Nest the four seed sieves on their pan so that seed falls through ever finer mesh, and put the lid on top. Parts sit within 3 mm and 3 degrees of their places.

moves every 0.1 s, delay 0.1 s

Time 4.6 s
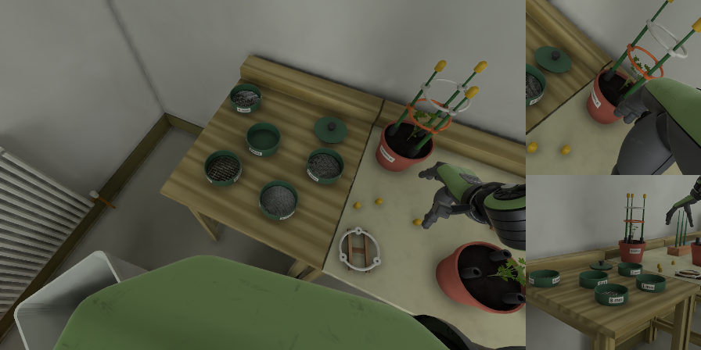C563 R586630304500600500526500596096t515488623i521606624m504606625r487607622e614520260

hold
B499500503
B497500510
B494500522
R499499500 B491500533
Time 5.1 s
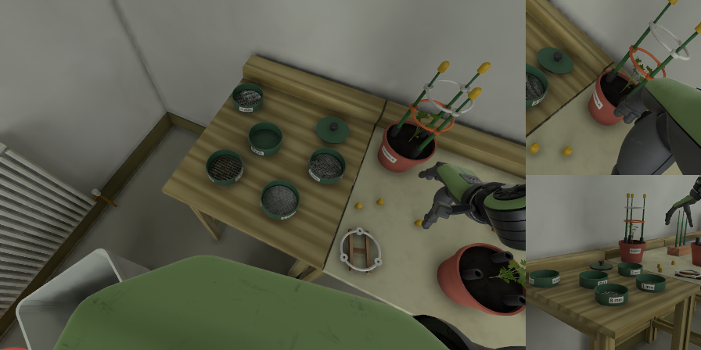C563 R586630304500600500526500596096t515488623i521606624m504606625r487607622e614520260

B488500543
B485499552
R499500501 B483499561
B481499567
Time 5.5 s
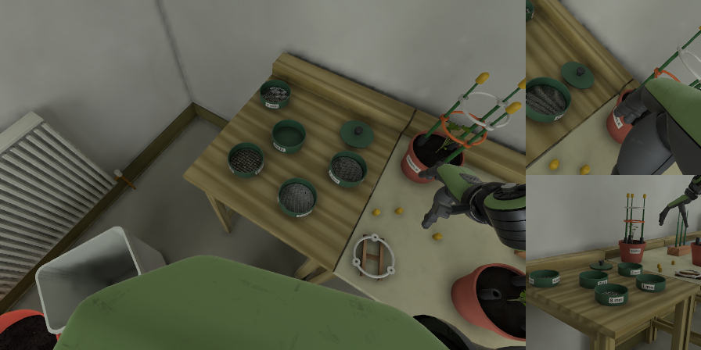C563 R586630304500600500526500596096t515488623i521606624m504606625r487607622e614520261

B479499572
B478498577
B477498581
B476498582
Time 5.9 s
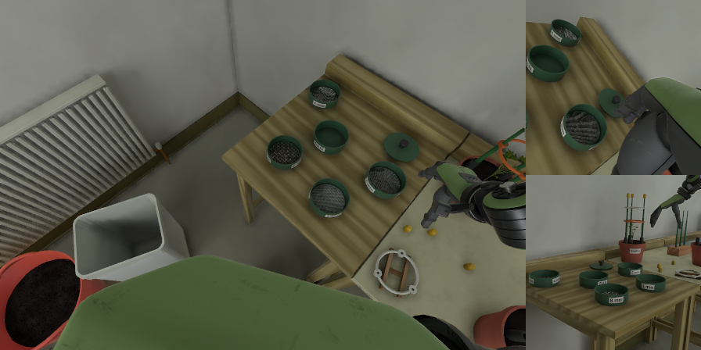C563 R586630304500600500526500596096t515488623i521606624m504606625r487607622e614519261

B476498580
B477498579
B478498576
B479498573
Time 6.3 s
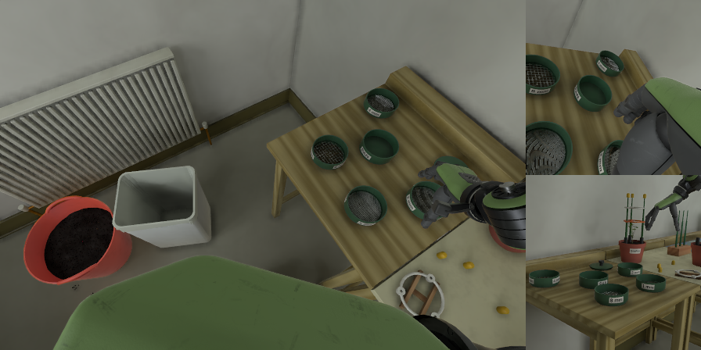C563 R586630304500600500526500596096t515488623i521606624m504606625r487607622e614519261

B481499567
B483499559
B485499552
B488499543
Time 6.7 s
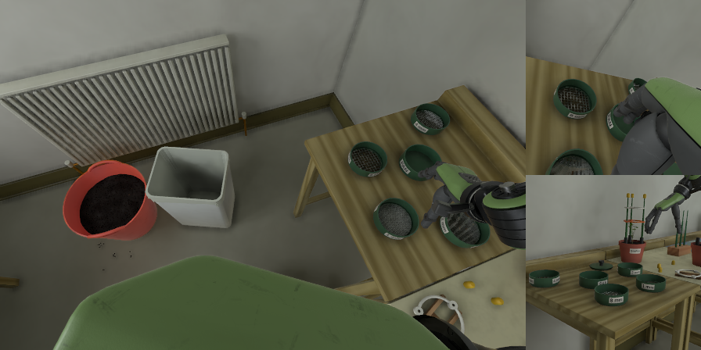C563 R586630304500600500526500596096t515488623i521606624m504606625r487607622e614519261

B491499533
R501500500 B494499522
B497499512
R501500499 B503499508
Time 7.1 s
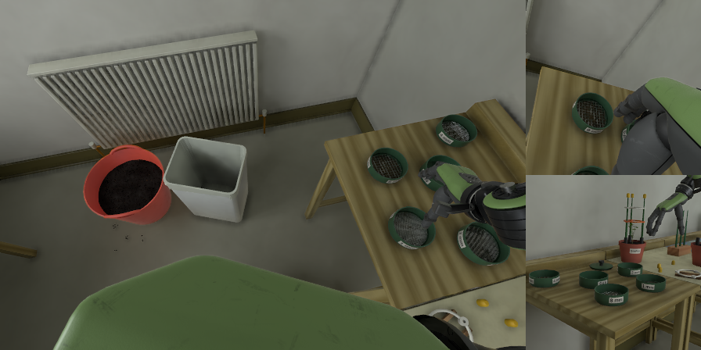C563 R586630304500600500526500596096t515488623i521606624m504606625r487607622e614520261

B515500516
B530500533
B544501549
R499502508 B554503561
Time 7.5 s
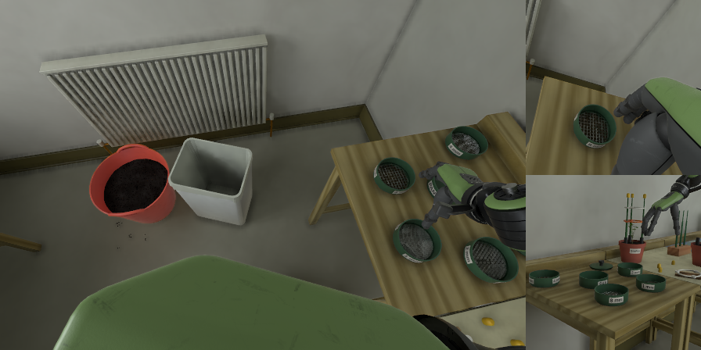C562 R586630304500600501526499596096t515488623i521606624m504606625r487607622e614520262

B560504568
B561504568
B557503563
B550503556
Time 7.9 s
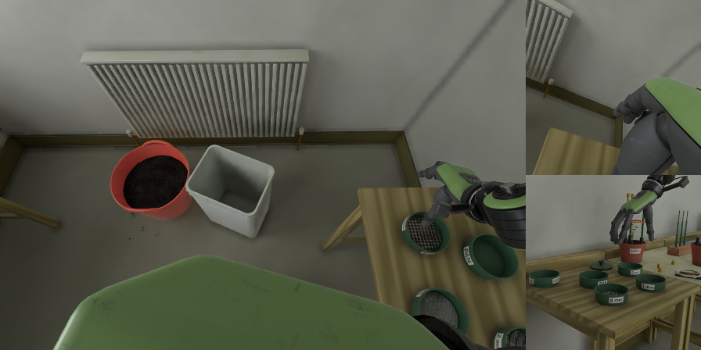C563 R586630304500600500526500596096t515488623i521606624m504606625r487607622e614519260

B540502545
B526501529
R500499497 B511501512
hold
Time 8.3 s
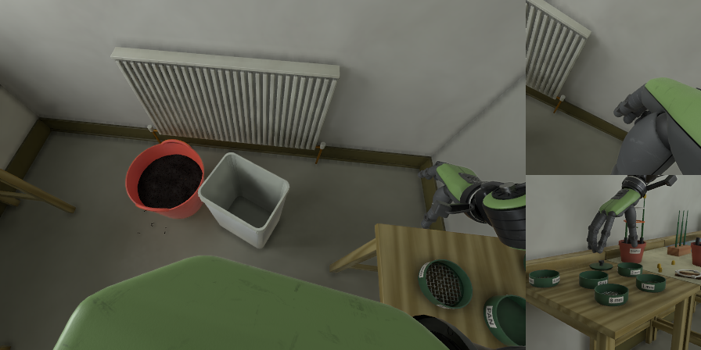C563 R586630303500600499526501596096t515488623i521606624m504606625r487607622e613519259

B501501499
B502501501
B504501503
B505501505
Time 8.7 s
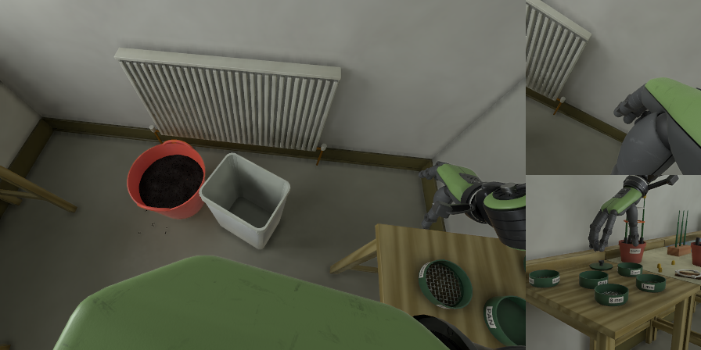C563 R586630304500600500526500596096t515488623i521606624m504606625r487607622e614520261

B506501506
B507501506
B507501507
R500500500 B508501508
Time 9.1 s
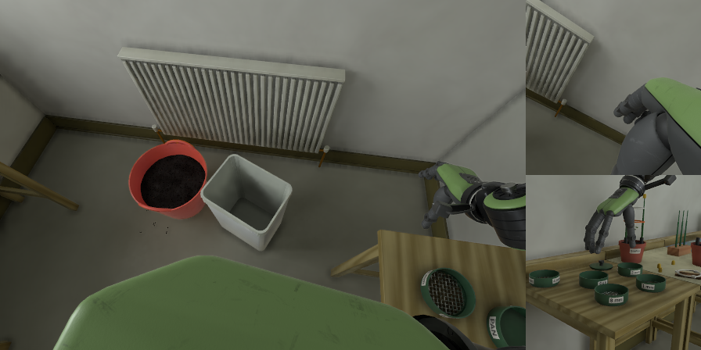C563 R586630304500600500526500596096t515488623i521606624m504606625r487607622e614520261

B509501509
B510501509
B510501510
B510501510
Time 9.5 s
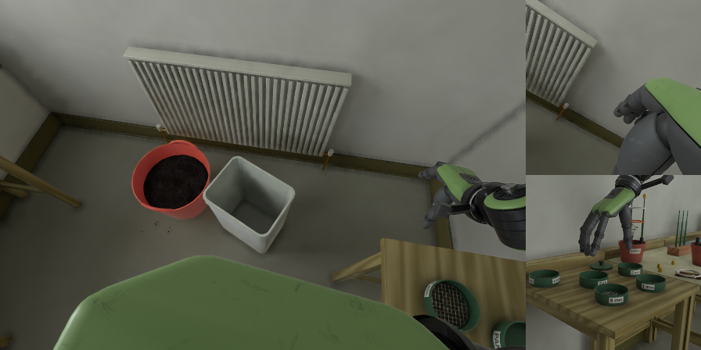C563 R586630304500600500526500596096t515488623i521606624m504606625r487607622e614520260

B510501511
B511501510
B511501511
B511501510
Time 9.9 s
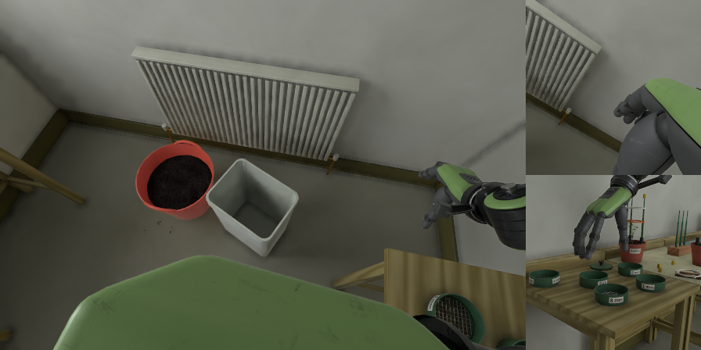C563 R586630304500600500526500596096t515488623i521606624m504606625r487607622e614520260

B511501511
B511501511
B510501510
B510501510
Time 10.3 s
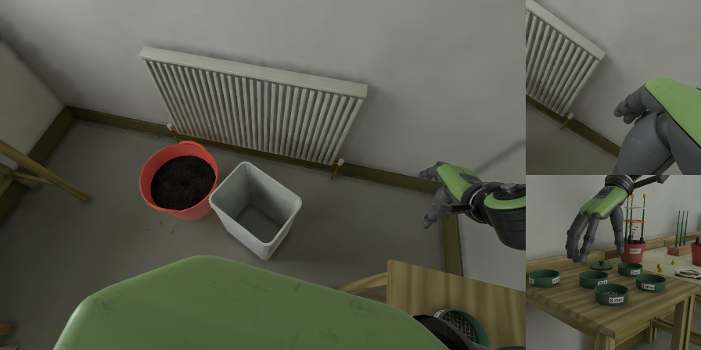C563 R586630304500600500526500596096t515488623i521606624m504606625r487607622e614520260

B509501510
B509501509
B508501508
B508501508
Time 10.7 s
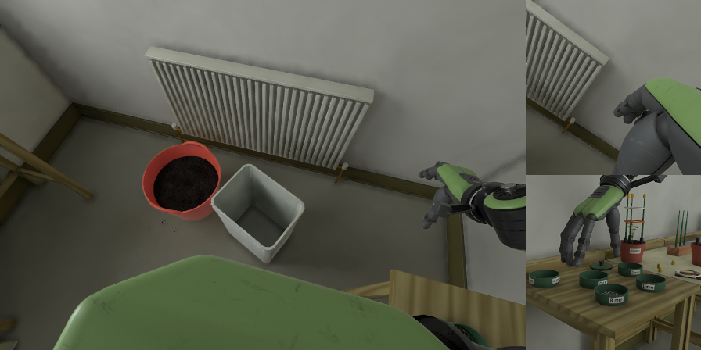C563 R586630304500600500526500596096t515488623i521606624m504606625r487607622e614520260

B506501507
B505501506
B504501505
B504501505
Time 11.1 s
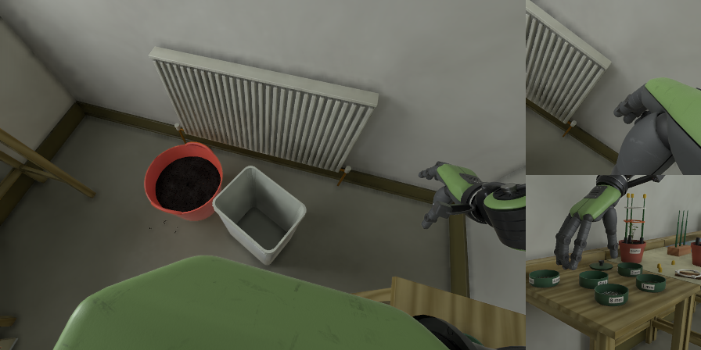C563 R586630304500600500526500596096t515488623i521606624m504606625r487607622e614520260

B503501504
hold
R500500500
hold
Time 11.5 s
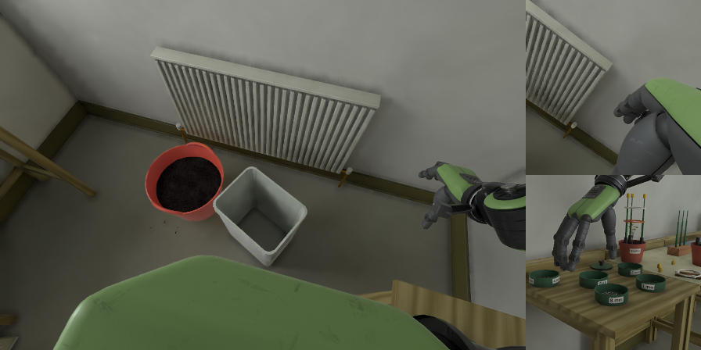C563 R586630304500600500526500596096t515488623i521606624m504606625r487607622e614520260

B501501502
B502501503
B502501503
B502501502
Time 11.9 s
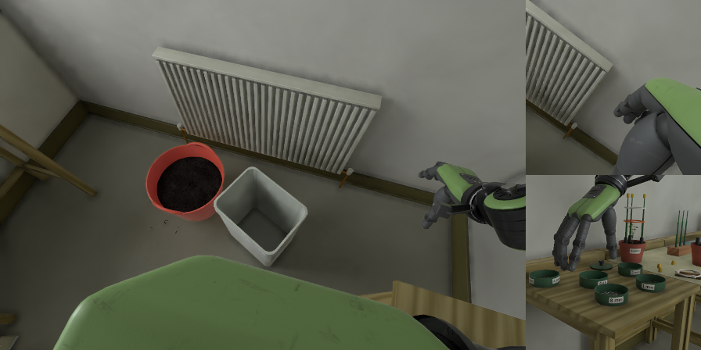C563 R586630304500600500526500596096t515488623i521606624m504606625r487607622e614520260

B503501503
B504501503
B504501503
B504501503
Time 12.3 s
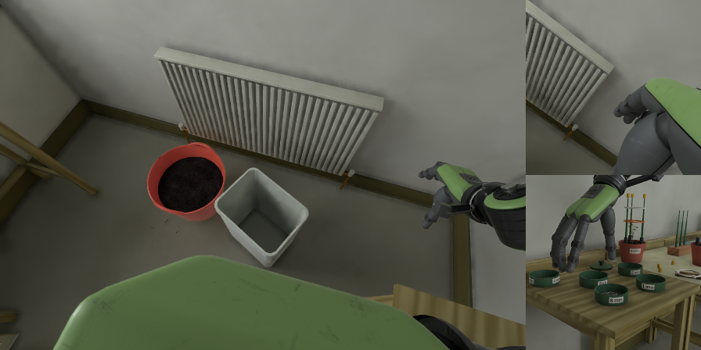C563 R586630304500600500526500596096t515488623i521606624m504606625r487607622e614520260

B505501504
B505501505
B505501505
B505501505
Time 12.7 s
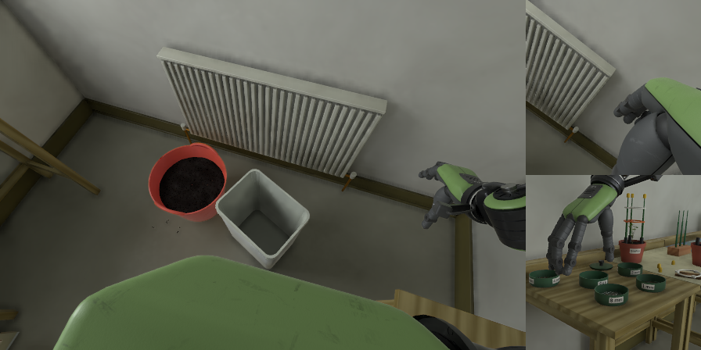C563 R586630304500600500526500596096t515488623i521606624m504606625r487607622e614520260

B505501505
B505501505
B506501506
B506501506
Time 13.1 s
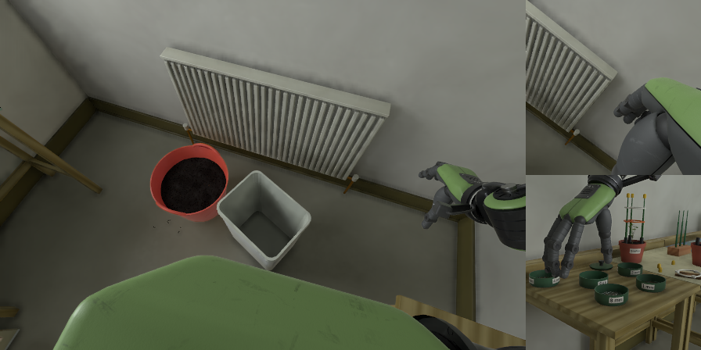C563 R586630304500600500526500596096t515488623i521606624m504606625r487607622e614520260

B499500498
hold
hold
hold
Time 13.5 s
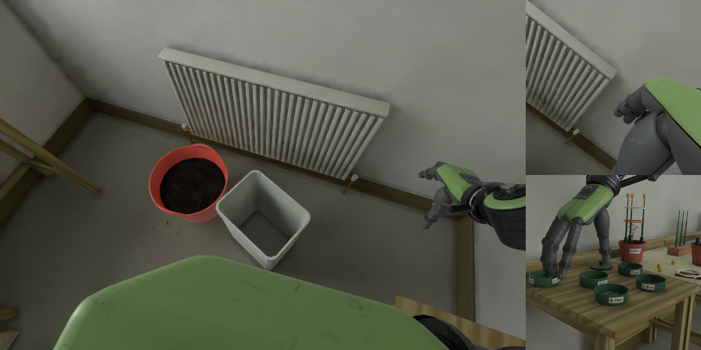C563 R586630304500600500526500596096t515488623i521606624m504606625r487607622e614520261

hold
hold
hold
hold
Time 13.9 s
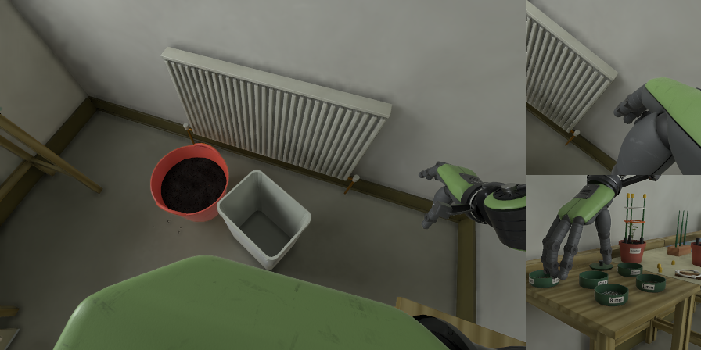C563 R586630303500600500526500596096t515488623i521606624m504606625r487607622e614520260

hold
hold
hold
hold
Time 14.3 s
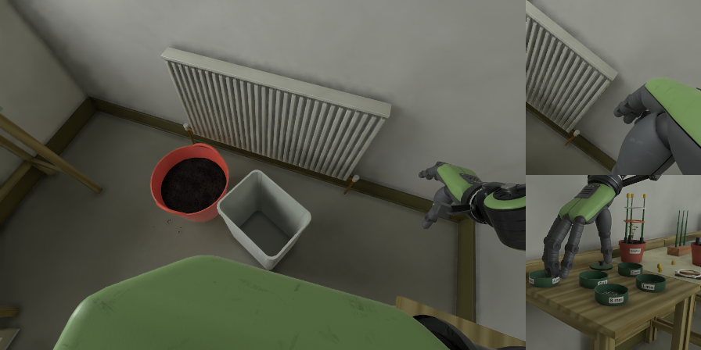C563 R586630304500600500526500596096t515488623i521606624m504606625r487607622e614520260

hold
hold
hold
hold
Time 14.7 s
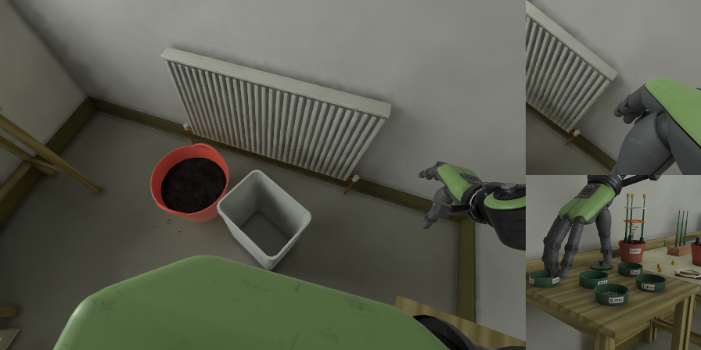C563 R586630304500600500526500596096t515488623i521606624m504606625r487607622e614520260

B498500498
B496500496
B494500495
B495500496
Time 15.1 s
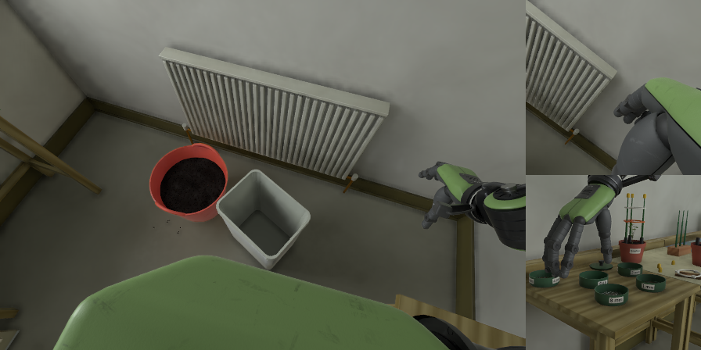C563 R586630304500600500526500596096t515488623i521606624m504606625r487607622e614520260

B500500501
B493500503
B478500501
B466500502
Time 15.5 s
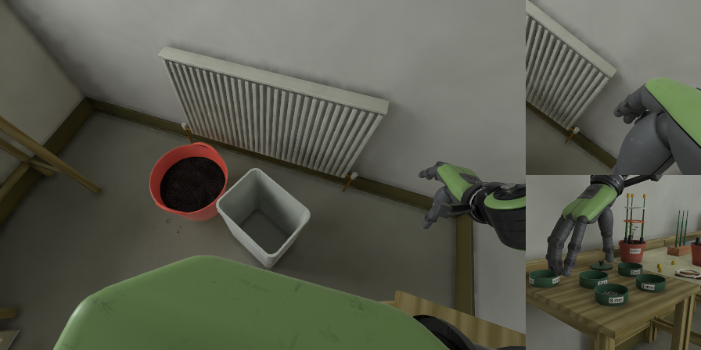C563 R586631303500600499526501596096t515488623i521606624m504606625r487607622e613520257

B469500506
B482500505
B495500502
B501500492
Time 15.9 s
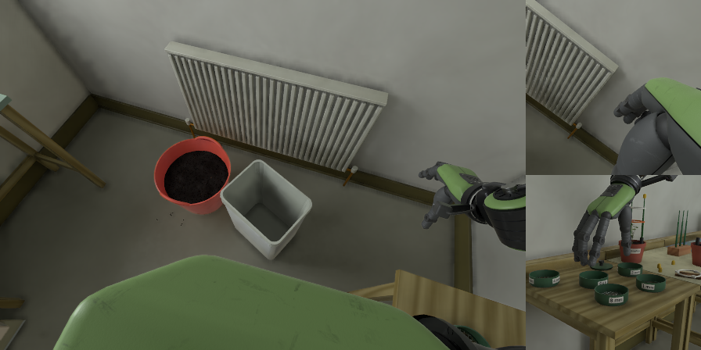C562 R586629305500600501526499596096t515488623i521606624m504606625r487607622e615520262

B502500479
B501500468
R499497492 B500500459
B499500453
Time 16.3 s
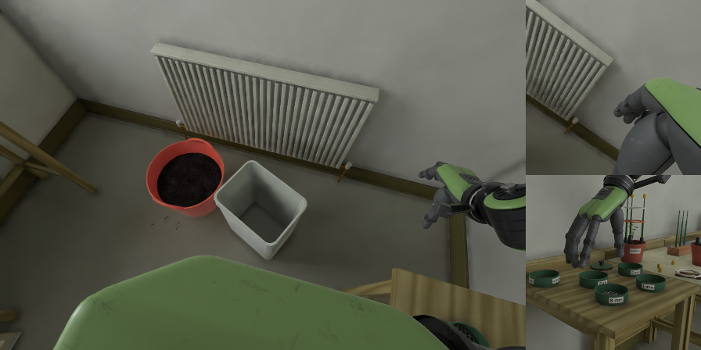C563 R586630304500600500526500597096t515488623i521606624m504606625r487607622e614520261

B500500447
B500500441
B501500435
R500500498 B500500430
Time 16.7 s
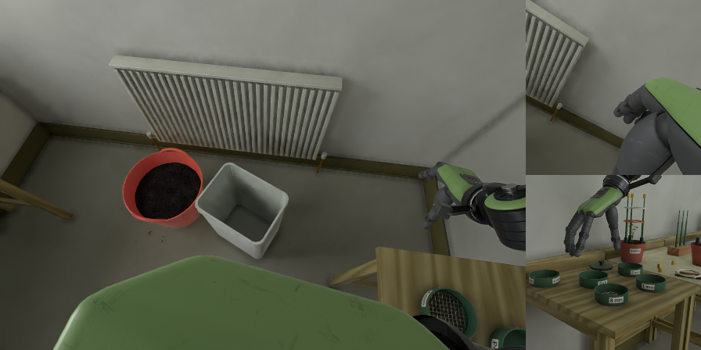C563 R586630303500600500526500596096t515488623i521606624m504606625r487607622e614520259

B500500425
B500500421
B501500418
B501500417
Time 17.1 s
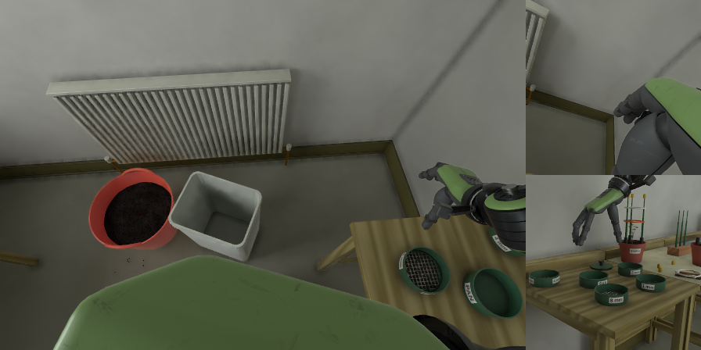C563 R586630303500600500526500596096t515488623i521606624m504606625r487607622e615520260

R500500500 B501500416
B500500415
B500500415
B501500418
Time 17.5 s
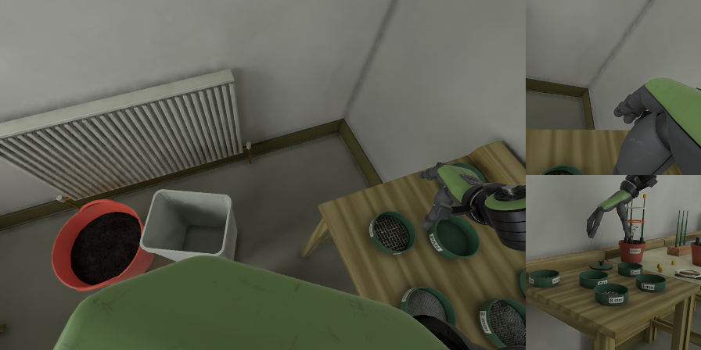C563 R586630303500600500526500596096t515488623i521606624m504606625r487607622e614520259

B501500421
B500500424
B500500429
B501500435
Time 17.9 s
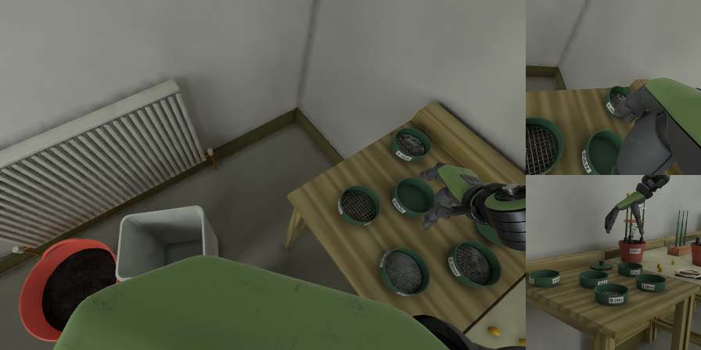C563 R586630303500600500526500596096t515488623i521606624m504606625r487607622e615520259

B501500440
B500500446
B500500454
R499499501 B500500463
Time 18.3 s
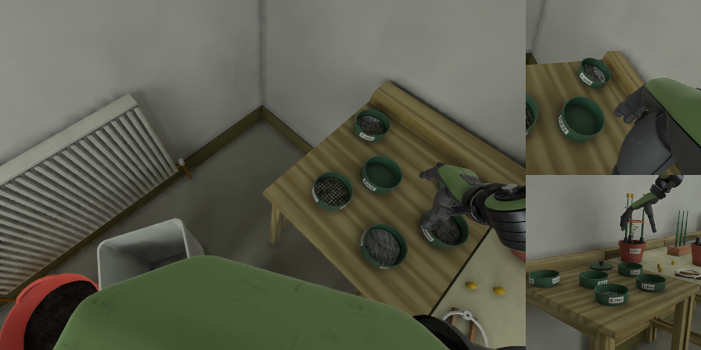C563 R586630303500600500526500596096t515488623i521606624m504606625r487607622e615520259

B501500471
B500500480
B500500488
hold
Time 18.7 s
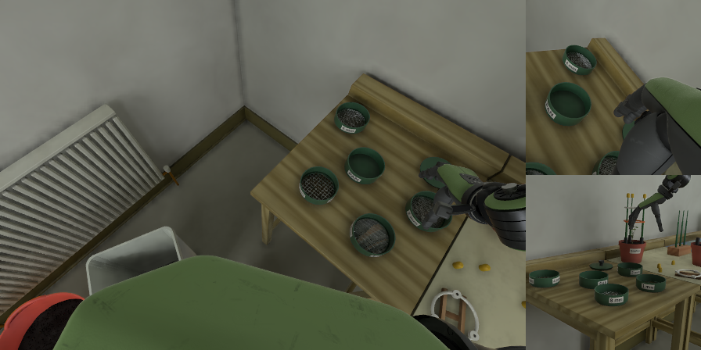C563 R586630304500600500526500596096t515488623i521606624m504606625r487607622e614520260

hold
hold
R502502492501499501500t500506501i500494501m500493500r500493500 B500500500
R503504484502498502500t500512501i500488501m500488500r500488500
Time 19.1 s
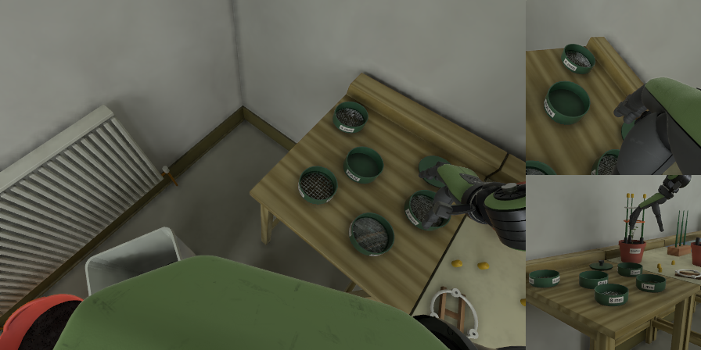C563 R587630302500600500526500597096t515489623i521604625m504605625r488605622e617522256

R504507478503498502500t500512501i500487501m500488500r500488500
R503510478504498502500t500513500i500488500m500488500r500488500
R500511481505498502500t500512500i500489500m500488500r500488500
R497513484505498501500t500512500i500489500m500488500r500488500
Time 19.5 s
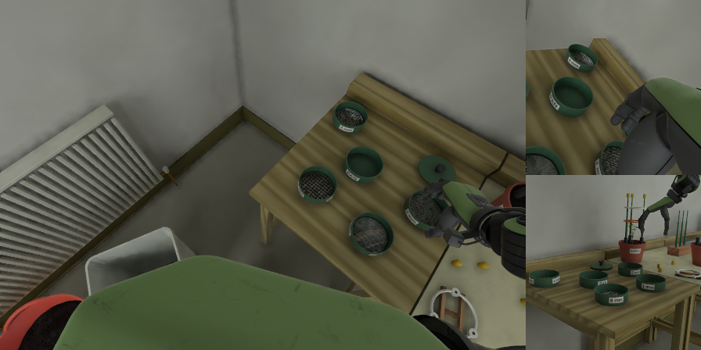C563 R587634294496600506523495597068t515505624i521588626m504589625r488589622e624539229

R496515485505499500500t500513500i500489500m500488500r500488500
R495516486506499500500t500511500i500489500m500488500r500488500
R493518487506499500500t500510500i500490500m500489500r500489500
R492519488506500499500t500503500i500494500m500495500r500495500
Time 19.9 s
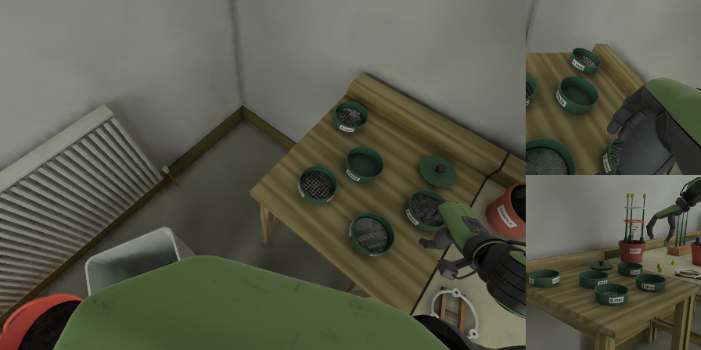C563 R585641289496599514521487597040t515519624i521574626m504574625r488574622e618564202

R489521490505500498500t500502500i500496500m500496500r500497500
R487522492505500498500t500499500m500499500
R486524493504501497500t500507499i500495499m500497499
R484525495504501497500t500503500i500500499m500499500
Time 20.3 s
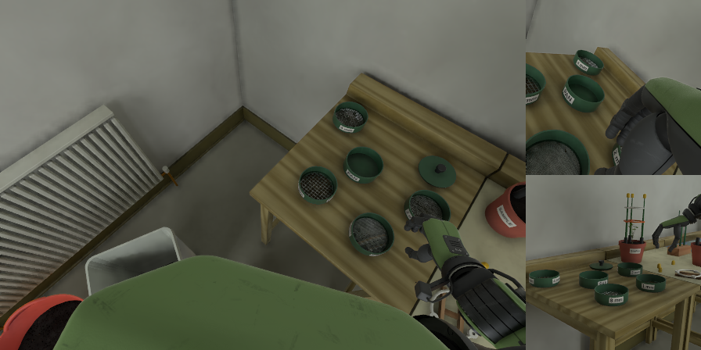C563 R581650285499598521521479595034t515521624i521569625m504570625r488571622e598588184

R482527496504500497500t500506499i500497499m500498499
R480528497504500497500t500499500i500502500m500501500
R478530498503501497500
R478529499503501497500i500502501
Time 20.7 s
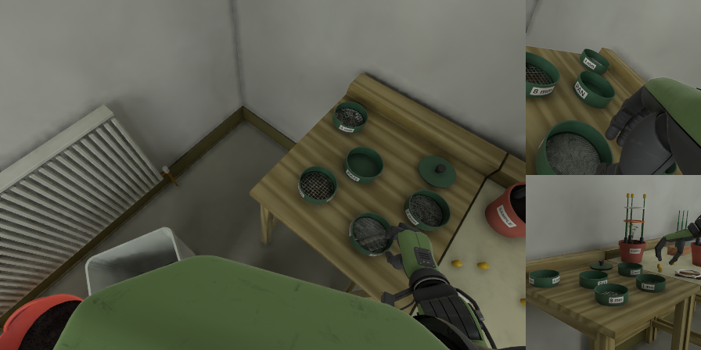C563 R573662284504596527521473594030t515524624i521569625m504570625r488571622e570606176

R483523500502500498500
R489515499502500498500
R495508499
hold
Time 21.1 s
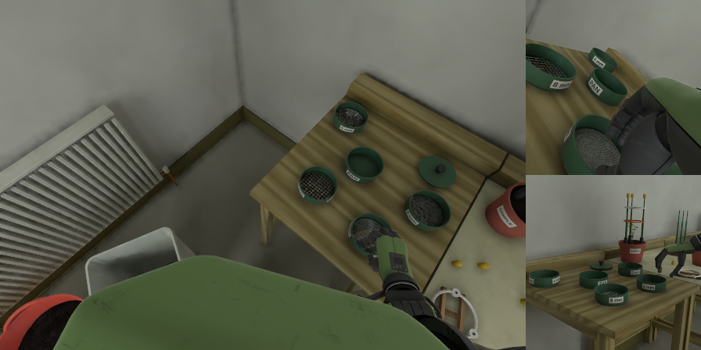C563 R567669284507595529520470593032t515524624i521570626m504570625r488571622e555612177

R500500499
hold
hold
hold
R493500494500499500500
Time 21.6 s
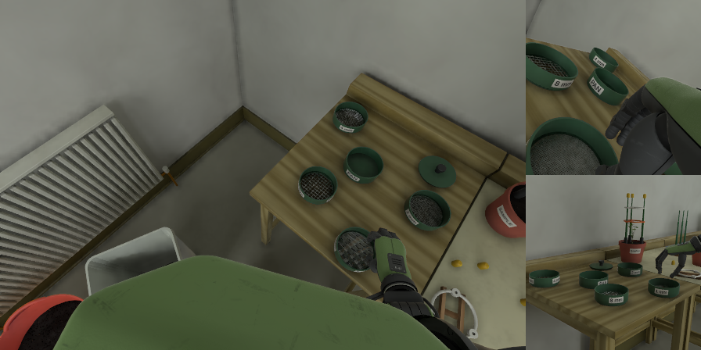C563 R567670284507595529521470593032t515524624i521570626m504570625r488571622e555612176

R486501488
R479502482500499500500
R477501479500499500500
R480501481
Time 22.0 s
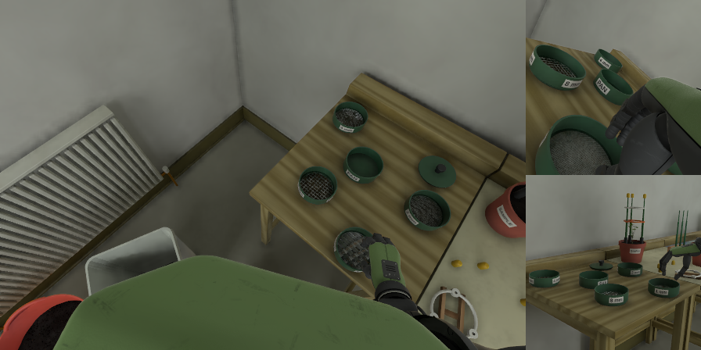C563 R561670279506595529519470593032t515524624i521570626m504570625r488571622e546609171

R486500487
R494500493
R499500498
hold
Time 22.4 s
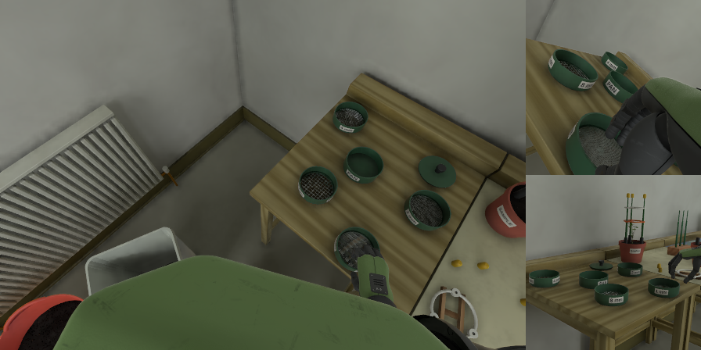C563 R556670274506595530519470593032t515524624i521570626m504570625r488571622e541607169

hold
R500508500500501500500t500503501i500495500m500497501r500495500
R500516500t500504501i500494500m500496501
R500521500500502500500t500504500i500494500m500495500r500495500
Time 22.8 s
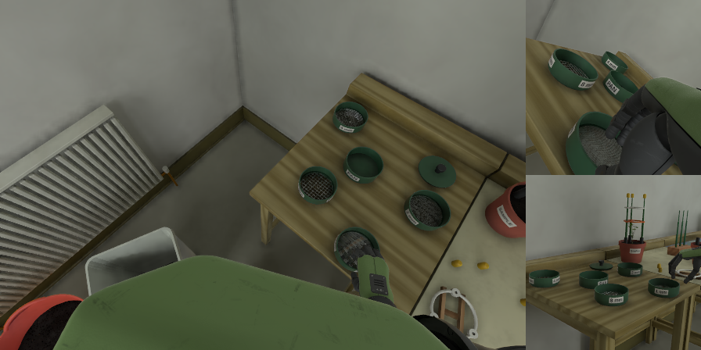C563 R556673274506595529520470593029t515525625i521568626m504569625r488569622e540608170

R500522500t500506500i500494500m500494500r500495500
R499520500t500506500i500494500m500494500r500495500
R499514500500501500500i500494500m500495500r500495500
R500507500t500505500i500494500m500494500r500494500
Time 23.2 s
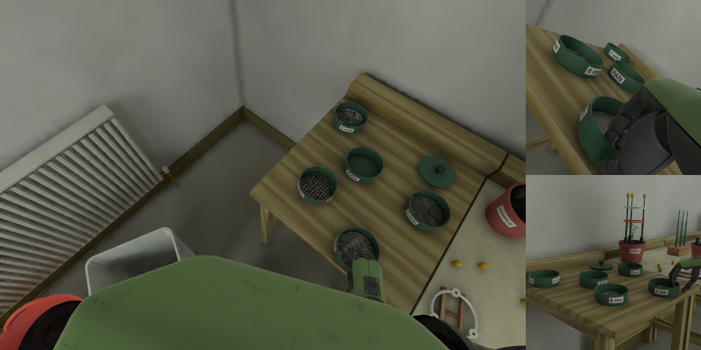C563 R556681274507595529521470593015t515531625i521560626m504562626r488562622e537611173

Rt500506500i500494500m500494500r500495500
Rt500506500i500493500m500494500r500494500
Rt500506500m500494500r500494500
Rt500502499i500497499r500494500
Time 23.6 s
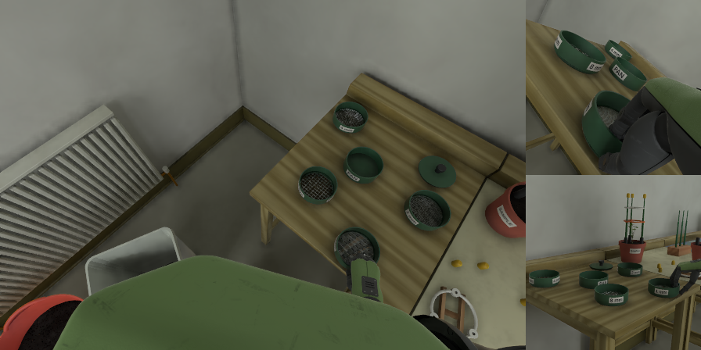C563 R556682274507595529522470593004t515536625i521555627m504555626r488556622e537611173

Rt500506498i500494498m500499499r500493500
R500500500t501508497r500498499
Rt501508498i500499499r500498499
Rm500501500r500497499
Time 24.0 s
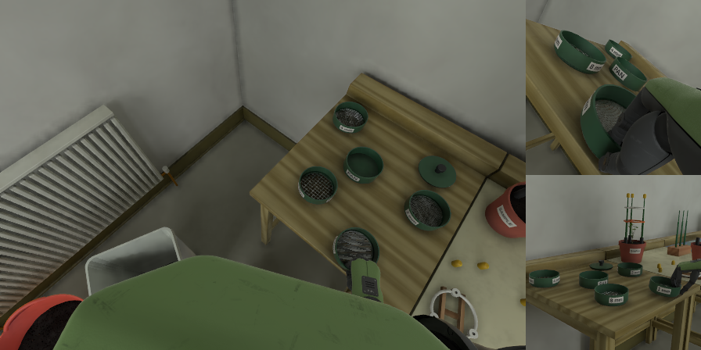C563 R556682274507595529522470593002t515535625i521550625m504553625r487552622e537611173

Ri500501500r501498499
Rr501497499
hold
R499498500
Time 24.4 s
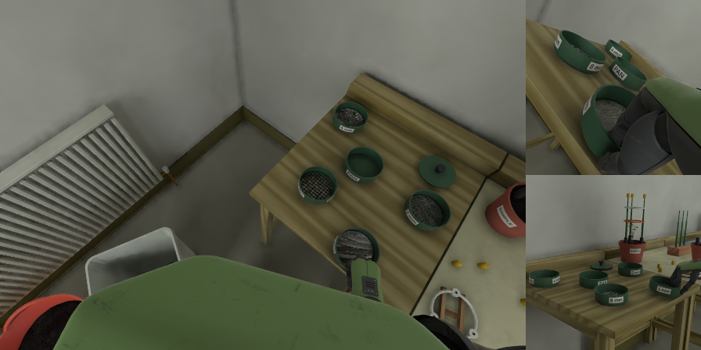C563 R556682274507595529522470593002t515535625i521550626m504554625r488551622e537611173

R500491500
R500483503499499500500
R503475511498500500500
R505471522498501500500
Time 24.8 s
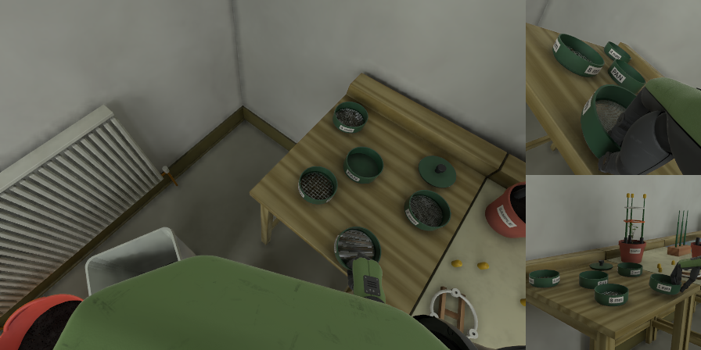C563 R556677275507596528521471593002t515535625i521550626m504554625r488551622e539610172

R509474535498503500500i500500499
R512481545497504500500t501509497
R514486551497504500500t501510497
R514488551497504500500
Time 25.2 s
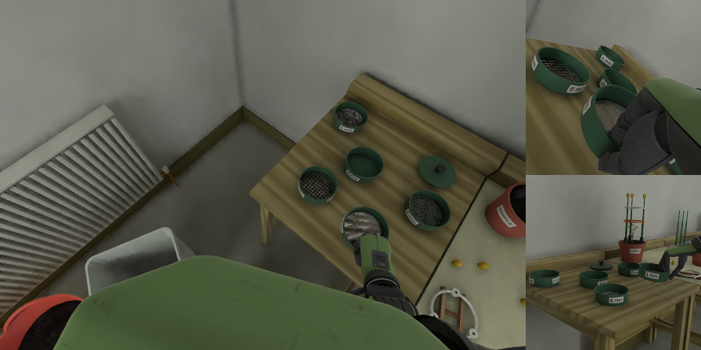C563 R560668290507597524525475594002t515535625i521550626m504554625r488551622e541621186

R514490551497503500500
R515490551497503500500
R514492551497502500500
R513494551498501501500
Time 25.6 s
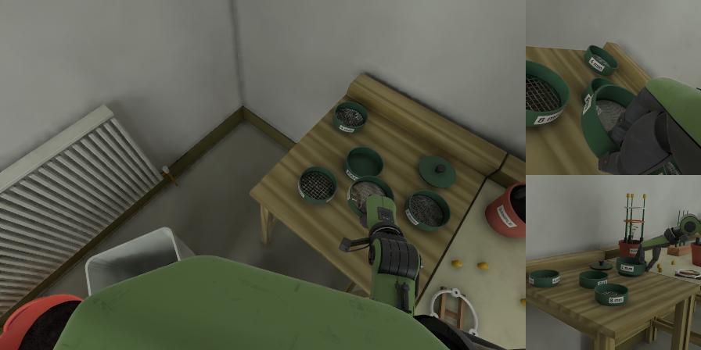C563 R566664311508598519530480593002t515535625i521550626m504554625r488551622e544630211

R512498551498501501500
R510501549498500501500
R508505543498499500500
R507507535499499500500
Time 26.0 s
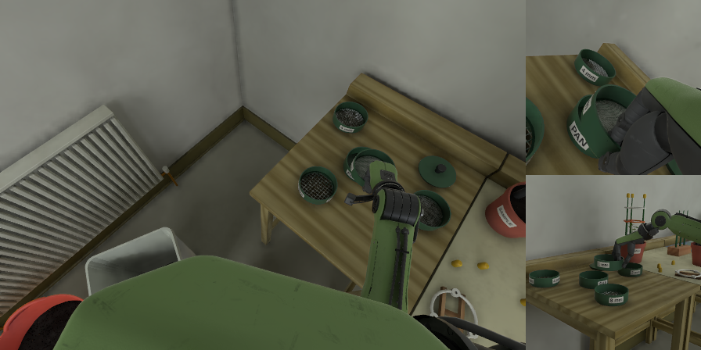C563 R571664332506599515531484594002t515535625i521550626m504554625r488551622e546632234

R505507525
R503505516500500500500
R501503507
R500500502
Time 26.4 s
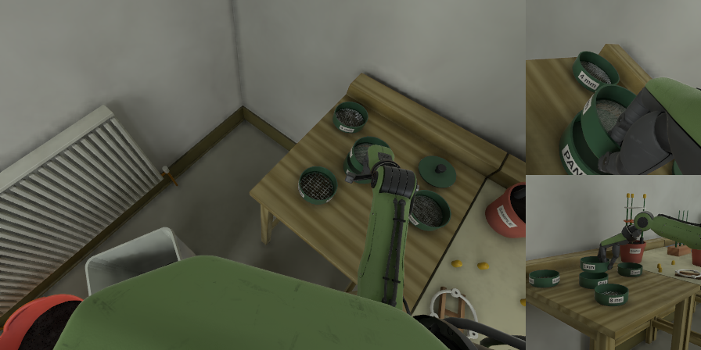C563 R573667342506599513530486594002t515535625i521550626m504554625r488551622e547631242

hold
hold
R500505499500500500500
R500510499
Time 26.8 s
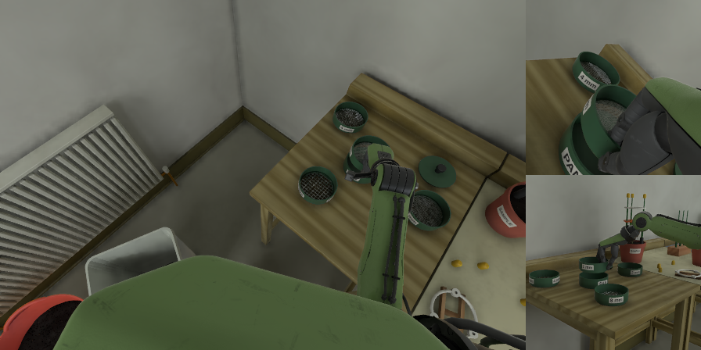C563 R573667342506599514530485594002t515535625i521550626m504554625r488551622e547631242

R500512499
R499511499500499499500
R499510499
R500509499
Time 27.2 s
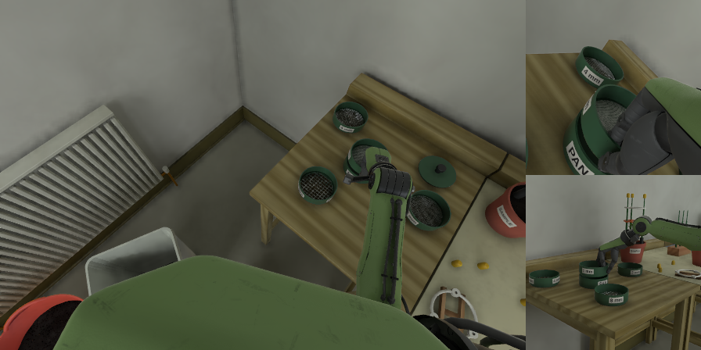C563 R573672342506599513529486595002t515535625i521550626m504554625r488551622e547632241

R500506500501500500500
R500505499502500500500
R500503499
hold
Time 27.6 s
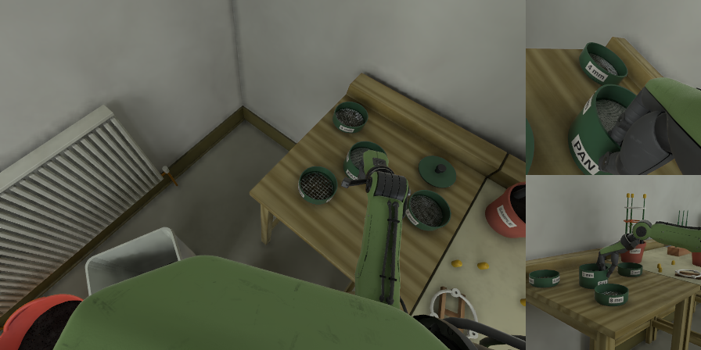C563 R573674342506599515529484594002t515535625i521550626m504554625r488551622e547632240

hold
hold
R501501500t500505499r500499499
Rt500501500r500500501
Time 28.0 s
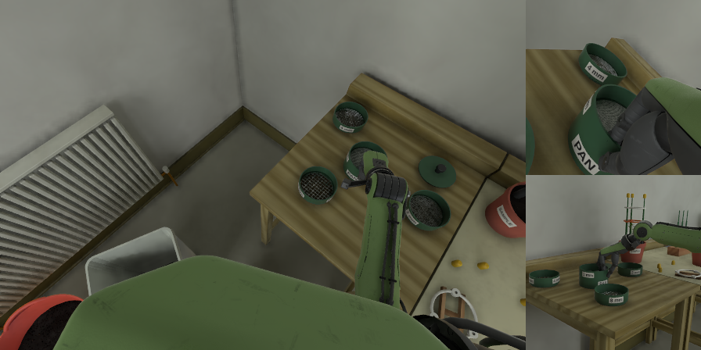C563 R573674342506599515529484594002t515535625i521550626m504554625r488551622e547632240

R500500500t500498500i500502501m500502500r500502500
R500499500t500498499i500505501m500503500r500503500
R499494500t500497499i500506501m500505500r500504500
R499486500501500500500t500493499i500515501m500508500r501508499
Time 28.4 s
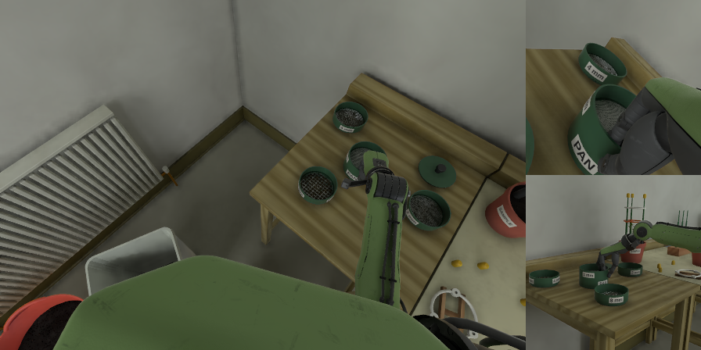C563 R573673342506599515529484594007t515532625i521551626m504557625r488554622e547632240

R500476498502501500500t500488500i500523499m500513500r500518500
R504470493503503501500t500492500i500517499r500515500
R514475482503505500500t500496500i500509499m500507501r500509500
R525485470502507498500i500501500r500503499
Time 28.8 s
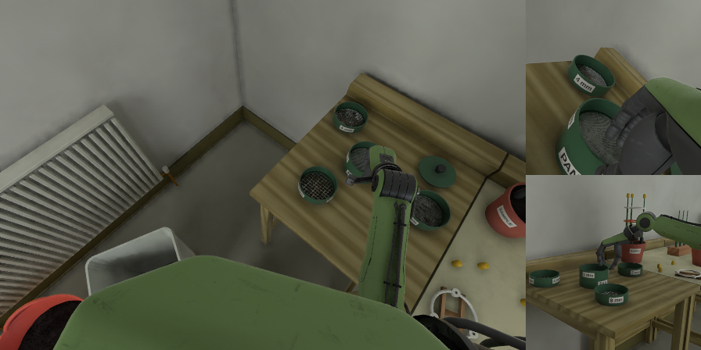C563 R575663338507598518533480592032t515523624i521571626m504569625r488570622e549632236

R532497463503507498500m500501500
R534505462505507498500
R535510462506506498500
R536511463505504498500
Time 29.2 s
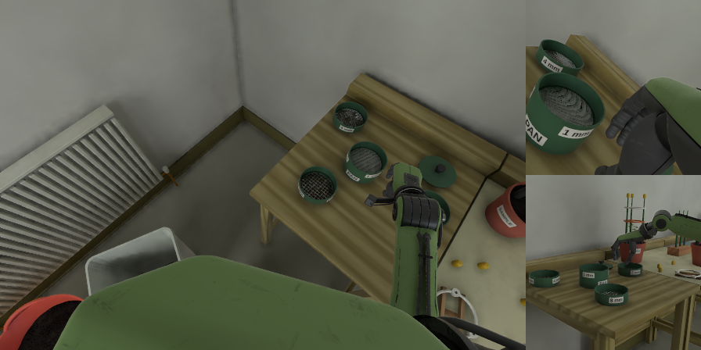C563 R589664323512596523541474587033t515523624i521571626m504570625r488571621e562629217

R536511465504503498500t500501500
R536511467
R533510472501501499500
R527508478
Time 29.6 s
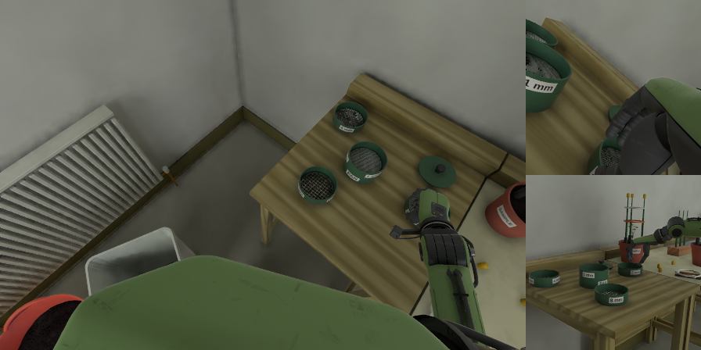C563 R603668309514595527543469585032t515523624i521571626m504570625r488571621e577619203

R520506484
R513504490501500500500
R507502495
hold
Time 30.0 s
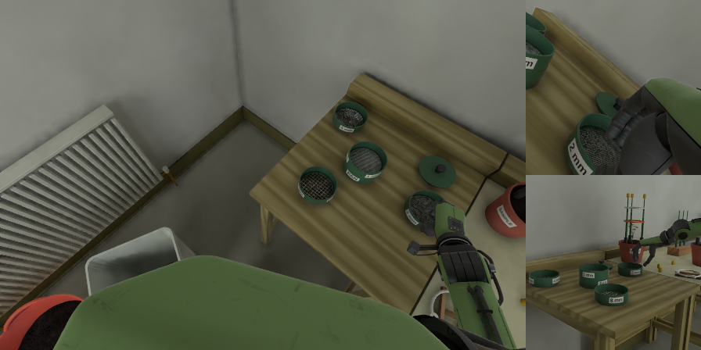C563 R610670304514595528543469585032t515523624i521571626m504570625r488571621e583614199

hold
hold
hold
R500508501500500500500t500504500i500495500m500496500r500496500
R500516501t500505500i500494500
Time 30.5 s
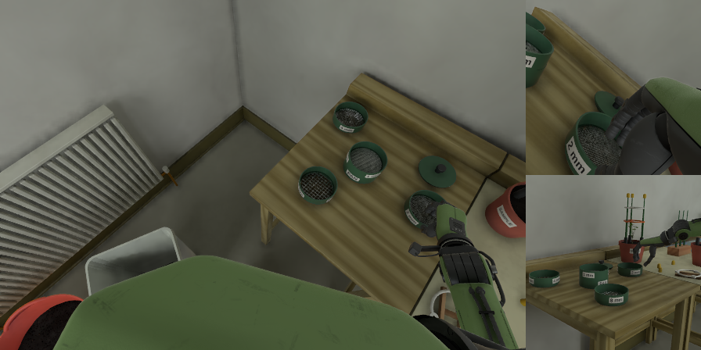C563 R610671304514595528543469585030t515524624i521570626m504569625r488571621e582614199

R500521500t500505500i500494500m500496500r500496500
R500522500t500505500i500494500m500496500r500496500
R500519500t500504500i500494500m500496500r500496500
R499514500t500504500i500494500m500496500r500496500
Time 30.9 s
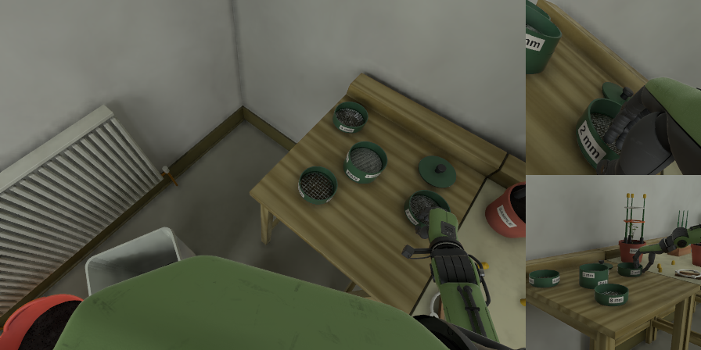C563 R610680304514595528543469585017t515530624i521562626m504564625r488565621e577618202

R500508500t500504500i500494500m500496500r500496500
Rt500504500i500494500m500496500r500496500
R500499500t499504500i500493500m500496500r500496500
Rt499505500i500494499m500495500r500496500
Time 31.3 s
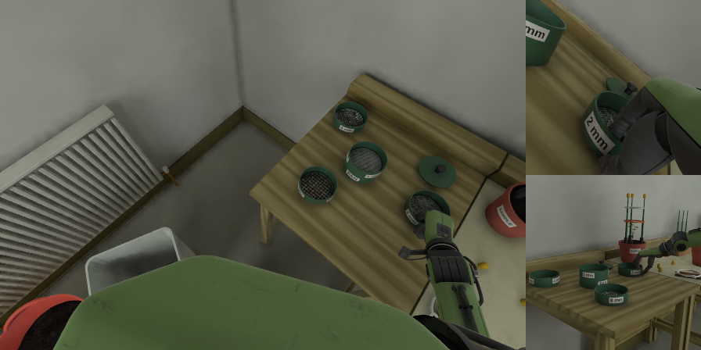C563 R610682304514595528543469585007t515535624i521555626m504559625r488560621e576619202

Rt500505500m500495500r500496500
Rt500500499i500498499m500495500r500496500
Rt500499499m500495500r500496500
R500499500t500504499i500498499m500501500r499500500
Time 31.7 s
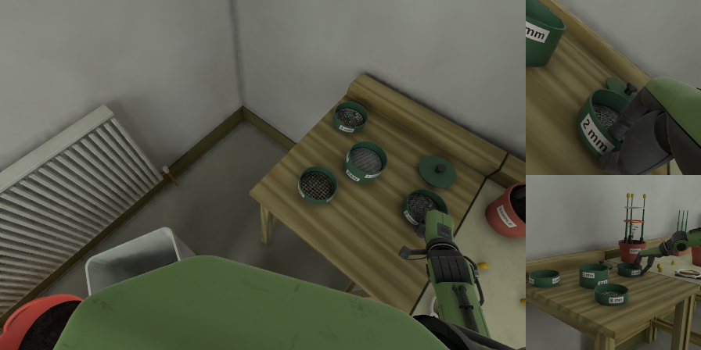C563 R610682304514595528543469585002t515535624i521552626m504553625r488556622e577619202

Rt501510498i500496498m500501499r500499500
Rt501508499i500497499
hold
Rr500498499
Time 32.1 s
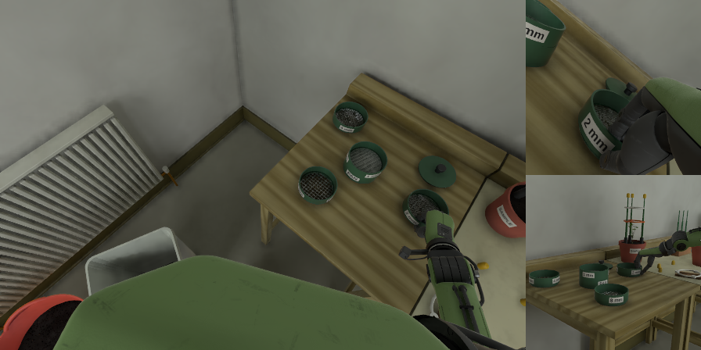C563 R610682304514595528543469585001t515538625i521553626m504554624r488556622e577619202

R499498500
R499491501t500505498r500498499
R498483502
R495473506500500499500t500506498i499495498
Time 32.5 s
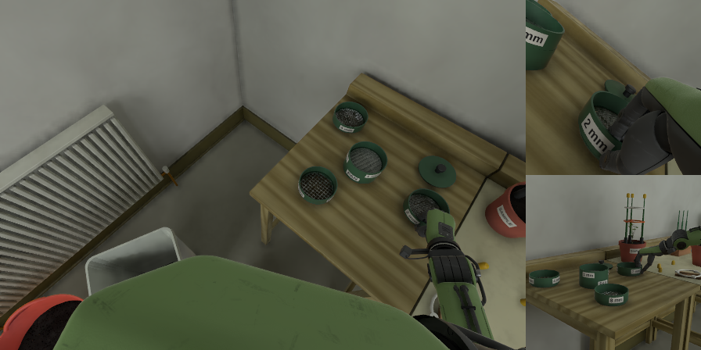C563 R609678304514595528543469585001t515537625i521553626m504554624r487556622e578618201

R490466511
R482463518500500499500t500507498i499495498
R475464524501500499500
R470467529
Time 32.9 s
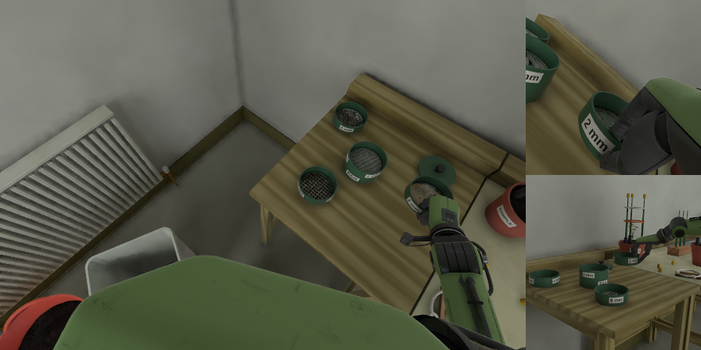C563 R602664311515595528543468585001t515537624i520552625m504554624r487556622e577619204

R468472531501498500500
R466480532501497500500
R464487534500495500500
R464495535500493500500
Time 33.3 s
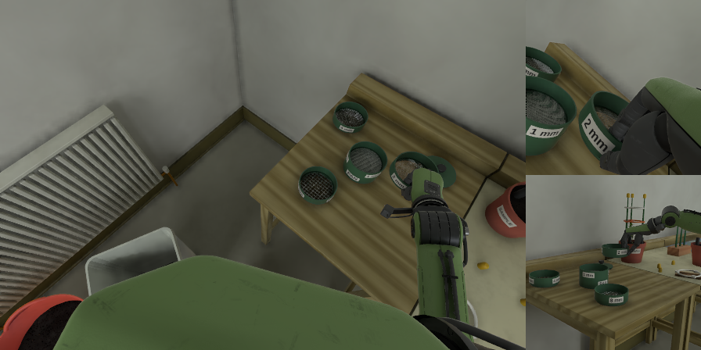C563 R589655325514595529539468586001t515537624i520552625m504554624r487556622e564628217

R464501535500493500500
R469506530500493501500
R474508524500494501500
R482509517500496501500
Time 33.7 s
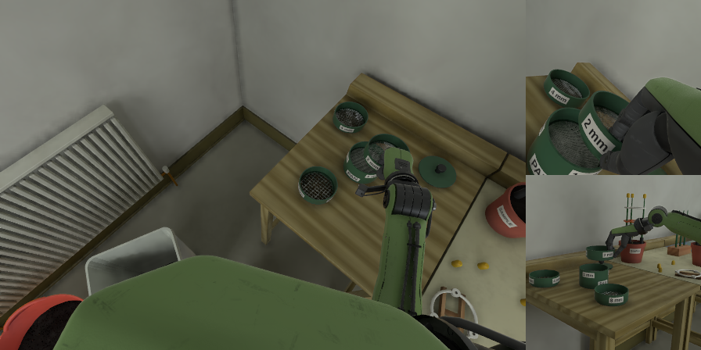C563 R576656337511595530531468590001t515537624i520552625m504554624r487556622e550632230

R487507511500497500500
R493504505
hold
hold
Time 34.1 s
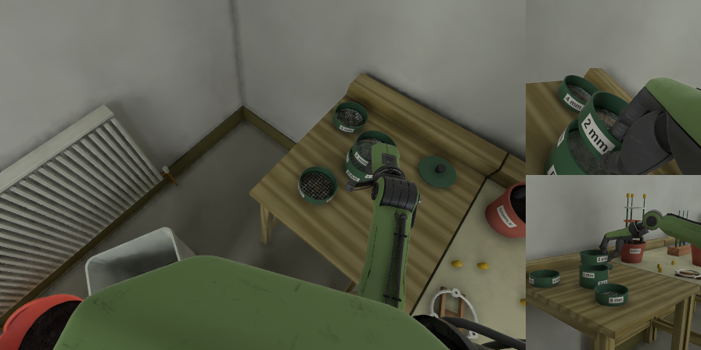C563 R573659341510595530528469591001t515537624i520552625m504554624r487556622e546632233

hold
R500505500501500499500
R499510499502499499500
R499513499502499499500
R500511499501499499500
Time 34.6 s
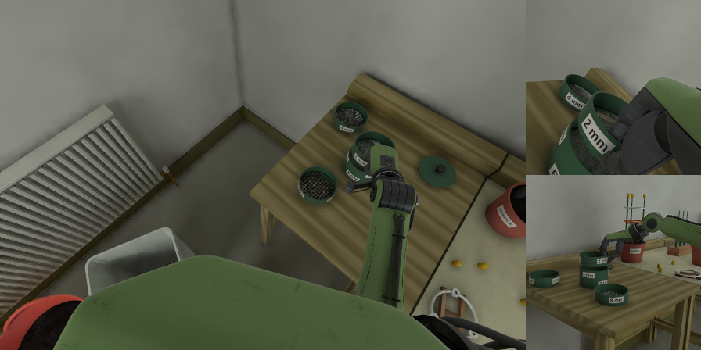C563 R572661340511594531527467590001t515537624i520552625m504554624r487556622e545632232

R500510500
R500509500
R500507500501500500500
R501505499502500499500
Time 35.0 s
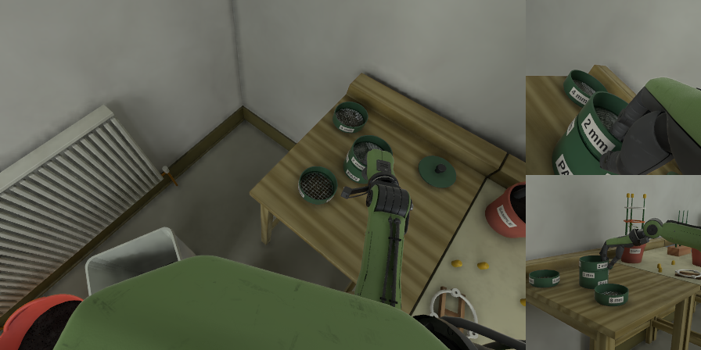C563 R572666341511594532527466590001t515537624i520552625m504554624r487556622e545632231

R501503499
hold
hold
Rt500503499i500498499r500499500
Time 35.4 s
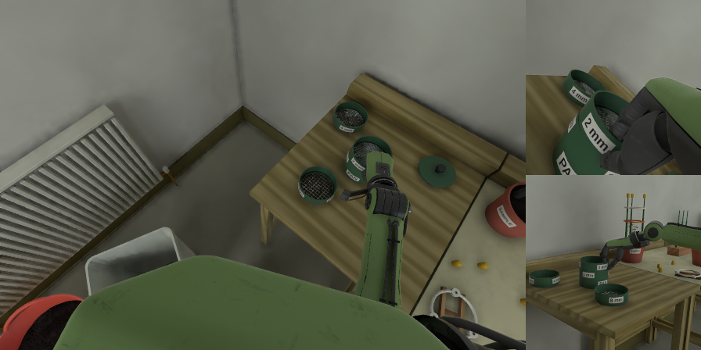C563 R573667341512593534526464590001t515538624i520552625m504554624r487556622e545632231

R500500500t500499500i500499500r500499500
Rt500498500i500501500m500502500r500502500
R500499500t500497500i500503500m500503500r500503500
R499492500t500496500i500504500m500505500r500504500
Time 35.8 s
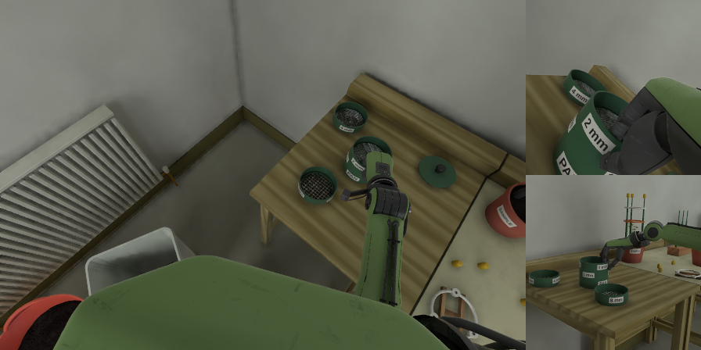C563 R573666340512594533526465590003t515536625i520553626m504555624r487557622e545632231

R500483500499501501500t500493500i500511500m500508501r500508500
R504472499497502502500t500488500i500515500m500513501r500509499
R511466500496504503500t500491500r500509500
R528472506494508503500r500507500
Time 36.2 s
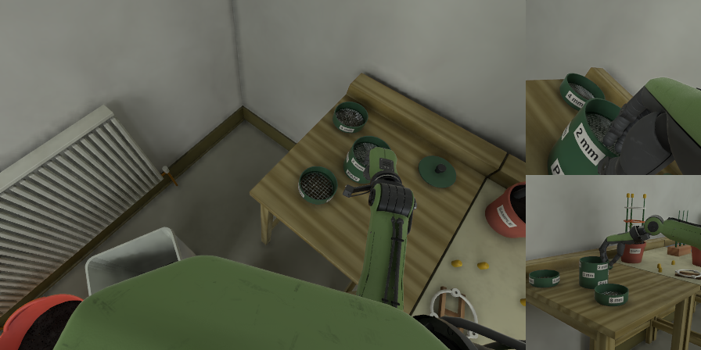C563 R574658340511595531529468590024t515527625i520566626m504566625r487566621e548632233

R545486512492511503500m500503500
R554498517491513503500i501501500
R555506519492514504500
R554510518493515504500
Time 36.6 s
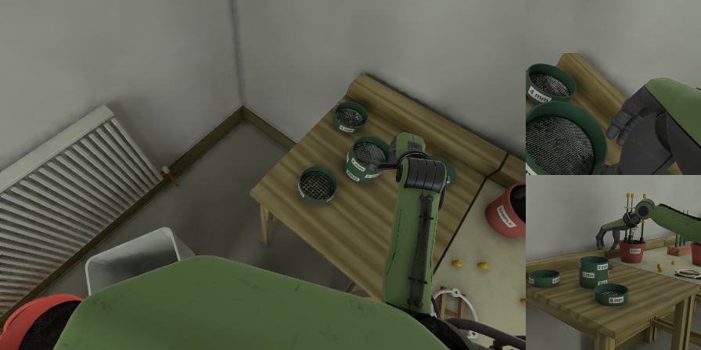C563 R592653345510598518545479587032t515524624i521570626m504570625r487571622e563628246

R553511516493515504500
R551511515494514504500
R546510513496512503500
R535507509498508502500
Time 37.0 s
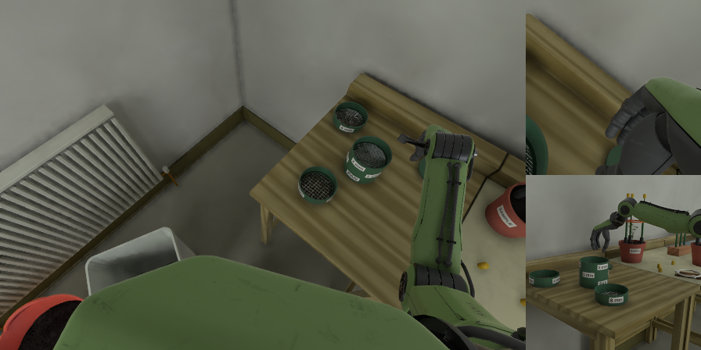C563 R613658351506600507563491577032t515523624i521571626m504571625r487571622e573619260

R525504505499506501500
R513502501
hold
hold
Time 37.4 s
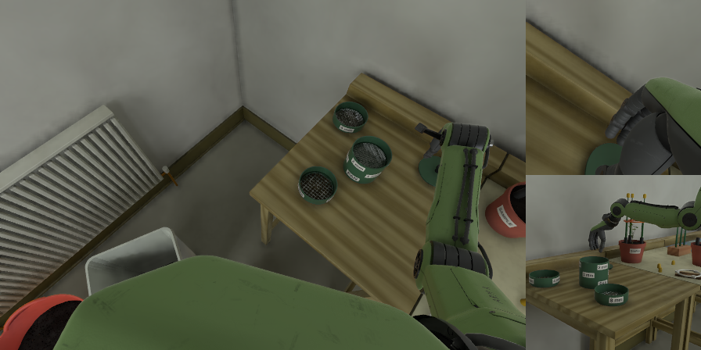C563 R622660353504600505569493572032t515523624i521571626m504571625r487571622e576616264

R500499500
B500500501
B500500509
B500500525
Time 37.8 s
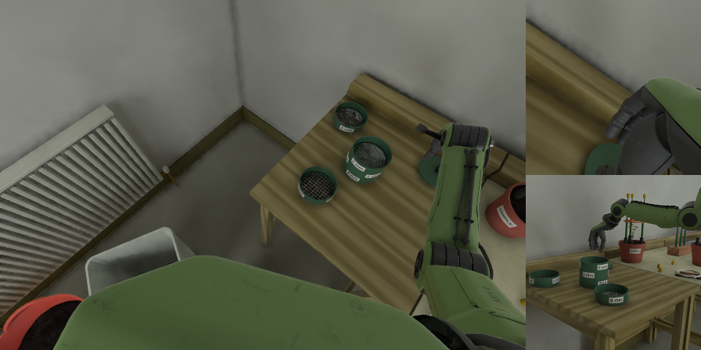C563 R622660353505600505569493572032t515523624i521571626m504571625r487571622e576616264

R499500501 B500500543
R498500502 B500500556
B500500565
B500500569
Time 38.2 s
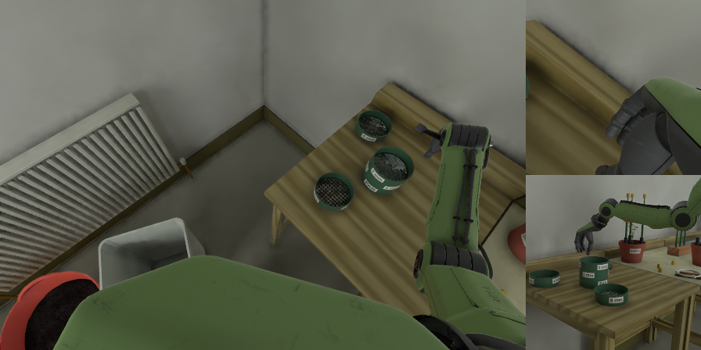C563 R621660354505600505569493572032t515523624i521571626m504571625r487571622e576616264

B500500567
B500500559
B500500547
B500500532
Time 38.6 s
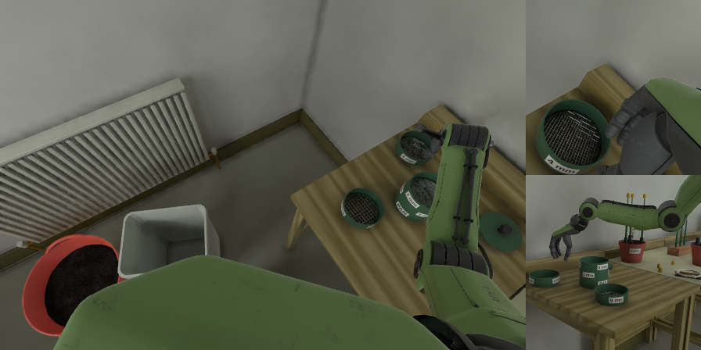C563 R622660353505600505569493572032t515523624i521571626m504571625r487571622e576616264

B500500515
R501500498
hold
hold
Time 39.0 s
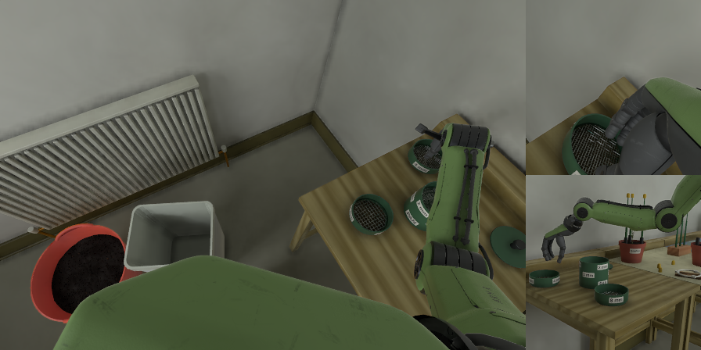C563 R622660353505600505569493572032t515523624i521571626m504571625r487571622e576616264

hold
hold
R500506500
R500513500500499500500
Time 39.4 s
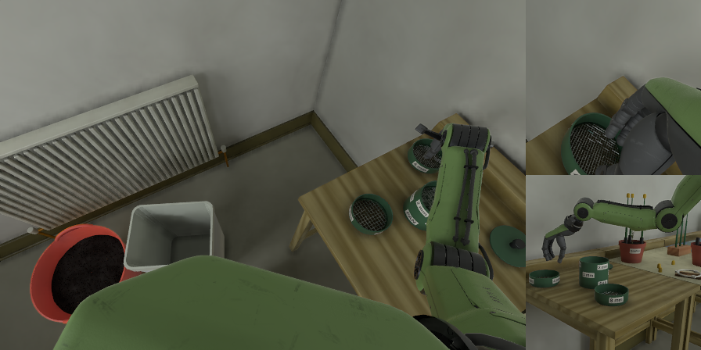C563 R622661353505600505569493572032t515523624i521571626m504571625r487571622e576616264

R500519500
R500520500500499500500
R500517500500499500500
R500511499
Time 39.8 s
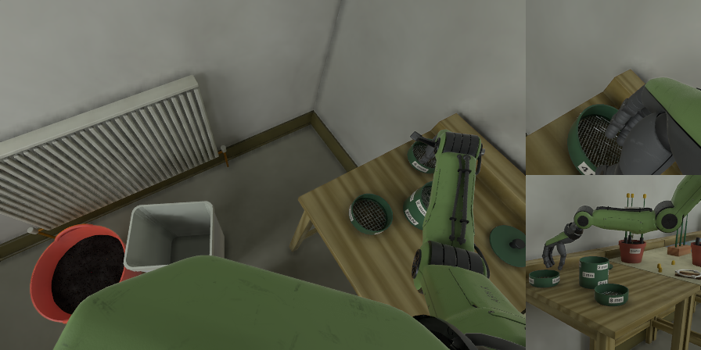C563 R622669353504600505567493574032t515523624i521571626m504571625r487571622e575617264

R500505499
hold
R500500500
hold
R500501500t500505500i500495500m500496500r500496500
R500508500500499500500t500506500m500495500r500495500
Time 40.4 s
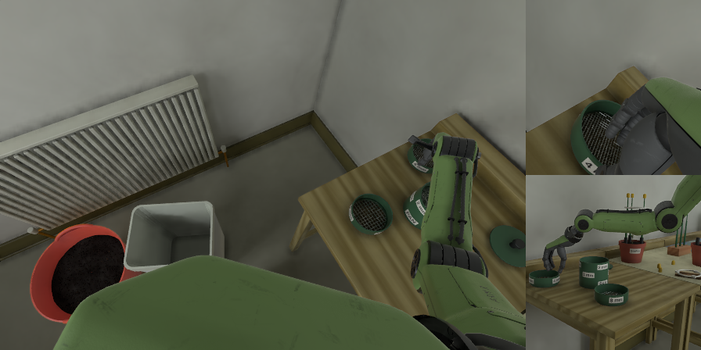C563 R622670353504600505567493574032t515524624i521571626m504570625r487571622e575617264

R500516500i500494500m500495500r500495500
R500521500500498500500t500505500i500494500m500495500r500495500
R500522500t500504500i500494500m500495500r500495500
R500519500500498500500t500504500i500494500m500495500r500495500
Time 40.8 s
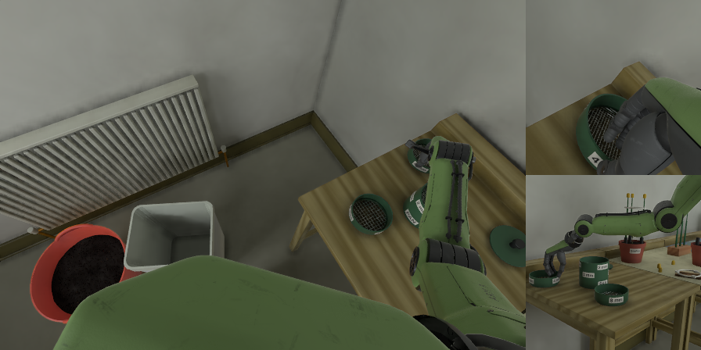C563 R622677353504600505566493575018t515530625i521563626m504564625r487565622e575616266

R500514500t500505500i500494500m500495500r500495500
R500507500t500505500i500494500m500495500r500495500
Rt500505500i500494500m500495500r500495500
Rt500505500i500494500m500495500r500494500
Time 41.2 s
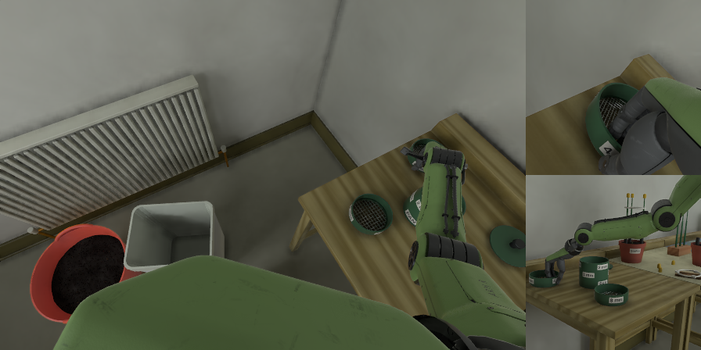C563 R622682353504600506565493576006t515536625i521556626m504558625r487558622e574615267

Rt500505500m500495500r500494500
Rt500500499i499498499m500495500r500495500
R500500500t500506498i499494498m500500499r500494500
Rt501511496i499492497m500500499r501498499
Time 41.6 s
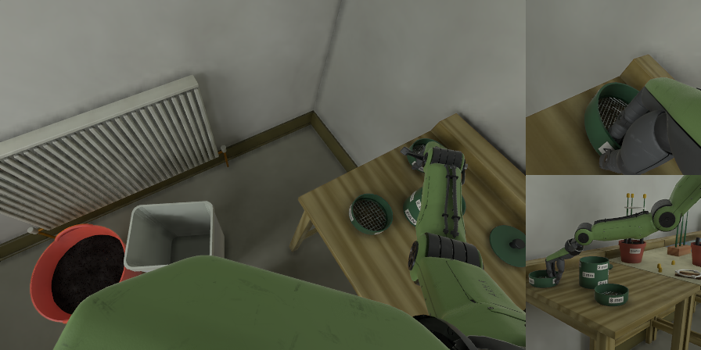C563 R622682353504600506565493576001t515537625i521553626m504552625r487552622e574616267

Rt502516495i499491497m500500499r501497499
Rm500499499r501497499
Rt501514495i499490496m500498499r500498499
Rr500497498
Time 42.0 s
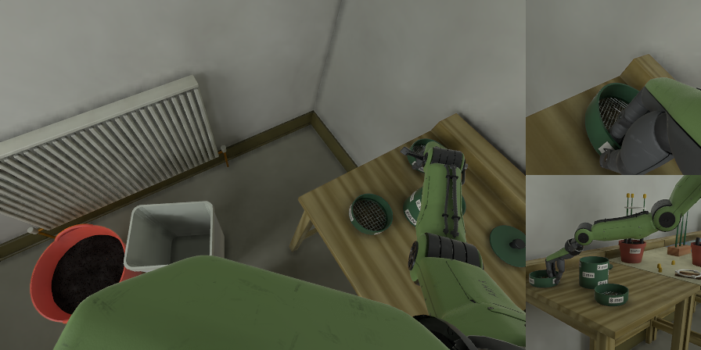C563 R622682353504600506565493576000t515539624i521553626m504552624r488552623e574616267

hold
R500498500
R500492500
R500483500500501500500
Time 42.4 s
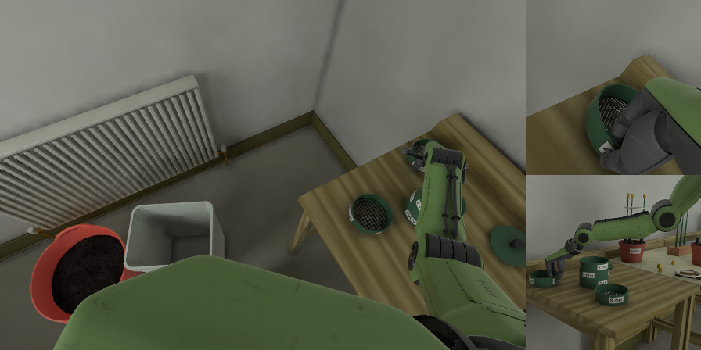C563 R622681353504600505565493576000t515539624i520553626m504551624r487552622e574616267

R500474500500502500500
R500470500500503500500
R500473500
R500479500500502500500
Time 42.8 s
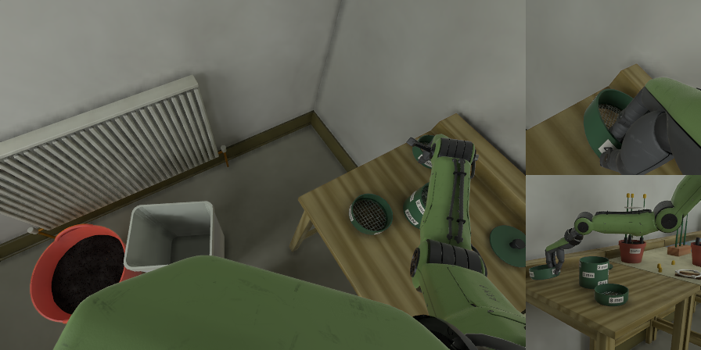C563 R622670353504600505567493574000t515539624i520553626m504551624r487552622e575617264

R500488500
hold
Rt500513496
hold
R500498499
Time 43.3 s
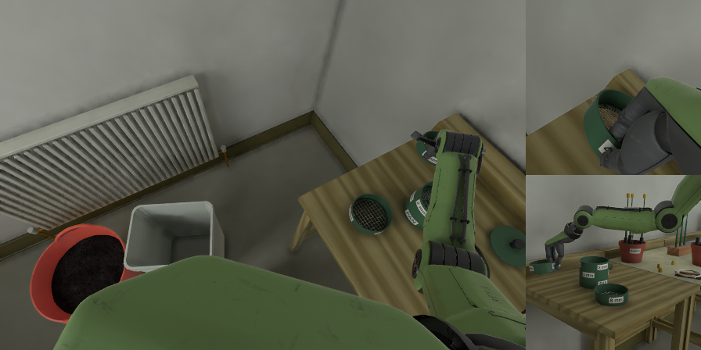C563 R622667353504600505568493573000t515539624i520553626m504551624r487552622e576617264

R498491496501500499500
R496481492
R493471487502501498500
R490464482503501497500
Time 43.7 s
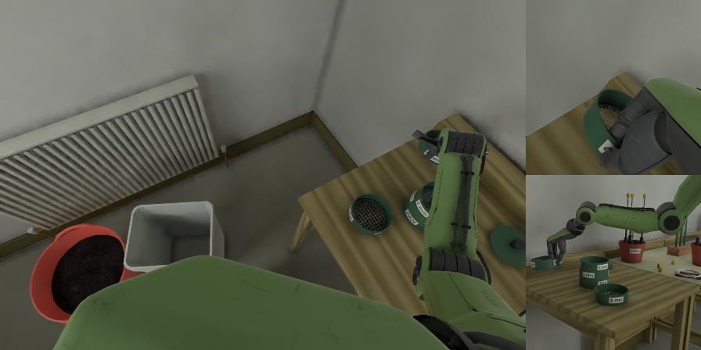C563 R620660350506600507568491572000t515539625i520553626m504551624r487552622e576618259

R488463475504500496500
R487466468504499495500
R485477458504499495500t499513495
R484489451504499496500
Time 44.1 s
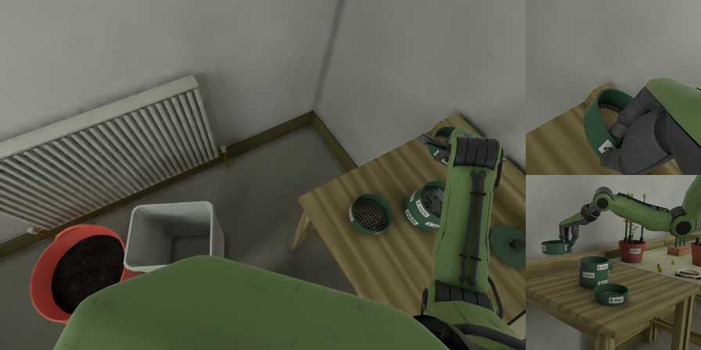C563 R615646337513598513567482572000t515539625i520553626m504551624r487552622e578622243

R485499446503499496500
R486504446502498497500
R488509452502497498500
R490511460501496499500
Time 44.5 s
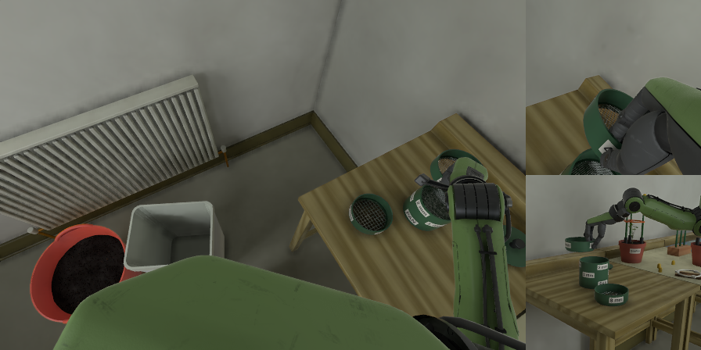C563 R610647316516597517564476573000t515539624i520553626m504551624r487552622e583619216

R493510472500497500500
R495508482
R498505492500499500500
R499502498
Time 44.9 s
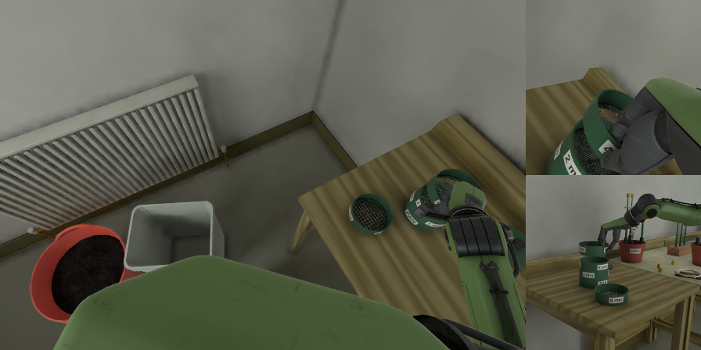C563 R607651307515597518562477575000t515539624i520553626m504551624r487552622e586614205

hold
hold
R500504499499501500500t499512496i500491497
R500509499499501501500
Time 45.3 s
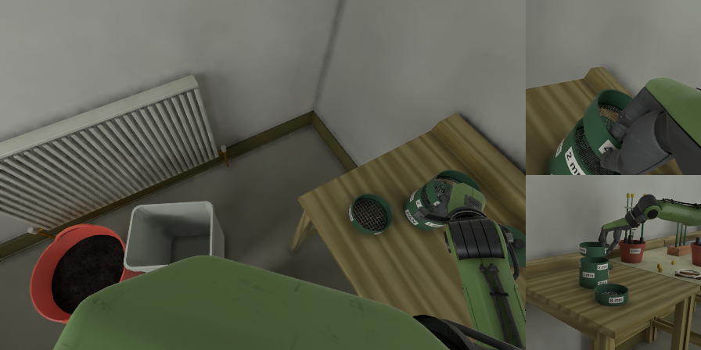C563 R607651307515597517562477575000t515539624i521553626m504551624r487552622e586615205

R500512499499500501500
R500512499
R501510499500499500500
R501508499500498500500
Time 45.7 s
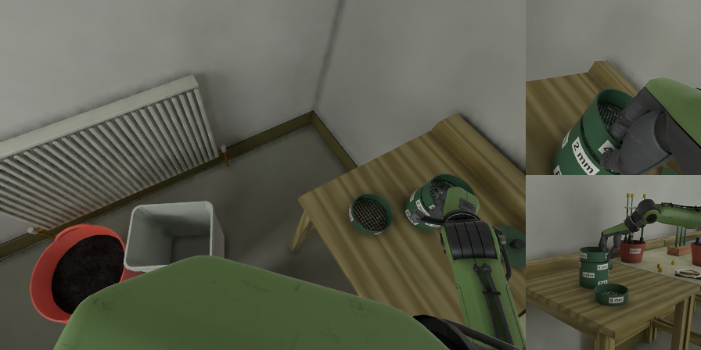C563 R607657306513598516562479576000t515539624i521553626m504551624r487552622e583616205

R501506499501497499500
R502506498501497499500
R502503499501498499500
hold
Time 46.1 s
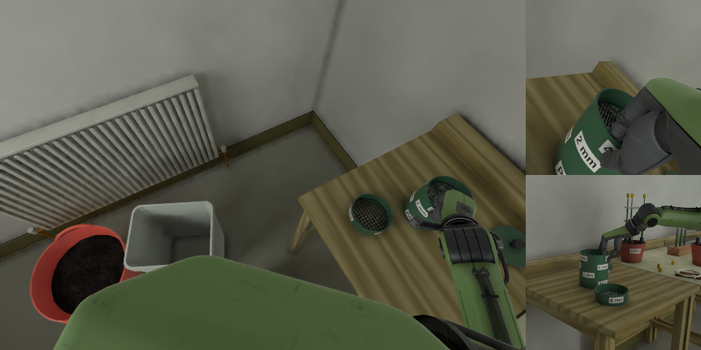C563 R608659306514597518558477578000t515539624i521553626m504551624r487552622e584616204

hold
R502501500
hold
R503501500
R503501501500501500500
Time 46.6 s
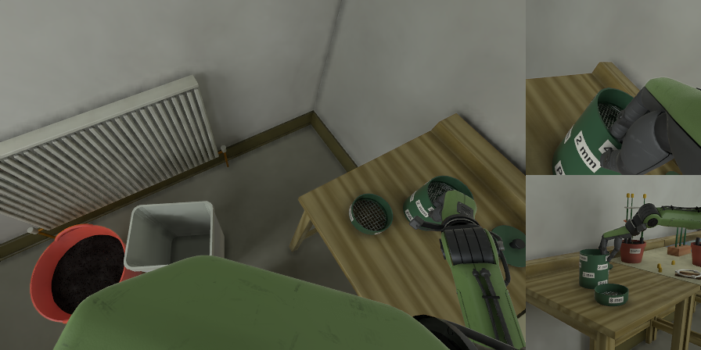C563 R608658306514597518558477578000t515539624i521553626m504551624r487552622e584615204

R503501501
hold
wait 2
Rt499506498i500495498r500498499
Rt500499500i500499500r500499500
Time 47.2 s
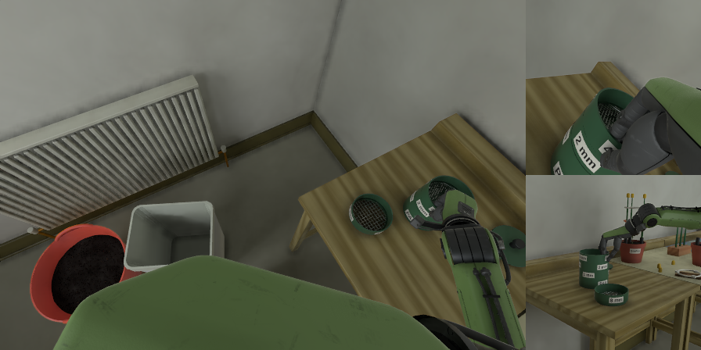C563 R609659306514597518559477578000t515538624i521553626m504551624r487552622e584615204

Rt500498500i500502500m500502500r500502500
R501499500t500497500i500503500m500503500r500503500
R500492500500502500500t500497500i500504500m500505500r500504500
R497483500t500494499i500511499m500509500r500510500
R490474499t500486499i500521498m500513501r500516500
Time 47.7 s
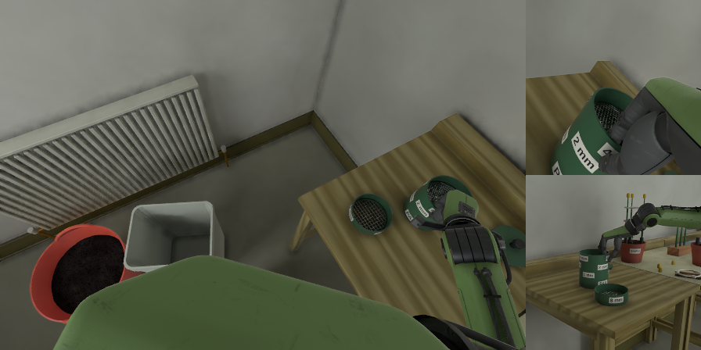C563 R608657306514597518560477577006t515534625i521554627m504555624r487556622e585615204

R482472497t500489500i500516498m500513502r501513499
R472485495501493499500t500494500i500509499m500509501r501508500
R464502493502486499500i500501500
R460516492503482499500m500502500r500501500
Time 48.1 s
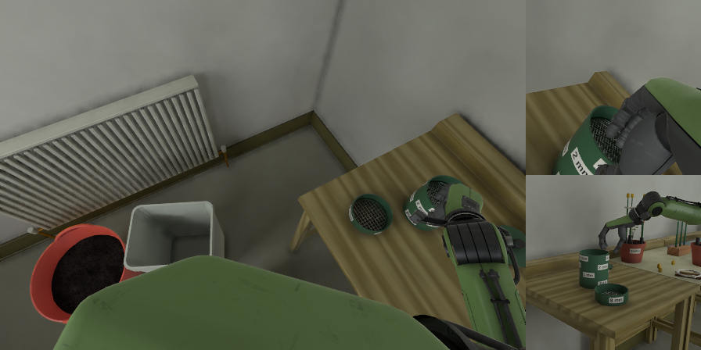C563 R600649305514597520555476580032t515523624i521572625m504569625r488570622e583614200

R458523492503482499500i500499500
R456528491503485499500
R454529491503488499500
R459528492502492500500
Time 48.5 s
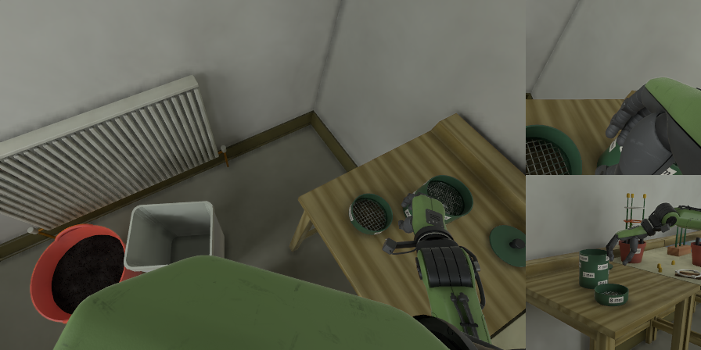C563 R582658302510596527534471590032t515523624i521570625m504570625r488571622e564620193

R467527493501495500500
R479523494
R489518496500499500500
R496509498
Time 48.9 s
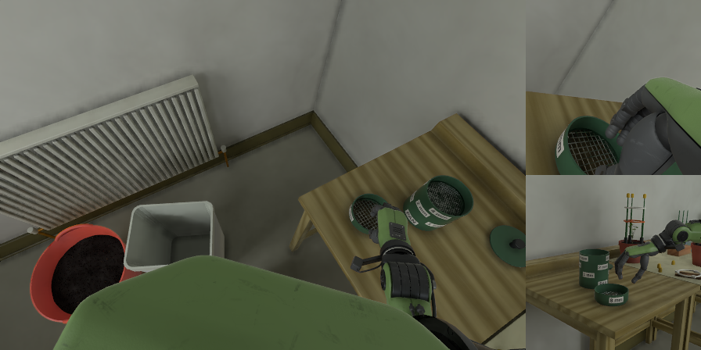C563 R570669300509595529528470591032t515523624i521570625m504570625r488571622e550623191

R498503499
hold
hold
R500508500500500500500t500504500i500497500m500496500r500496500
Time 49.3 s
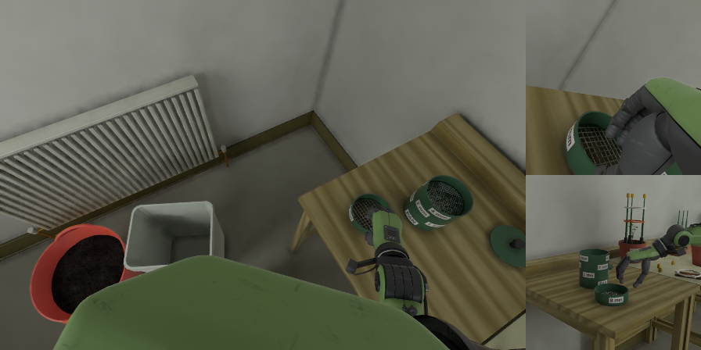C563 R569670300509595529528470591032t515523624i521570625m504570625r488571622e549623191

R500516500t500505500i500496500m500495500r500495500
R500521500i500496500r500495500
R500522500t500504500i500496500m500495500r500495500
R500519500t500504500i500496500m500495500r500495500
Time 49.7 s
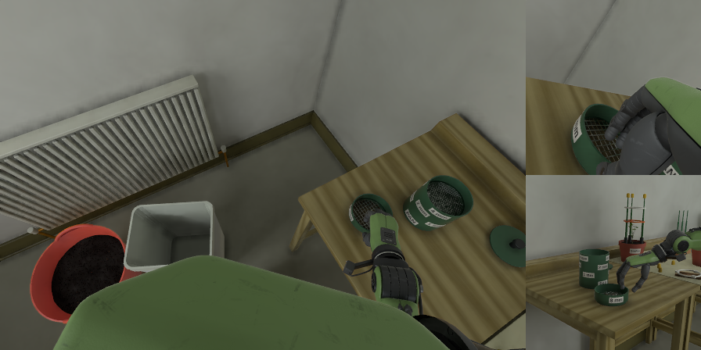C563 R569677299509595529528470591023t515528624i521566625m504565625r488566622e547624193

R500514500i500496500m500495500r500495500
R500507500t500504500i500496500m500495500r500495500
Rt500504500i500496500m500495500r500495500
Rt500504500i500495500m500495500r500495500
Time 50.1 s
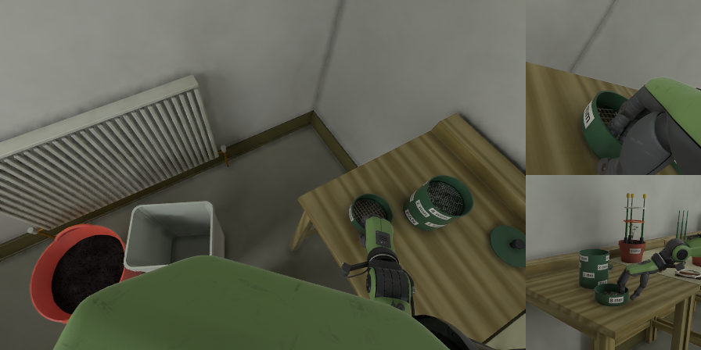C563 R569682300509595529528470591013t515532624i521562625m504559625r488560622e546624194

Rt500504500i500495500m500495500r500495500
Rt500504500i500495500m500495500r500495500
Rt500504500i500495500m500495500r500495500
Rt500502500i500495500r500499500
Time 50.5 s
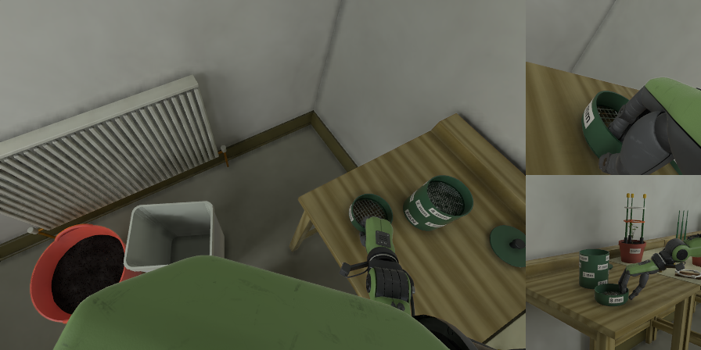C563 R569682300509595529528470591003t515536624i521556625m504553625r487554622e546624194

Ri500498500m500499500r500499499
R500500500t500506498i500497498m500500499r500498499
Rt500507498m500499499r500499499
Rt500508498i499496498m500498499
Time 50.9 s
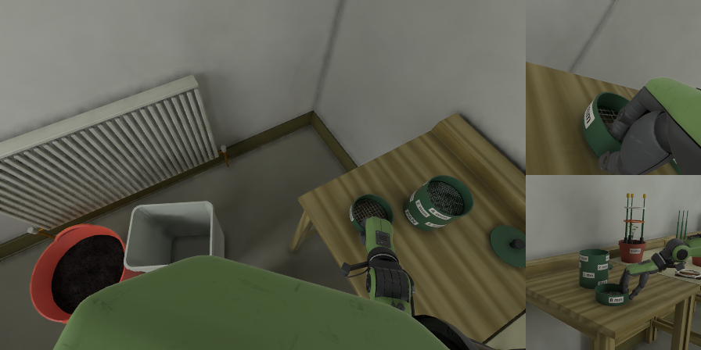C563 R569682299509595528528470591001t515537625i521555626m504551625r487553622e546624194

hold
R500498500i499495499
R500490500
R501479501
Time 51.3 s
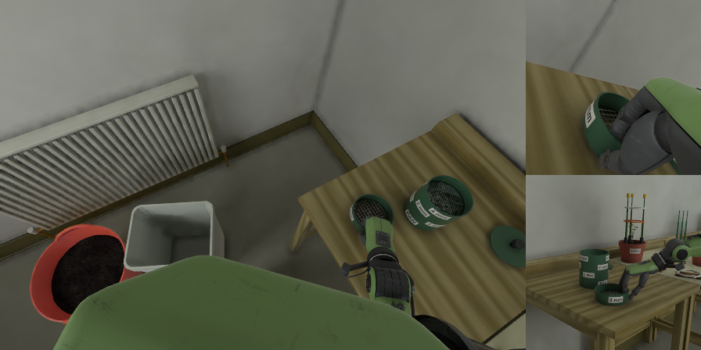C563 R569681299509595528528470591000t515538625i521555626m504551625r487554621e547624193

R502466502
R503456503500501500500
R503449504
R505445504500502500500
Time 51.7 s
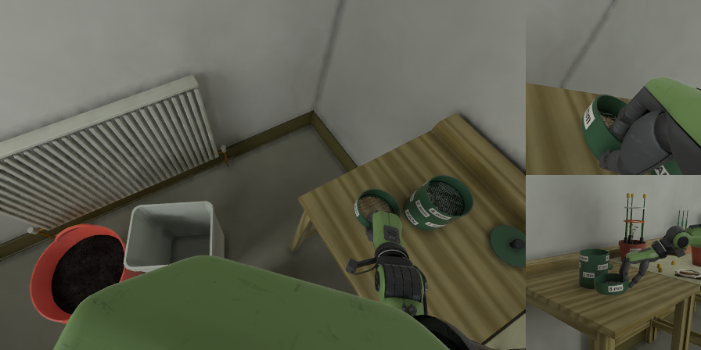C563 R570666300509596528528471591000t515538625i521555626m504551625r487554622e552622191

R510445505501503500500
R516447506501505500500
R529459508500508500500
R542472509500512500500
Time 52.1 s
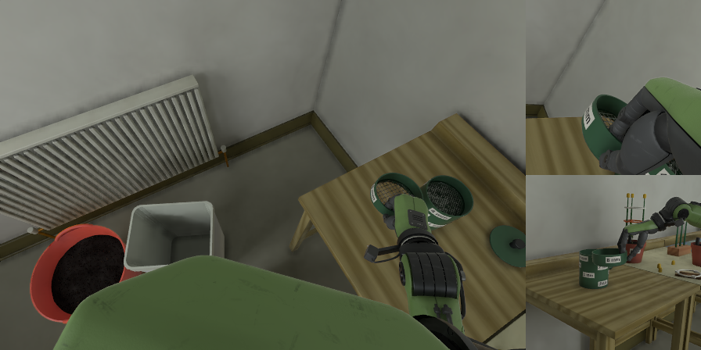C563 R575644302510595528534470589000t515538625i521555626m504551625r487554622e569619195

R552486509500513499500
R554497509500513499500
R549504507500512499500
R541507505500510500500
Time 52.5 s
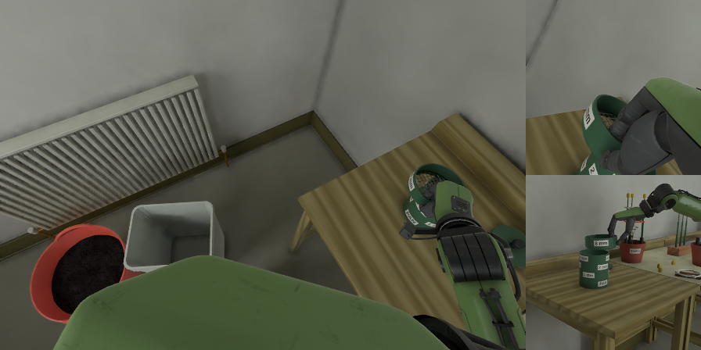C563 R596640305515596525550470582000t515538625i521555626m504551625r487554622e589609200

R530508503500507500500
R520506503500504500500
R510502502
Rt499507498r501500500
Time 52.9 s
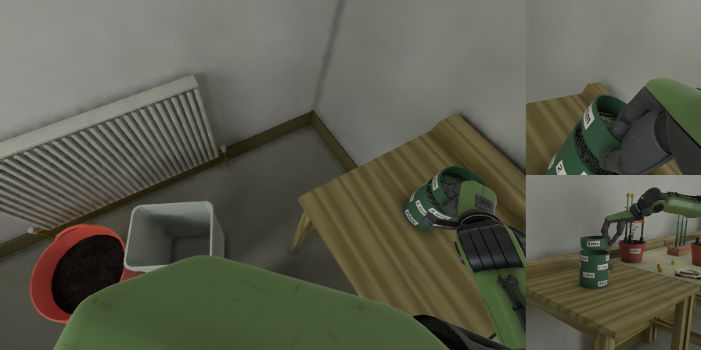C563 R608643306517596524557471577000t515538625i521555626m504551625r487554622e593607201

R500499500500500499500
R500499500
R500498501
R499492501501502500500
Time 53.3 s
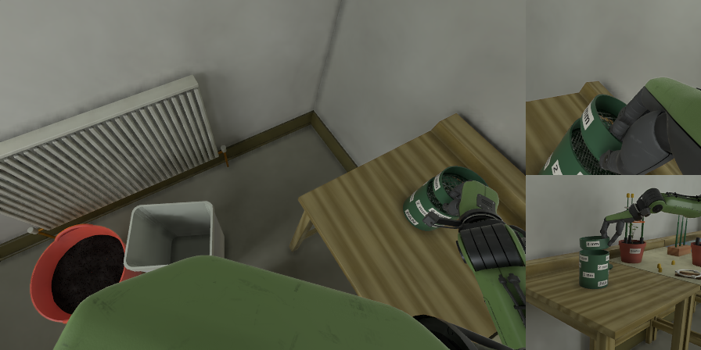C563 R608643306518596524557471577001t515538625i521555626m504551625r488555622e594607201

R497485503501502499500
R493483509503496497500
R488487515505490496500
R486495518504491497500
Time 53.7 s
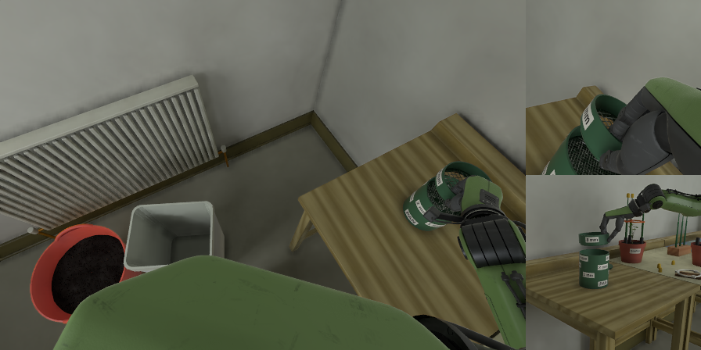C563 R606638308519594527554467578001t515538625i521555626m504551625r488555622e594607203

R487502517502495498500
R492503511
hold
hold
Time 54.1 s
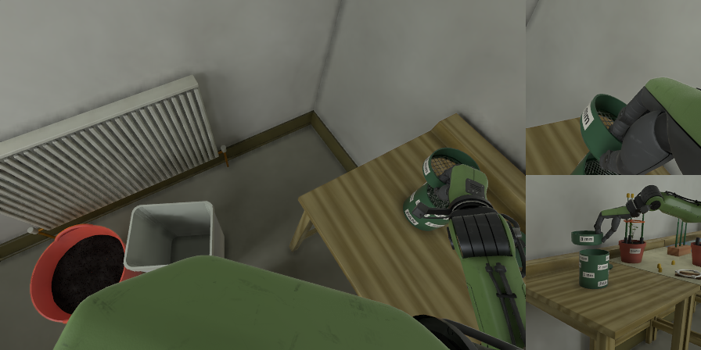C563 R602638314519593530548464580001t515537625i521555626m504551625r488555622e587614206

hold
hold
B500500499
B500500490
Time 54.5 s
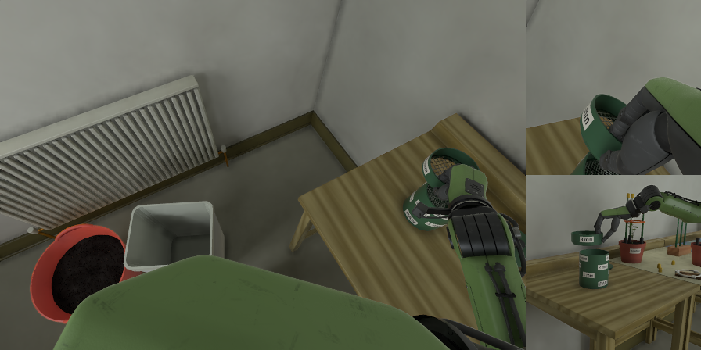C563 R602638314519593531548464580001t515537625i521555626m504551625r488555622e587614206

B500500476
R501499499 B500500467
B500500472
hold
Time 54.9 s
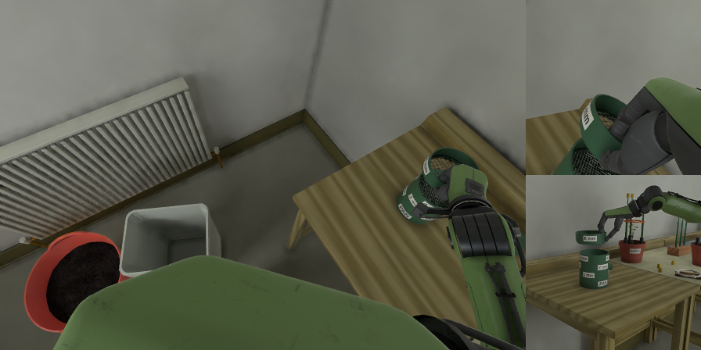C563 R602638314519593531548464580001t515537625i521555626m504551625r488555622e587614205

R499499502
hold
hold
hold
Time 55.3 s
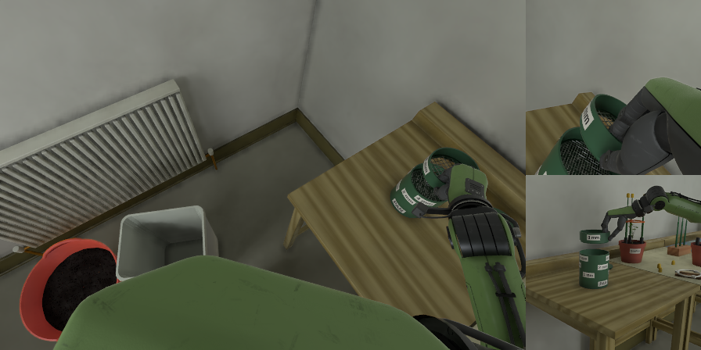C563 R602638314519593531548464580001t515537625i521555626m504551625r488555622e587614206

hold
R499505500500499500500
R499511500500497500500
R499512500501497500500
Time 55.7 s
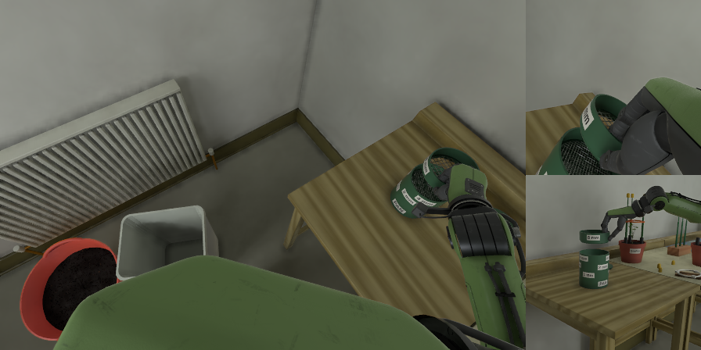C563 R602640314519593531547464581001t515537625i521555626m504551625r488555622e586614206

R499509499501498500500t501507498m500497499r499499500
R499505499
R500501500
hold
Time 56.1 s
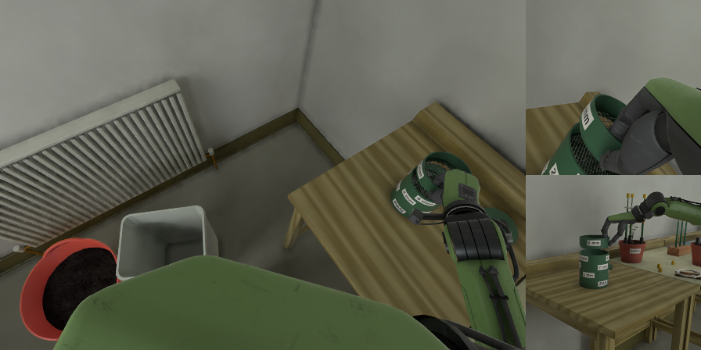C563 R601643314518593532545464582000t515537625i521555626m504551626r487555622e585615205

Rr500498499
hold
hold
hold
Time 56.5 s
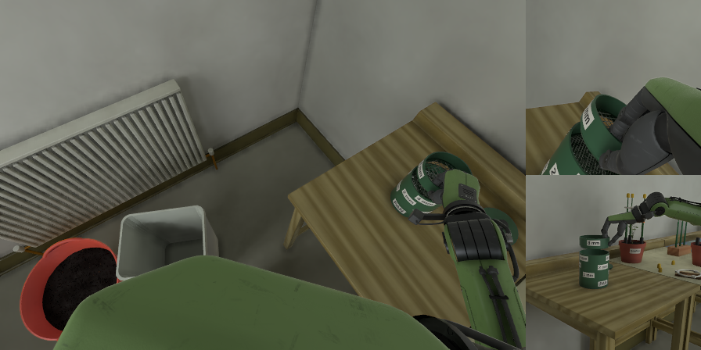C563 R601643314518593532545464582000t515537625i521555626m504551626r487554622e585615205

hold
hold
R501504501500499499500
R502509502
R503512502500498499500
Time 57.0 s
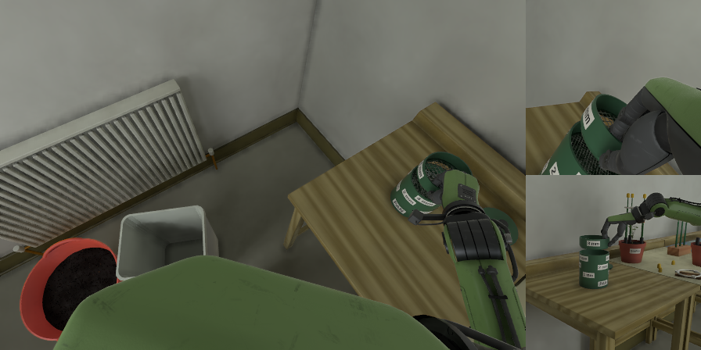C563 R602645314518593532544464582000t515537625i521555626m504551626r487554622e585615205

R502511502500498499500
R501510500
R501508500500499499500
R502507499501498499500t499507497
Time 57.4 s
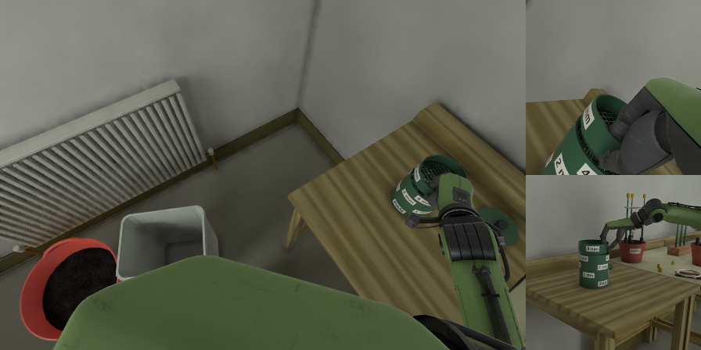C563 R603649315518593532542463583000t515537625i521554626m504551626r487554622e583616205

R502506499502497499500
hold
hold
R500501500
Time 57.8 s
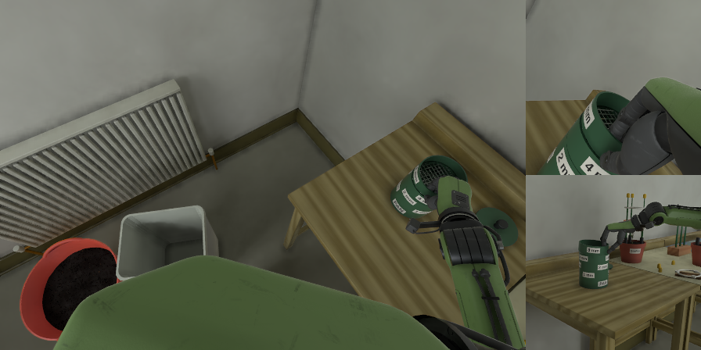C563 R603651314518592534539462584000t515537624i521554626m504551625r487554622e583615203

hold
hold
hold
R499498501498504501500
R498496503496507503500
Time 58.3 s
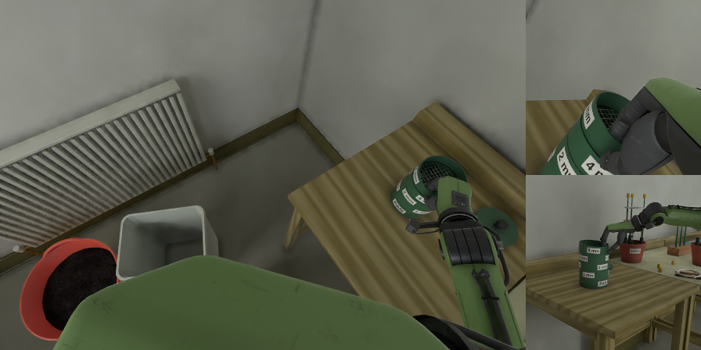C563 R603651314518593533539462584000t515537624i521554626m504551625r487554622e583616204

R497494504495509504500
R497495504495509504500
R498498503496506503500
R498502501498502501500
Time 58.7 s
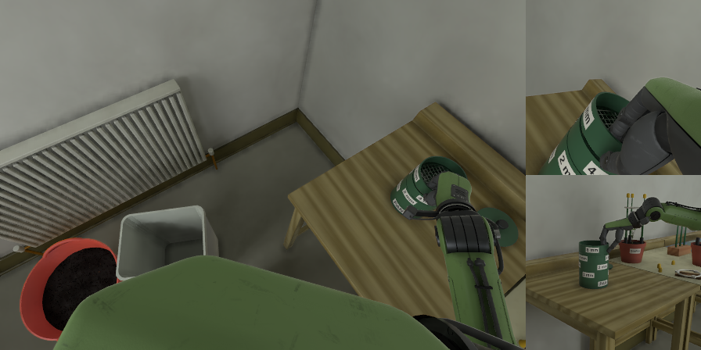C563 R602649315516596525552470580000t515537624i521554626m504551625r487554622e580620210

R500504500500499499500
R501505498501498499500
R501503499501498499500
Rm501497498
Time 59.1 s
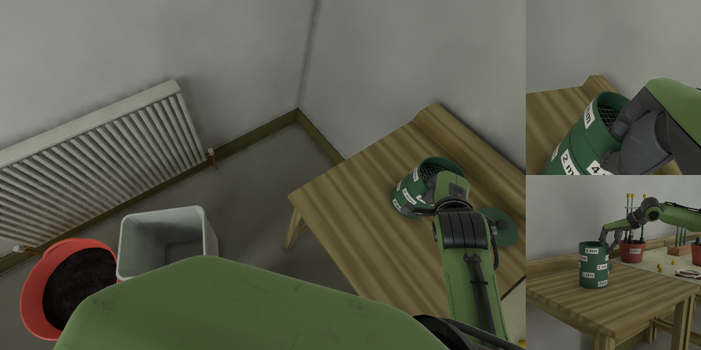C563 R602651315516596525551470581000t515538624i521554626m504551625r487554622e579620209

hold
hold
Rt500503499i500498499m500498499r501500500
R501500500t500499500i500499500m499500500r500500501
Rt500498500i500501500m499502500r500502500
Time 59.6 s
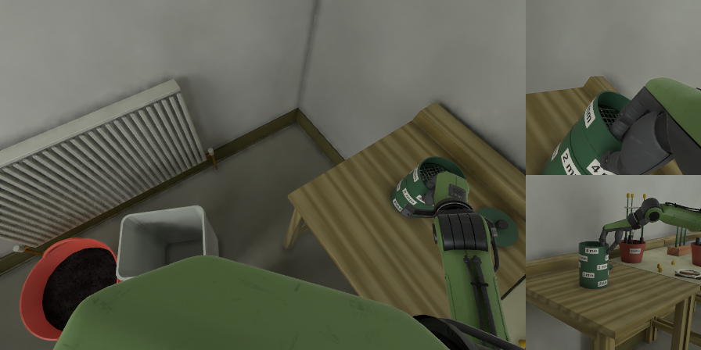C563 R602651315516595525550470581000t515537624i521554626m504551625r487554622e579620209

R500499500t500497500i500503500m500503500r499503500
R500493500501501500500t500496500i500504500m500504500r500505499
R500484499501502500500t500492500i500509500m500512500r500508500
R502475497501504500500t500485500i500516500m500514500r500516500
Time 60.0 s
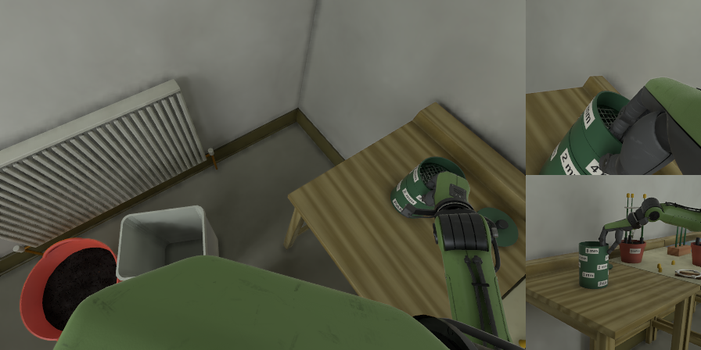C563 R602649315516595525551470581007t515533624i521558626m504554625r487558622e581619209

R507471494501507500500t500481500i500517500m500517500r500520500
R520475491500511500500t500487500i500515500m500514500
R533484489498514500500m500512500r501508500
R543498489498515500500
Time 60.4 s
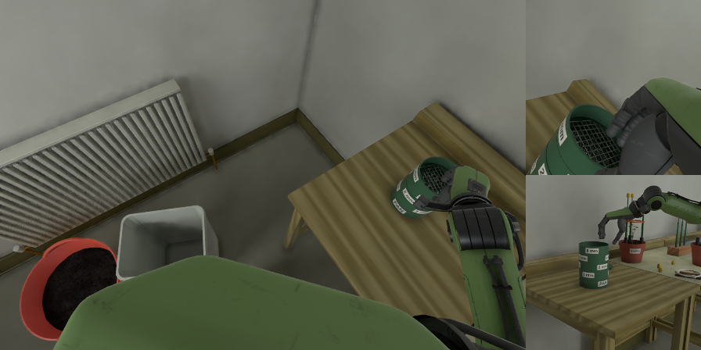C563 R608638312519595524560470574044t515516624i521576626m504574625r487578622e591612209

R547510491498515500500
R547518494498514501500
R546521496498513501500
R545523498499513502500
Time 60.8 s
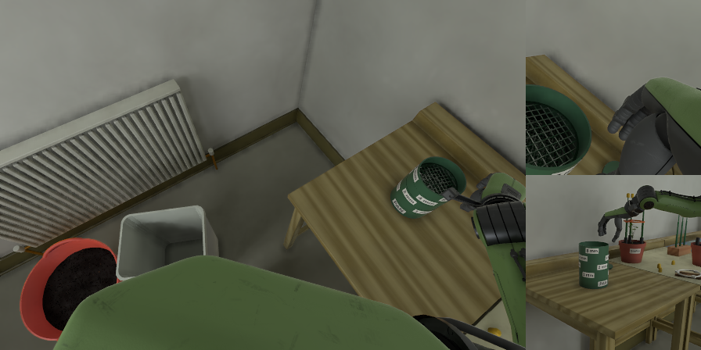C563 R627644308522596516575473560049t515515624i521579626m504579625r488579622e596608211

R545525499499512502500
R544527498499511502500
R544526496499510502500
R544525494500509501500
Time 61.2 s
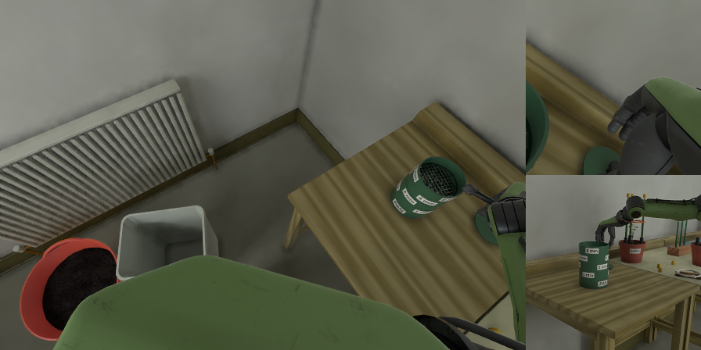C563 R645655307521597511585476547049t515515624i521579626m504579625r488579622e596610219

R542523493500509501500
R538519494500508501500
R532514495499507501500
R523510496499505501500
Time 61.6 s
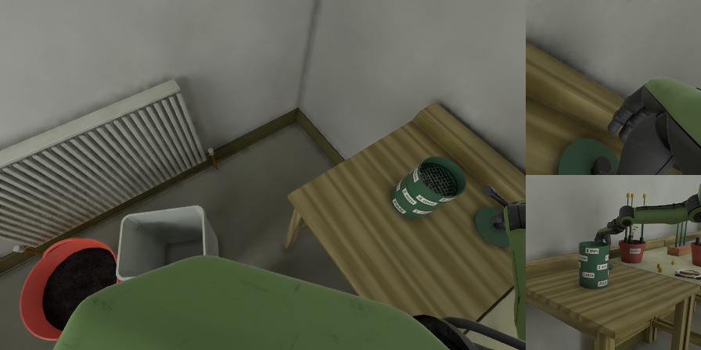C563 R662665305520598508591478536049t515515624i521579626m504579625r488579622e597610227

R515506497500503500500
R507503497
hold
R500499499
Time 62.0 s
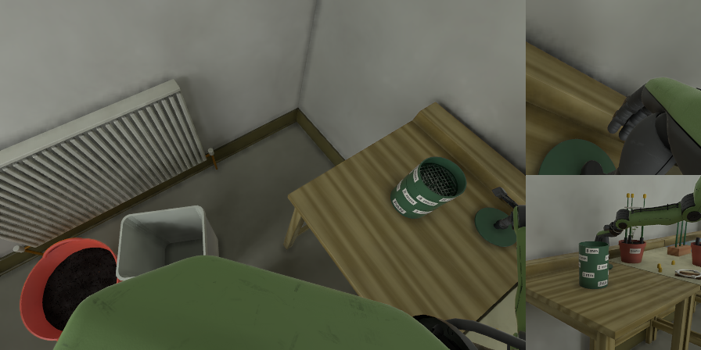C563 R667667304520598507592479533049t515515624i521579626m504579625r488579622e598610230

hold
R500501500500500500500t500505500i500495499m500496500r500496500
R500508500500498500500t500506500m500495500r500495500
R500515500500496500500i500495500r500495500
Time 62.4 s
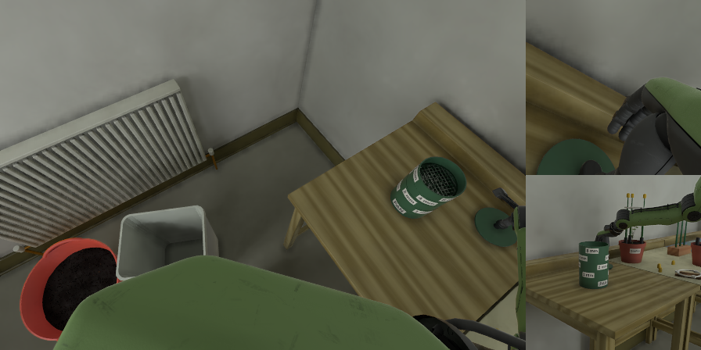C563 R668668304520598507592479534042t515518624i521575625m504576625r488576622e597610230

R500520500500495500500t500504500i500496500m500495500r500494500
R500521500500494500500t500503500i500496500m500495500r500494500
R500519500500495500500t500503500i500496500m500495500r500494500
R500514500500497500500t500503500i500496500m500495500r500494500
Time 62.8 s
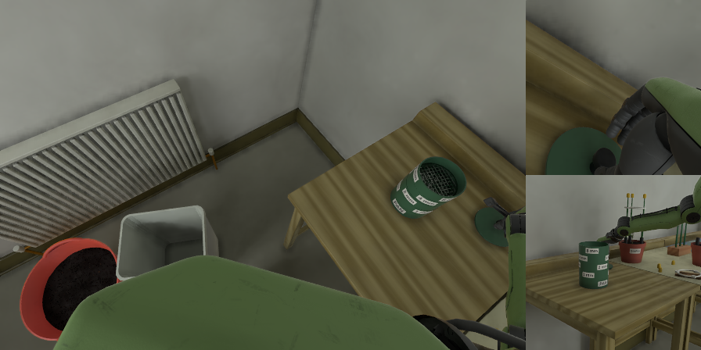C563 R668677304519598508589479541033t515523624i521570625m504570625r488569622e595612232

Rt500503500i500496500m500495500r500494500
Rt500504500i500496500m500495500r500494500
Rt500504500i500496500m500495500r500494500
R500500499t500504500i500496500m500495500r500494500
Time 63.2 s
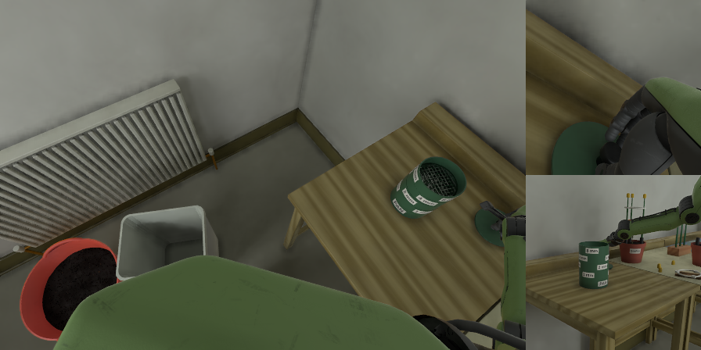C563 R668679304519598509589479541024t515526624i521565625m504564625r488562622e595612233

Rt500499500i500496500m501500500r500494500
Ri500496500r500494500
R500500500t500504499i501500500m500498499r500500499
Rt500510498i500499499m500496499
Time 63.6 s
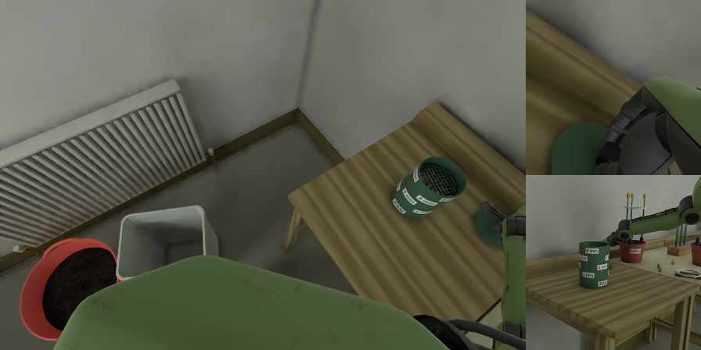C563 R668679304519598509589479541023t515525624i521563625m504564625r488556622e595612233

Rt500508499
Rt500506499m500497499
hold
hold
R499491501
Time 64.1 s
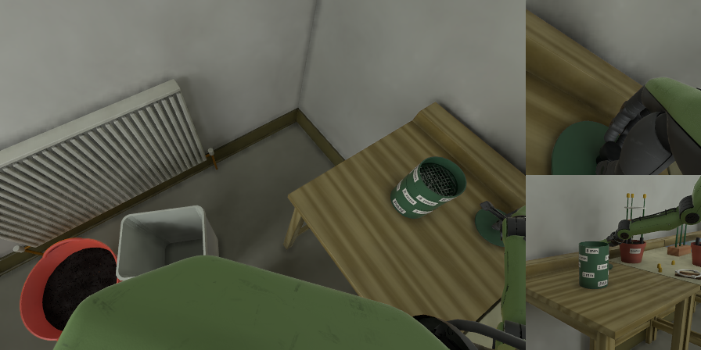C563 R668679304519598509589479541021t515528624i521564625m504564626r488558621e595612233

R497480502499502499500i500497500
R493469504499503499500
R488462509500503499500t500506499m500496499r500499500
R484457515500502498500t500507499i500497499
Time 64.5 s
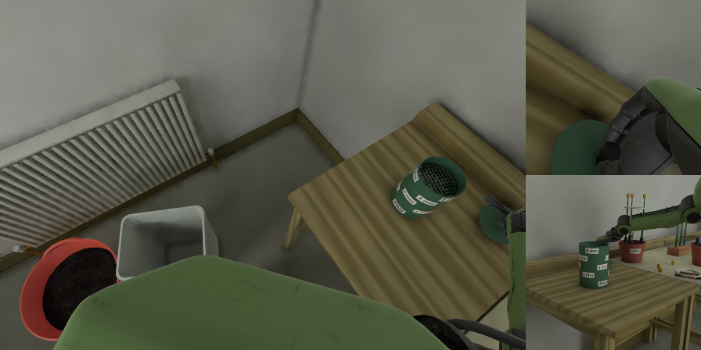C563 R666670305520598507590479539021t515528624i521563625m504564625r488558621e597610229

R481455520t500508499i500496499m501495499
R480455522500501499500t500508498
R479454523
R478455522500499499500
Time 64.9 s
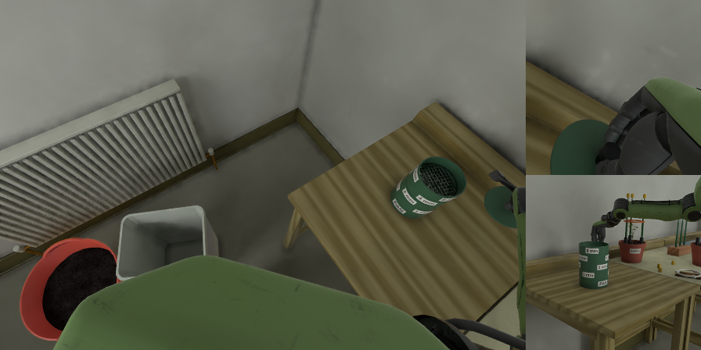C563 R658650313522597507590477537020t515528625i521562625m504563626r488557621e598609231

R476456520500498499500
R471460518500496500500
R464465517500494500500
R457474514500491501500
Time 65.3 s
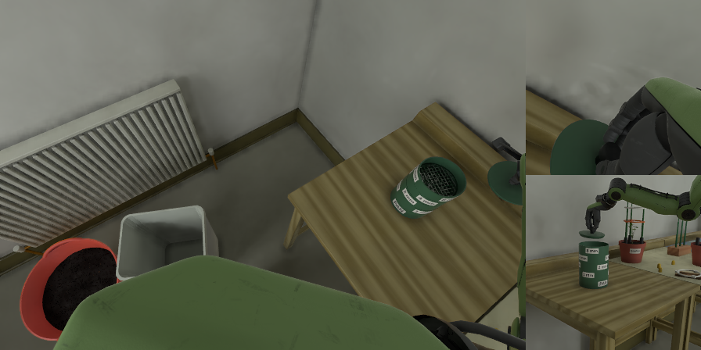C563 R647633321523597508588476541020t515528624i521562625m504563626r488557621e598609237

R451485511500489501500
R448497508500488502500
R449505505500487503500
R455509502500488502500
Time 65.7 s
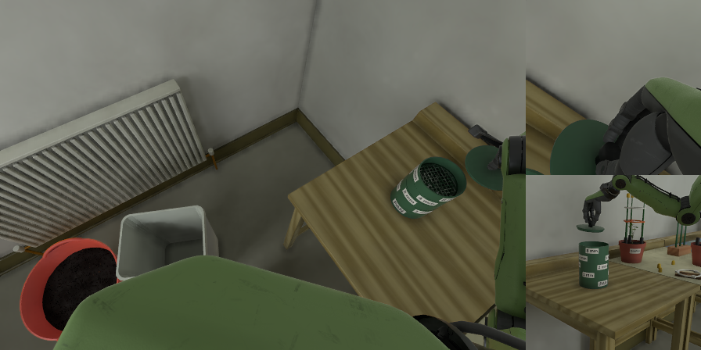C563 R627627325520597512581477554020t515528624i521562625m504563626r488557621e590615237

R462511501500489502500
R472510501500492502500
R481507501500494501500
R490504501
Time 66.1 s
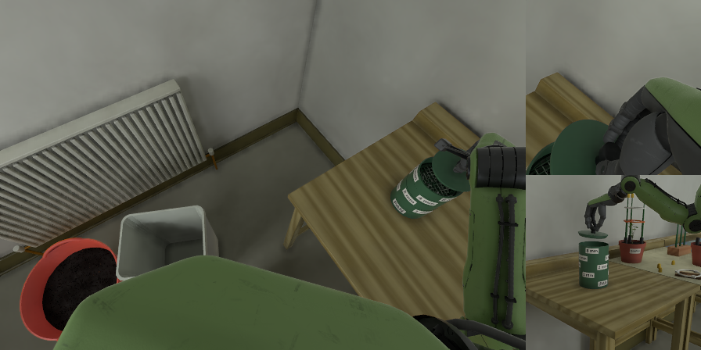C563 R613631326516598514573479565020t515528624i521562625m504563626r488557621e584620235

hold
R499500500
hold
R499501500
R500505501498500501500
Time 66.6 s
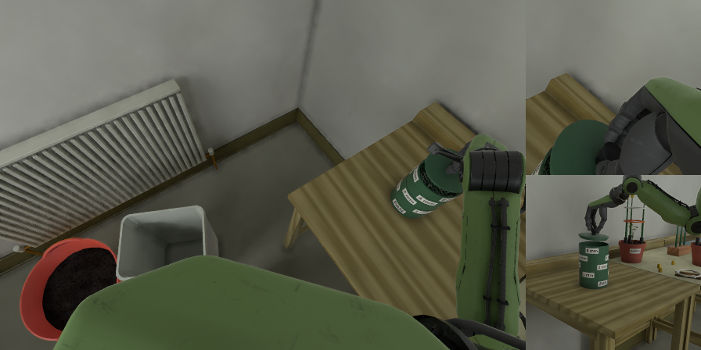C563 R611632325515598514572479566020t515528624i521562625m504563626r488557621e583620234

R501509501496501502500
R501511501496501502500
R501512500
R500510500499499500500
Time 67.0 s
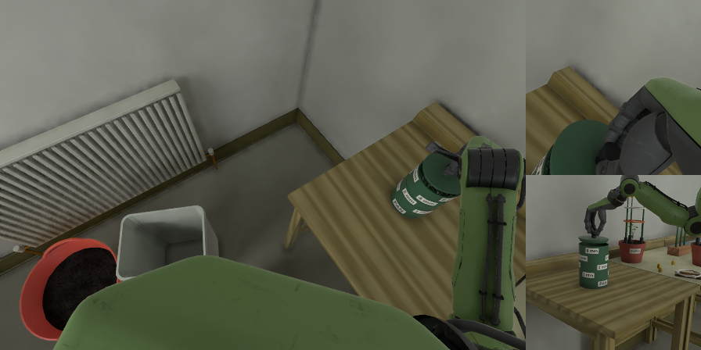C563 R611636326513599510573484567020t515528624i521562625m504563626r488557621e582621236

R500509499
R500507500500499500500t501508498m500494497
R500505501
hold
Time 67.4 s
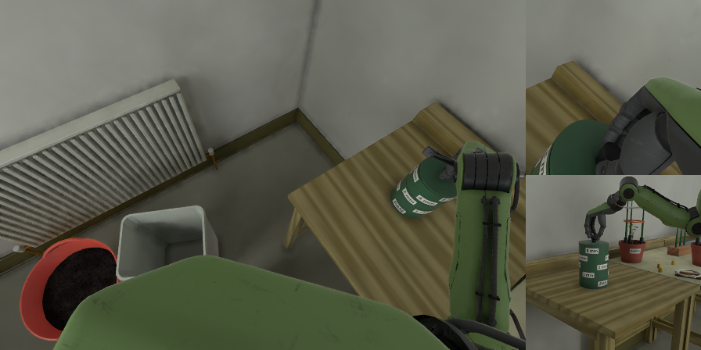C563 R612640326513599509572484568020t516528624i521562625m504563626r488557621e581622235

R500501500
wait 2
Rt500504499i500498499m500498499
R500500500t499500500i500499500m500499500
Rt500498500i500502500m500501500r500502500
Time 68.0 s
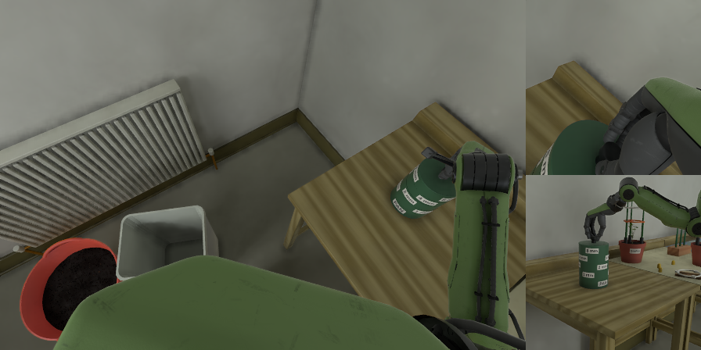C563 R612640326513599509572484568021t516527624i521563625m504563625r488557621e581622235

R500499500t500497500i500503500m500503500r500503500
R500493500500501500500t500496500i500504500m500504500r500505500
R499485500500502500500t500493500i500509500m500509500r500512500
R496474497501503499500t500486500i500516500m500515500r500518501
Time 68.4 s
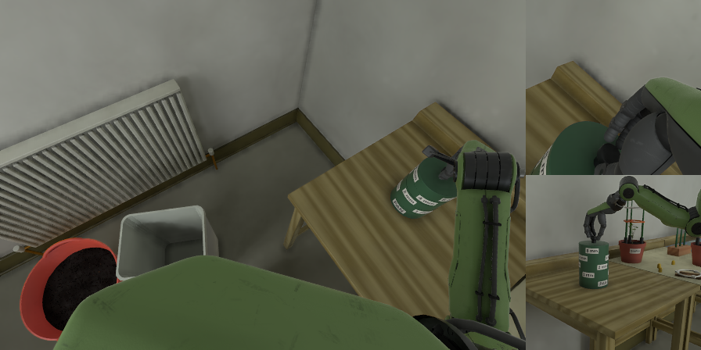C563 R611637326513599509573484567030t516523624i521567625m504568626r488563621e581621236

R492468492t499480500i500522500m500518500r500524501
R481470482504497496500t499483500i500519500m500517500r500519501
R472477473507492495500m500513500r500514500
R468486468507489495500r500508499
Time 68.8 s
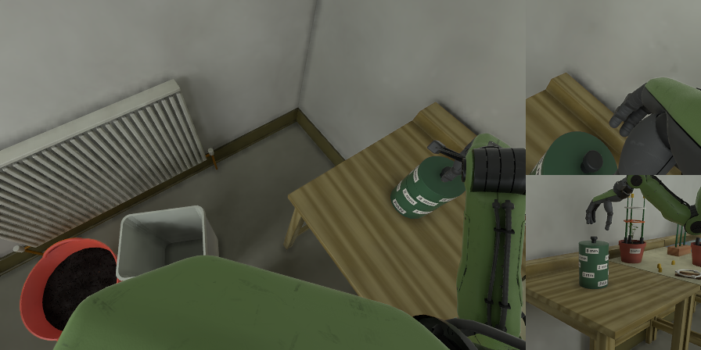C563 R604625319517597516569477568071t515503625i521590625m504588626r488588622e584620229

R470492469506489495500
R475496476504491497500
R482498485502494499500
R490500493
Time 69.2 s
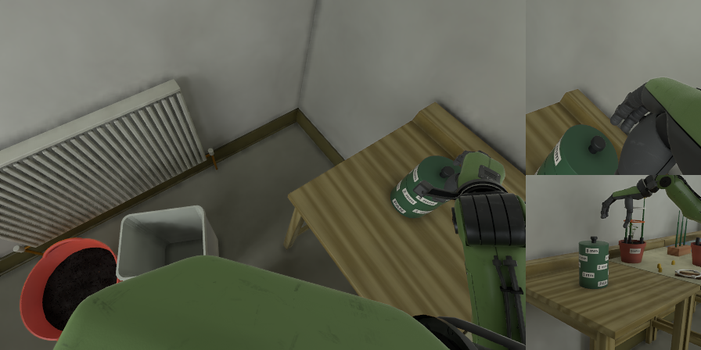C563 R594622309519595524559469575075t515502624i521591625m504592626r488592621e586617214

R496501498500499500500
hold
hold
hold
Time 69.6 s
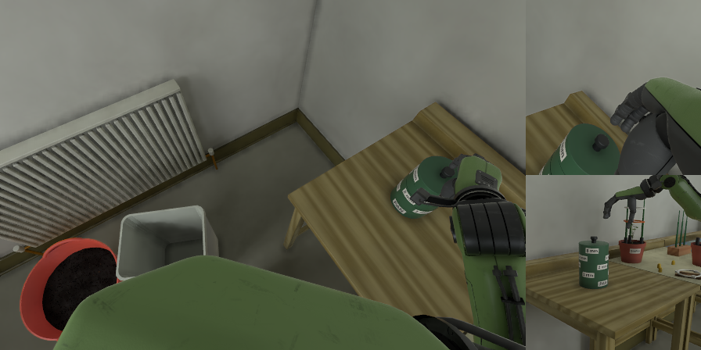C563 R593622308519595525558469575075t515502624i521591625m504592626r488592621e586617213

hold
hold
hold
hold
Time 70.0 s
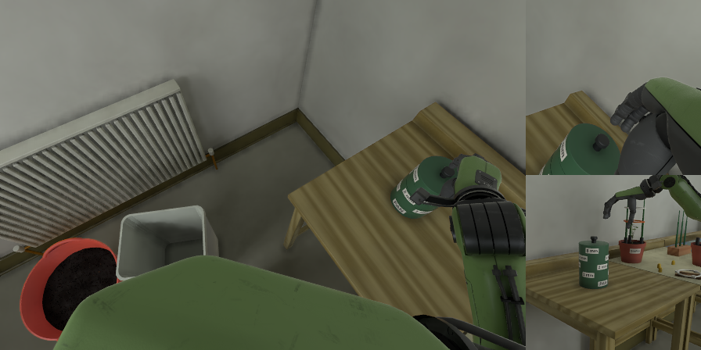C563 R593622308519595525558469575075t515502624i521591625m504592626r488592621e586617213

hold
hold
hold
hold
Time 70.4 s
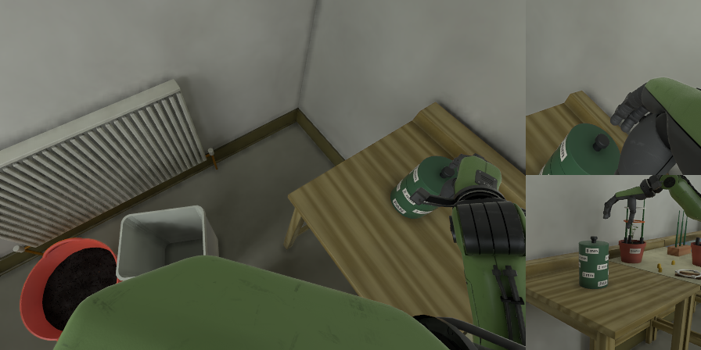C563 R593622308519595525558469575075t515502624i521591625m504592626r488592621e586617213

done
